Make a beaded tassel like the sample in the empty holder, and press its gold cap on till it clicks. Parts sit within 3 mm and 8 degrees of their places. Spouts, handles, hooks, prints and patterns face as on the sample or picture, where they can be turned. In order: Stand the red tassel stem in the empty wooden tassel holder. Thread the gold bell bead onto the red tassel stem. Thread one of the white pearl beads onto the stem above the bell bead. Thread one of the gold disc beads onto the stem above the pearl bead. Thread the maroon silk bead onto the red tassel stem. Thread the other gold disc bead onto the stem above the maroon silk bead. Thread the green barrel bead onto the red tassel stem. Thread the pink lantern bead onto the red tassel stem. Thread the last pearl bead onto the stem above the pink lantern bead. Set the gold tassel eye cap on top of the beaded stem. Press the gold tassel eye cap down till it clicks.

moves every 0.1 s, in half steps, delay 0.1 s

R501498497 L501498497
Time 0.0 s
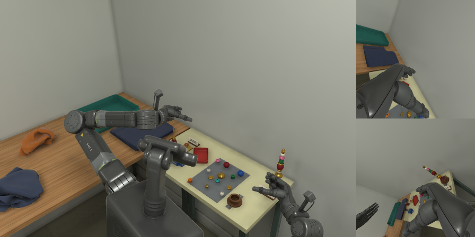C532 R569695450423497564562519576096t515488623i521606624m504606625r487607622l472604602e563756362 L500664521588539528535486408096t515512623i521394624m504394625r487393622l472396602e395661505

R499494498e503494492 L498494496
R498484496e509476479 L498482496e494480491
R498470496502500499500e509458468 L496468495502500499500e490460485
R498458494e507442465 L496456495e488442481
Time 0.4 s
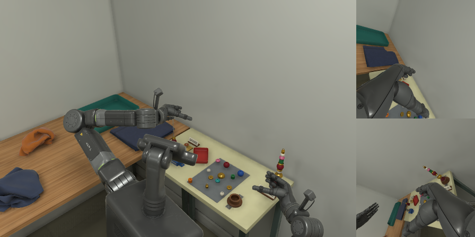C532 R569692450423497564562519576096t515488623i521606624m504606625r487607622l472604602e564754360 L500661521588539528535486408096t515512623i521394624m504394625r487393622l472396602e395659505

R498448496e507434469 L498448494e488434481
R498442496e511428474 L498442496e492430480
R502448499e507436480 L501448497e493436481
R502456499e502444484 L502456499e494442485
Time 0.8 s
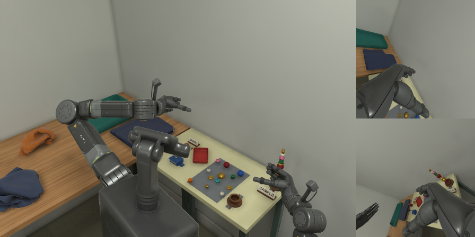C532 R568681449423496564562518576096t515488623i521606624m504606625r487607622l472604602e566741354 L499650520588538528535486408096t515512623i521394624m504394625r487393622l472396602e392646501

R502462499500500500500e497448486 L502460499e494446490
R502460499e497446486 L500458500e494446491
R500456500e497444488 L500456500e496444491
R500454500e499444487 L502454499e496442491
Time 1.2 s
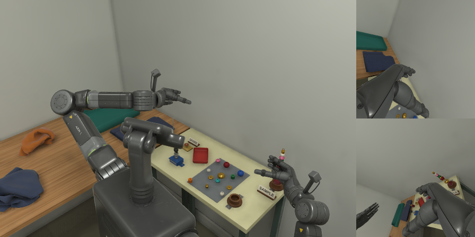C532 R568673449423497564562518576096t515488623i521606624m504606625r487607622l472604602e566730351 L499642520588538528535486407096t515512623i521394624m504394625r487393622l472396602e391635498

R502460499e497448488 L502458499e497446493
R502460499e497448488 L502460499e497448493
R502460499e498448490 L503460501e498448494
R502456499e500446489 L503456501e500448494
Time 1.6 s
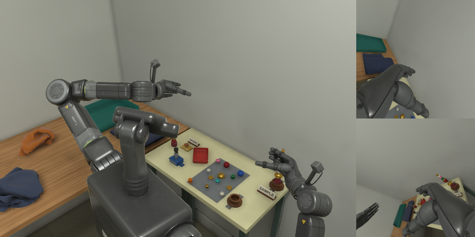C532 R568664449423496564562518576096t515488623i521606624m504606625r487607622l472604602e566718348 L499633520588538528535486407096t515512623i521394624m504394625r487393622l472396602e391623496

R502456499e502446488 L502454499e500448494
R502460499e500448489 L502458499e500450496
R502460499498500501500e500448489 L502460499e501452497
R502460499e500448489 L503460501e501450497
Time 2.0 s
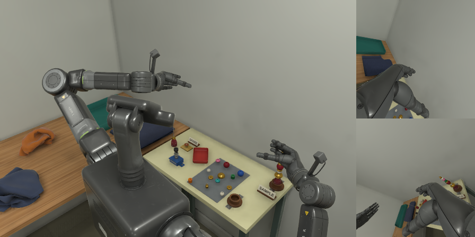C532 R568656449423497564562518576096t515488623i521606624m504606625r487607622l472604602e566707346 L500625520588538528535486407096t515512623i521394624m504394625r487393622l472396602e391613495

R502466499e499450486 L503466501e500454500
R502480499e499462486 L502478499498500501500e501468502
R502492499e502480488 L502492499
hold
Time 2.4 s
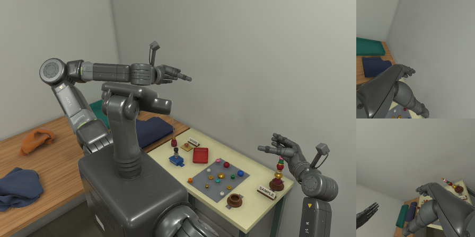C532 R569650450423497564562519576096t515488623i521606624m504606625r487607622l472604602e566697343 L500619520588539528535485408096t515512623i521394624m504394625r487393622l472396602e391604495

hold
hold
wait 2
Li499500500m500507500r500502500
Li497500500m500533494r500520501l501508504
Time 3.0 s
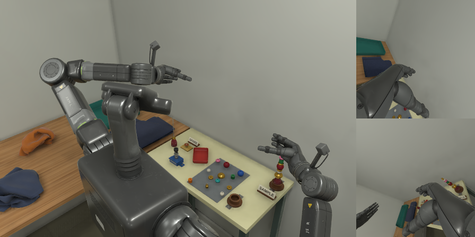C532 R569650450423497564562519576096t515488623i521606624m504606625r487607622l472604602e566697343 L500619521588539527535485408096t515512623i521394624m504394625r487393622l472396602e391603495

Li495500500m501555473r501551487l503537506
Lm502549457r502561457l507561486
Li497500500m502525462r502540448l506551460
Lm501507480r502513465l504524457
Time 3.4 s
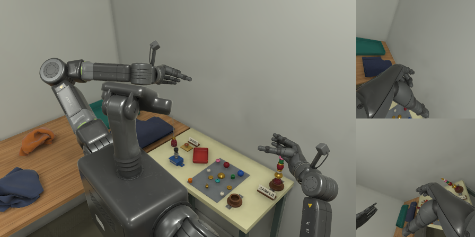C532 R569650450423497564562519576096t515488623i521606624m504606625r487607622l472604602e566697343 L500619521588539528535485408074t515512623i517396624m505449598r488448605l475438606e391603495

Lm500502493r501501488l500503472
Lm500501495l500500492
Lm500500496r500499496l500500496
L501496502
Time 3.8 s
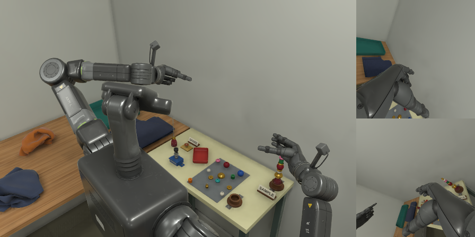C532 R569650450423497564562519576096t515488623i521606624m504606625r487607622l472604602e566697343 L500619521588539528535485408071t515512623i515395624m506457577r490460570l479461562e391603495

L501494508502502499500r500500498
L499492520r500500499
L497490531503502497500e493536520
L494488545505504496500e491550525
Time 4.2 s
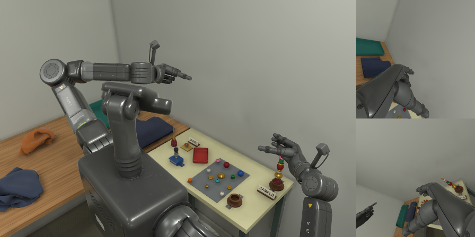C532 R569650449423497564562519576096t515488623i521606624m504606625r487607622l472604602e566697343 L500618522588538527534486407072t515512623i515395624m506456574r490460566l479461560e390605496

L491492559505504496500e490562530
L486494572505502496500e490572530
L480504585505500496500e493584531
L474514597506498498500e492594529
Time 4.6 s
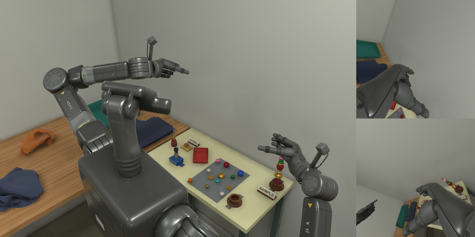C532 R569650450423497564562519576096t515488623i521606624m504606625r487607622l472604602e566697343 L498617534590535526532488406072t515512623i515395624m506456574r490460566l479461560e388617502

L467530606507496501500e495602526
L459550613506494504500
L454570616505492507500
L449592615504490511500
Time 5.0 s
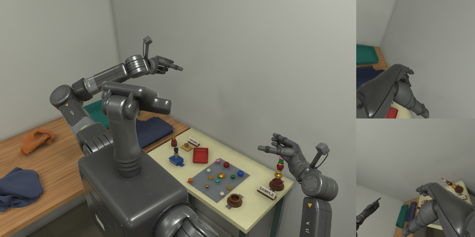C532 R569650450423497564562519576096t515488623i521606624m504606625r487607622l472604602e566697343 L491623556589535529534492406072t515512623i515395624m506456574r490460566l479461560e387638507

L447618610502490516500
L448640601499490520500e517624489
L450656585498490522500e522622480
L454672568495492526500e526616473
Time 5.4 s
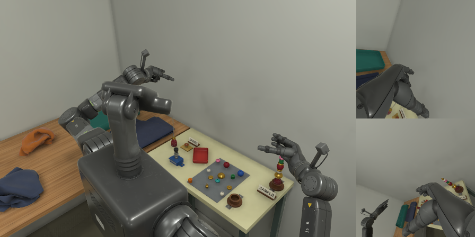C532 R569650450423497564562519576096t515488623i521606624m504606625r487607622l472604602e566697343 L480647580583543534540496408072t515512623i515395624m506456574r490460566l479461560e390663507

L457682549492494529500e528608467
L463682532490496530500e530600462
L471678514490500530500e531590460
L478668498490502528500e533580459
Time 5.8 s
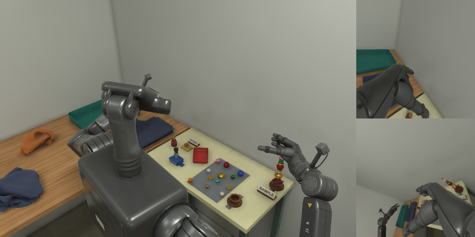C532 R569650450423497564562519576096t515488623i521606624m504606625r487607622l472604602e566697343 L471684591572560535543500410072t515512623i515395624m506456574r490460566l479461560e395686500

L484654487489502526500e531568460
L490634480490504523500e529556465
L494608479490504519500e522544470
L496584478491504514500e518534475
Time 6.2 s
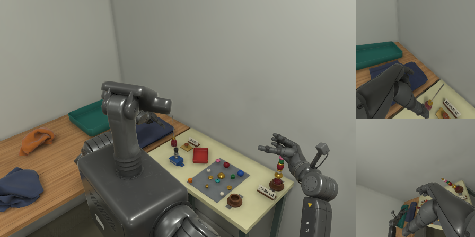C532 R569650450423497564562519576096t515488623i521606624m504606625r487607622l472604602e566697343 L467718590560575528541501409072t515512623i515395624m506456574r490460566l479461560e401700492

L497556482494504511500e512522482
L497530488
hold
hold
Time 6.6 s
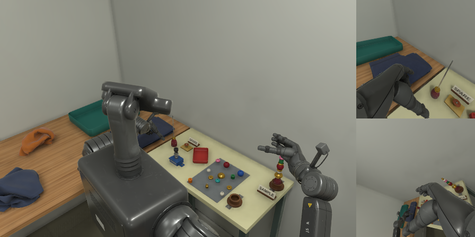C532 R569650450423497564562519576096t515488623i521606624m504606625r487607622l472604602e566697343 L466732586555581522538500408072t515512623i515395624m506456574r490460566l479461560e404705488

L502496499
hold
L504500500t500497501i500508502
L517510504t500491501i500513501
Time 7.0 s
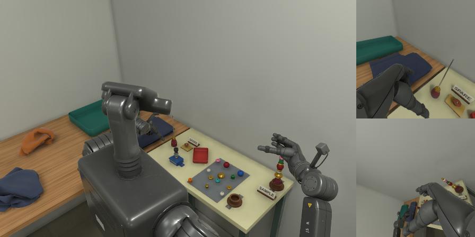C532 R569650450423497564562519576096t515488623i521606624m504606625r487607622l472604602e566697343 L466732586555581523538500408072t515512623i515395624m506456574r490460566l479461560e404706488

L530522510501500502500t500489501i500515497
L545532514t500489500i500511493
L550536517t500491497i500511486
L542530513t500489491i501511486
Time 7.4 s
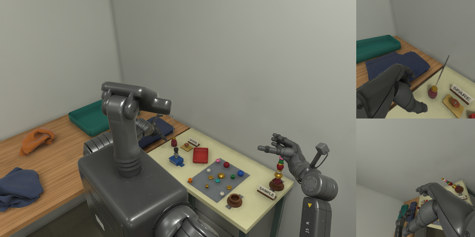C532 R569650450423497564562519576096t515488623i521606624m504606625r487607622l472604602e566697343 L471736588554581523538500408051t515500624i515413622m506456574r490460566l479461560e410707490

L527520509t500487483i501510490
L512508504t500490486i501508497
Lt501490491i501503499
Lt500497500i500502499
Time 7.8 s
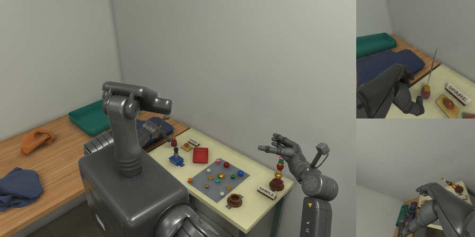C532 R569650450423497564562519576096t515488623i521606624m504606625r487607622l472604602e566697343 L478742591554581523538500408028t516485609i516427608m506456574r490460566l479461560e417708491

Lt501490497i502511496m500500497r500500498l501499498
Lt500497499i500502500m501500500r499500500l500499500
Lt501498499m500500501r500500501
L499496496t500497499i500502500m500500501r500500499l500500499
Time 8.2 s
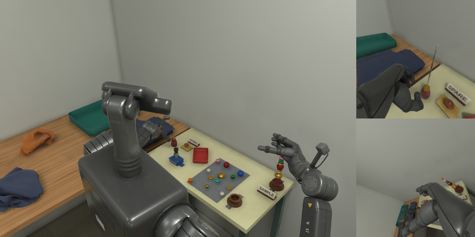C532 R569650450423497564562519576096t515488623i521606624m504606625r487607622l472604602e566697343 L478742591554581523539500408015t516476606i518434606m506456573r490460565l479461559e417708491

L499494496t501500500i499498501r500500501l501500500
Lt500501500i500498501
Lr500500501l500500501
Li500499500
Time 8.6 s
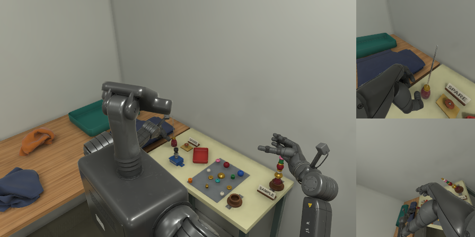C532 R569650450423497564562519576096t515488623i521606624m504606625r487607622l472604602e566697343 L477741591554581523539500408017t517476606i517431608m506456574r490460566l479461559e417708491

hold
L506502500
L516508502
L526516507
L534518510
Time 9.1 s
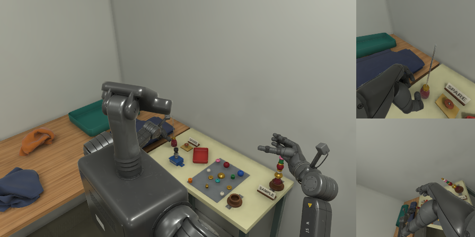C532 R569650450423497564562519576096t515488623i521606624m504606625r487607622l472604602e566697343 L479742591554581523538500408018t517476606i517430608m506456574r490460566l478461560e418708491

L532516511
L525510507
L512502504t500495500i500505500
L506498500
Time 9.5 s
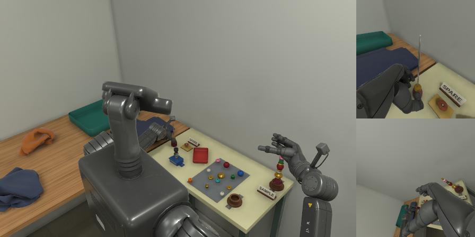C532 R569650450423497564562519576096t515488623i521606624m504606625r487607622l472604602e566697343 L485746593554581522538500408018t517476606i517430608m506456574r490460566l478461560e425708493

L502498499i501505500
Li501505500
Lt501499500i501505500
Lt500498500i500505500
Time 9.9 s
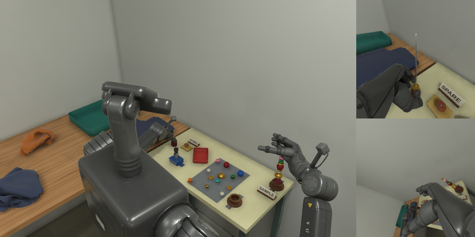C532 R569650450423497564562519576096t515488623i521606624m504606625r487607622l472604602e566697343 L486746594554581523539500408010t517471606i518436608m506457574r490460566l478461560e426708493

Lt500497500i500503500
Lt500499499i500502499r500500499
Lt501497498i501504497m500500498r500500497l501500498
L499486498t500494497i501506496m500500497
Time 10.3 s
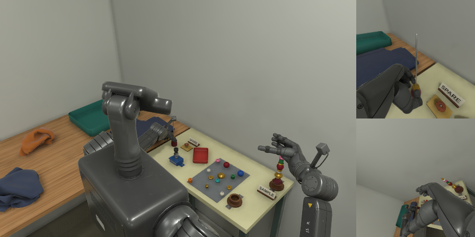C532 R569650450423497564562519576096t515488623i521606624m504606625r487607622l472604602e566697343 L486746594554581523539500408008t517471606i518439608m506457574r490460566l479461560e426708493

L499468498500502500500m500500497r500500497l501500497
L503440492500504500500t500493497i502509496m500500497r500500497
L510418481500506500500t500496498i501507497m500500497r500500497l500500498e478486511
L524416458500508500500t500498498i501505498m500500497r500500497l500500498e479494502
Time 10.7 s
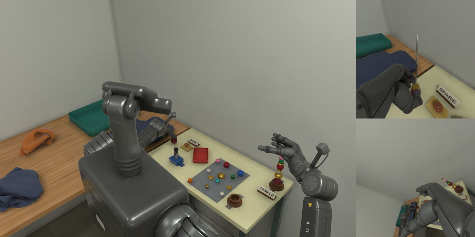C532 R569650450423497564562519576096t515488623i521606624m504606625r487607622l472604602e566697343 L486738593554581522537500407007t518470607i518438608m506456570r490460562l479461556e425707494

L540436432500508500500m500500497r500500497l500500498e487506490
L552464415500508500500t499497498i501506498m500500497r500499498l500499498
L559486405500508500500t499496498i501507497m500500497r500499498l500499498
L562502402500508500500m500499498l500499498
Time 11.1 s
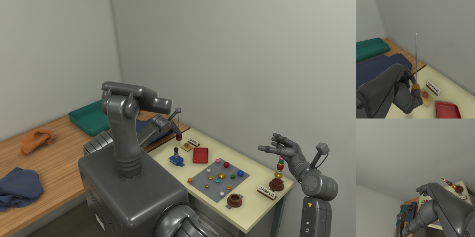C532 R569650450423497564562519576096t515488623i521606624m504606625r487607622l472604602e566697343 L495727579555581519532501405007t518470607i518438608m506456566r490460559l479460554e422708492

L561504405500508500500t500494497i501508496m500499498r500499498l500499498
L559504405499508498500t500495497i501507496e513526467
L558504403499510498500t500498498i501505497r499499499
L560506403500510500500m500500501r499499500
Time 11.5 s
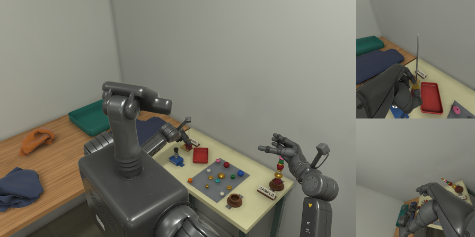C532 R569650450423497564562519576096t515488623i521606624m504606625r487607622l472604602e566697343 L507728559557581516527500404008t518470607i518438608m506455563r490458557l478459551e425714484

L560504403500508500500i501505498m500500502r500499501l501500501
L558506403500508500500e528520463
L560506403500508500500r500500501e529518465
L559504405500508500500
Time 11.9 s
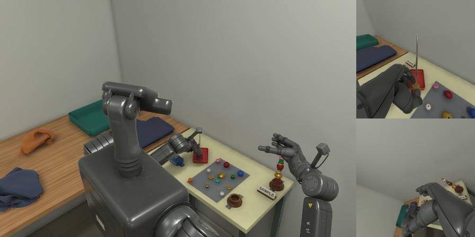C532 R569650450423497564562519576096t515488623i521606624m504606625r487607622l472604602e566697343 L520730539557581513521501402008t518470607i518438608m506455565r490458558l479459552e430720476

L559504405500508500500
L559504405499510498500
L559506405497510499500e536512462
L559506405498508501500e532504483
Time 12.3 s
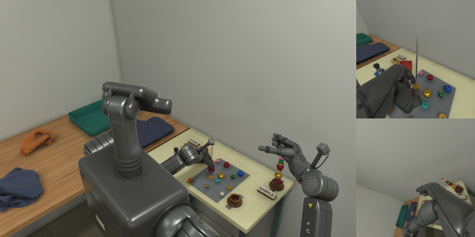C532 R569650449423497564562519576096t515488623i521606624m504606625r487607622l472604602e566697343 L532731519558581509515500401008t518470607i518438608m506455565r490458558l479459552e438723468

L559504405500508500500e530498499
L558504408500508500500e529492514
L556506409500508500500t499498498l500501501e534488521
L548510420500508500500t499497498i501506497e533486519
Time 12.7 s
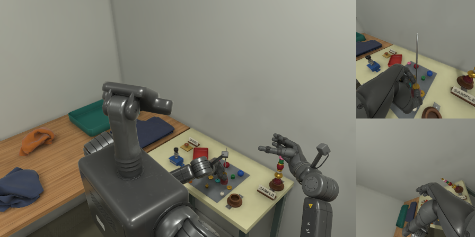C532 R569650449423497564562519576096t515488623i521606624m504606625r487607622l472604602e566697343 L545733500558581506510500400008t518470607i518438608m506455565r490458558l479459552e444723466

L540514432i501507497m500500499r500500499l500500499e529486519
L529516449497506499500t499496498e525488518
L519514467t499498498i501505497r500499499e517492515
L510510483500504500500i501506497e509496507
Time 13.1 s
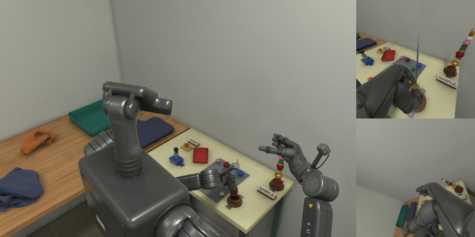C532 R569650449423497564562519576096t515488623i521606624m504606625r487607622l472604602e566697343 L553736487559581503506500400008t517469607i518438609m506455564r490458557l478459552e451720470

Li501505497m500500501r500500501l500500501e503498503
hold
L496498500
hold
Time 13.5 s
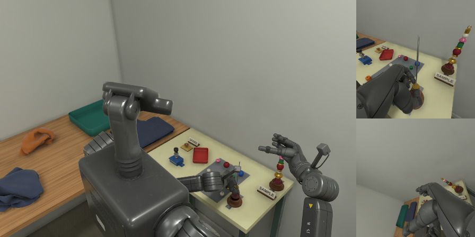C532 R569650449423497564562519576096t515488623i521606624m504606625r487607622l472604602e566697343 L554737485559581503504501400008t517469607i518438608m506455565r490458558l478459553e452720471

L497504499
L498514501
L498522501
L498522501
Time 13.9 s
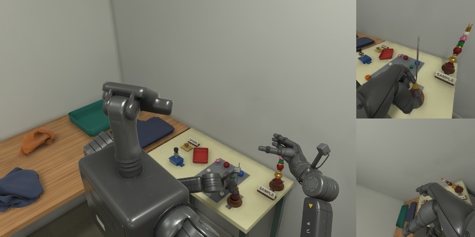C532 R569650449423497564562519576096t515488623i521606624m504606625r487607622l472604602e566697343 L554739485558581503504500400008t517469607i518438608m506455565r490458558l478459553e451720471

L498520501t501498499i501504499m500500501
L498518501t501498500i500502500
L497514499t501499500i500500501r500500501l501501501
L497512499t500504501i499494502m500500502r500502503l501502503
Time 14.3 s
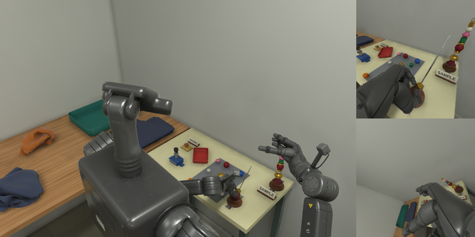C532 R569650449423497564562519576096t515488623i521606624m504606625r487607622l472604602e566697343 L554743485559581503505501400001t517466605i519445604m506455566r490458558l478459553e450721470

Lt499508501i498488502m500503505r500501503l500501503
L500500500t499508502i498489502m500502505l501502503
Lt500504501i499493501m500500506r500500502l501501503
Lr500500502
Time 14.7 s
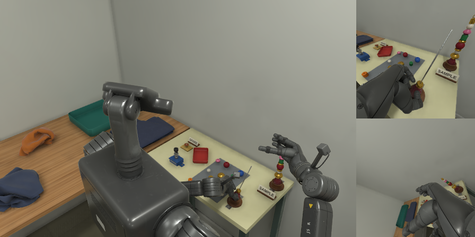C532 R569650449423497564562519576096t515488623i521606624m504606625r487607622l472604602e566697343 L554744485559581503504500400014t517474607i517433608m506458571r490459562l479462557e450721470

Lr500500502
Lr500500502l500500501
Lr500500502
L496498501l500499501
Lr500501501
Lr500501501
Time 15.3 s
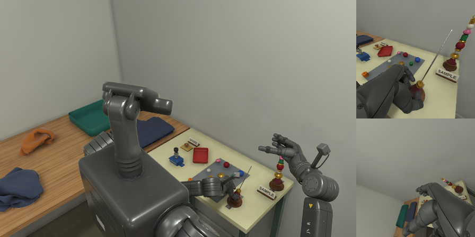C532 R569650449423497564562519576096t515488623i521606624m504606625r487607622l472604602e566697343 L554744485559581503504500400016t517475607i517431608m506456574r490459565l479462559e450721470

hold
hold
L484496504499496503500t499503500i499497500
L470494512499492507500t498509501i499492500e491498510
L464498540497488514500t498508500
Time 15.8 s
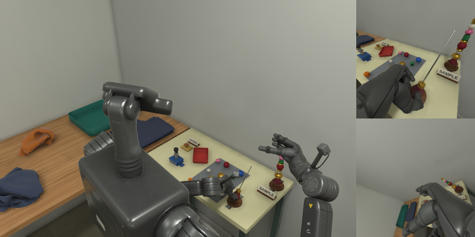C532 R569650449423497564562519576096t515488623i521606624m504606625r487607622l472604602e566697343 L552744486557582504506500400019t517477607i517429608m506456574r490460566l479461559e449721470

L471502568496486521500t499505500
L476508591494484524500t501501499
L482508600495484526500
L484510599497482525500e530472537
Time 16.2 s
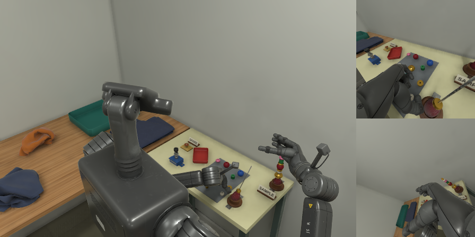C532 R569650449423497564562519576096t515488623i521606624m504606625r487607622l472604602e566697343 L546745500545589506516499401028t516483607i516423608m506456574r490460566l479461559e450719474

L484508590496484523500
L484506579497486519500
L489504563498488516500
L492504544498492512500
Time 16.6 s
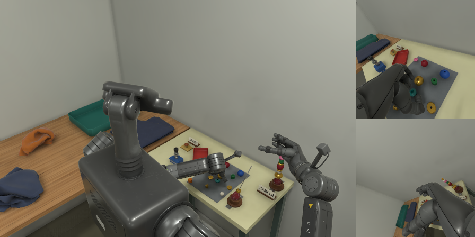C532 R569650450423497564562519576096t515488623i521606624m504606625r487607622l472604602e566697343 L543748518530595507527499404028t517483607i516423608m506456574r490460566l479461559e456714481

L494502528499494507500
L495500515
hold
hold
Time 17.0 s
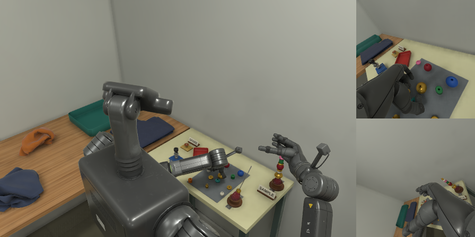C532 R569650450423497564562519576096t515488623i521606624m504606625r487607622l472604602e566697343 L542748524525597507531499405028t517483607i516423608m506456574r490460566l479461559e460711483

R485498489 L499494486502504499500t500497500i501503500
R470498478 L500490468501508497500t500495500i501505500
R448498463 L503484443500512496500i500505500
R436496452 L504478425501516493500t500497500i500504500e484514487
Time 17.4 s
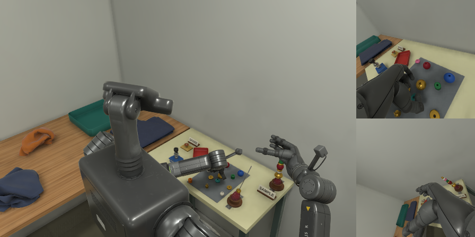C532 R565650447423497564562519576096t515488623i521606624m504606625r487607622l472604602e565697340 L542747520526596507527500404023t516479607i517427608m506456574r490460566l479461559e458712482

R438496452 L507474409501520493500e483516485
R445498460 L508474406501522491500e484516483
R460500471 L508476408501522491500t500501500i501503499m500500499r500500499e487516479
R471498481 L506476413501520493500t501500500i500500499m499500500r499500500e491512478
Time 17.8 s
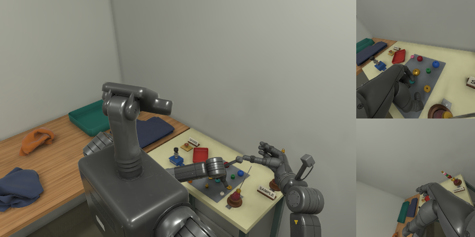C532 R554650437423497564562519576096t515488623i521606624m504606625r487607622l472604602e562698330 L544742501532595504513500401019t516477607i517430608m506456574r490460566l479461559e455715479

R486498491 L506480429500516494500t500500499i500501499e497510482
L507484443500514494500t500499500i499498501m500500501r500500501
L512492465500510496500i500499501
L516494485501506497500
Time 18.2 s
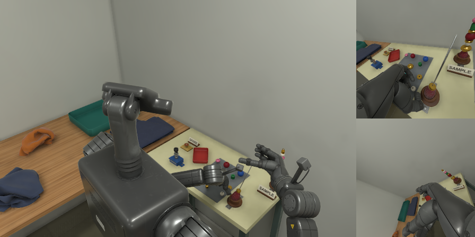C532 R551650435423497564562519576096t515488623i521606624m504606625r487607622l472604602e560699327 L546739487537593501502500400019t517477606i517430608m506457574r490460566l479461559e454718475

L512496497
L504498500
hold
hold
hold
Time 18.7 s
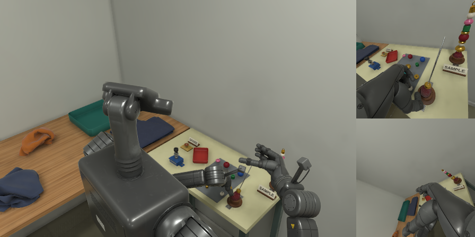C532 R551650436423497564562519576096t515488623i521606624m504606625r487607622l472604602e560698327 L548738486537593501500501400019t517477607i517430608m506456575r490460566l479461559e456718474

hold
R496498501
R496496501
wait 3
L508506499
L519512499500502500500
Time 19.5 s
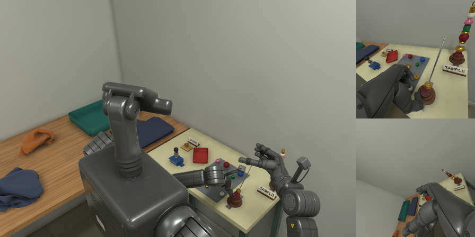C532 R551650436423497564562519576096t515488623i521606624m504606625r487607622l472604602e561698327 L548738486537593501500500400019t517477607i517430608m506456575r490460566l479461559e456718474

L532516498
L535516501
L530512499
L518508501t500497500i500503500
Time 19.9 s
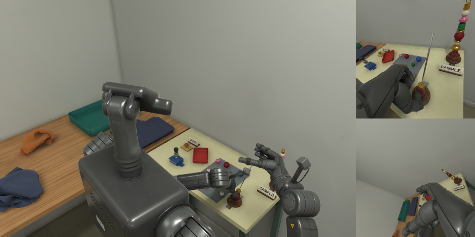C532 R551650436423497564562519576096t515488623i521606624m504606625r487607622l472604602e561698327 L554742486537593500500500400019t517477607i517430608m506456575r490460566l479461559e460717473

R496498501 L509502501t501495500i501505500
L503500501i501505500
Li500505500
Lt500498500i500505500
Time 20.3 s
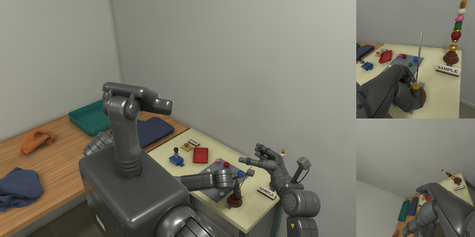C532 R551650436423497564562519576096t515488623i521606624m504606625r487607622l472604602e561698327 L557743486537593500500500400012t517473607i518434608m506456575r490460566l479461559e462717472

Lt500498500i500505500
Lt500497500i501506500
Lt500500499i500501499
Lt500498498i501503497m500500498r500499498l500500499
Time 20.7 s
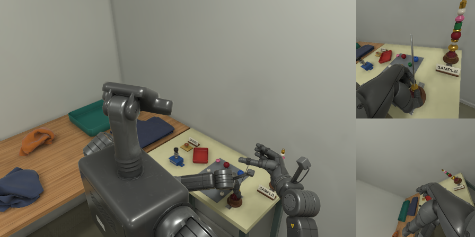C532 R551650436423497564562519576096t515488623i521606624m504606625r487607622l472604602e561698327 L557743486537593500500501400008t517471607i518439609m506457575r490460566l479461559e462717472

L498498501499500498500t500496498i501504497m500500497r500500497l500500497
L496498501500500494500m500500497r500500497l501500497
L494498500500500489500t501495498i501506498m500500497r500500497
L489498500500500483500t500495498i501507497m500500497r500500497l501499498
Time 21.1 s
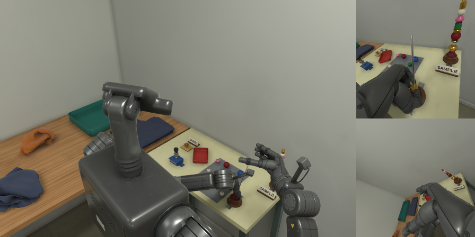C532 R551650436423497564562519576096t515488623i521606624m504606625r487607622l472604602e561698327 L557743486539592500500500400007t518470606i518439608m506456572r490460564l479461557e461717472

L487498499499500477500m500500497r500500497l500500498
L487500501501500476500m500500497r500500497l500500498e458510504
L487502501501500480500m500500497r500500497l500500498e465506505
L492504501501500487500
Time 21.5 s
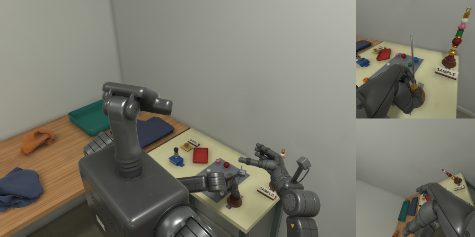C532 R551650436423497564562519576096t515488623i521606624m504606625r487607622l472604602e561698327 L555743486551586500500500400007t518469607i518439608m506456568r490460560l479460554e454719472

L496506500m500500497r500499498l500499498
hold
L498500501
Lm500499498r499499499l500499499
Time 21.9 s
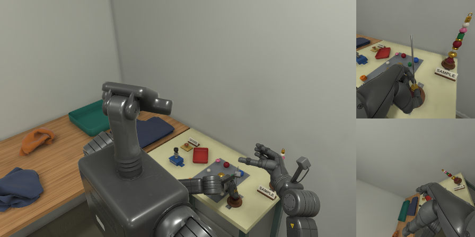C532 R551650436423497564562519576096t515488623i521606624m504606625r487607622l472604602e561698327 L555744485556583501500501400007t518469607i518439608m506456564r490459558l479459552e451720472

hold
Lt500497498i501505498m500499499r500499499
Lt500499499i500502499m500500501r501500500
Lt500501500i500499500m500501501l500501501
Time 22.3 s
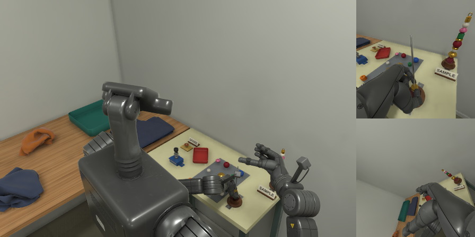C532 R551650436423497564562519576096t515488623i521606624m504606625r487607622l472604602e561698327 L555744486556583501500501400007t518469607i518439608m506455563r490458556l478458551e451720472

Lt500502500m500501501r500501501
Lt500503500i500498500
Lt500503500i500497499
Lt499505500i499494499m500500503r500500502l501500502
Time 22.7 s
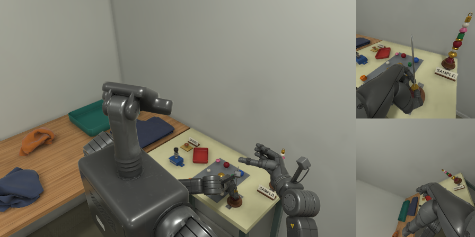C532 R551650436423497564562519576096t515488623i521606624m504606625r487607622l472604602e561698327 L555744486556583501500501400010t518472607i518437608m506456564r491459557l478459552e451720472

Li499494500m500500506r500502503l501502503
Li499496500m500500506r500501505l501501505
Lm500500506
Lm500500504l500500503
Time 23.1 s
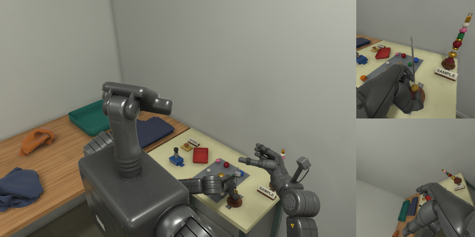C532 R551650436423497564562519576096t515488623i521606624m504606625r487607622l472604602e561698327 L555744486556583501500501400018t517476607i517430608m506456570r491461562l479461556e451720472

Lm500500503r500500502
Ll500500502
Lm500500501r500500502
hold
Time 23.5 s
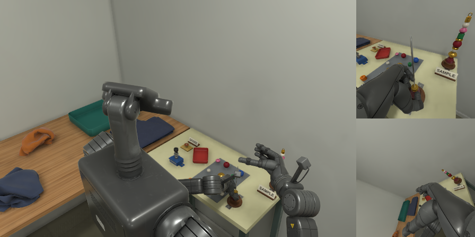C532 R551650436423497564562519576096t515488623i521606624m504606625r487607622l472604602e561698327 L555744486556583501500501400018t517476607i517430608m506456574r491461564l479461559e451720472

hold
Lr499499501
hold
L492498501500498500500t499504500i499496500
L475496501500496504500t498507500i499493500
L458494513497492510500t499506500
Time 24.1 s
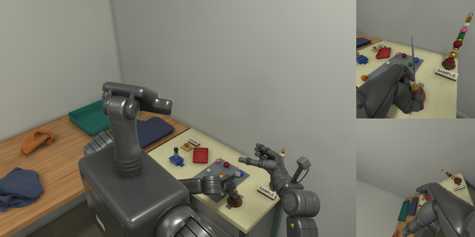C532 R551650436423497564562519576096t515488623i521606624m504606625r487607622l472604602e561698327 L554744486556583501500501400022t516479607i517428608m506456574r490460566l479461560e450720472

L442490538497486514500t500503500
L445490567497482519500e490490528
L468490592496480521500e515478537
L494490608496480523500e542470539
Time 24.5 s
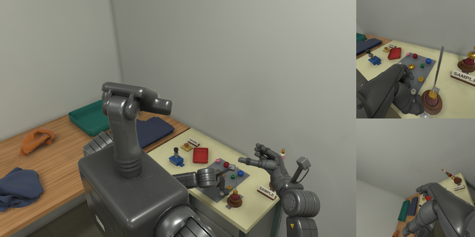C532 R551650436423497564562519576096t515488623i521606624m504606625r487607622l472604602e561698327 L543742495546589505510500401028t516483607i516423608m506456574r490460566l479461560e447720474

L506494612496480523500e551466536
L503504600496480521500e549470530
L499516582496482517500
L493526559497488514500
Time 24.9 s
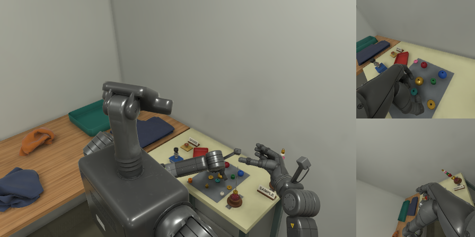C532 R551650436423497564562519576096t515488623i521606624m504606625r487607622l472604602e560698327 L543743517531595507525499403028t516483607i516423608m506456574r490460566l479461560e455713482

L493528535499492509500
L495520519500494506500
L496510506
hold
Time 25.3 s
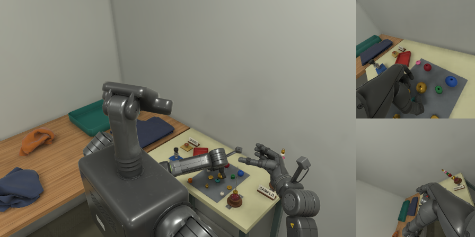C532 R551650436423497564562519576096t515488623i521606624m504606625r487607622l472604602e561698327 L542748524524597507530500405028t516483607i516423608m506456574r490460566l479461560e460711483

hold
hold
L500508506
L505520513
L508532514
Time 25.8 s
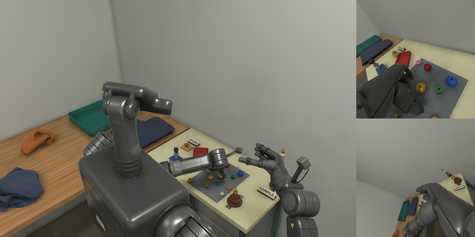C532 R551650436423497564562519576096t515488623i521606624m504606625r487607622l472604602e561698327 L542749524524597508530500405028t516483607i516423608m506456574r490460566l479461560e460711483

L506536510
L502530506
L499518503t500497500i500503500
L497510499t501494500i501505500
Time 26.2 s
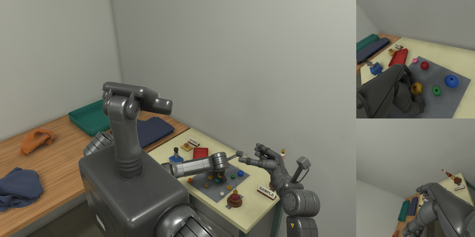C532 R551650436423497564562519576096t515488623i521606624m504606625r487607622l472604602e561698327 L543756526524597508530500405028t516483607i516423608m506456574r490460566l479461560e461711482

L497504499i501505500
Li501505500
Li500505500
Li500505500
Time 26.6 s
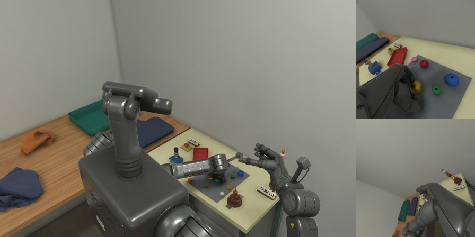C532 R551650436423497564562519576096t515488623i521606624m504606625r487607622l472604602e561698327 L543757526524597508530500405020t517477607i517429608m506456574r490460566l479461560e461711482

Lt499502499i500501499
Lt500499499i501502499m500500499r500500498l500500499
Lt500496498i501503498m500500497r500500497l501500497
R499498498 L498496501t500497499i500504498
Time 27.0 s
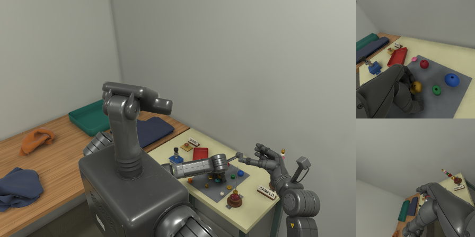C532 R551650436423497564562519576096t515488623i521606624m504606625r487607622l472604602e561698327 L543757526524597508530500405020t516479606i517432607m506456574r490460566l479461559e461711482

R509498486 L497480499500506500500t500496499i500507498m500500497r500500497l501499497
R520498470 L499458496500512500500i501507498m500500497r500500497
R530498456 L502430484500520500500m500500497l500500498e481490523
R534498450 L507410469500526500500t500496498m500500497r500500497l500500498e483488526
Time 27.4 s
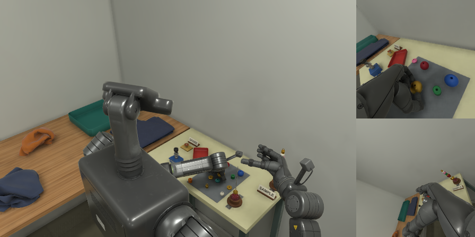C532 R553650433423497564562519576096t515488623i521606624m504606625r487607622l472604602e560698325 L543754526525597507526500404019t517478607i517431608m506456570r490460562l479460556e460711483

R530498456 L510396455502532499500e488486524
R520498470 L511396448500534500500m500500497r500499497l500499498e496486521
R509496486 L511396446499534498500e506482519
L511400448498532501500m500500497r500499498l500499498e514480518
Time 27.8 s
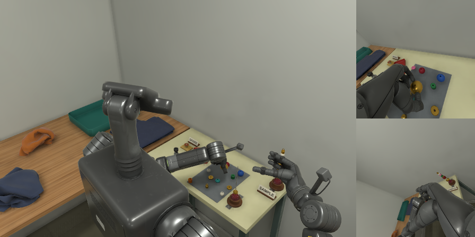C532 R560650424423497564562519576096t515488623i521606624m504606625r487607622l472604602e557697318 L545734518526597502506501400019t517478607i517431608m506456566r490460559l478459553e458708488

L511398448498532501500e523476519
L514402443500532500500e528474517
L516412433500532500500m500499499r500498499
L519430423500532500500
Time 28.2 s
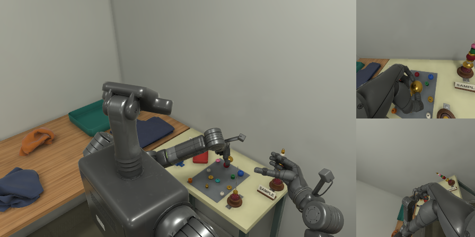C532 R560650424423497564562519576096t515488623i521606624m504606625r487607622l472604602e557697318 L548714506525597496483500401019t517478607i517431608m506456564r490459557l478459551e461704491

L517460424498528501500
L515482429497522499500
L511496446499516498500
L507500463500512500500
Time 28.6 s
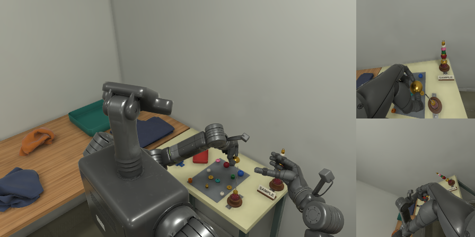C532 R560650424423497564562519576096t515488623i521606624m504606625r487607622l472604602e557697318 L552704491524597491464500407020t517478607i517431608m506455563r490457556l478458551e468702490

L501500482
hold
L498500501
hold
hold
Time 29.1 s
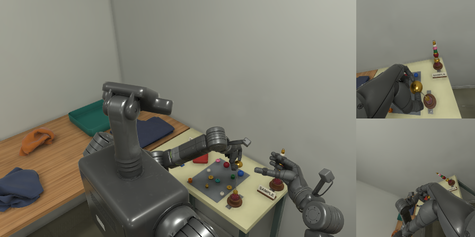C532 R560650424423497564562519576096t515488623i521606624m504606625r487607622l472604602e557697318 L553705485523597490459500409020t517478607i517431608m506455563r490457556l478458551e469702488

hold
L498506501
L498514501
L496520501499500498500
L496524501498500494500
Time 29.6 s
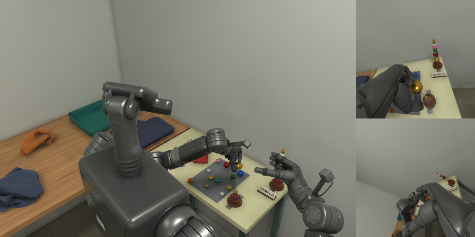C532 R560650424423497564562519576096t515488623i521606624m504606625r487607622l472604602e557697318 L553707485523597489459500409020t517478607i517431608m506455563r490457556l478458551e469703488

L496540501496500489500
L498556501494500485500e449530492
L496570501495500487500e447530491
L496578501497500493500e454528488
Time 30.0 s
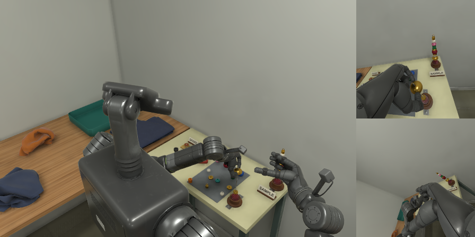C532 R560650424423497564562519576096t515488623i521606624m504606625r487607622l472604602e557697318 L554716485531594487459500409020t517478607i517431608m506455563r490457556l478458551e462708486

L498582501499500496500e462524485
L498580501
L498570501
L497560499
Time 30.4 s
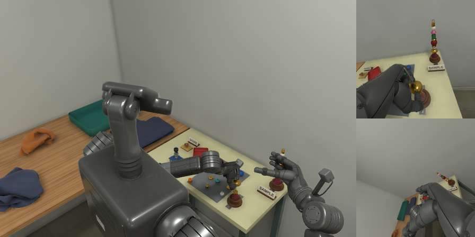C532 R560650424423497564562519576096t515488623i521606624m504606625r487607622l472604602e557697318 L554733485533593485459500409020t517478607i517431608m506455563r490457556l478458551e454713484

L498542501
L498526501t500497498i501505498
L498512501t500499500i500502500
L498506501t500501500i500499500
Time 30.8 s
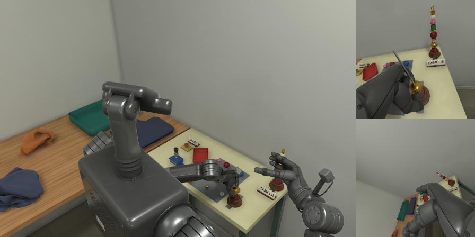C532 R560650424423497564562519576096t515488623i521606624m504606625r487607622l472604602e557697318 L553741485533593486459500409020t517478607i517431608m506455563r490457556l478458551e451715481

Lt500502500
Lt500503500i500497500
Lt499506500i499492500m500501505r500502503l500501503
Lt499504500m500500506r500502507
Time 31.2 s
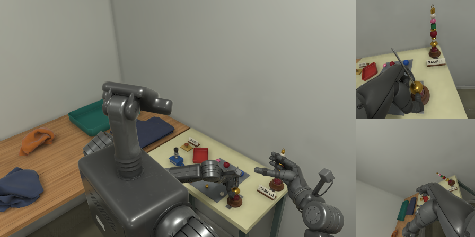C532 R560650424423497564562519576096t515488623i521606624m504606625r487607622l472604602e557697318 L553742485533593486459500409023t516480607i517429608m506455563r490457556l478459551e450715481

Li499496499m500500506l501503504
Lm500500506r500500503l501502503
L491496504499494498500m500501505r500500502l501501503
L480496508498488494500r500500502
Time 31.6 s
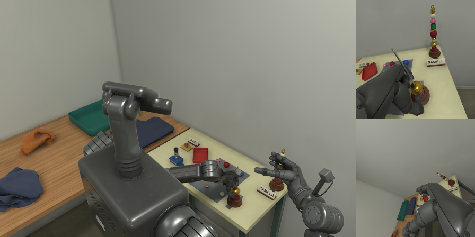C532 R560650424423497564562519576096t515488623i521606624m504606625r487607622l472604602e557697318 L553742485533593486459500409029t515484607i516423607m506456572r490459563l479461556e451715481

L464500517496480491500l500500502
L452506521497472488500t501496499i500503500m500500501r500500502l500500502
L451514522497468488500t501494499i500505500e455514486
L455518522497468488500i501505500
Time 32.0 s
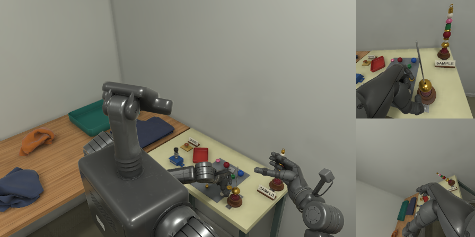C532 R560650424423497564562519576096t515488623i521606624m504606625r487607622l472604602e557697318 L546742489541591490474501403026t516481607i516425607m506457574r490459565l479461559e444718479

L462520519498474490500i501505500
L470522516499478492500i500505500
L479518513498484494500t500499500
L488512507498488494500t500502500i500501500
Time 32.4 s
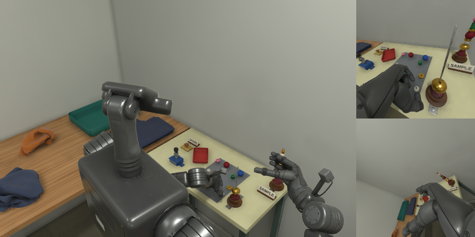C532 R560650424423497564562519576096t515488623i521606624m504606625r487607622l472604602e557697318 L540746492549587497492501400018t516477606i517431607m506457574r490459566l479461559e437720475

L493506505t500498499i500503499m500500498r500500499l500499499
Lt501497500i500500501m500499500r500501500l500499500
Lt500498500i500502500
Lt500499501i500499501m500500501r500500501
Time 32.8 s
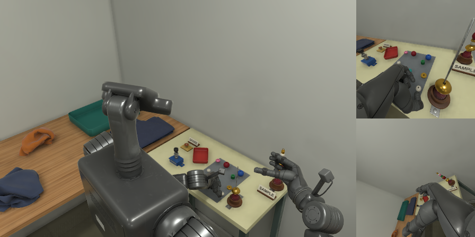C532 R560650424423497564562519576096t515488623i521606624m504606625r487607622l472604602e557697318 L539747493550586498496500400016t517475606i517433608m506456574r490460566l478461559e435721474

Lt500499501i500499500
Lt500499500
hold
L501498502
hold
L500500500
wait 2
L504508505
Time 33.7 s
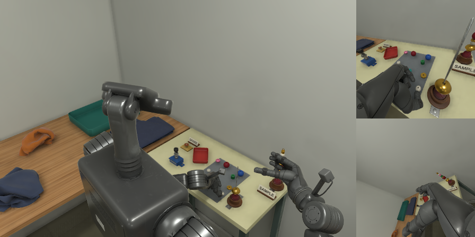C532 R560650424423497564562519576096t515488623i521606624m504606625r487607622l472604602e557697318 L539748493550586498496500400015t517474606i517432608m506456574r490460566l478460559e436721474

L508520510
L511532511
L510536509
L507530506
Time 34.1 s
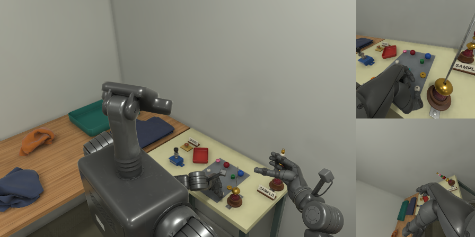C532 R560650424423497564562519576096t515488623i521606624m504606625r487607622l472604602e557697318 L540751495550587498496500400015t517474606i517432608m506456574r490460566l478460559e436721473

L501520504t500497500i500503500
L498512501t501495500i501505500
L498506501i501505500
Li501505500
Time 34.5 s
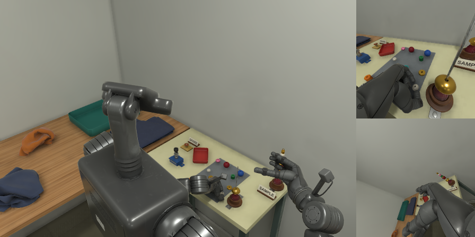C532 R560650424423497564562519576096t515488623i521606624m504606625r487607622l472604602e557697318 L541756495550587498496500400011t517472606i518435608m506456574r490460566l478460559e437721472

Li500505500
Lt500498500i500505500
Lt500497500i500505500
Lt500501499i500501499
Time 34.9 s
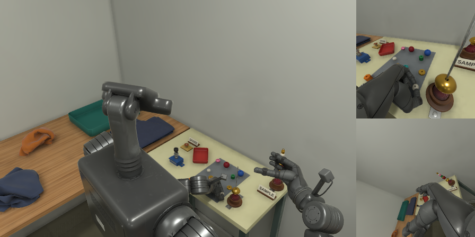C532 R560650424423497564562519576096t515488623i521606624m504606625r487607622l472604602e557697318 L541757495550586498496500400005t518469606i518440608m506457574r490460566l478460559e437721472

L498500501t500498498i500503497m500500498r500500498l500500499
Lm500500497r500500497l500500497
Lt500496499m500500497
L498488501i501504499m500500497r500500497l501499498
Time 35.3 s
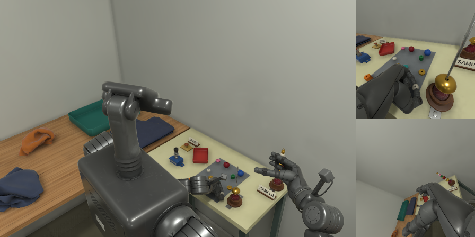C532 R560650424423497564562519576096t515488623i521606624m504606625r487607622l472604602e557697318 L541757495550586498496500400005t518468606i518441608m506456572r490460564l478460558e437722472

L498470501500502500500t500498499m500500497r500500497l501499498e501494514
L499444503500504500500m500500497r500500497l500499498e503490523
L499418503500506500500e507488529
L502398499500508500500m500500497r500499498l500500498e516486530
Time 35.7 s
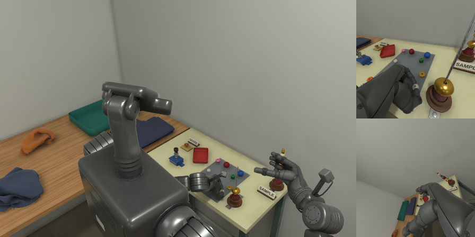C532 R560650424423497564562519576096t515488623i521606624m504606625r487607622l472604602e557697318 L541751495550586497494500400004t518468606i519440608m506456568r490460561l479459555e437721474

L504386499500510500500e525482531
L509386494500510500500e537480528
R498500501 L515386490500510500500m500499499r499499499e552478527
L524390484500510500500e565476523
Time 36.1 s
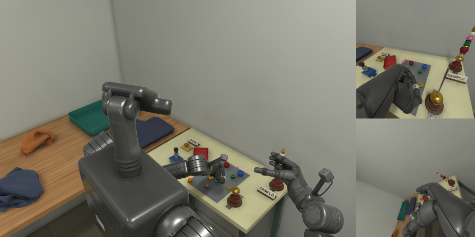C532 R560650424423497564562519576096t515488623i521606624m504606625r487607622l472604602e557697318 L542729495550586494488500401004t518468607i519440608m507456566r491459559l479459553e441717480

L529394480500510500500e574472518
L533410476500508500500e575472511
L536434472500506500500
L535464473500506500500
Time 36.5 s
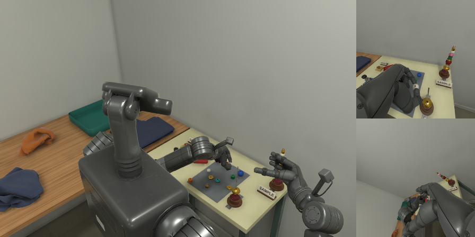C532 R560650424423497564562519576096t515488623i521606624m504606625r487607622l472604602e557697318 L548708490550586491482500402005t518468607i519440608m506455565r490458558l478459553e456712484

L530486477
L518500486500502500500
L507502495
hold
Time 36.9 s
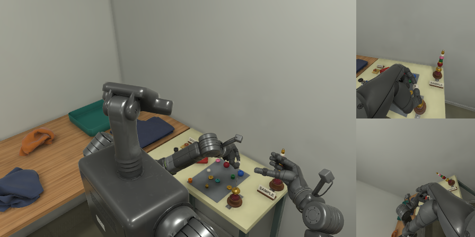C532 R560650424423497564562519576096t515488623i521606624m504606625r487607622l472604602e557697318 L554704485549587490479500402005t518468607i519440608m506455565r490458558l478459553e464710482

hold
hold
L498508501
L498518501
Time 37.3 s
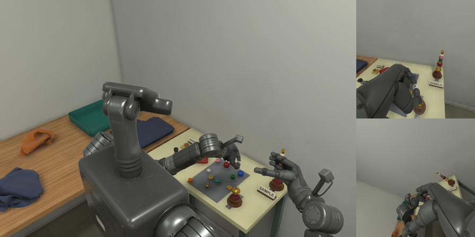C532 R560650424423497564562519576096t515488623i521606624m504606625r487607622l472604602e557697318 L554704485549587490479501402005t518468607i519440608m506455565r490458558l478459553e464710482

L496524501
L496528501
L496548501
L498568501
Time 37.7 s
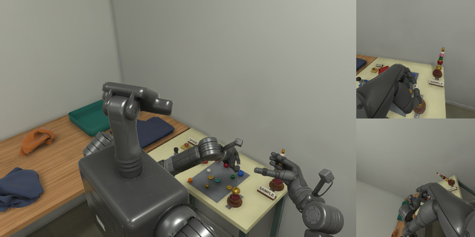C532 R560650424423497564562519576096t515488623i521606624m504606625r487607622l472604602e557697318 L554709485549587490479500402005t518468607i519440608m506455565r490458558l478459553e461712481

L498584501e459520489
L498586501e460518490
L496582501e465516488
L496572501e473514487
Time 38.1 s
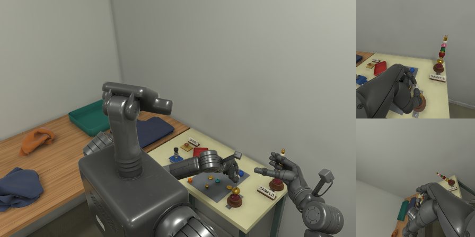C532 R560650424423497564562519576096t515488623i521606624m504606625r487607622l472604602e557697318 L554724485549587490479501402005t518468607i519440608m506455565r490458558l478459553e454715479

L498550501
L498532501i500503498
L498516501t500499500i500501500
Lt500501500i500499500
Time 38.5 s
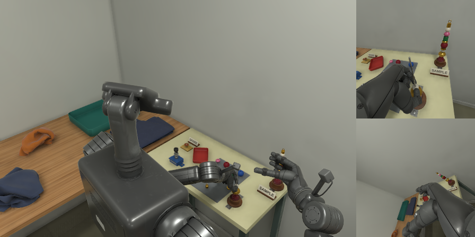C532 R560650424423497564562519576096t515488623i521606624m504606625r487607622l472604602e557697318 L554736485549587490479501402005t518468607i518440608m506455565r490458558l478459553e450718477

Lt500502500
Lt500503500i500498500
Lt500503501i500497500
Lt499505500i499493500m500500501r500500501l500500501
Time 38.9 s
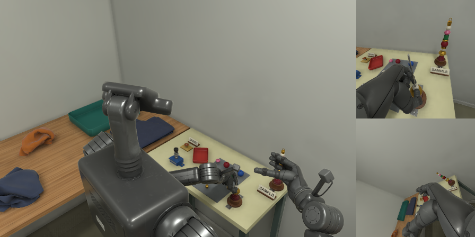C532 R560650424423497564562519576096t515488623i521606624m504606625r487607622l472604602e557697318 L554737485549587490479501402007t518470606i518439608m506455565r490458558l478459553e449718477

Lm500501505r500501504l500502503
Li499496499m500500506r500501505l501502503
L498498501i500498499m500500506r500501505l501502503
L493498503501506502500t500503500i500497500m500500504r500501503l500500502
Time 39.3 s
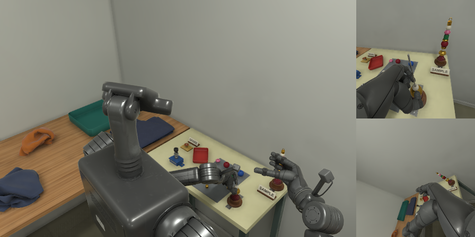C532 R560650424423497564562519576096t515488623i521606624m504606625r487607622l472604602e557697318 L554737485549587490479501402015t517474607i517432608m506456569r490459562l478461556e450718476

L483498507501512504500m500501503r500500502l500500502
L471498514502520506500i499498500
L464502523503526507500r500500501l501500502
L468508534506532509500
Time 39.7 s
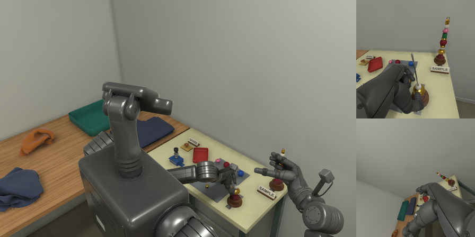C532 R560650424423497564562519576096t515488623i521606624m504606625r487607622l472604602e557697318 L551737486546588487471501404019t517477606i517430608m506457574r490460565l478461558e446717480

L478518543506534510500
L493524548504534511500
L502526547504534511500
L505526545506532509500
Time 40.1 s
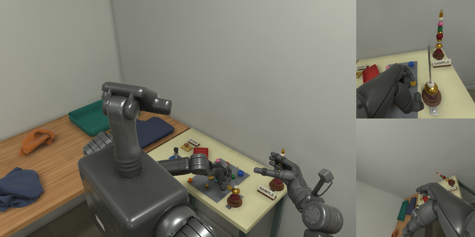C532 R560650424423497564562519576096t515488623i521606624m504606625r487607622l472604602e557697318 L546741494536592481450502414019t517477607i517429608m506457574r490460566l479461560e439711489

L504524543506530509500
L503520535505526507500e504470533
L503514529504522505500
L502510521501514504500
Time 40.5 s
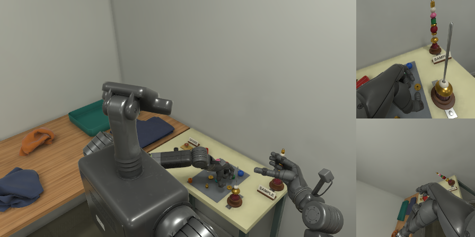C532 R560650424423497564562519576096t515488623i521606624m504606625r487607622l472604602e557697318 L547746503525594478432501426019t517477607i517429608m506457574r490460566l479461560e439705497

L500506515501510504500
hold
hold
hold
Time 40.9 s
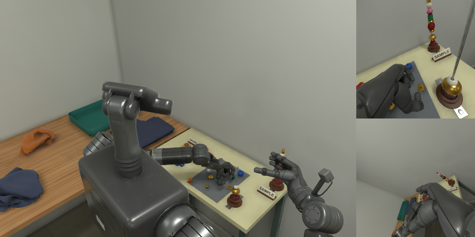C532 R560650424423497564562519576096t515488623i521606624m504606625r487607622l472604602e557697318 L547748506521595477426500432019t517477607i517429608m506457574r490460566l479461560e440703499

hold
hold
L499500498
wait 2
L499498498
hold
L499500498
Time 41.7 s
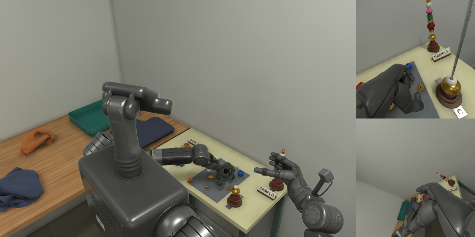C532 R560650424423497564562519576096t515488623i521606624m504606625r487607622l472604602e557697318 L548748505521595477427500432019t517477607i517429608m506457574r490460566l479461560e440703499

L504510500
L509520501
L513530499
L513534499
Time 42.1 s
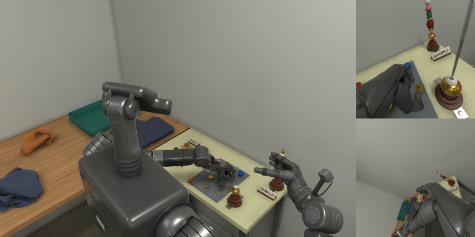C532 R560650424423497564562519576096t515488623i521606624m504606625r487607622l472604602e557697318 L549751505521595477426500432019t517477607i517429608m506457574r490460566l479461560e441704498

L508530499
L503520501t500497500i500503500
L498510501t501495500i501505500
L497504499i501505500
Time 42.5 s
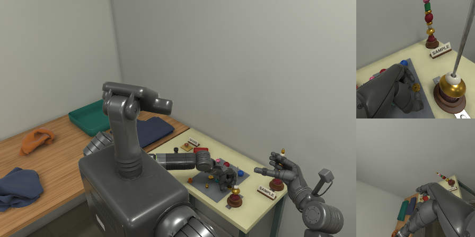C532 R560650424423497564562519576096t515488623i521606624m504606625r487607622l472604602e557697318 L551757505521595477427500432017t517476607i517431608m506457574r490460566l479461560e443705496

Lt500497500i501505500
Li501505500
L500498500t500498500i500505500
Li500503500
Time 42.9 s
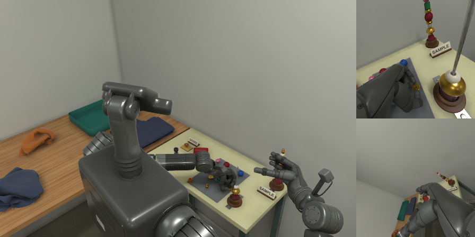C532 R560650424423497564562519576096t515488623i521606624m504606625r487607622l472604602e557697318 L550757505521595477427500432010t517472607i518437608m506457574r490460566l479461560e443706496

Lt500499499i500502499
Lt500497498i501504498m500500497r500500497l500500498
L498496501i501504497l501500497
L498480501500498500500t500495497i501506497m500500497r500500497
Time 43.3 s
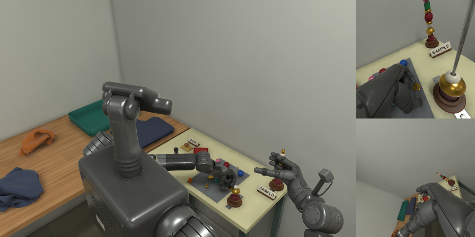C532 R560650424423497564562519576096t515488623i521606624m504606625r487607622l472604602e557697318 L551757505521595477427500432010t518472607i518437608m507457572r490460564l479461558e443706496

L498456501500494500500m500500497r500500497l501499497
L500424500500488500500t500495498m500500497r500500497
L499402498500484500500m500500497r500500497l500500498
L500388494500482500500m500500497r500499497l500500498e512478519
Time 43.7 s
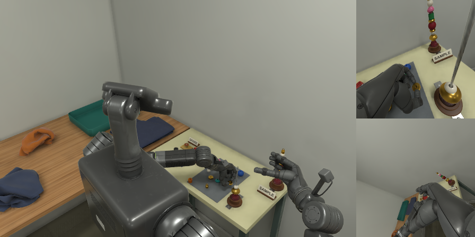C532 R560650424423497564562519576096t515488623i521606624m504606625r487607622l472604602e557697318 L551746505522595478431500428009t518471607i518437608m507457568r490460561l479461555e443705497

L499384487500482500500
L501384476500482500500m500500497r500499497l500499498
L503386464500482500500
L506394455500482500500
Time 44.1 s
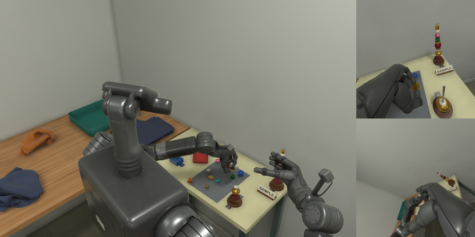C532 R560650424423497564562519576096t515488623i521606624m504606625r487607622l472604602e557697318 L551723502525595482441500419009t518471607i518437608m507457565r490459558l479460552e447701500

L507402448498482501500m500499499r500499499l500499499
L507424443498486501500e564482492
L507450443501488502500
L507478452501492502500t499495497m500499499r499499499l500499500
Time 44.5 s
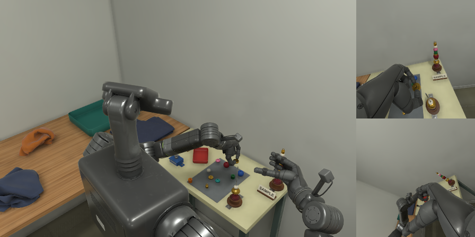C532 R560650424423497564562519576096t515488623i521606624m504606625r487607622l472604602e557697318 L553705491527595484451500413010t518471607i518437608m507456563r490458556l478459551e459697499

L505494464500494500500
L501502482
hold
hold
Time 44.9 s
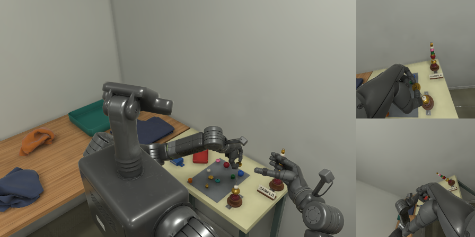C532 R560650424423497564562519576096t515488623i521606624m504606625r487607622l472604602e557697318 L554704485528595486454500411010t517471607i518437608m507455563r490457556l478458551e465698496

hold
hold
hold
L496498501
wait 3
L496506501
L494514502
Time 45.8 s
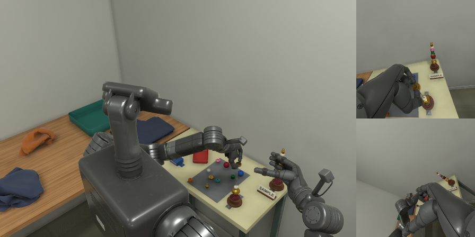C532 R560650424423497564562519576096t515488623i521606624m504606625r487607622l472604602e557697318 L554704485528595486454500411010t517471607i518437608m507455563r490457556l478458551e465698496

L494520502
L496526501499500498500
L496542501496500495500
L498558501495500493500
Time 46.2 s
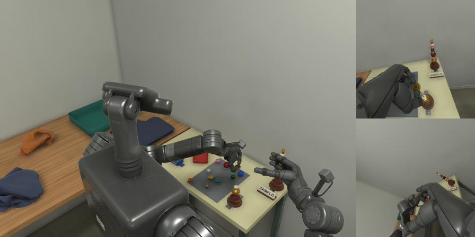C532 R560650424423497564562519576096t515488623i521606624m504606625r487607622l472604602e557697318 L553709486528595485454500411010t517471607i518437608m507455563r490457556l478458551e462699495

L496570501497500493500e461526490
L496576501e464524491
L496572501e471520488
L497560499e480518487
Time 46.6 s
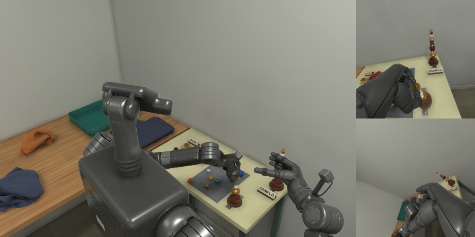C532 R560650424423497564562519576096t515488623i521606624m504606625r487607622l472604602e557697318 L553724486532593484454500411010t517471607i518437608m507455563r490457556l478458551e455705494

L499542498
L498530501t500497498i501505498
L498514501t500499499i500502499
Lt500501500i500499500
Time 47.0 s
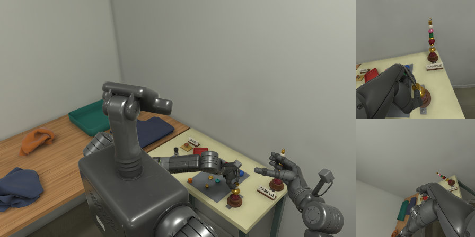C532 R560650424423497564562519576096t515488623i521606624m504606625r487607622l472604602e557697318 L553733486532593484454500411010t518471607i518437608m507455563r490457556l478458551e452708491

Lt500502500
Lt500503500i500498500
Lt499507501i499493500m500501505r500502503l500500502
Lt499504499m500502507r500502506l501502505
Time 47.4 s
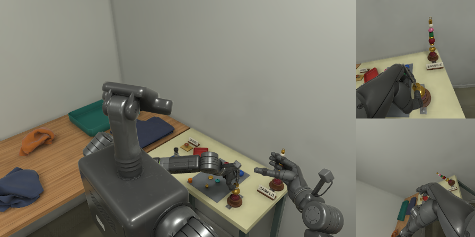C532 R560650424423497564562519576096t515488623i521606624m504606625r487607622l472604602e557697318 L553733486532593484454500411014t517474607i518435608m507455563r490458556l478458551e451708491

Li499495499m500502508r501502506l501503504
L496498501500498500500t500500499m500500506r500500502l501502504
L486498508499494498500t500504500i500496500m500499504r500500502l500500503
L473498519499488498500r500500502
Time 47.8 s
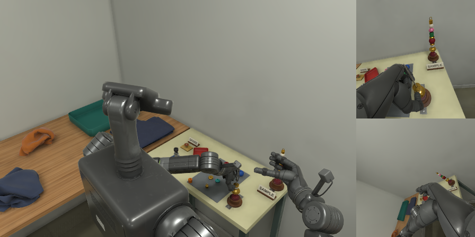C532 R560650424423497564562519576096t515488623i521606624m504606625r487607622l472604602e557697318 L553733486532593484455500411020t517477606i517429608m507457572r490460562l479461557e451708491

L465500542499480496500m500500501l500500502
L464506562499472496500r500500502
L478514580500466494500r500500502e481500506
L494520588500464494500r500500502e497498503
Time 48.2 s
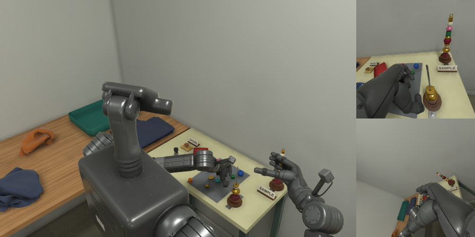C532 R560650424423497564562519576096t515488623i521606624m504606625r487607622l472604602e557697318 L547734495536592489469500405025t517481606i517426608m507456574r490460565l478461559e446709491

L507522592500464494500e513498499
L508524590500464496500e519500494
L508524590500464496500e526498494
L507524588500464494500e530496494
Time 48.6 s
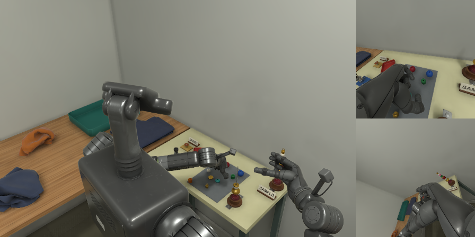C532 R560650424423497564562519576096t515488623i521606624m504606625r487607622l472604602e557697318 L548739515542591498495501400025t517481606i517426608m507456574r490460566l478461559e447709492

L507522588501464493500e535494495
L507522581500466494500e537492496
L506516569500470496500e536492498
L505512556501476497500e532492498
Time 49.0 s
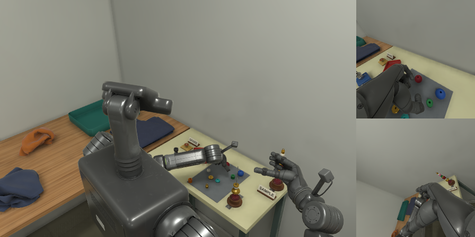C532 R560650424423497564562519576096t515488623i521606624m504606625r487607622l472604602e557697318 L550744532545589508519500402025t517481606i517426608m507456574r490460566l478461559e454707491

L503510540501484497500e525492499
L500506528501488497500
L499500513
hold
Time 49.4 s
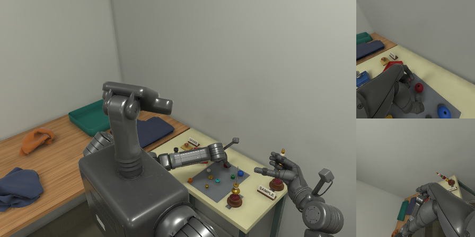C532 R560650424423497564562519576096t515488623i521606624m504606625r487607622l472604602e557697318 L551746540545588514530500405025t517481606i517426608m507456574r490460566l478461559e459706490

hold
hold
L501510508
L505522513
L506532515
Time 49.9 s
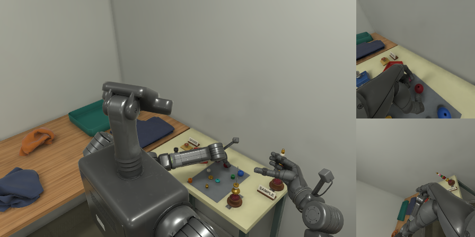C532 R560650424423497564562519576096t515488623i521606624m504606625r487607622l472604602e557697318 L551747541545588514530500405025t517481606i517426608m507456574r490460566l478461559e460705490

L504536511
L502530506
L500518500t500497500i500503500
L497508499t500495500i500505500
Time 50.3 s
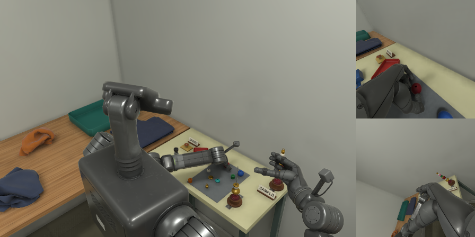C532 R560650424423497564562519576096t515488623i521606624m504606625r487607622l472604602e557697318 L552754543545588514530500405025t517481606i517426608m507456574r490460566l478461559e463705489

L497504499i500505500
L498502501i500505500
Li501505500
Lt501498500i501505500
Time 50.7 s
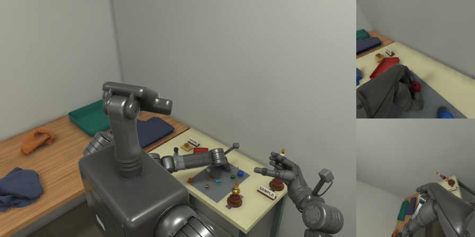C532 R560650424423497564562519576096t515488623i521606624m504606625r487607622l472604602e557697318 L552755543545588514530500405017t517476606i517432608m507456574r490460566l478461559e463706488

Lt501497500i501505500
Lt500499500i500502499
Lt499498499i500503498m500500497r500500497l501500498
L497494499
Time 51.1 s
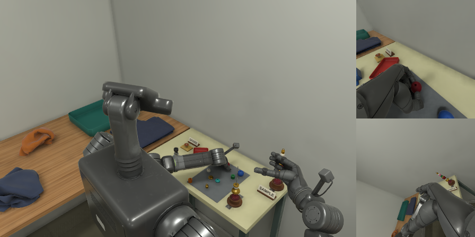C532 R560650424423497564562519576096t515488623i521606624m504606625r487607622l472604602e557697318 L552755543545588514530500405015t517476607i518435609m507456574r490460566l478461559e463706488

L497480499500504500500t500496498i501505498m500500497r500500497l501500497
L498460494500508500500m500500497r500500497
L498436479500512500500m500500497r500500497l500500498
L498420458500516500500m500500497r500500497l500500498e471496518
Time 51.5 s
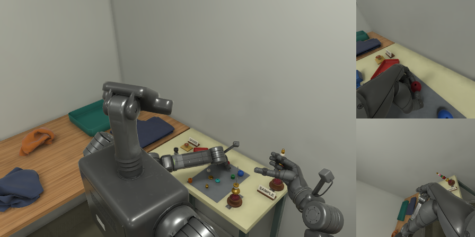C532 R560650424423497564562519576096t515488623i521606624m504606625r487607622l472604602e557697318 L552752543545588513528500404014t517475607i518435608m507456570r490460562l479461556e462705489

L500412440500518500500e471496518
L500414429500520500500m500499498r500499498l500499498
L500414425498522501500
L500414425498522501500
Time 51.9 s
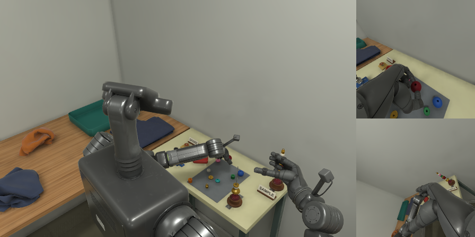C532 R560650424423497564562519576096t515488623i521606624m504606625r487607622l472604602e557697318 L553735532546588508516501401014t518474607i518435608m507456567r490460559l479460554e456705493

L500412425500520500500m500500499r499498499l500499500
L500414425500520500500e508488510
L502414424499522498500e517484510
L502418424500522500500e522484506
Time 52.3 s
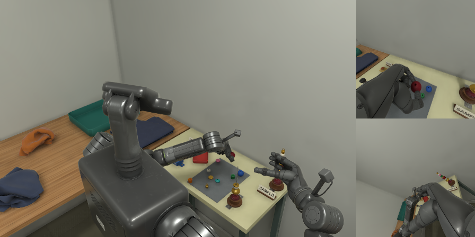C532 R560650424423497564562519576096t515488623i521606624m504606625r487607622l472604602e557697318 L553717516547588501501500400014t518474607i518435608m507456565r490458558l478459553e456704494

L503432415498520501500e529490497
L500448409498518501500e530494490
L501472416498516501500
L501486426500514500500
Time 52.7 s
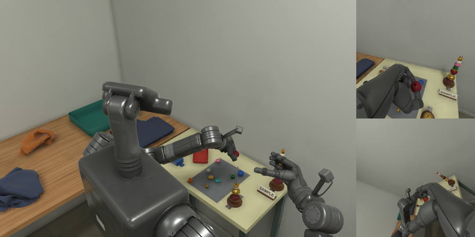C532 R560650424423497564562519576096t515488623i521606624m504606625r487607622l472604602e557697318 L553704499547588494487500401014t518474607i518435608m507456565r490458558l478459553e462702494

L500498446500512500500
L498502464
L498502484
hold
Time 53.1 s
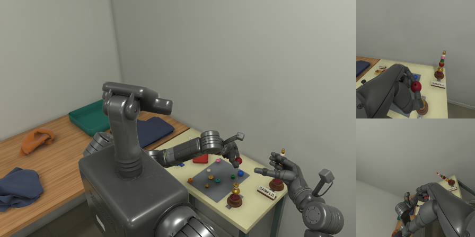C532 R560650424423497564562519576096t515488623i521606624m504606625r487607622l472604602e557697318 L554702486546588491479500402014t518474607i518435608m507456565r490458558l478459553e464703491

L498498501500502500500
hold
hold
L496508501
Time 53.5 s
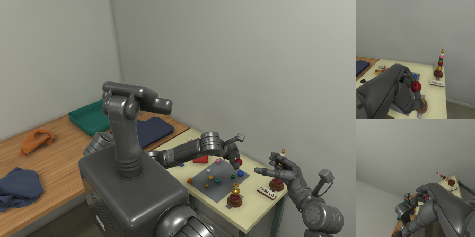C532 R560650424423497564562519576096t515488623i521606624m504606625r487607622l472604602e557697318 L554703485546588490478500402014t518474607i518435608m507456565r490458558l478459553e464703490

L496518501
L497528499
L498536501
L498558501e472518494
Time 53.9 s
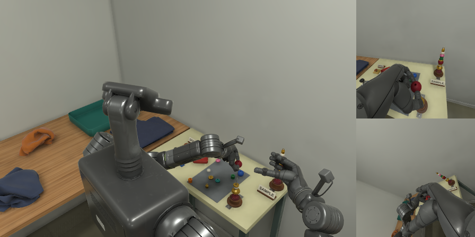C532 R560650424423497564562519576096t515488623i521606624m504606625r487607622l472604602e557697318 L554706485546588490478500402014t518474607i518435608m507456565r490458558l478459553e463705490

L498578501e465522493
L497584499e465524488
L496574501e469522487
L498554501e478514489
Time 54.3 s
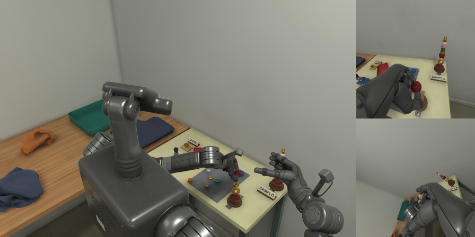C532 R560650424423497564562519576096t515488623i521606624m504606625r487607622l472604602e557697318 L554721485545589490478500402014t518474607i518435608m507456565r490458558l478459553e457709488

L498536501t499498498i501504499
L498518501t499499500i500501500
L498506501t500501500i500499500
Lt500502500
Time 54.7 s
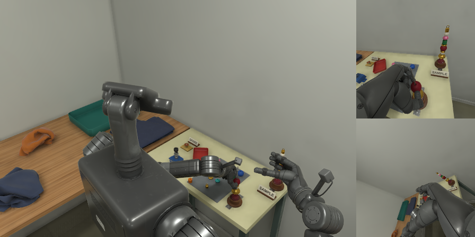C532 R560650424423497564562519576096t515488623i521606624m504606625r487607622l472604602e557697318 L554729485546588490478500402014t517474607i518434609m507456565r490458558l478459553e453711486

Lt500503500i500498500
Lt500503500i500498500
Lt499505500i499493500m500500501r500501501l500500501
Li499493499m500501505r500500502
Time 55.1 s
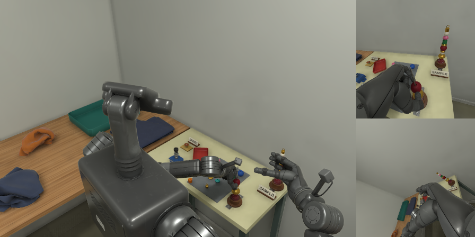C532 R560650424423497564562519576096t515488623i521606624m504606625r487607622l472604602e557697318 L554730485546588490478500402019t517477607i518432609m507456565r490458558l478459553e453711486

Lt499502499m500500506r500500502l501503503
L496498501m500500506r500500502l501502504
L483498507501504504500m500500504r501503504
L467498513504510509500t500498500i500503500m500500503r500502506l500500504
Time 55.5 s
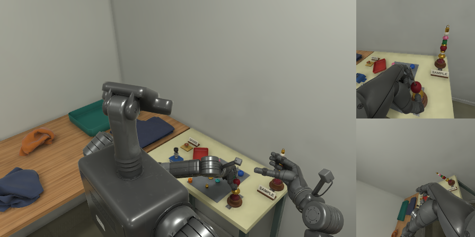C532 R560650424423497564562519576096t515488623i521606624m504606625r487607622l472604602e557697318 L554729485546588490478500402025t516481606i517425608m507456571r490458561l479461556e453711486

L450504531509516516500t500499500i500502500r500501504l500500502
L441512547511522522500t500497500i500503499m500500498r500499500l500500499
L446524565512526523500i500502500m499500500r500499501l501500500e445466552
L456534574512528525500t500499500i500502500r500499500e453462549
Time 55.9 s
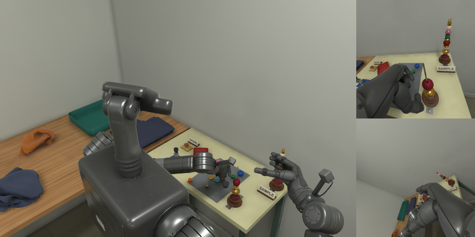C532 R560650424423497564562519576096t515488623i521606624m504606625r487607622l472604602e557697318 L544731491535593491468503405023t516479606i517428607m507456573r490460565l478461559e446708492

L463540579513528527500t500499500m500500502r500500501e461462543
L465538579512526525500i500501500m501500500e467464537
L464538577512526525500i500500501m500500501
L464536572514526525500
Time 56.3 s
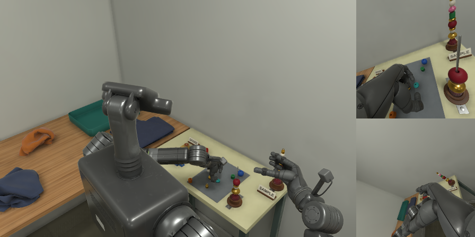C532 R560650424423497564562519576096t515488623i521606624m504606625r487607622l472604602e557697318 L536739507516599494450503414019t516477606i517430607m506456574r490460566l479461559e437701501

L470532564513522521500
L474528553509518516500i500500499
L481518538507514512500
L486512525506510509500m500500499
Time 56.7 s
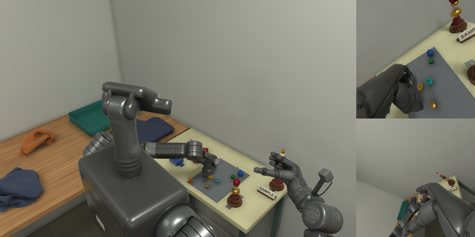C532 R560650424423497564562519576096t515488623i521606624m504606625r487607622l472604602e557697318 L529746520500600501436501423019t516477606i517429608m506456575r490460566l479461559e433696505

L494506511
hold
hold
hold
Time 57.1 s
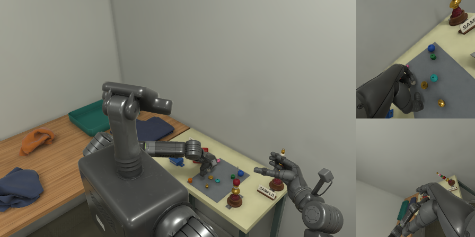C532 R560650424423497564562519576096t515488623i521606624m504606625r487607622l472604602e557697318 L527748524496600503433500426019t516477606i517429607m506456574r490460566l479461559e432695506

hold
hold
L501498497
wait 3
L504508500
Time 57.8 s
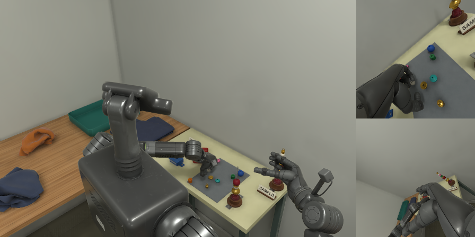C532 R560650424423497564562519576096t515488623i521606624m504606625r487607622l472604602e557697318 L527748524497600503433500426019t516477606i517429607m506456574r490460566l479461559e433695506

L511520500
L514532499
L513536499
L508530499
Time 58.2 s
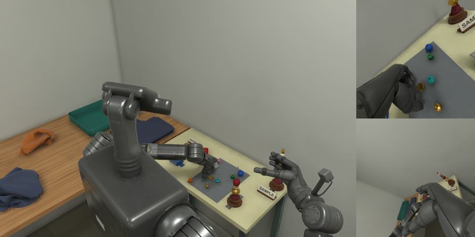C532 R560650424423497564562519576096t515488623i521606624m504606625r487607622l472604602e557697318 L529753524496600503433500426019t516477606i517429607m506456574r490460566l479461559e435697505

L503520501t501498500i500502500
L500510500500500500500t501495500i500504500
L499504498i501504500
L500500500i500504500
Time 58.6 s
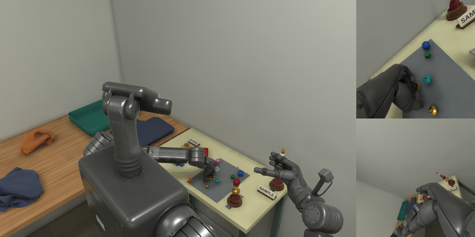C532 R560650424423497564562519576096t515488623i521606624m504606625r487607622l472604602e557697318 L530757524496600503433500426015t517474606i517432607m506456574r490460566l479461559e436698503

Lt500498500i500504500
Li500504500
Lt500498500i500505500
Lt500497500i500502500
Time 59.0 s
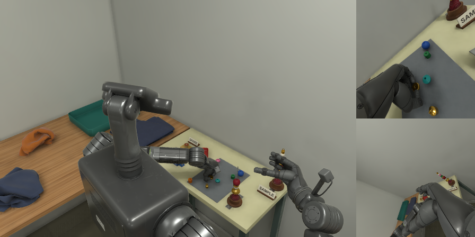C532 R560650424423497564562519576096t515488623i521606624m504606625r487607622l472604602e557697318 L530757524496600503433500426010t517472606i518436608m506456574r490460566l479461559e437699503

Lt500499499
Lt501497498i501504498m500500497r500500497l500499498
Ll500500497
Lt501495498i501506497m500500497r500500497l501500497
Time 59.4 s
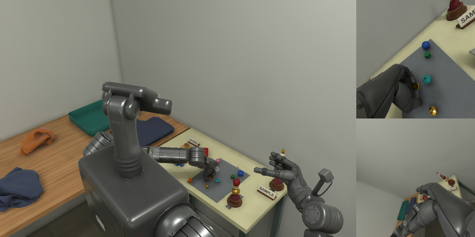C532 R560650424423497564562519576096t515488623i521606624m504606625r487607622l472604602e557697318 L530757524496600503433500426010t518471606i518436608m506456572r490460564l479461558e437699503

L498500501t500495498m500500497r500500497l501500498
Lm500500497r500500497l501499498
Lm500500497r500500497l500500498
hold
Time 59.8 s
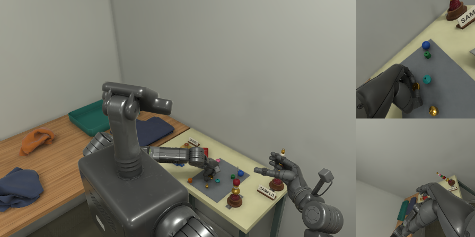C532 R560650424423497564562519576096t515488623i521606624m504606625r487607622l472604602e557697318 L530757524496600503433500426010t518471607i518436608m506456568r490460560l479460554e437699503

Lm500500497r500499497l500500498
L497490499
L499472498m500500497l500499498e498486512
L506446489m500499498r499499498
L517422474
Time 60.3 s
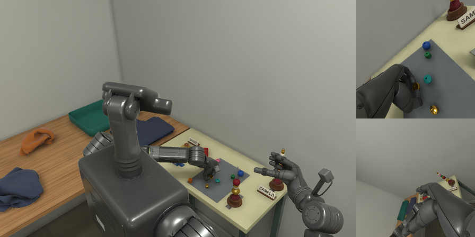C532 R560650424423497564562519576096t515488623i521606624m504606625r487607622l472604602e557697318 L530755524496600503433500426010t518471607i518436608m506456564r490459558l479460552e436698504

L525410455
L533406444r500498499l500499499
L536408438
L537408438
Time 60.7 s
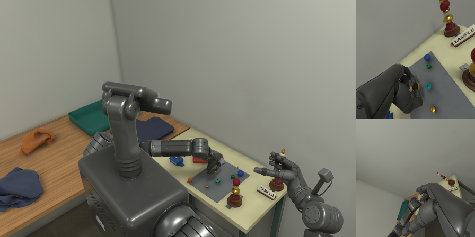C532 R560650424423497564562519576096t515488623i521606624m504606625r487607622l472604602e557697318 L535738516497600503433500426010t518471607i518436608m506455563r490458556l478459551e441695506

L537408438e566480499
L535410436e570476498
L536410438
L534414439
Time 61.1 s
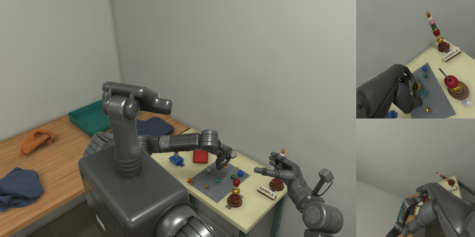C532 R560650424423497564562519576096t515488623i521606624m504606625r487607622l472604602e557697318 L543720503497600503433500426010t518471607i518436608m506455563r490457556l478458551e454691505

L533426442
L532448444
L528472452
L520490464
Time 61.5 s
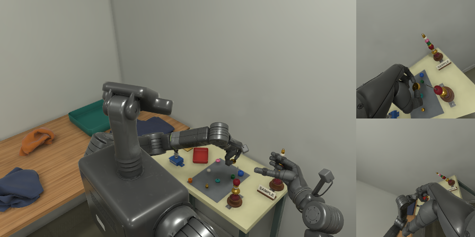C532 R560650424423497564562519576096t515488623i521606624m504606625r487607622l472604602e557697318 L550705491496600503433500426010t518471607i518436608m506455563r490457556l478458551e469687502

L510500477
L503502490
hold
hold
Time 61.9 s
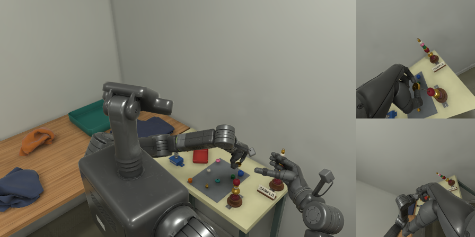C532 R560650424423497564562519576096t515488623i521606624m504606625r487607622l472604602e557697318 L553704485496600503433500426010t518471607i518436608m506455563r490457556l478458551e474687499

hold
hold
L498506501
L496514501
L496516501497500499500
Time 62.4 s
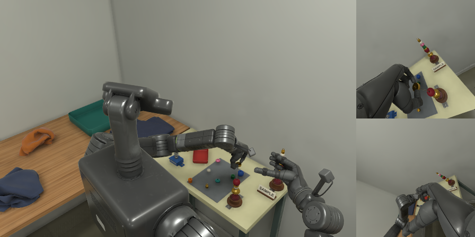C532 R560650424423497564562519576096t515488623i521606624m504606625r487607622l472604602e557697318 L553705485496600503433500426010t518471607i518436608m506455563r490457556l478458551e473687499

L496514501496500495500
L496516501488500487500
L494520502484500481500e458524508
L493526503480500476500e445530507
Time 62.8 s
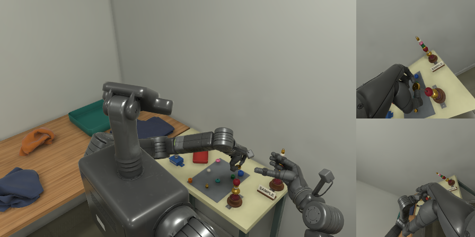C532 R560650424423497564562519576096t515488623i521606624m504606625r487607622l472604602e557697318 L554709485500600499433500426010t518471607i518436608m506455563r490457556l478458551e470690499

L493530505476500473500e439534503
L494530502474500474500
L494530502477500475500
L496532501484500481500
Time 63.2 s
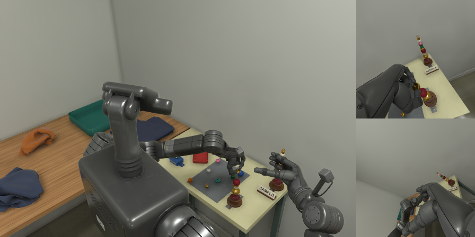C532 R560650424423497564562519576096t515488623i521606624m504606625r487607622l472604602e557697318 L553715485517597484433499426010t518471607i518436608m506455563r490457556l478458551e458697500

L496538501491500488500
L498534501496500495500
L498526501t499497498i501504498
L498516501t500499500i500501500
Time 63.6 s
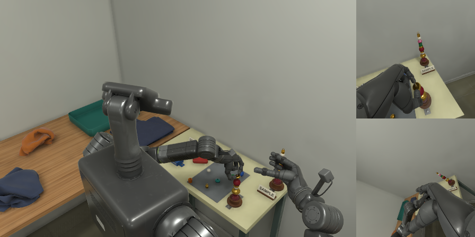C532 R560650424423497564562519576096t515488623i521606624m504606625r487607622l472604602e557697318 L553722485526593476433500426010t518471607i518437608m506455563r490457556l478458551e451702498

Lt500501500i500499500
Lt500502500
Lt500503500i500498500
Lt499506501i499493500m500501504r500502504l500501503
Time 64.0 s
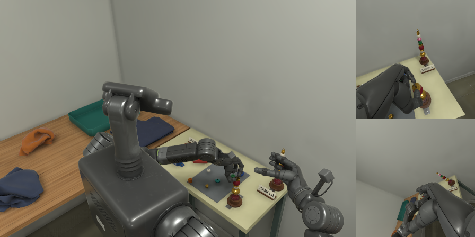C532 R560650424423497564562519576096t515488623i521606624m504606625r487607622l472604602e557697318 L553724485526593476433500426011t517472607i518436608m506455563r490457556l478458551e450703497

Lt499504500m500500506
Lm500500506r500502507l501502506
L496498501m500500506r500500504l501501503
L487498512499496498500m500501505r500500504
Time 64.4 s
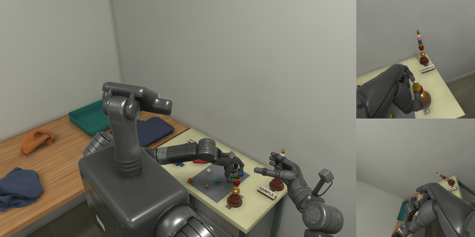C532 R560650424423497564562519576096t515488623i521606624m504606625r487607622l472604602e557697318 L553724485526593476433500426019t517477607i517429608m506456569r490459560l478460554e450703497

L476500527499490496500t500498500i500503500r500501504l500500504
L473514552495482493500t500497499i500503499r500501502l500500503
L477530572494476490500t500498500i500502500m500500501r500500502
L492548583493472488500t500499499i500502499r500499500e465510494
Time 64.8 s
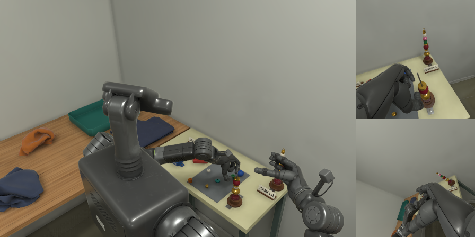C532 R560650424423497564562519576096t515488623i521606624m504606625r487607622l472604602e557697318 L550725491530592476438500422016t517475606i517431608m506457574r490460565l478461559e445703498

L507560583496470489500t501500500i500500501r500500501e487512488
L519564579496470489500
L521560574494472490500i500499500
L515552565494476490500
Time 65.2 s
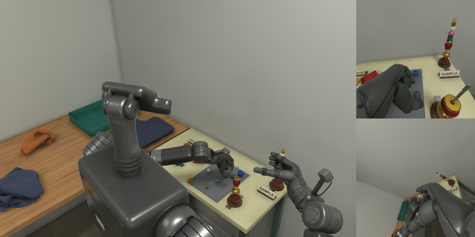C532 R560650424423497564562519576096t515488623i521606624m504606625r487607622l472604602e557697318 L551736508542589480455501411015t517474606i517432608m506457574r490460566l478461559e441706496

L513542553496480491500
L509530538500486494500
L505518524499490496500
L501508513
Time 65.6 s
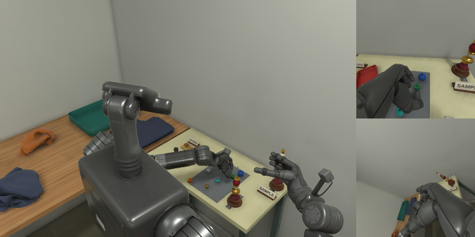C532 R560650424423497564562519576096t515488623i521606624m504606625r487607622l472604602e557697318 L555746519549585483468500405015t518474606i517431607m506457574r490460566l478461559e444708492

hold
hold
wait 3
L499496498
hold
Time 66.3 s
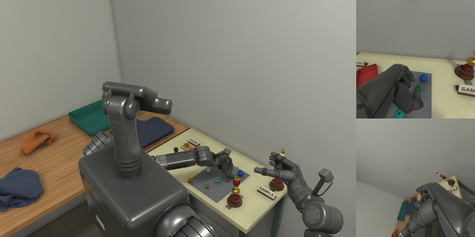C532 R560650424423497564562519576096t515488623i521606624m504606625r487607622l472604602e557697318 L555747521550585484470500405015t518474606i517431607m506457574r490460566l478461559e445709492

L500498500
hold
hold
L505508502
L510520504
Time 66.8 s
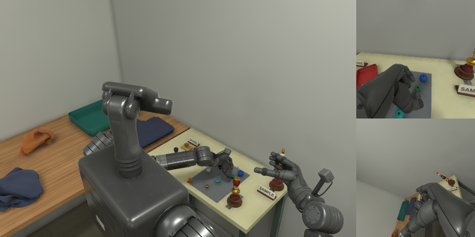C532 R560650424423497564562519576096t515488623i521606624m504606625r487607622l472604602e557697318 L555747521550585484470500405015t518474606i517431607m506457574r490460566l478461559e445709492

L513532506
L509536507
L506530504
L501518504502498499500t500497500i500503500
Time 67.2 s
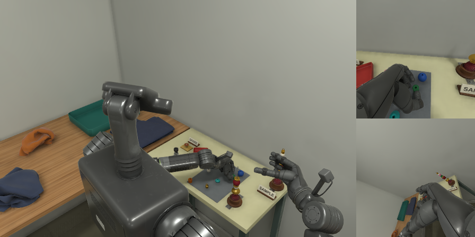C532 R560650424423497564562519576096t515488623i521606624m504606625r487607622l472604602e557697318 L558753522550585483470499405015t518474606i517431607m506457574r490460566l478461559e448709490

L498510501t500495500i500505500
hold
L498500501i501505500
Li501505500
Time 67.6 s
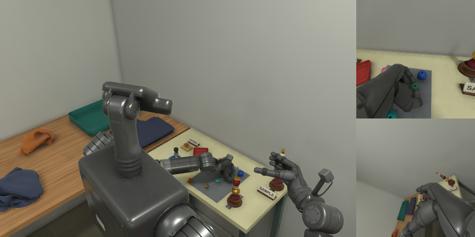C532 R560650424423497564562519576096t515488623i521606624m504606625r487607622l472604602e557697318 L558756522551585484471500404009t518470606i517435608m506457574r490460566l478461559e449710489

Lt500499500i501505500
Lt500501499i500501499r500500499
Lt500498498i500502498m500500497r500500497l501500498
Lt500498499
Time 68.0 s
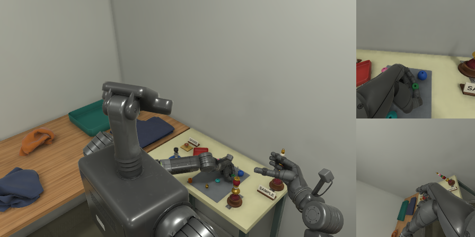C532 R560650424423497564562519576096t515488623i521606624m504606625r487607622l472604602e557697318 L558756522551585485471500404008t517470606i518438608m506457574r490460566l478461559e449710489

L497496499t500497499i500503499m500500497r500500497l501500497
L497480499m500500497r500500497
L497458499i501504499m500500497r500500497l500500498e496490517
L499428496500498500500m500500497r500500497l500500498e496484521
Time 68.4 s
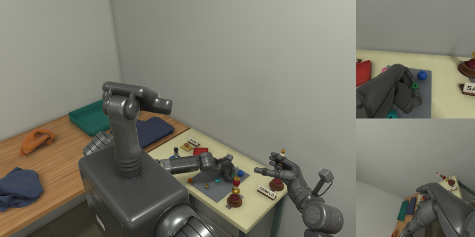C532 R560650424423497564562519576096t515488623i521606624m504606625r487607622l472604602e557697318 L558755522551585485471500404006t517469606i518438608m506457570r490460562l479461556e448710489

L498406490500496500500m500500497r500499498l500499498e498482522
L498394479
L496390467500498500500
L493394455498496501500m500499499r499499499l500499499
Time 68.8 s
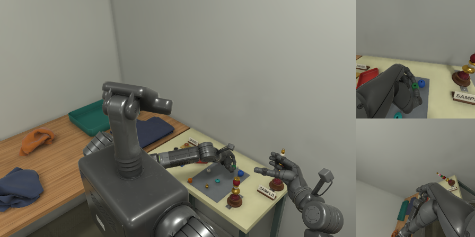C532 R560650424423497564562519576096t515488623i521606624m504606625r487607622l472604602e557697318 L558737520551585486473501404006t517469606i518438608m506457567r490459560l479460554e448707493

L494398447
L494400442500496500500e528486506
L494404436500496500500e535484506
L492418426500496500500
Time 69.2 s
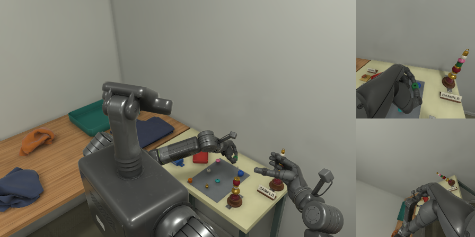C532 R560650424423497564562519576096t515488623i521606624m504606625r487607622l472604602e557697318 L557716510552585487475500403007t517469606i518438608m506456566r490459559l478459553e452705495

L492436415
L492462415500498500500
L492482426
L493498445498498501500
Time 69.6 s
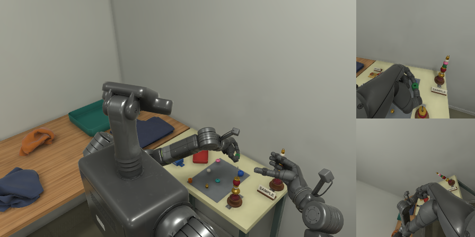C532 R560650424423497564562519576096t515488623i521606624m504606625r487607622l472604602e557697318 L555703494552585489478501403007t517469606i518438608m506456566r490459559l478459553e459704492

L494502464
L497502482
hold
hold
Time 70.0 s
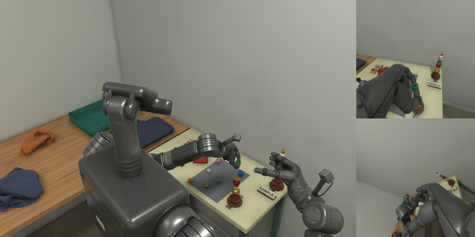C532 R560650424423497564562519576096t515488623i521606624m504606625r487607622l472604602e557697318 L554703485552585489479500402007t517469606i518438608m506456566r490459559l478459553e462706489

Lt501499500r500499499
hold
hold
hold
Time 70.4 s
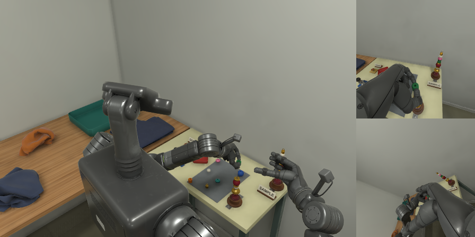C532 R560650424423497564562519576096t515488623i521606624m504606625r487607622l472604602e557697318 L554703485552585488479500402007t518469606i518438608m506456566r490458558l478459553e462706489

L497500503
hold
L496498501
hold
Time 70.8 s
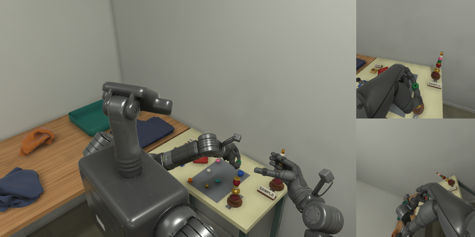C532 R560650424423497564562519576096t515488623i521606624m504606625r487607622l472604602e557697318 L554703485552585488479500402007t518469606i518438608m506456566r490458558l478459553e462706489

hold
L496506501
L496516500
L496520500e488504503
L498520501
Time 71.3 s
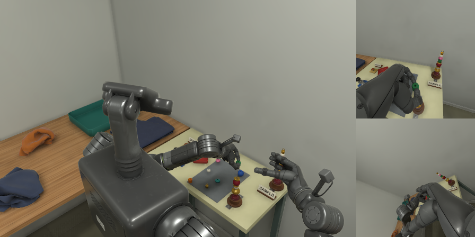C532 R560650424423497564562519576096t515488623i521606624m504606625r487607622l472604602e557697318 L554705485552585488479500402007t518469606i518438608m506456566r490458558l478459553e461707489

L498532501
L498548501
L498554501
L496550501
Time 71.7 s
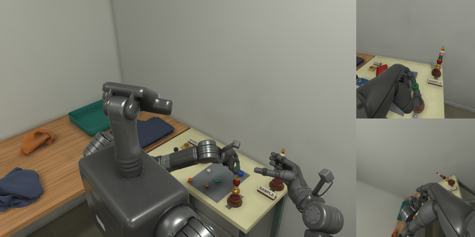C532 R560650424423497564562519576096t515488623i521606624m504606625r487607622l472604602e557697318 L554712485552585488478500402007t518469606i518438608m506456566r490458558l478459553e457709488

L496538501
L498524501i500503498
L500512500t500499500i500501500
Lt500501500i500499500
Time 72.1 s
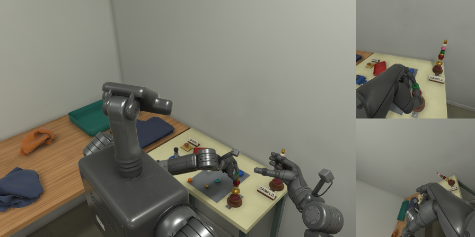C532 R560650424423497564562519576096t515488623i521606624m504606625r487607622l472604602e557697318 L554720485552585488479500402007t518469606i518438608m506456566r490458558l478459553e453711486

L498500501t500502500i500499500
Lt500502500i500498500
Lt500503500i500498499
Lt499505500i499495500m500500501r500501501l500501501
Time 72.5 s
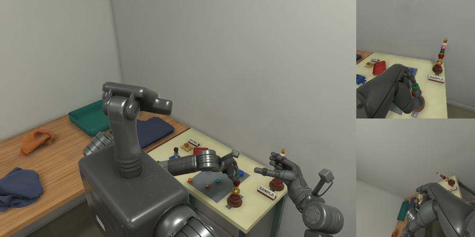C532 R560650424423497564562519576096t515488623i521606624m504606625r487607622l472604602e557697318 L554721485552585488478500402010t518471607i518437608m506456566r490458558l478459553e453712486

Lt499503500m500501505r500500502l500500502
Lm500500506r500500502l501502505
L496498501t500502500i500497500m500500506r500500502l501501504
L483498505503504501500t500502500r500500502l500501503e486494514
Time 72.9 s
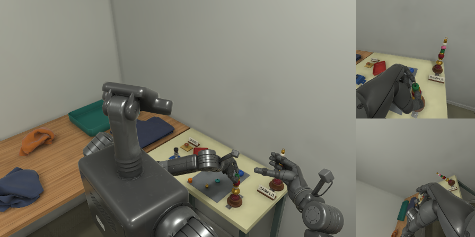C532 R560650424423497564562519576096t515488623i521606624m504606625r487607622l472604602e557697318 L554721485552585488479500402015t518475607i517432608m506456570r490458560l478460555e453712486

L467498515504508505500t499502500m500500502r500500502l500500502e468490523
L455506539505514507500m500500501r500500502e448482536
L454514564504518509500r500500502e434474546
L466528587504522511500r500500502l501500501
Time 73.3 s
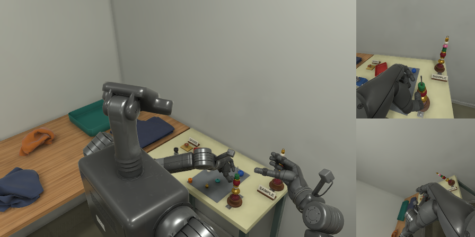C532 R560650424423497564562519576096t515488623i521606624m504606625r487607622l472604602e557697318 L549721488549586488473501404019t517477607i517430608m506456574r490458563l478461558e447710490

L481534598507524512500
L492538603507524512500r500501501
L493536600507524512500r500501501
L493538600507524512500
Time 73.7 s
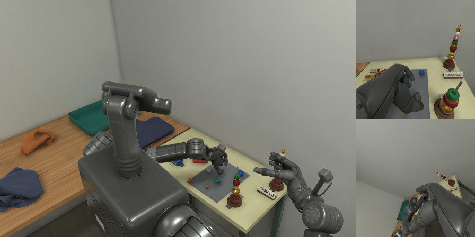C532 R560650424423497564562519576096t515488623i521606624m504606625r487607622l472604602e557697318 L544728507539591484458502409019t517477607i517430608m506456574r490459565l479461559e437703499

L493538600509524512500r500501501
L492538598506524510500
L492538598506522510500
L492536598508522510500
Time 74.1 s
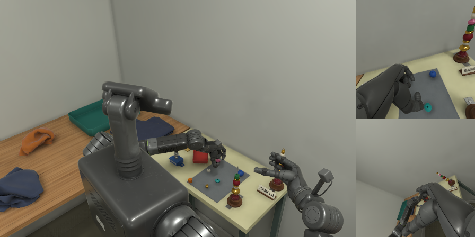C532 R560650424423497564562519576096t515488623i521606624m504606625r487607622l472604602e557697318 L542737528528595483442502418019t517477607i517430608m506456574r490460566l479461559e436696505

L493536591509522512500
L494530578506518510500
L495524562506516509500
L496516543504512505500
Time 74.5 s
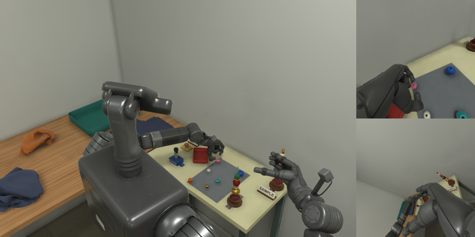C532 R560650424423497564562519576096t515488623i521606624m504606625r487607622l472604602e557697318 L540744547518597483431500428019t517477607i517430608m506456574r490460566l479461559e441691508

L497510529503508503500
L497504514
hold
hold
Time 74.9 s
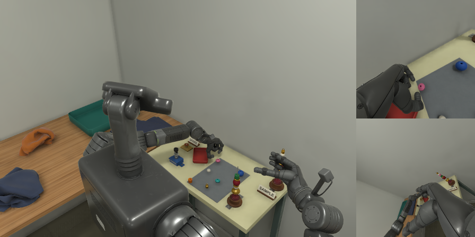C532 R560650424423497564562519576096t515488623i521606624m504606625r487607622l472604602e557697318 L540747554514598484426500432019t517477607i517430608m506456574r490460566l479461559e446689509

hold
hold
hold
L499498496
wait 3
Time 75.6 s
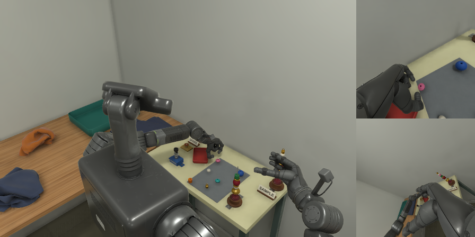C532 R560650424423497564562519576096t515488623i521606624m504606625r487607622l472604602e557697318 L540747553514598484427500432019t517477607i517430608m506456574r490460566l479461559e446690508

L506508498
L512520497
L516530496
L514534497
L508530499
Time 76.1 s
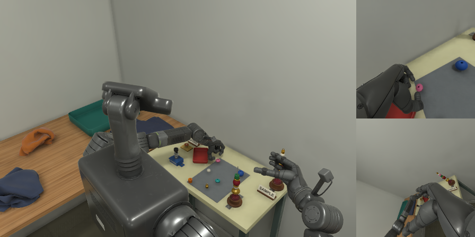C532 R560650424423497564562519576096t515488623i521606624m504606625r487607622l472604602e557697318 L542751553514598484426500432019t517477607i517430608m506456574r490460566l479461559e449691507

L502520499t501497500i500503500
L498510501502500499500t501495500i500505500
L499504498i500505500
Lt500497500i500505500
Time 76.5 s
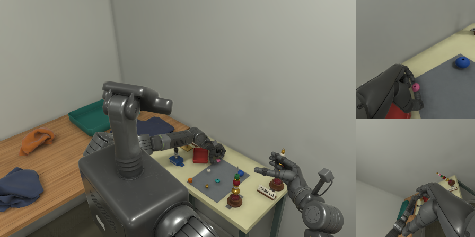C532 R560650424423497564562519576096t515488623i521606624m504606625r487607622l472604602e557697318 L543756553514598485426500432015t517475607i517432608m506456574r490460566l479461559e452692505

Li501505500
Lt500498500i501506500
L497498499t500501499i500501499
Lt500499498i500502498m500500499r500500499l500500499
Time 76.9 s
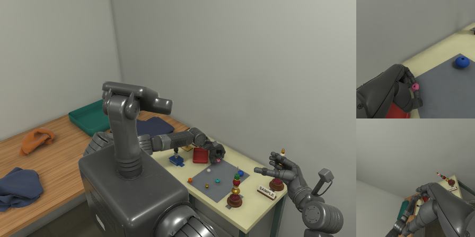C532 R560650424423497564562519576096t515488623i521606624m504606625r487607622l472604602e557697318 L543756553514598485426500432010t517472607i518438609m506456574r490460566l479461559e452692505

Lt500497498i500503498m500500497r500500497l500500497
L499494498
L499480498500498500500m500500497r500500497l501500497e491490510
L500464494500496500500t500498499i501504498m500500497r500500497
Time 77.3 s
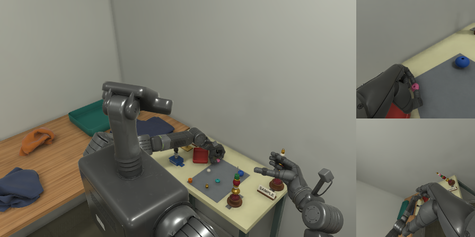C532 R560650424423497564562519576096t515488623i521606624m504606625r487607622l472604602e557697318 L543756553514598485426500432009t517471606i518437608m506456571r490460563l479461557e452692505

L501442476500492500500m500500497l500500498
L505428453500490500500m500500497r500499498l500499498
L509424432500488500500
L512430418500488500500
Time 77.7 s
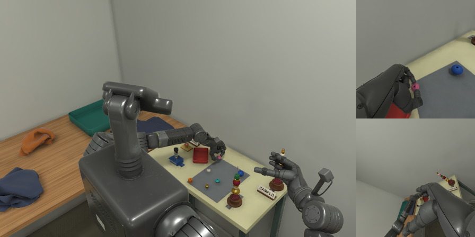C532 R560650424423497564562519576096t515488623i521606624m504606625r487607622l472604602e557697318 L544746548515598486430500429009t518471607i518437608m506456567r490460560l479460554e447690508

L513432413500488500500m500500499r500499498l500499499
L513432413498490501500
L513432413498490501500
L514432412498488501500
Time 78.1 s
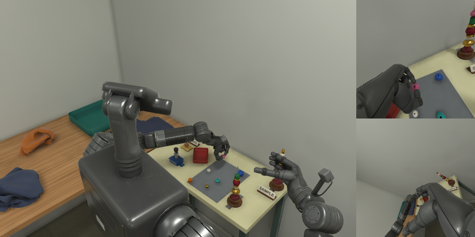C532 R560650424423497564562519576096t515488623i521606624m504606625r487607622l472604602e557697318 L546732531516598487436501423009t518471607i518437608m506456566r490459558l478459553e444691508

L515432414500488500500
L514432412500488500500e539494495
L513432413500488500500
L513434413498488501500
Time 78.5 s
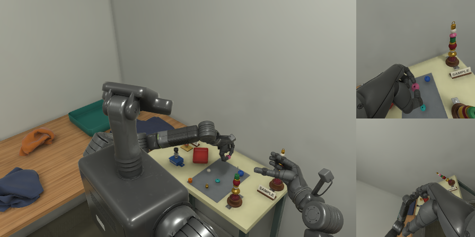C532 R560650424423497564562519576096t515488623i521606624m504606625r487607622l472604602e557697318 L549719514518598489443501418009t518471607i518437608m506456566r490459558l478459553e450691507

L511436416498490501500
L511440420498490501500
L510458427501492502500
L509478436501494502500
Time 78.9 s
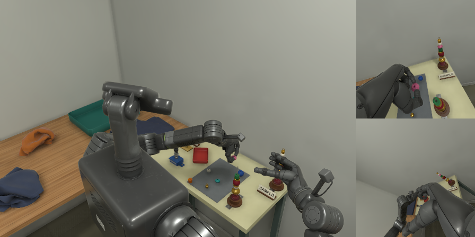C532 R560650424423497564562519576096t515488623i521606624m504606625r487607622l472604602e557697318 L552706496519598490450500413009t518471607i518437608m506456566r490459558l478459553e461689504

L507494452500494500500
L503500469
L500502485
hold
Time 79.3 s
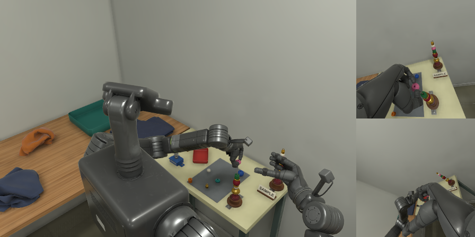C532 R560650424423497564562519576096t515488623i521606624m504606625r487607622l472604602e557697318 L554703486519598491454501411009t518471607i518437608m506456566r490459558l478459553e469690500

hold
L496498501
L496500501
L496508500
L497516499e493502503
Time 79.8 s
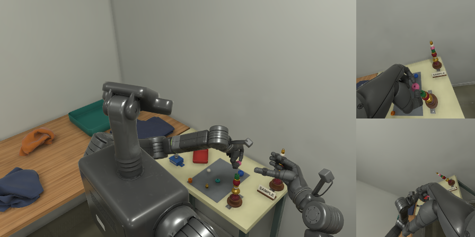C532 R560650424423497564562519576096t515488623i521606624m504606625r487607622l472604602e557697318 L554704485519598491454500411009t518471607i518437608m506456566r490459558l478459553e469690499

L497524499499500496500
L496526501495500493500
L494536502493500488500
L494542502491500482500
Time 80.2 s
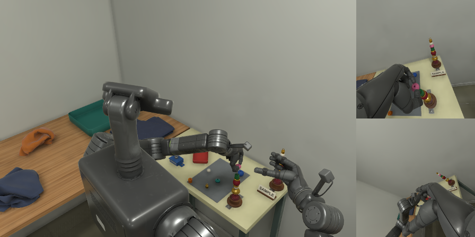C532 R560650424423497564562519576096t515488623i521606624m504606625r487607622l472604602e557697318 L554708485521597489454500411009t518471607i518437608m506456566r490459558l478459553e466692500

L496538501491500484500
L496524501493500488500
L498510501497500493500t500499500i500501500
L498506501t500501500i500499500
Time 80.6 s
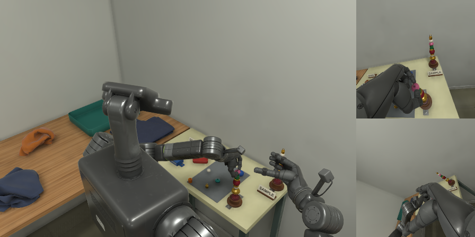C532 R560650424423497564562519576096t515488623i521606624m504606625r487607622l472604602e557697318 L554715485530594484454500411009t518471607i518437608m506456566r490459558l478459553e459698499

Lt500502500
Lt500503500i500498500
Lt500503500i500497500
Lt499504500i499493500m500500504r500501503l500502502
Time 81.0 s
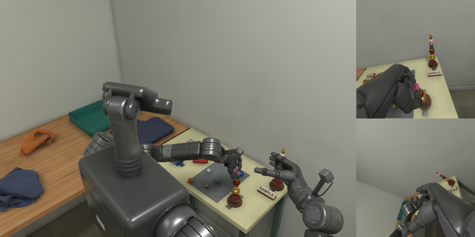C532 R560650424423497564562519576096t515488623i521606624m504606625r487607622l472604602e557697318 L554716485532593484454500411012t518473607i518436608m506456566r490459558l478459553e458698499

Lm500500506r500502503l500501504
Lm500500506r500501506
L491498504499496498500m500500504l500500503
L478496511499490498500r500499503
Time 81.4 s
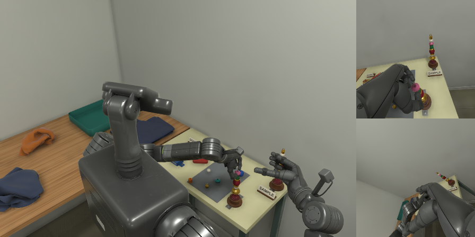C532 R560650424423497564562519576096t515488623i521606624m504606625r487607622l472604602e557697318 L554716485532594484454500411019t517477607i517429608m506456572r490460562l478460556e458698499

L463498526499482498500t500498499i500502499r500500502l501501502
L449502544500474496500t500496499i500504498m500500499r500500499l501501500
L445508561500468494500t500499500i500501500m500500501r500500501l500501501e449504512
L452518573500464494500t500498500i500502500m500500499r500500499l500500499e451502511
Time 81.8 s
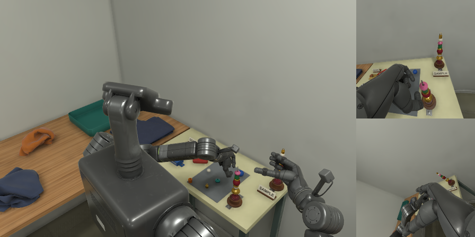C532 R560650424423497564562519576096t515488623i521606624m504606625r487607622l472604602e557697318 L548716490535593488465501406016t517475606i517431607m506456573r490460565l479461559e452700499

L459524581500462494500t500500501i500500501m500500501r500500501l500500501e459502506
L464526583500462494500t500500499i500502500e464504502
L466526581500462494500t501500500i500500501e470504499
L466528581501462493500i500499500e473506498
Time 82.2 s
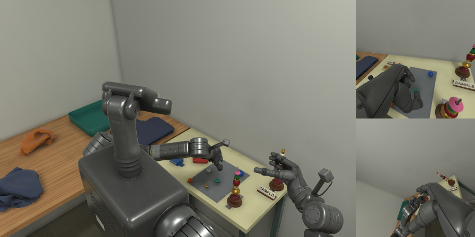C532 R560650424423497564562519576096t515488623i521606624m504606625r487607622l472604602e557697318 L539721506542591497490501400015t517474606i517432608m506457574r491460566l479461559e443700501

L466536576502462495500t500500501i500499500e479508496
L467548574500462496500
L473556561500464494500
L477568546501464493500
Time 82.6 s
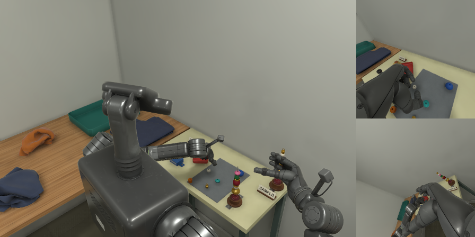C532 R560650424423497564562519576096t515488623i521606624m504606625r487607622l472604602e557697318 L532729523544589509518502402015t517474607i517432608m506456574r490460566l479461559e438702500

L483570533502466495500
L488564520500472496500
L492548512500478496500e513514484
L494536507501484497500
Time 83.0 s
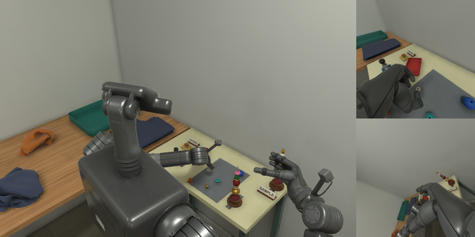C532 R560650424423497564562519576096t515488623i521606624m504606625r487607622l472604602e557697318 L529742531545587520540501408015t517474607i517432608m506456574r490460566l479461559e439707495

L498518505
L498508501500498500500
hold
hold
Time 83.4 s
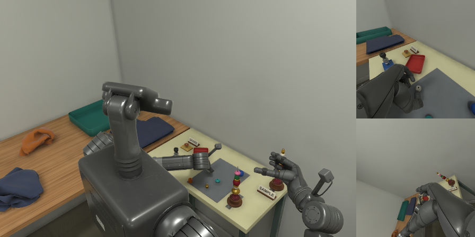C532 R560650424423497564562519576096t515488623i521606624m504606625r487607622l472604602e557697318 L528748532544587523546501411015t517474607i517432608m506456574r490460566l479461559e440708493

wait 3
L500498500
hold
L500498500
hold
hold
L500508506
L503520512
L504532516
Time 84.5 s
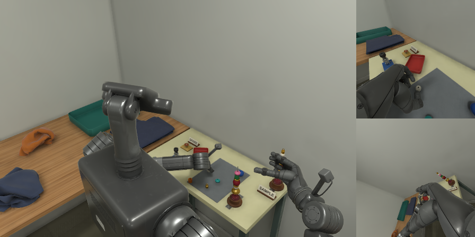C532 R560650424423497564562519576096t515488623i521606624m504606625r487607622l472604602e557697318 L529748533544587523546500411015t517474607i517432608m506456574r490460566l479461559e440708493

L503536514
L501530508
L501520502t500497500i500503500
L500510500499498498500t500495500i500505500
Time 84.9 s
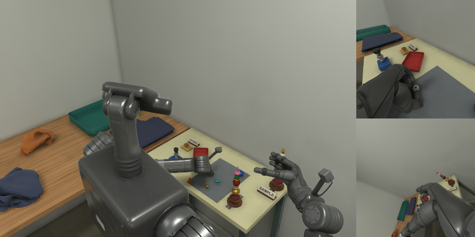C532 R560650424423497564562519576096t515488623i521606624m504606625r487607622l472604602e557697318 L529755535544587523546501411015t517474607i517432608m506456574r490460566l479461559e442709492

L498506501i500505500
Li501505500
Li501505500
Lt500499500i500505500
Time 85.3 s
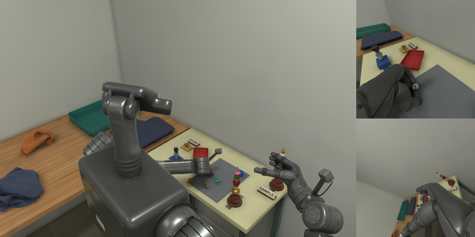C532 R560650424423497564562519576096t515488623i521606624m504606625r487607622l472604602e557697318 L530757535544586524547500412007t517469607i518437608m506456574r490460566l479461559e442710491

Lt500498500i500503500
Lt500500499i500502499
Lt501498498i501503498m500500497r500500498l500499498
L500496500500502500500r500500497l501500497
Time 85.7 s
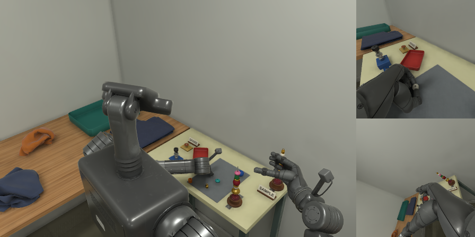C532 R560650424423497564562519576096t515488623i521606624m504606625r487607622l472604602e557697318 L529757535544586524547500412005t517469607i518440609m506456574r490460566l479461559e442710491

L500482500500506500500t501496498i501504498m500500497l501500497
L500462496500510500500t500497499m500500497r500500497l500500498
L507438480500516500500m500500497r500500497l500500498e487484520
L517424461500522500500t499498499m500500497l500499498e492482523
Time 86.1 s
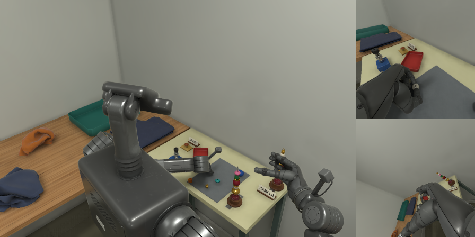C532 R560650424423497564562519576096t515488623i521606624m504606625r487607622l472604602e557697318 L530753535545586522544500410005t518468606i519440608m506456570r491460562l479461556e441709492

L526420447500524500500m500500497r499499498e500484517
L532420435500526500500l500499499e509488512
L535420430500528500500t500497498l500499499e517488510
L534422428498528501500t500498498r500499499e523488510
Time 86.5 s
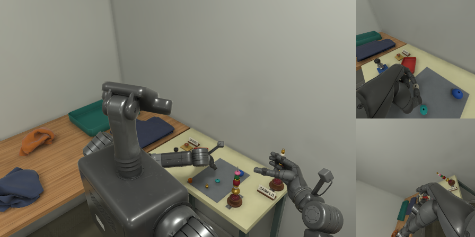C532 R560650424423497564562519576096t515488623i521606624m504606625r487607622l472604602e557697318 L535738525548587514528500404004t518468607i519440608m506456566r490459560l479460554e440706496

L533424431498528501500t500499499
L535422430500528500500m500500501r500499500l501501500
L535422430500528500500r500500501l501501501
L535424430500528500500m500500502
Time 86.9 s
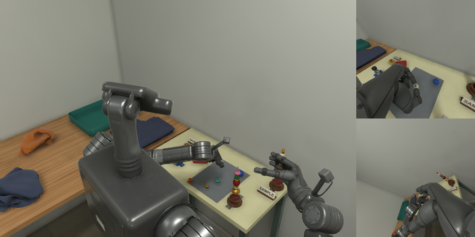C532 R560650424423497564562519576096t515488623i521606624m504606625r487607622l472604602e557697318 L542722510550587504509500400004t518468606i519440608m506456566r490459559l478459553e446703497

L533426433500526500500l500500501e550478506
L532430434500526500500
L529448439499522498500
L528470446497518499500
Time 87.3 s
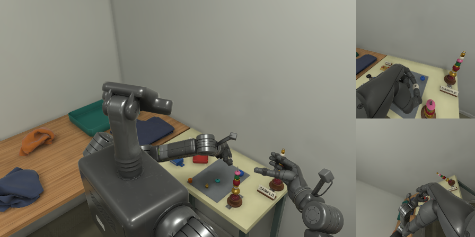C532 R560650424423497564562519576096t515488623i521606624m504606625r487607622l472604602e557697318 L549707495549587495490500401004t518468606i519440608m506456568r490459560l479460555e456700498

L520490458498514501500
L512500471500510500500
L505502485
hold
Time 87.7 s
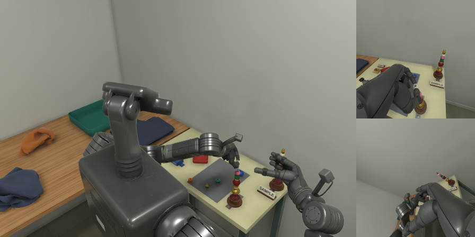C532 R560650424423497564562519576096t515488623i521606624m504606625r487607622l472604602e557697318 L554703486548587490479500402004t518468606i519440608m506456568r490459560l478460555e462699496

hold
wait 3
L496500501
hold
L496498501
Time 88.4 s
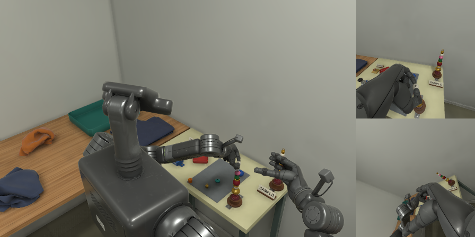C532 R560650424423497564562519576096t515488623i521606624m504606625r487607622l472604602e557697318 L554704485549587489479500402004t518468606i519440608m506456568r490459560l478460555e462700495

hold
hold
L498508501
L498516501
L498524501
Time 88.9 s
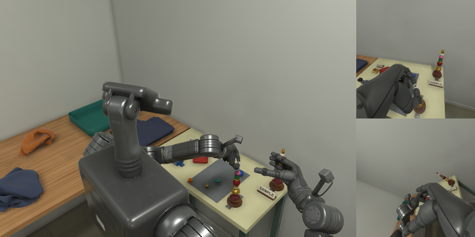C532 R560650424423497564562519576096t515488623i521606624m504606625r487607622l472604602e557697318 L554705485549587489479500402004t518468606i519440608m506456568r490459560l478460555e462700495

L496528501
L496528501e486506501
L498526501
L498516501
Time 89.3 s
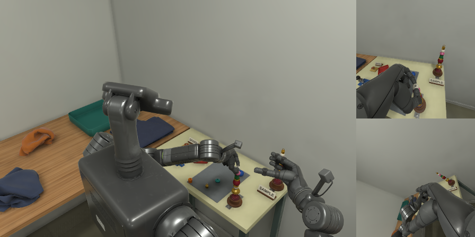C532 R560650424423497564562519576096t515488623i521606624m504606625r487607622l472604602e557697318 L554711485549587489479500402004t518468606i519440608m506456568r490459560l478460555e459702495

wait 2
L498498501
hold
Lt500502504i499499505
Lt500513513i497484515m500500502r500500501
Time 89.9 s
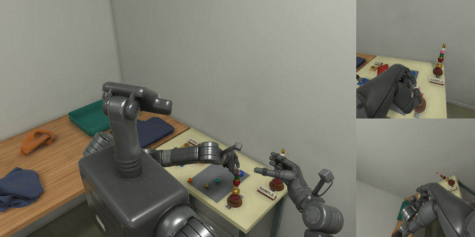C532 R560650424423497564562519576096t515488623i521606624m504606625r487607622l472604602e557697318 L554712485549587489479500402004t518468606i519440608m506456568r490459560l478460555e458702495

Lt499529517i497465516m500500504r500500502l500500502
Lt497538511i498463508m500500505r500501505l501501503
Lt500529504i500473500m500500504r500501505l501501504
Lt499514499r500501503
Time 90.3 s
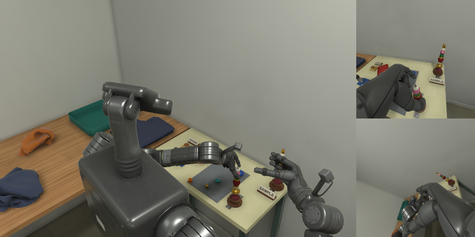C532 R560650424423497564562519576096t515488623i521606624m504606625r487607622l472604602e557697318 L554712485549587489479500402050t516496624i515407626m506457572r490459563l479460556e458702495

Lt499505499l500500502
hold
L494498502t499494501i500502501
L479498506500496500500t500488501i500508501
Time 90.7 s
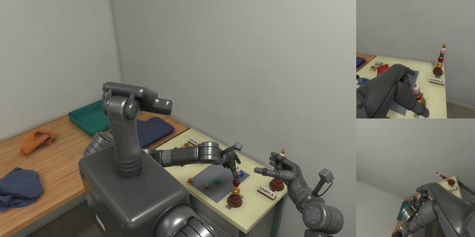C532 R560650424423497564562519576096t515488623i521606624m504606625r487607622l472604602e557697318 L554712485549587489479500402071t515512623i515395624m506457574r490460566l479461560e458702495

L458502513500492500500t500486501i500511502
L436522523499486498500t500489500i500512501
L424544535499480498500t500489500i500512500
L423568544499478498500t500488500i500510500e411516503
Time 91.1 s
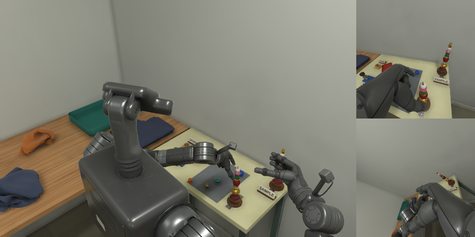C532 R560650424423497564562519576096t515488623i521606624m504606625r487607622l472604602e557697318 L547714488550586492484500401050t515497625i515406626m506457574r490460566l479461560e452704496

L429580548502478499500t500488500i500510500e414510500
L435586548500478500500t500490500i500511500e421510495
L438584544500478500500t500491500i500511500e429508490
L447572539499480498500t500491500i500512500e442506489
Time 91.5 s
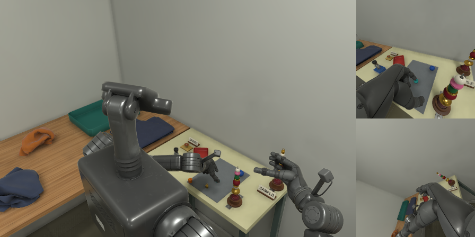C532 R560650424423497564562519576096t515488623i521606624m504606625r487607622l472604602e557697318 L532729497551586500500500400029t515483625i515421626m506457574r490460566l479461560e434707495

L455560533499484498500t500501500i500502500e455504490
L467544524500488500500t500496499i500507499m500500499r500499499l500500499e469502493
L478528515502492499500t500498500i500504500m500500501r500499500l500501500e481500497
L490514508t500496500i500504500m500500501r500500501e492500497
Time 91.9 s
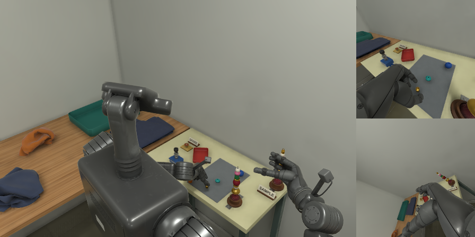C532 R560650424423497564562519576096t515488623i521606624m504606625r487607622l472604602e557697318 L523742504551586506511500401019t515477624i515430626m506457574r490460566l479461559e424708494

L495504504500498500500t500499500i500501500r500500501
L500498500t500494499i500507499m500500498r500500499l500499499
Lt500498500i500501500m499500500r499500500l500499500
L500502500t500497499i500503499m500500499
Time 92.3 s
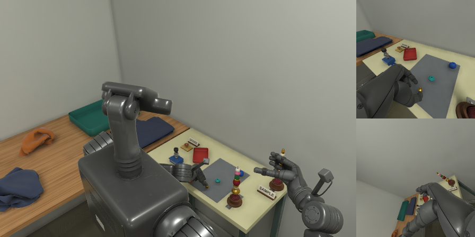C532 R560650424423497564562519576096t515488623i521606624m504606625r487607622l472604602e557697318 L521744506551585507514500401012t515473624i515435625m506457574r490460566l478461559e423707493

L502510506t500501500i500497500m500500501r500500501
L506520510
L510530513
L509536512
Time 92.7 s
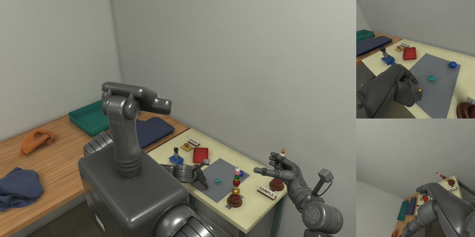C532 R560650424423497564562519576096t515488623i521606624m504606625r487607622l472604602e557697318 L522746506551586507514500401010t515471624i516435625m506457574r490460566l478461560e423708493

L505532507
L501522502t500498500i500502500
L500510500t500496500i500504500
L500504500
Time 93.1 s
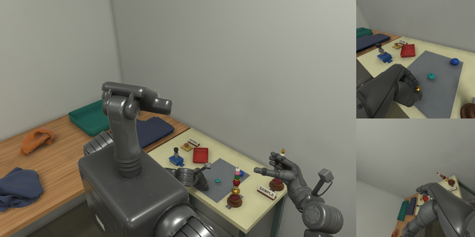C532 R560650424423497564562519576096t515488623i521606624m504606625r487607622l472604602e557697318 L523753508551586507514500401011t515471624i516435625m506457574r490460566l478461560e424709491

Lt500497500i500504500
Lt500497500i500504500
Li500504500
Lt500501500i500501500
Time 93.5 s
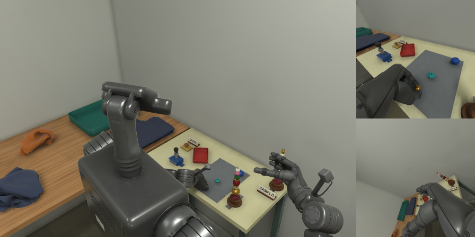C532 R560650424423497564562519576096t515488623i521606624m504606625r487607622l472604602e557697318 L523754508551585507514500401004t516467624i516440626m506457574r490460566l478461560e424710491

Lt500496499i501504499m500500499r500500499l501500499
L500500500t500492498i501508497m500500497r500500497l501500497
Lt501489497i502510496
Lm500500497r500500497l501500497
L500500500t501489497i502510497m500500497r500500497
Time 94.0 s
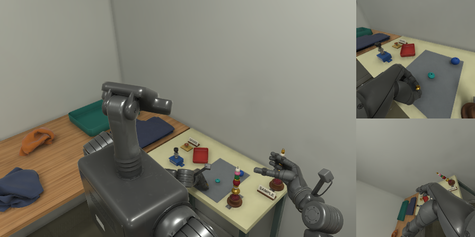C532 R560650424423497564562519576096t515488623i521606624m504606625r487607622l472604602e557697318 L523754508551585507514500401003t515467624i516442625m506456572r490460564l479461557e424710491

L502500499m500500497r500500497l500500498
Li501510497m500500497r500500497l500500498
Lm500500497r500500497l500500498
hold
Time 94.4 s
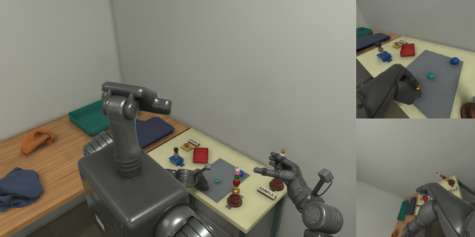C532 R560650424423497564562519576096t515488623i521606624m504606625r487607622l472604602e557697318 L524754508551585507514500401002t516466624i517441625m506456568r490460560l479460555e424710491

Lm500500497r500499498l500499498
L500492500500502500500
L500474500500504500500e498488516
L503446501500508500500m500499498r499499499l500499499
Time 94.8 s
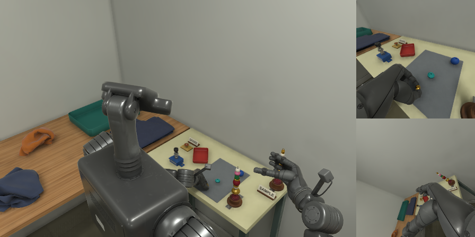C532 R560650424423497564562519576096t515488623i521606624m504606625r487607622l472604602e557697318 L524753508551586507513500401002t516466624i516441625m507456565r490459558l479460552e424710491

L506420498500514500500
L513404490500518500500
L523396482500518500500r500499499e523472530
L535398475500518500500e542476529
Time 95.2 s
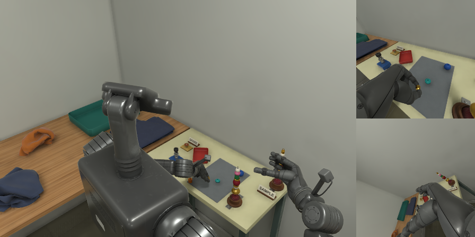C532 R560650424423497564562519576096t515488623i521606624m504606625r487607622l472604602e557697318 L525739507552586502504500400003t516466624i516441625m507455563r490458557l478459551e424705496

L545406467500520500500e556482521
L553412459500520500500e568488514
L556412458500518500500
L556416458500518500500
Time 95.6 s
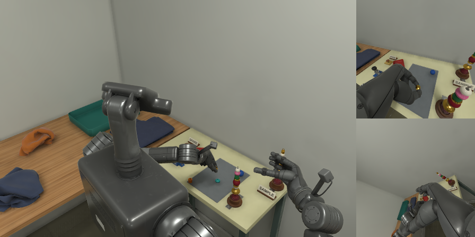C532 R560650424423497564562519576096t515488623i521606624m504606625r487607622l472604602e557697318 L534719500552586495491500400003t516466624i516441625m507455563r490458556l478459551e435701501

L555418459500518500500
L553432459500518500500
L550452463500514500500
L543478468500510500500e549488493
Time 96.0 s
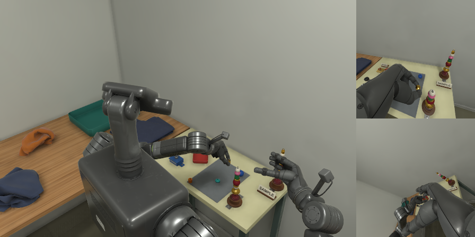C532 R560650424423497564562519576096t515488623i521606624m504606625r487607622l472604602e557697318 L545703491550586489478500402003t516466624i516441625m507455563r490458556l478459551e451698501

L531494475499508498500
L517500484
L504502494
hold
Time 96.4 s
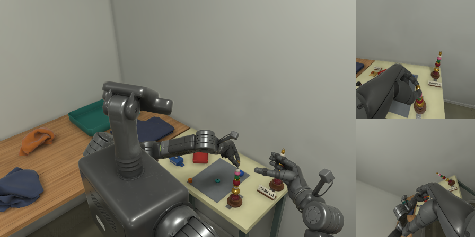C532 R560650424423497564562519576096t515488623i521606624m504606625r487607622l472604602e557697318 L552701485550586486473500404003t516466624i516441625m507455563r490458556l478459551e459697499

hold
hold
hold
L496498501
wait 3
L496502501500498500500
L496508501500496500500
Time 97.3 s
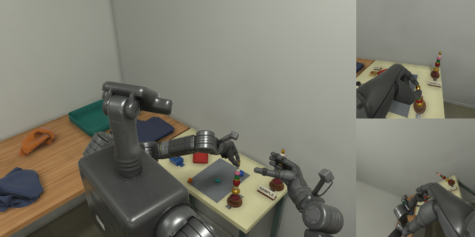C532 R560650424423497564562519576096t515488623i521606624m504606625r487607622l472604602e557697318 L552701485550585486473500404003t516466624i516441625m507455563r490458556l478459551e459697499

L496512501t502489497i501510497r500499499
L498510501
L498508501
L498506501t501492498i501508498
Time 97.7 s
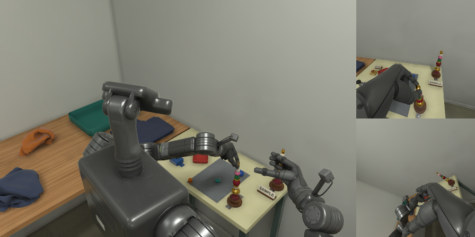C532 R560650424423497564562519576096t515488623i521606624m504606625r487607622l472604602e557697318 L552703486550586487475500403003t516466624i516441625m507455563r490457556l478459551e458698499

L498506501t500498499i501503499
Lt499501500i500500499
Lt500501500i500499500
Lt500502500i500498500
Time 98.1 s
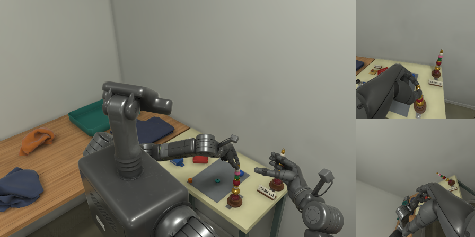C532 R560650424423497564562519576096t515488623i521606624m504606625r487607622l472604602e557697318 L552704486550586487475500403004t516467624i516440625m507455563r490457556l478459551e457698499

Lt500502500i500498500
Lt500504500i500496500m500500502r500501501l500501501
Lt499503500i499496500r500501502l501502503
Lm500501507r500502506l501502505
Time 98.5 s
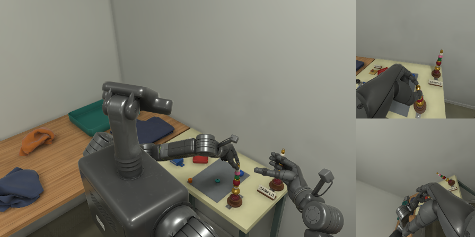C532 R560650424423497564562519576096t515488623i521606624m504606625r487607622l472604602e557697318 L552704486550586487475500403008t516470624i516437625m507455563r490457556l478459551e457698499

L498496501t499502500i499498500m500501504r500501504l500500504
L496486501t500506500i500494500m500502505l500500503
L492474501t500506500m500501504r500502503
L490462502r500502503l500500502
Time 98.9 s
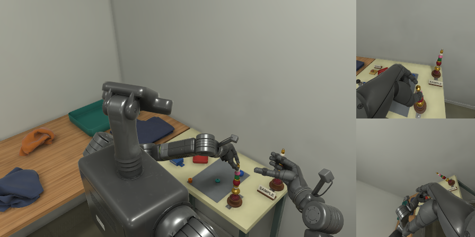C532 R560650424423497564562519576096t515488623i521606624m504606625r487607622l472604602e557697318 L552704486550586487475500403014t515473624i515432626m507457569r490459561l478460556e458698499

L490458502m500500502r500501503
L493462503m500499502l500500502
L494474502r500499501l501500501
L496484501r500499501
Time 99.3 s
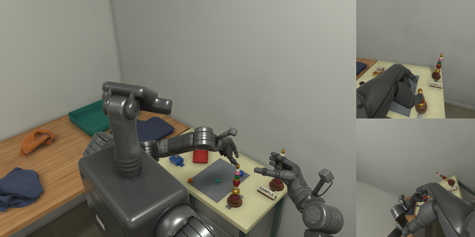C532 R560650424423497564562519576096t515488623i521606624m504606625r487607622l472604602e557697318 L550696486550586487474500403019t515477624i515429626m507457573r490461564l478460558e460696500

Lr500499501l501500501
hold
hold
Lt504498500i500497500m499500501
Lt529484498i500479499m499500514r500501505l500501501
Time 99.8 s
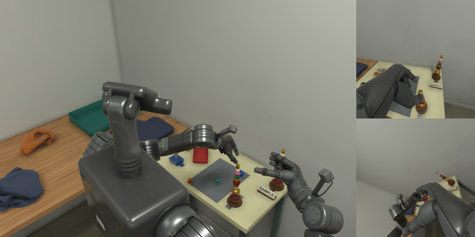C532 R560650424423497564562519576096t515488623i521606624m504606625r487607622l472604602e557697318 L550694486550586487475500403020t515477624i515428626m507457574r490460566l479460560e460695500

Lt548464485i501452490m497471546r498491535l499500516
Lt545447468i506443479m497418543r493449554l492480539
Lt518441457i509457477m499399512r493405530l482437536
Lt491452464i509480486m501428484r495414498l481424510
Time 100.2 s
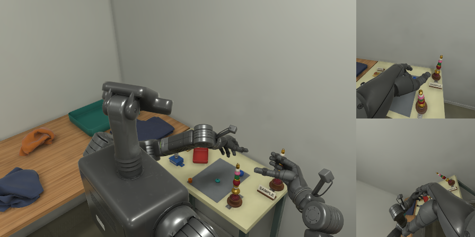C532 R560650424423497564562519576096t515488623i521606624m504606625r487607622l472604602e557697318 L550694486550586487474500403032t570433602i519373612m503401627r486430618l476451592e460695500

Lt486474480i506491492l486445487
Lt491490493i503494494m501490491r500487490l497475484
Lt495498500i501496495m500494494r500492492l501490491
L498502501503500503500t497499500m500495495r500494494
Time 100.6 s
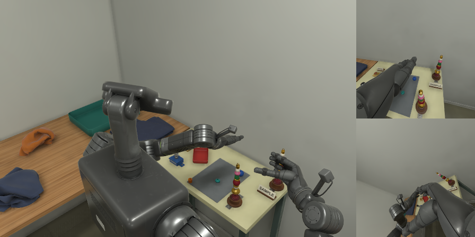C532 R560650424423497564562519576096t515488623i521606624m504606625r487607622l472604602e557697318 L550694486550586487475500403028t558397574i526358599m504350605r483362604l458380588e460695500

L503506503509502505500r500495495
L509512505516504507500m500499499e509488507
L514518509523506510500e512484508
L517524510531508513500
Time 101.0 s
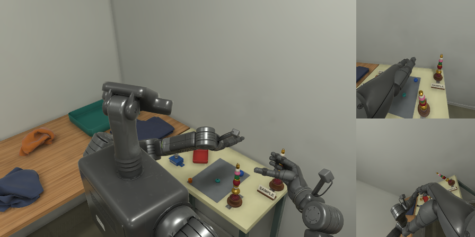C532 R560650424423497564562519576096t515488623i521606624m504606625r487607622l472604602e557697318 L552697487546588493473507404030t555396574i527357597m504347602r483356598l460377585e461694501

L521528509534508514500
L521530509535508516500
L519530510535508516500
L519528510536510516500
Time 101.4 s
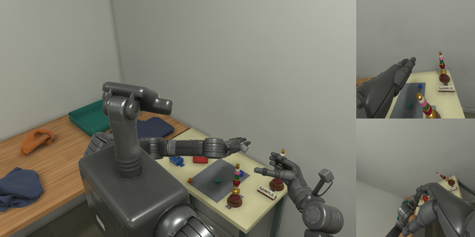C532 R560650424423497564562519576096t515488623i521606624m504606625r487607622l472604602e557697318 L556703490536592512465526410030t555396574i527357597m504347602r483356598l460377585e465691501

L520530507534510514500
L518530508534508514500e520488496
L514530507531508513500
L511534506523506510500
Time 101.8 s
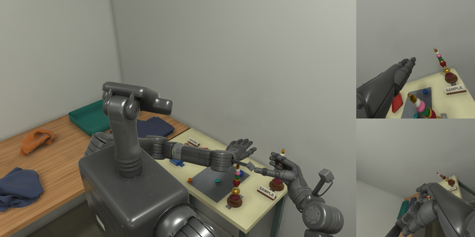C532 R560650424423497564562519576096t515488623i521606624m504606625r487607622l472604602e557697318 L560709492527590533456542421030t555396574i527357597m504347602r483356598l460377585e469690500

L506544504513502506500
L501546504
L499534503
L498522501
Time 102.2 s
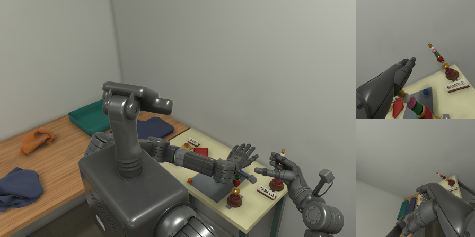C532 R560650424423497564562519576096t515488623i521606624m504606625r487607622l472604602e557697318 L561718493524588540453547426030t555396574i527357597m504347602r483356598l460377585e470691498

L497516499
L497516499
L496516500
L496520501
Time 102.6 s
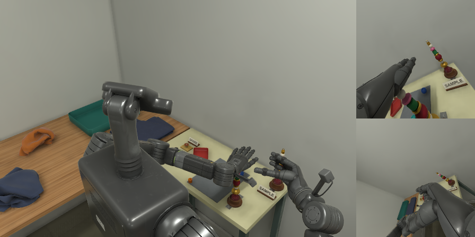C532 R560650424423497564562519576096t515488623i521606624m504606625r487607622l472604602e557697318 L561721493525588540453547425030t555396574i527357597m504347602r483356598l460377585e470693497

L497526503e496504501
L497530503500500500500
L495536504
L495540504
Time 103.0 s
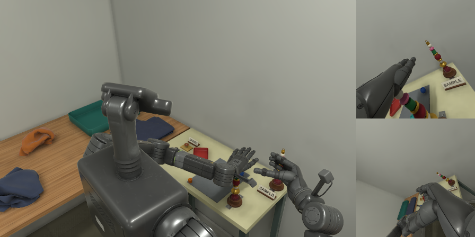C532 R560650423423497564562519576096t515488623i521606624m504606625r487607622l472604602e557697318 L562721493525589539453546425030t555396574i527357597m504347602r483356598l460377585e470693497

hold
hold
hold
L493528509
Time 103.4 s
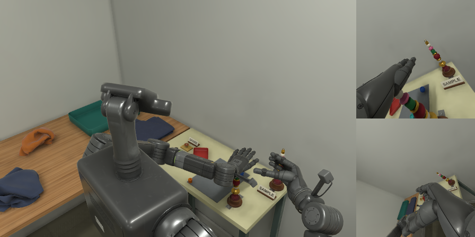C532 R559650423423497564562519576096t515488623i521606624m504606625r487607622l472604602e557697318 L562722492524589538452545425030t555396574i527357597m504347602r483356598l460377585e471693497

L492516507
L495506509
L496494506
L498482505
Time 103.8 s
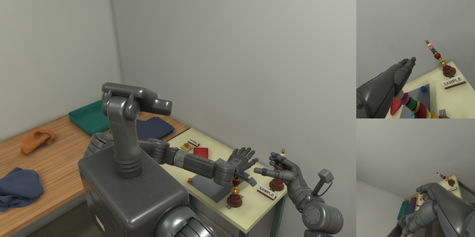C532 R560650424423497564562519576096t515488623i521606624m504606625r487607622l472604602e557697318 L561721493523589539452545425030t555396574i527357597m504347602r483356598l460377585e470693497

L497466503
L494440502e506474515
L486422508
L462430528
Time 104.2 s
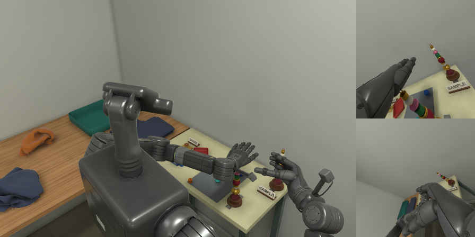C532 R560650424423497564562519576096t515488623i521606624m504606625r487607622l472604602e557697318 L561713494525588540453547425030t555396574i527357597m504347602r483356598l460377585e471690499

L432452551
L416474564e413480552
L414484565e406478546
L427492555e415480536
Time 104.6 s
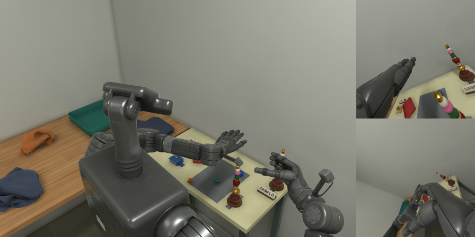C532 R560650424423497564562519576096t515488623i521606624m504606625r487607622l472604602e557697318 L548704504525588540453547425030t555396574i527357597m504347602r483356598l460377585e460685507

L440494543
L456496530
L471494520
L485496510
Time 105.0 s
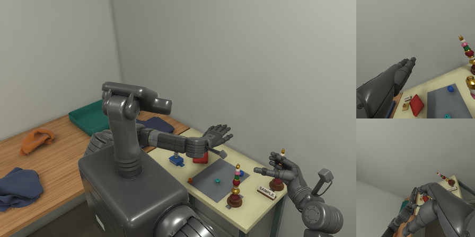C532 R560650424423497564562519576096t515488623i521606624m504606625r487607622l472604602e557697318 L536703512525588540453547425030t555396574i527357597m504347602r483356598l460377585e445682513

hold
hold
L500500500
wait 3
L500500500
hold
hold
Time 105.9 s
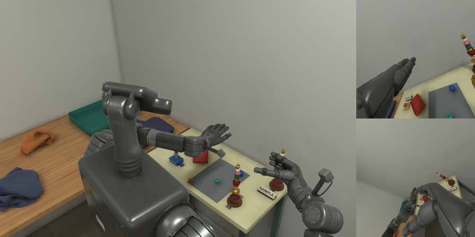C532 R560650424423497564562519576096t515488623i521606624m504606625r487607622l472604602e557697318 L535703513525588540453547425030t555396574i527357597m504347602r483356598l460377585e443681514

hold
Lt503502501i499501502m500501501
Lt519519511i496509510m499518514r500508508l500502502
Lt521547530i492523520m499571522r502545523l502518513
Lt499574543i491527520m501600489r505589506l511560515
Lt455588539i493527516m503581459r506588465l517578484
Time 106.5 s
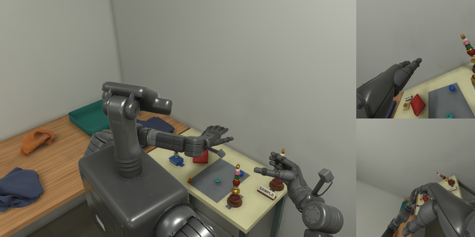C532 R560650424423497564562519576096t515488623i521606624m504606625r487607622l472604602e557697318 L536703513525588540453547425029t574416587i522367608m503376621r483371611l461383591e443681514

Lt442569520m502535457r505552450l513557461
Lt461539503m501507480l511520465
Lt485518497m500502493
Lt491507498m500500495r500500494l501500494
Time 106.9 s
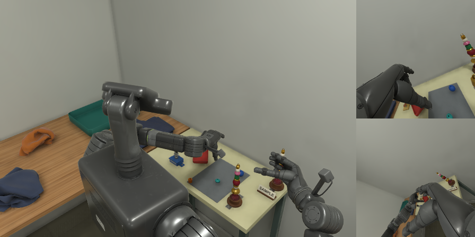C532 R560650424423497564562519576096t515488623i521606624m504606625r487607622l472604602e557697318 L535703513525588540453547425066t524505625i515393623m506456579r490460572l478461566e443681514

hold
Lr500500498
L499498498t499498501i500508502r500500499
L501494491495500498500t500493501i500513502
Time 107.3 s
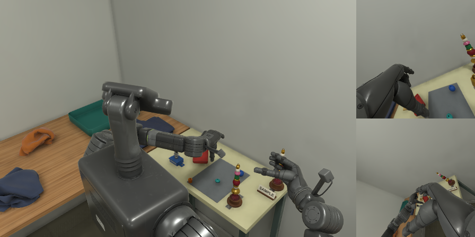C532 R560650424423497564562519576096t515488623i521606624m504606625r487607622l472604602e557697318 L536703513525588540453547425072t515512623i515394623m506456574r490460567l478461560e443681514

L503490481488500496500t500489501i500516501
L507486469481498495500t500487501i500512500
L511480457474498493500i500511500
L514478449468498491500i500512500
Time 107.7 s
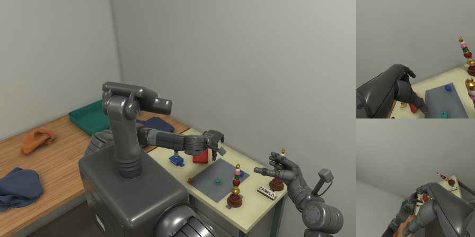C532 R560650424423497564562519576096t515488623i521606624m504606625r487607622l472604602e557697318 L536702509527590533454542422052t515501626i515412625m506456574r490460566l478461560e444682513

L515476447466498490500t500496498i500512500e529504493
L513476447466496490500t500492499i500512500
L515476447464496491500t500489500i500507500
L520482447465498493500t500488500i500505500
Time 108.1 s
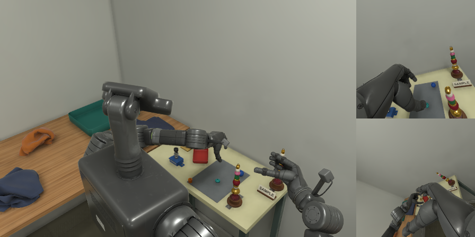C532 R560650424423497564562519576096t515488623i521606624m504606625r487607622l472604602e557697318 L540697498532594512458526413036t515493624i515426626m506456574r490460566l478461560e450683511

L526488453467498492500t500489500i500504500
L530496467473498491500t500490500
L530500477478498494500t500499500i500504499
L521502487483498496500t500496499i500508498m500500498r500500498l501500498
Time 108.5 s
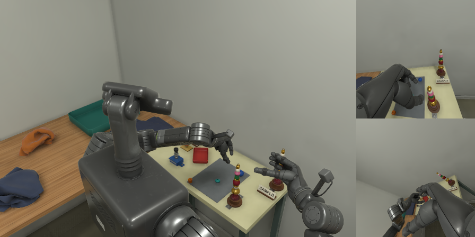C532 R560650424423497564562519576096t515488623i521606624m504606625r487607622l472604602e557697318 L545695487538592491461507408020t515479624i516432626m506456574r490460566l478461560e457687507

L512502493488498496500t500497500i499500500m501500500r501500500l501500500
L506502498t500497500i499500500
L504500499t500494499i500504499m500500499r500499499l500500499
Lt499500500i500499500m499500501r499500500l499500500
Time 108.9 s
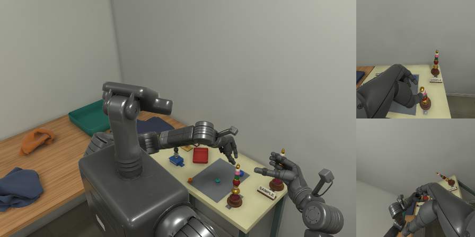C532 R560650424423497564562519576096t515488623i521606624m504606625r487607622l472604602e557697318 L549695485540590483462500407015t515476624i515435625m507457574r491460566l479461559e459689505

Lt500499501i500497501l500500501
Lt500501501m500500501r500500501l500500501
hold
hold
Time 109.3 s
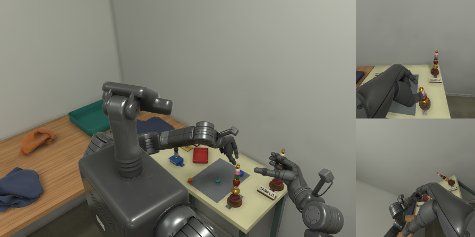C532 R560650424423497564562519576096t515488623i521606624m504606625r487607622l472604602e557697318 L550696485540590483462500407014t515474625i515433626m506457574r490460566l478461560e460689505

hold
hold
L496498501
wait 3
L504508500
L510522503
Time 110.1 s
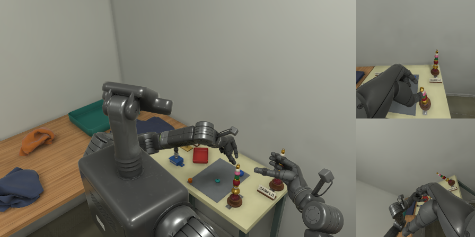C532 R560650424423497564562519576096t515488623i521606624m504606625r487607622l472604602e557697318 L549696485540590483462500407014t515474625i515433626m506457574r490460566l478461560e459689505

L513534501e494510496
L512538502e492510497
L507530501
L501522502t500496500i500503500
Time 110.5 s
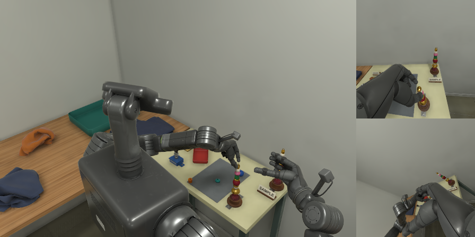C532 R560650424423497564562519576096t515488623i521606624m504606625r487607622l472604602e557697318 L552702485540590483462500408014t515474625i515433626m506457574r490460566l478461560e459691504

L498510501499500498500t500493500i500505500
L498504501i500506500
L498500501t500494500i501506500
Lt500495500i501506500
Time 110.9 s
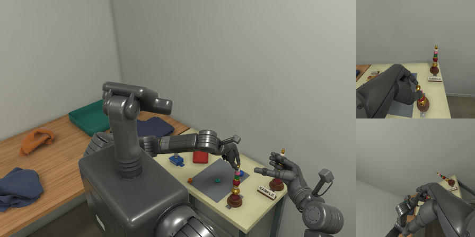C532 R560650424423497564562519576096t515488623i521606624m504606625r487607622l472604602e557697318 L553705486541590483462500407006t515468625i515438626m506457574r490460566l478461560e458692504

Lt500499499i500502499
Lt500495498i500506498m500500499r500500499l501500499
Lt500490496i501510496m500500497r500500497l501500497
Lt501487496i502511496
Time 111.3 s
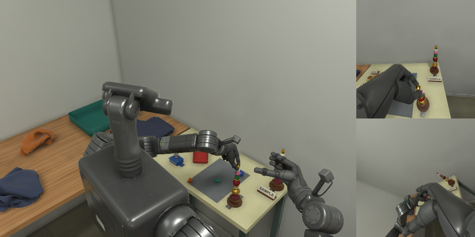C532 R560650424423497564562519576096t515488623i521606624m504606625r487607622l472604602e557697318 L553705486541590483462500407004t515467625i516441626m506457574r490460566l479461560e458692504

Lm500500497r500500497l501500497
L498498501497502497500m500500497r500500497
L496498501493504492500m500500497r500500497l501500498
L494498502489506489500t501492498i501507498m500500497r500500497l500500498
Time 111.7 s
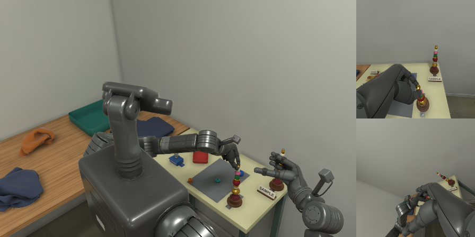C532 R560650424423497564562519576096t515488623i521606624m504606625r487607622l472604602e557697318 L553705486541589482462499408002t515466624i516441625m506456570r490460562l479461556e457692504

L495498504488506486500t500495499i500504499m500500497l500500498
L495498504488506486500t501495499m500500497r500499498l500499499
L495500504488504487500m500500499
L496500501493504492500r499498500l500499500
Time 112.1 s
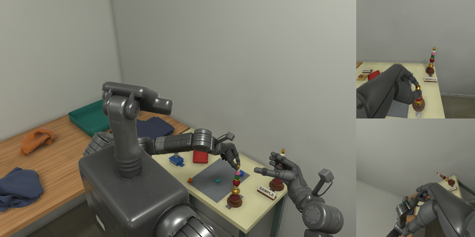C532 R560650424423497564562519576096t515488623i521606624m504606625r487607622l472604602e557697318 L552705486548584474458496409003t515466624i516441625m507456566r491460559l479461554e451694504

L498500501496502495500
L498500501
hold
hold
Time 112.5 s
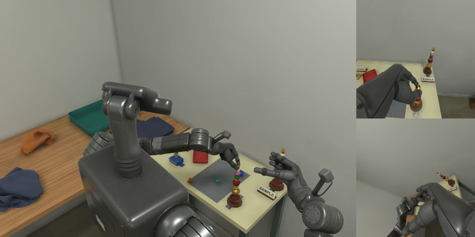C532 R560650424423497564562519576096t515488623i521606624m504606625r487607622l472604602e557697318 L552705486551581470456494410003t515466624i516441625m507456566r490458559l479460554e448695504

L498500501502506499500
L498502501506510498500
L498502501506512500500
L497502499504510500500
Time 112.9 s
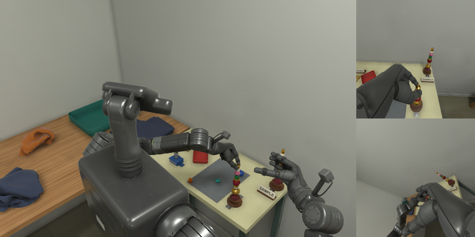C532 R560650424423497564562519576096t515488623i521606624m504606625r487607622l472604602e557697318 L552705486550581469453496412003t516466624i516441625m507456566r490458559l479460554e447695505

Lt500493498i501506498
Lt500492498i501507498r500500499
Lt500491497i501508497m500499498r500499498l500499499
L500500500500500500500t500490497i501509497l500499498
Lt500492498i501507498l500500499
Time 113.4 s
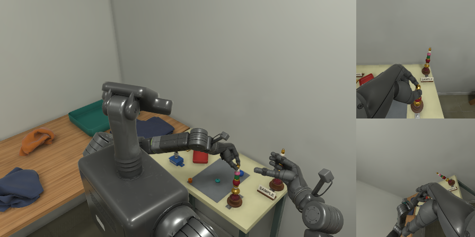C532 R560650424423497564562519576096t515488623i521606624m504606625r487607622l472604602e557697318 L552706486549582469449497414003t516466624i516441625m507455565r490458558l478459553e446694505

Lt500498500i500502500m500501501r500501500l500501501
L498498501t500501500i500499500r500501501
Lt500502500i500499500
Lt500502500i500498500
Lt500502500i499498500
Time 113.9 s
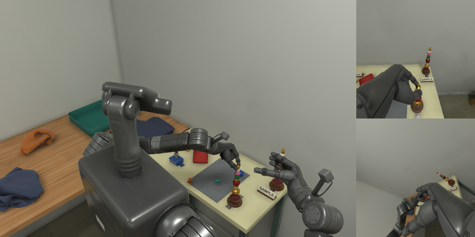C532 R560650424423497564562519576096t515488623i521606624m504606625r487607622l472604602e557697318 L552706486549582469449497414005t516468625i516440625m507456566r490458558l478460553e446694505

Lt500504500i499495500m500500502r500500501l501500501
Lm500500505r500500503l500500503
Li500497500m500500505r500500504l500500503
Lt499501500m499500505l500500503
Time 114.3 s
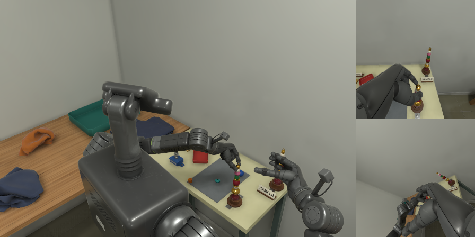C532 R560650424423497564562519576096t515488623i521606624m504606625r487607622l472604602e557697318 L552706486549582469449497414011t516472625i515435625m507456569r490459561l478460555e446694505

Lr500500502
Lm500500502r500500502l501500502
Lm500500502r500500502
hold
Lr500501501l500501501
L498496501t500502500i500498500r500501501
L496486501t500505500i500495500
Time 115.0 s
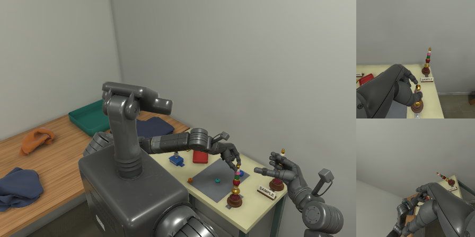C532 R560650424423497564562519576096t515488623i521606624m504606625r487607622l472604602e557697318 L552706486549582469449497414012t515472625i515434625m506457574r490459565l479460559e446694505

L494474502
L493462503r500500501
L491456504e506476515
L491460506
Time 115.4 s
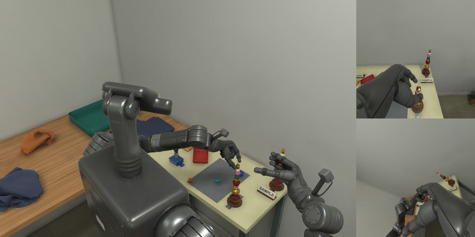C532 R560650424423497564562519576096t515488623i521606624m504606625r487607622l472604602e557697318 L551701486549582469449497414019t515477625i515430626m506456574r490459566l478461559e447693506

L493472503
L496486501
hold
hold
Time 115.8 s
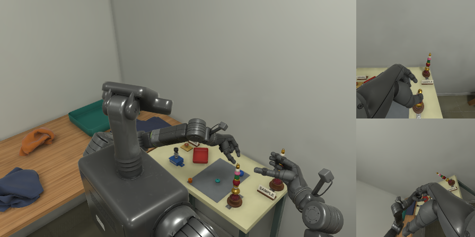C532 R560650424423497564562519576096t515488623i521606624m504606625r487607622l472604602e557697318 L550695487549582469449497414019t515477625i515429626m506456574r490459566l478461559e448689508

hold
Lt505499500i500497500m500500501
Lt529485497i500481500m499499514r500501504l501500501
Lt548465485i502455492m498470546r498491534l500500516
Lt545447469i507440478m498417542r494449553l492478541
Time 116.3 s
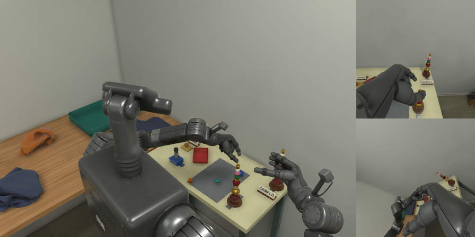C532 R560650424423497564562519576096t515488623i521606624m504606625r487607622l472604602e557697318 L550695487549582469449497414018t535469624i515416626m505457585r490461570l479461561e448689508

Lt518440457i508457478m499400511r493406530l482436536
Lt493452464i508478484m500429484r495414499l479424510
Lt486474480i505492493m501472483r499453482l488445487
Lt489490495i503493493m500490491l498480487
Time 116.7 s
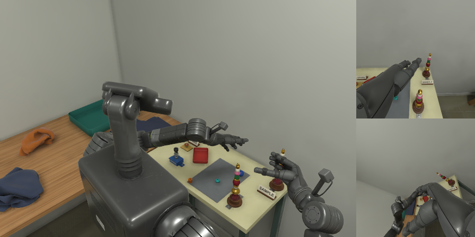C532 R560650424423497564562519576096t515488623i521606624m504606625r487607622l472604602e557697318 L551695487549582469449497414028t565402577i525362603m504355610r483368609l459392598e448689508

Lt494497500m500494493r500491492l502494494
L500500500504500500500r500493493l501496496
L503502501510500503500t499499499m500498498l500495495
L507508501515498505500r500500499
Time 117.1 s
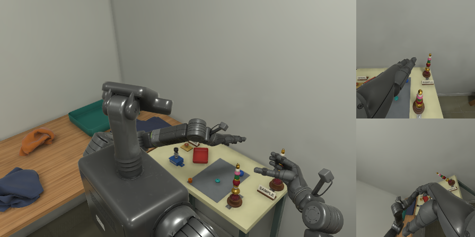C532 R560650424423497564562519576096t515488623i521606624m504606625r487607622l472604602e557697318 L551696487548582470449499414030t556397575i527357597m504347602r483356599l460379587e448689508

L512514504523496508500r500501500
L515522505530494511500r500501500
L517524506535494512500r499496495
L517524506535494512500r499495494
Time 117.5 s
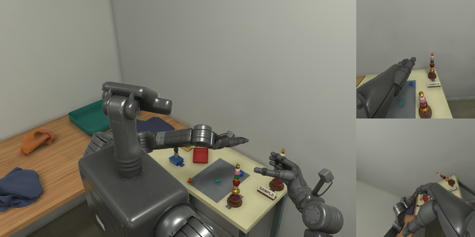C532 R560650424423497564562519576096t515488623i521606624m504606625r487607622l472604602e557697318 L553700489543589487451511413029t556396574i527357597m504347602r483361604l460377585e453689507

L517524504535494512500
L517524504535494512500
L517524504535496512500
L517524506535496512500e538494487
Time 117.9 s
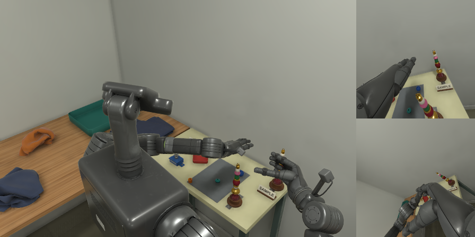C532 R560650424423497564562519576096t515488623i521606624m504606625r487607622l472604602e557697318 L557705491535593511453528416029t556396574i527357597m504347602r483358602l460377585e461689504

L517524506535494512500e537494485
L513526506532494511500e535498484
L510526504527496509500e526502483
L508532503517498506500e514508486
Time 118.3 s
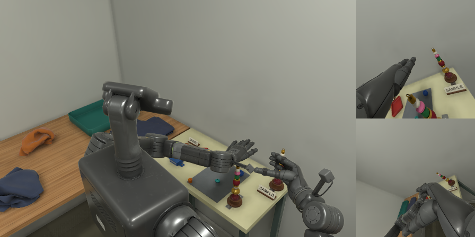C532 R560650424423497564562519576096t515488623i521606624m504606625r487607622l472604602e557697318 L560710493527590534453544423029t556396574i527357597m504347602r483358602l460377585e469688501

L503536501e504510490
L498536501
L496526501
L496516501
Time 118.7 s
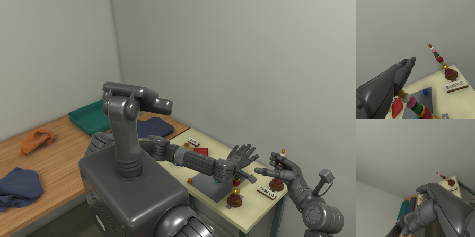C532 R560650424423497564562519576096t515488623i521606624m504606625r487607622l472604602e557697318 L561718493525588539452547425029t556396574i527357597m504347602r483358602l460377585e471690499

L498510501
L498508501
L498508501
L496508501
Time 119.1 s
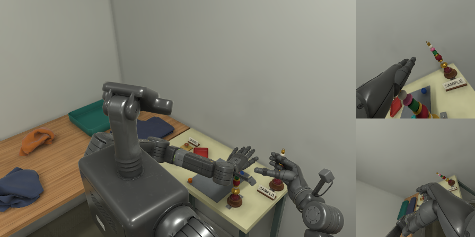C532 R560650424423497564562519576096t515488623i521606624m504606625r487607622l472604602e557697318 L561720493525588539453547425029t556396574i527357597m504347602r483358602l460377585e470691498

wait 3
L498502501
L498504501
L498506501
L496510501
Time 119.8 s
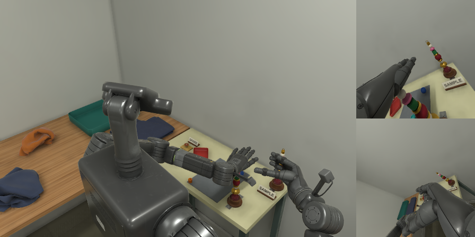C532 R560650424423497564562519576096t515488623i521606624m504606625r487607622l472604602e557697318 L561721493525589539452546425029t556396574i527357597m504347602r483358602l460377585e470692498

L496512501
L496512501
hold
hold
L497516503
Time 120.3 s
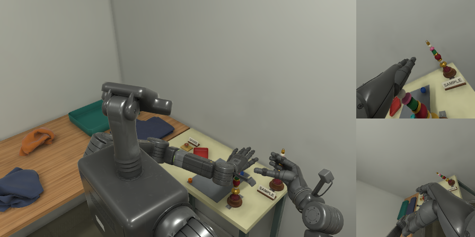C532 R560650423423497564562519576096t515488623i521606624m504606625r487607622l472604602e557697318 L561721493525589539452546425029t556396574i527357597m504347602r483358602l460377585e470692498

L497520503
L497522503
L497524503
L498526505
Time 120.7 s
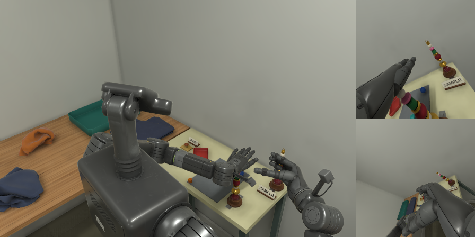C532 R560650423423497564562519576096t515488623i521606624m504606625r487607622l472604602e557697318 L561721493525589538452546425029t556396574i527357597m504347602r483358602l460377585e470692498

hold
hold
L497514503
L497502503
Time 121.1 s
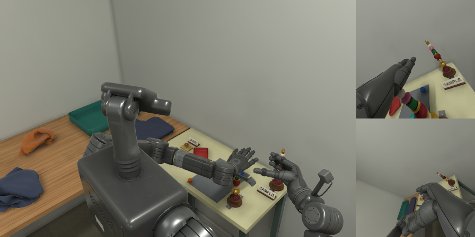C532 R560650423423497564562519576096t515488623i521606624m504606625r487607622l472604602e557697318 L561721493525589538452545425029t556396574i527357597m504347602r483358602l460377585e470692498

L497490503
L499476503e504488505
L498450501e510478509
L491428504e507472517
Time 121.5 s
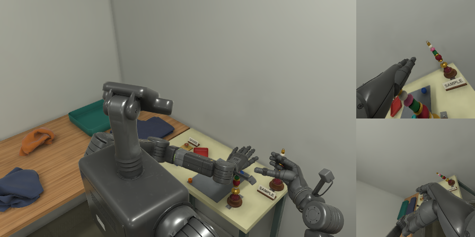C532 R560650424423497564562519576096t515488623i521606624m504606625r487607622l472604602e557697318 L561718493525589539452546425029t556396574i527357597m504347602r483358602l460377585e470691498

L466428522e482472531
L441438545e449472544
L419458562e419476552
L411478568e405480547
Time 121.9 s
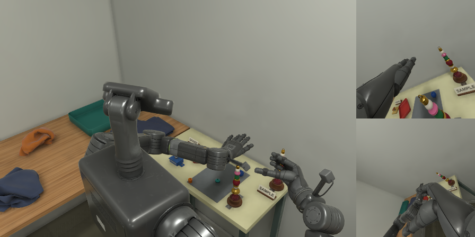C532 R560650424423497564562519576096t515488623i521606624m504606625r487607622l472604602e557697318 L554705499525588539453547425029t556396574i527357597m504347602r483358602l460377585e466686504

L419492561e409484536
L433492548e422484527
L451494535e443486519
L468496523e461490511
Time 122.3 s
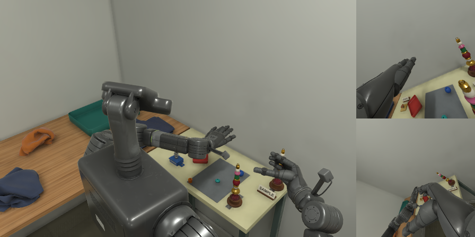C532 R560650424423497564562519576096t515488623i521606624m504606625r487607622l472604602e557697318 L538703511525588539453547425029t556396574i527357597m504347602r483358602l460377585e447682513

L484496513e481492506
hold
hold
hold
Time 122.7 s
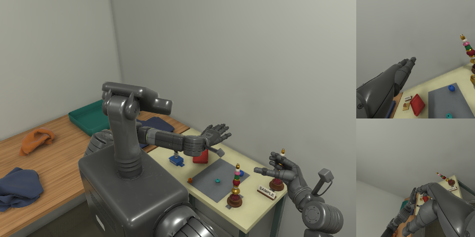C532 R560650424423497564562519576096t515488623i521606624m504606625r487607622l472604602e557697318 L535703513525588539452547425029t556396574i527357597m504347602r483358602l460377585e442680514

hold
hold
hold
hold
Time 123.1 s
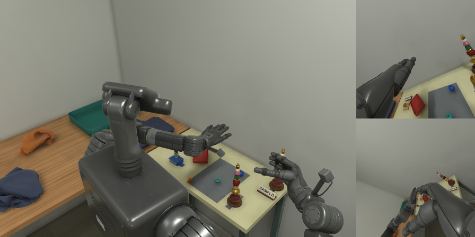C532 R560650424423497564562519576096t515488623i521606624m504606625r487607622l472604602e557697318 L535703513525589539453547425029t556396574i527357597m504347602r483358602l460377585e442680514

hold
hold
hold
hold
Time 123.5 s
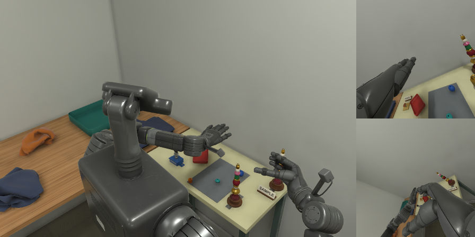C532 R560650424423497564562519576096t515488623i521606624m504606625r487607622l472604602e557697318 L535703513525588539453547425029t556396574i527357597m504347602r483358602l460377585e442680514

done
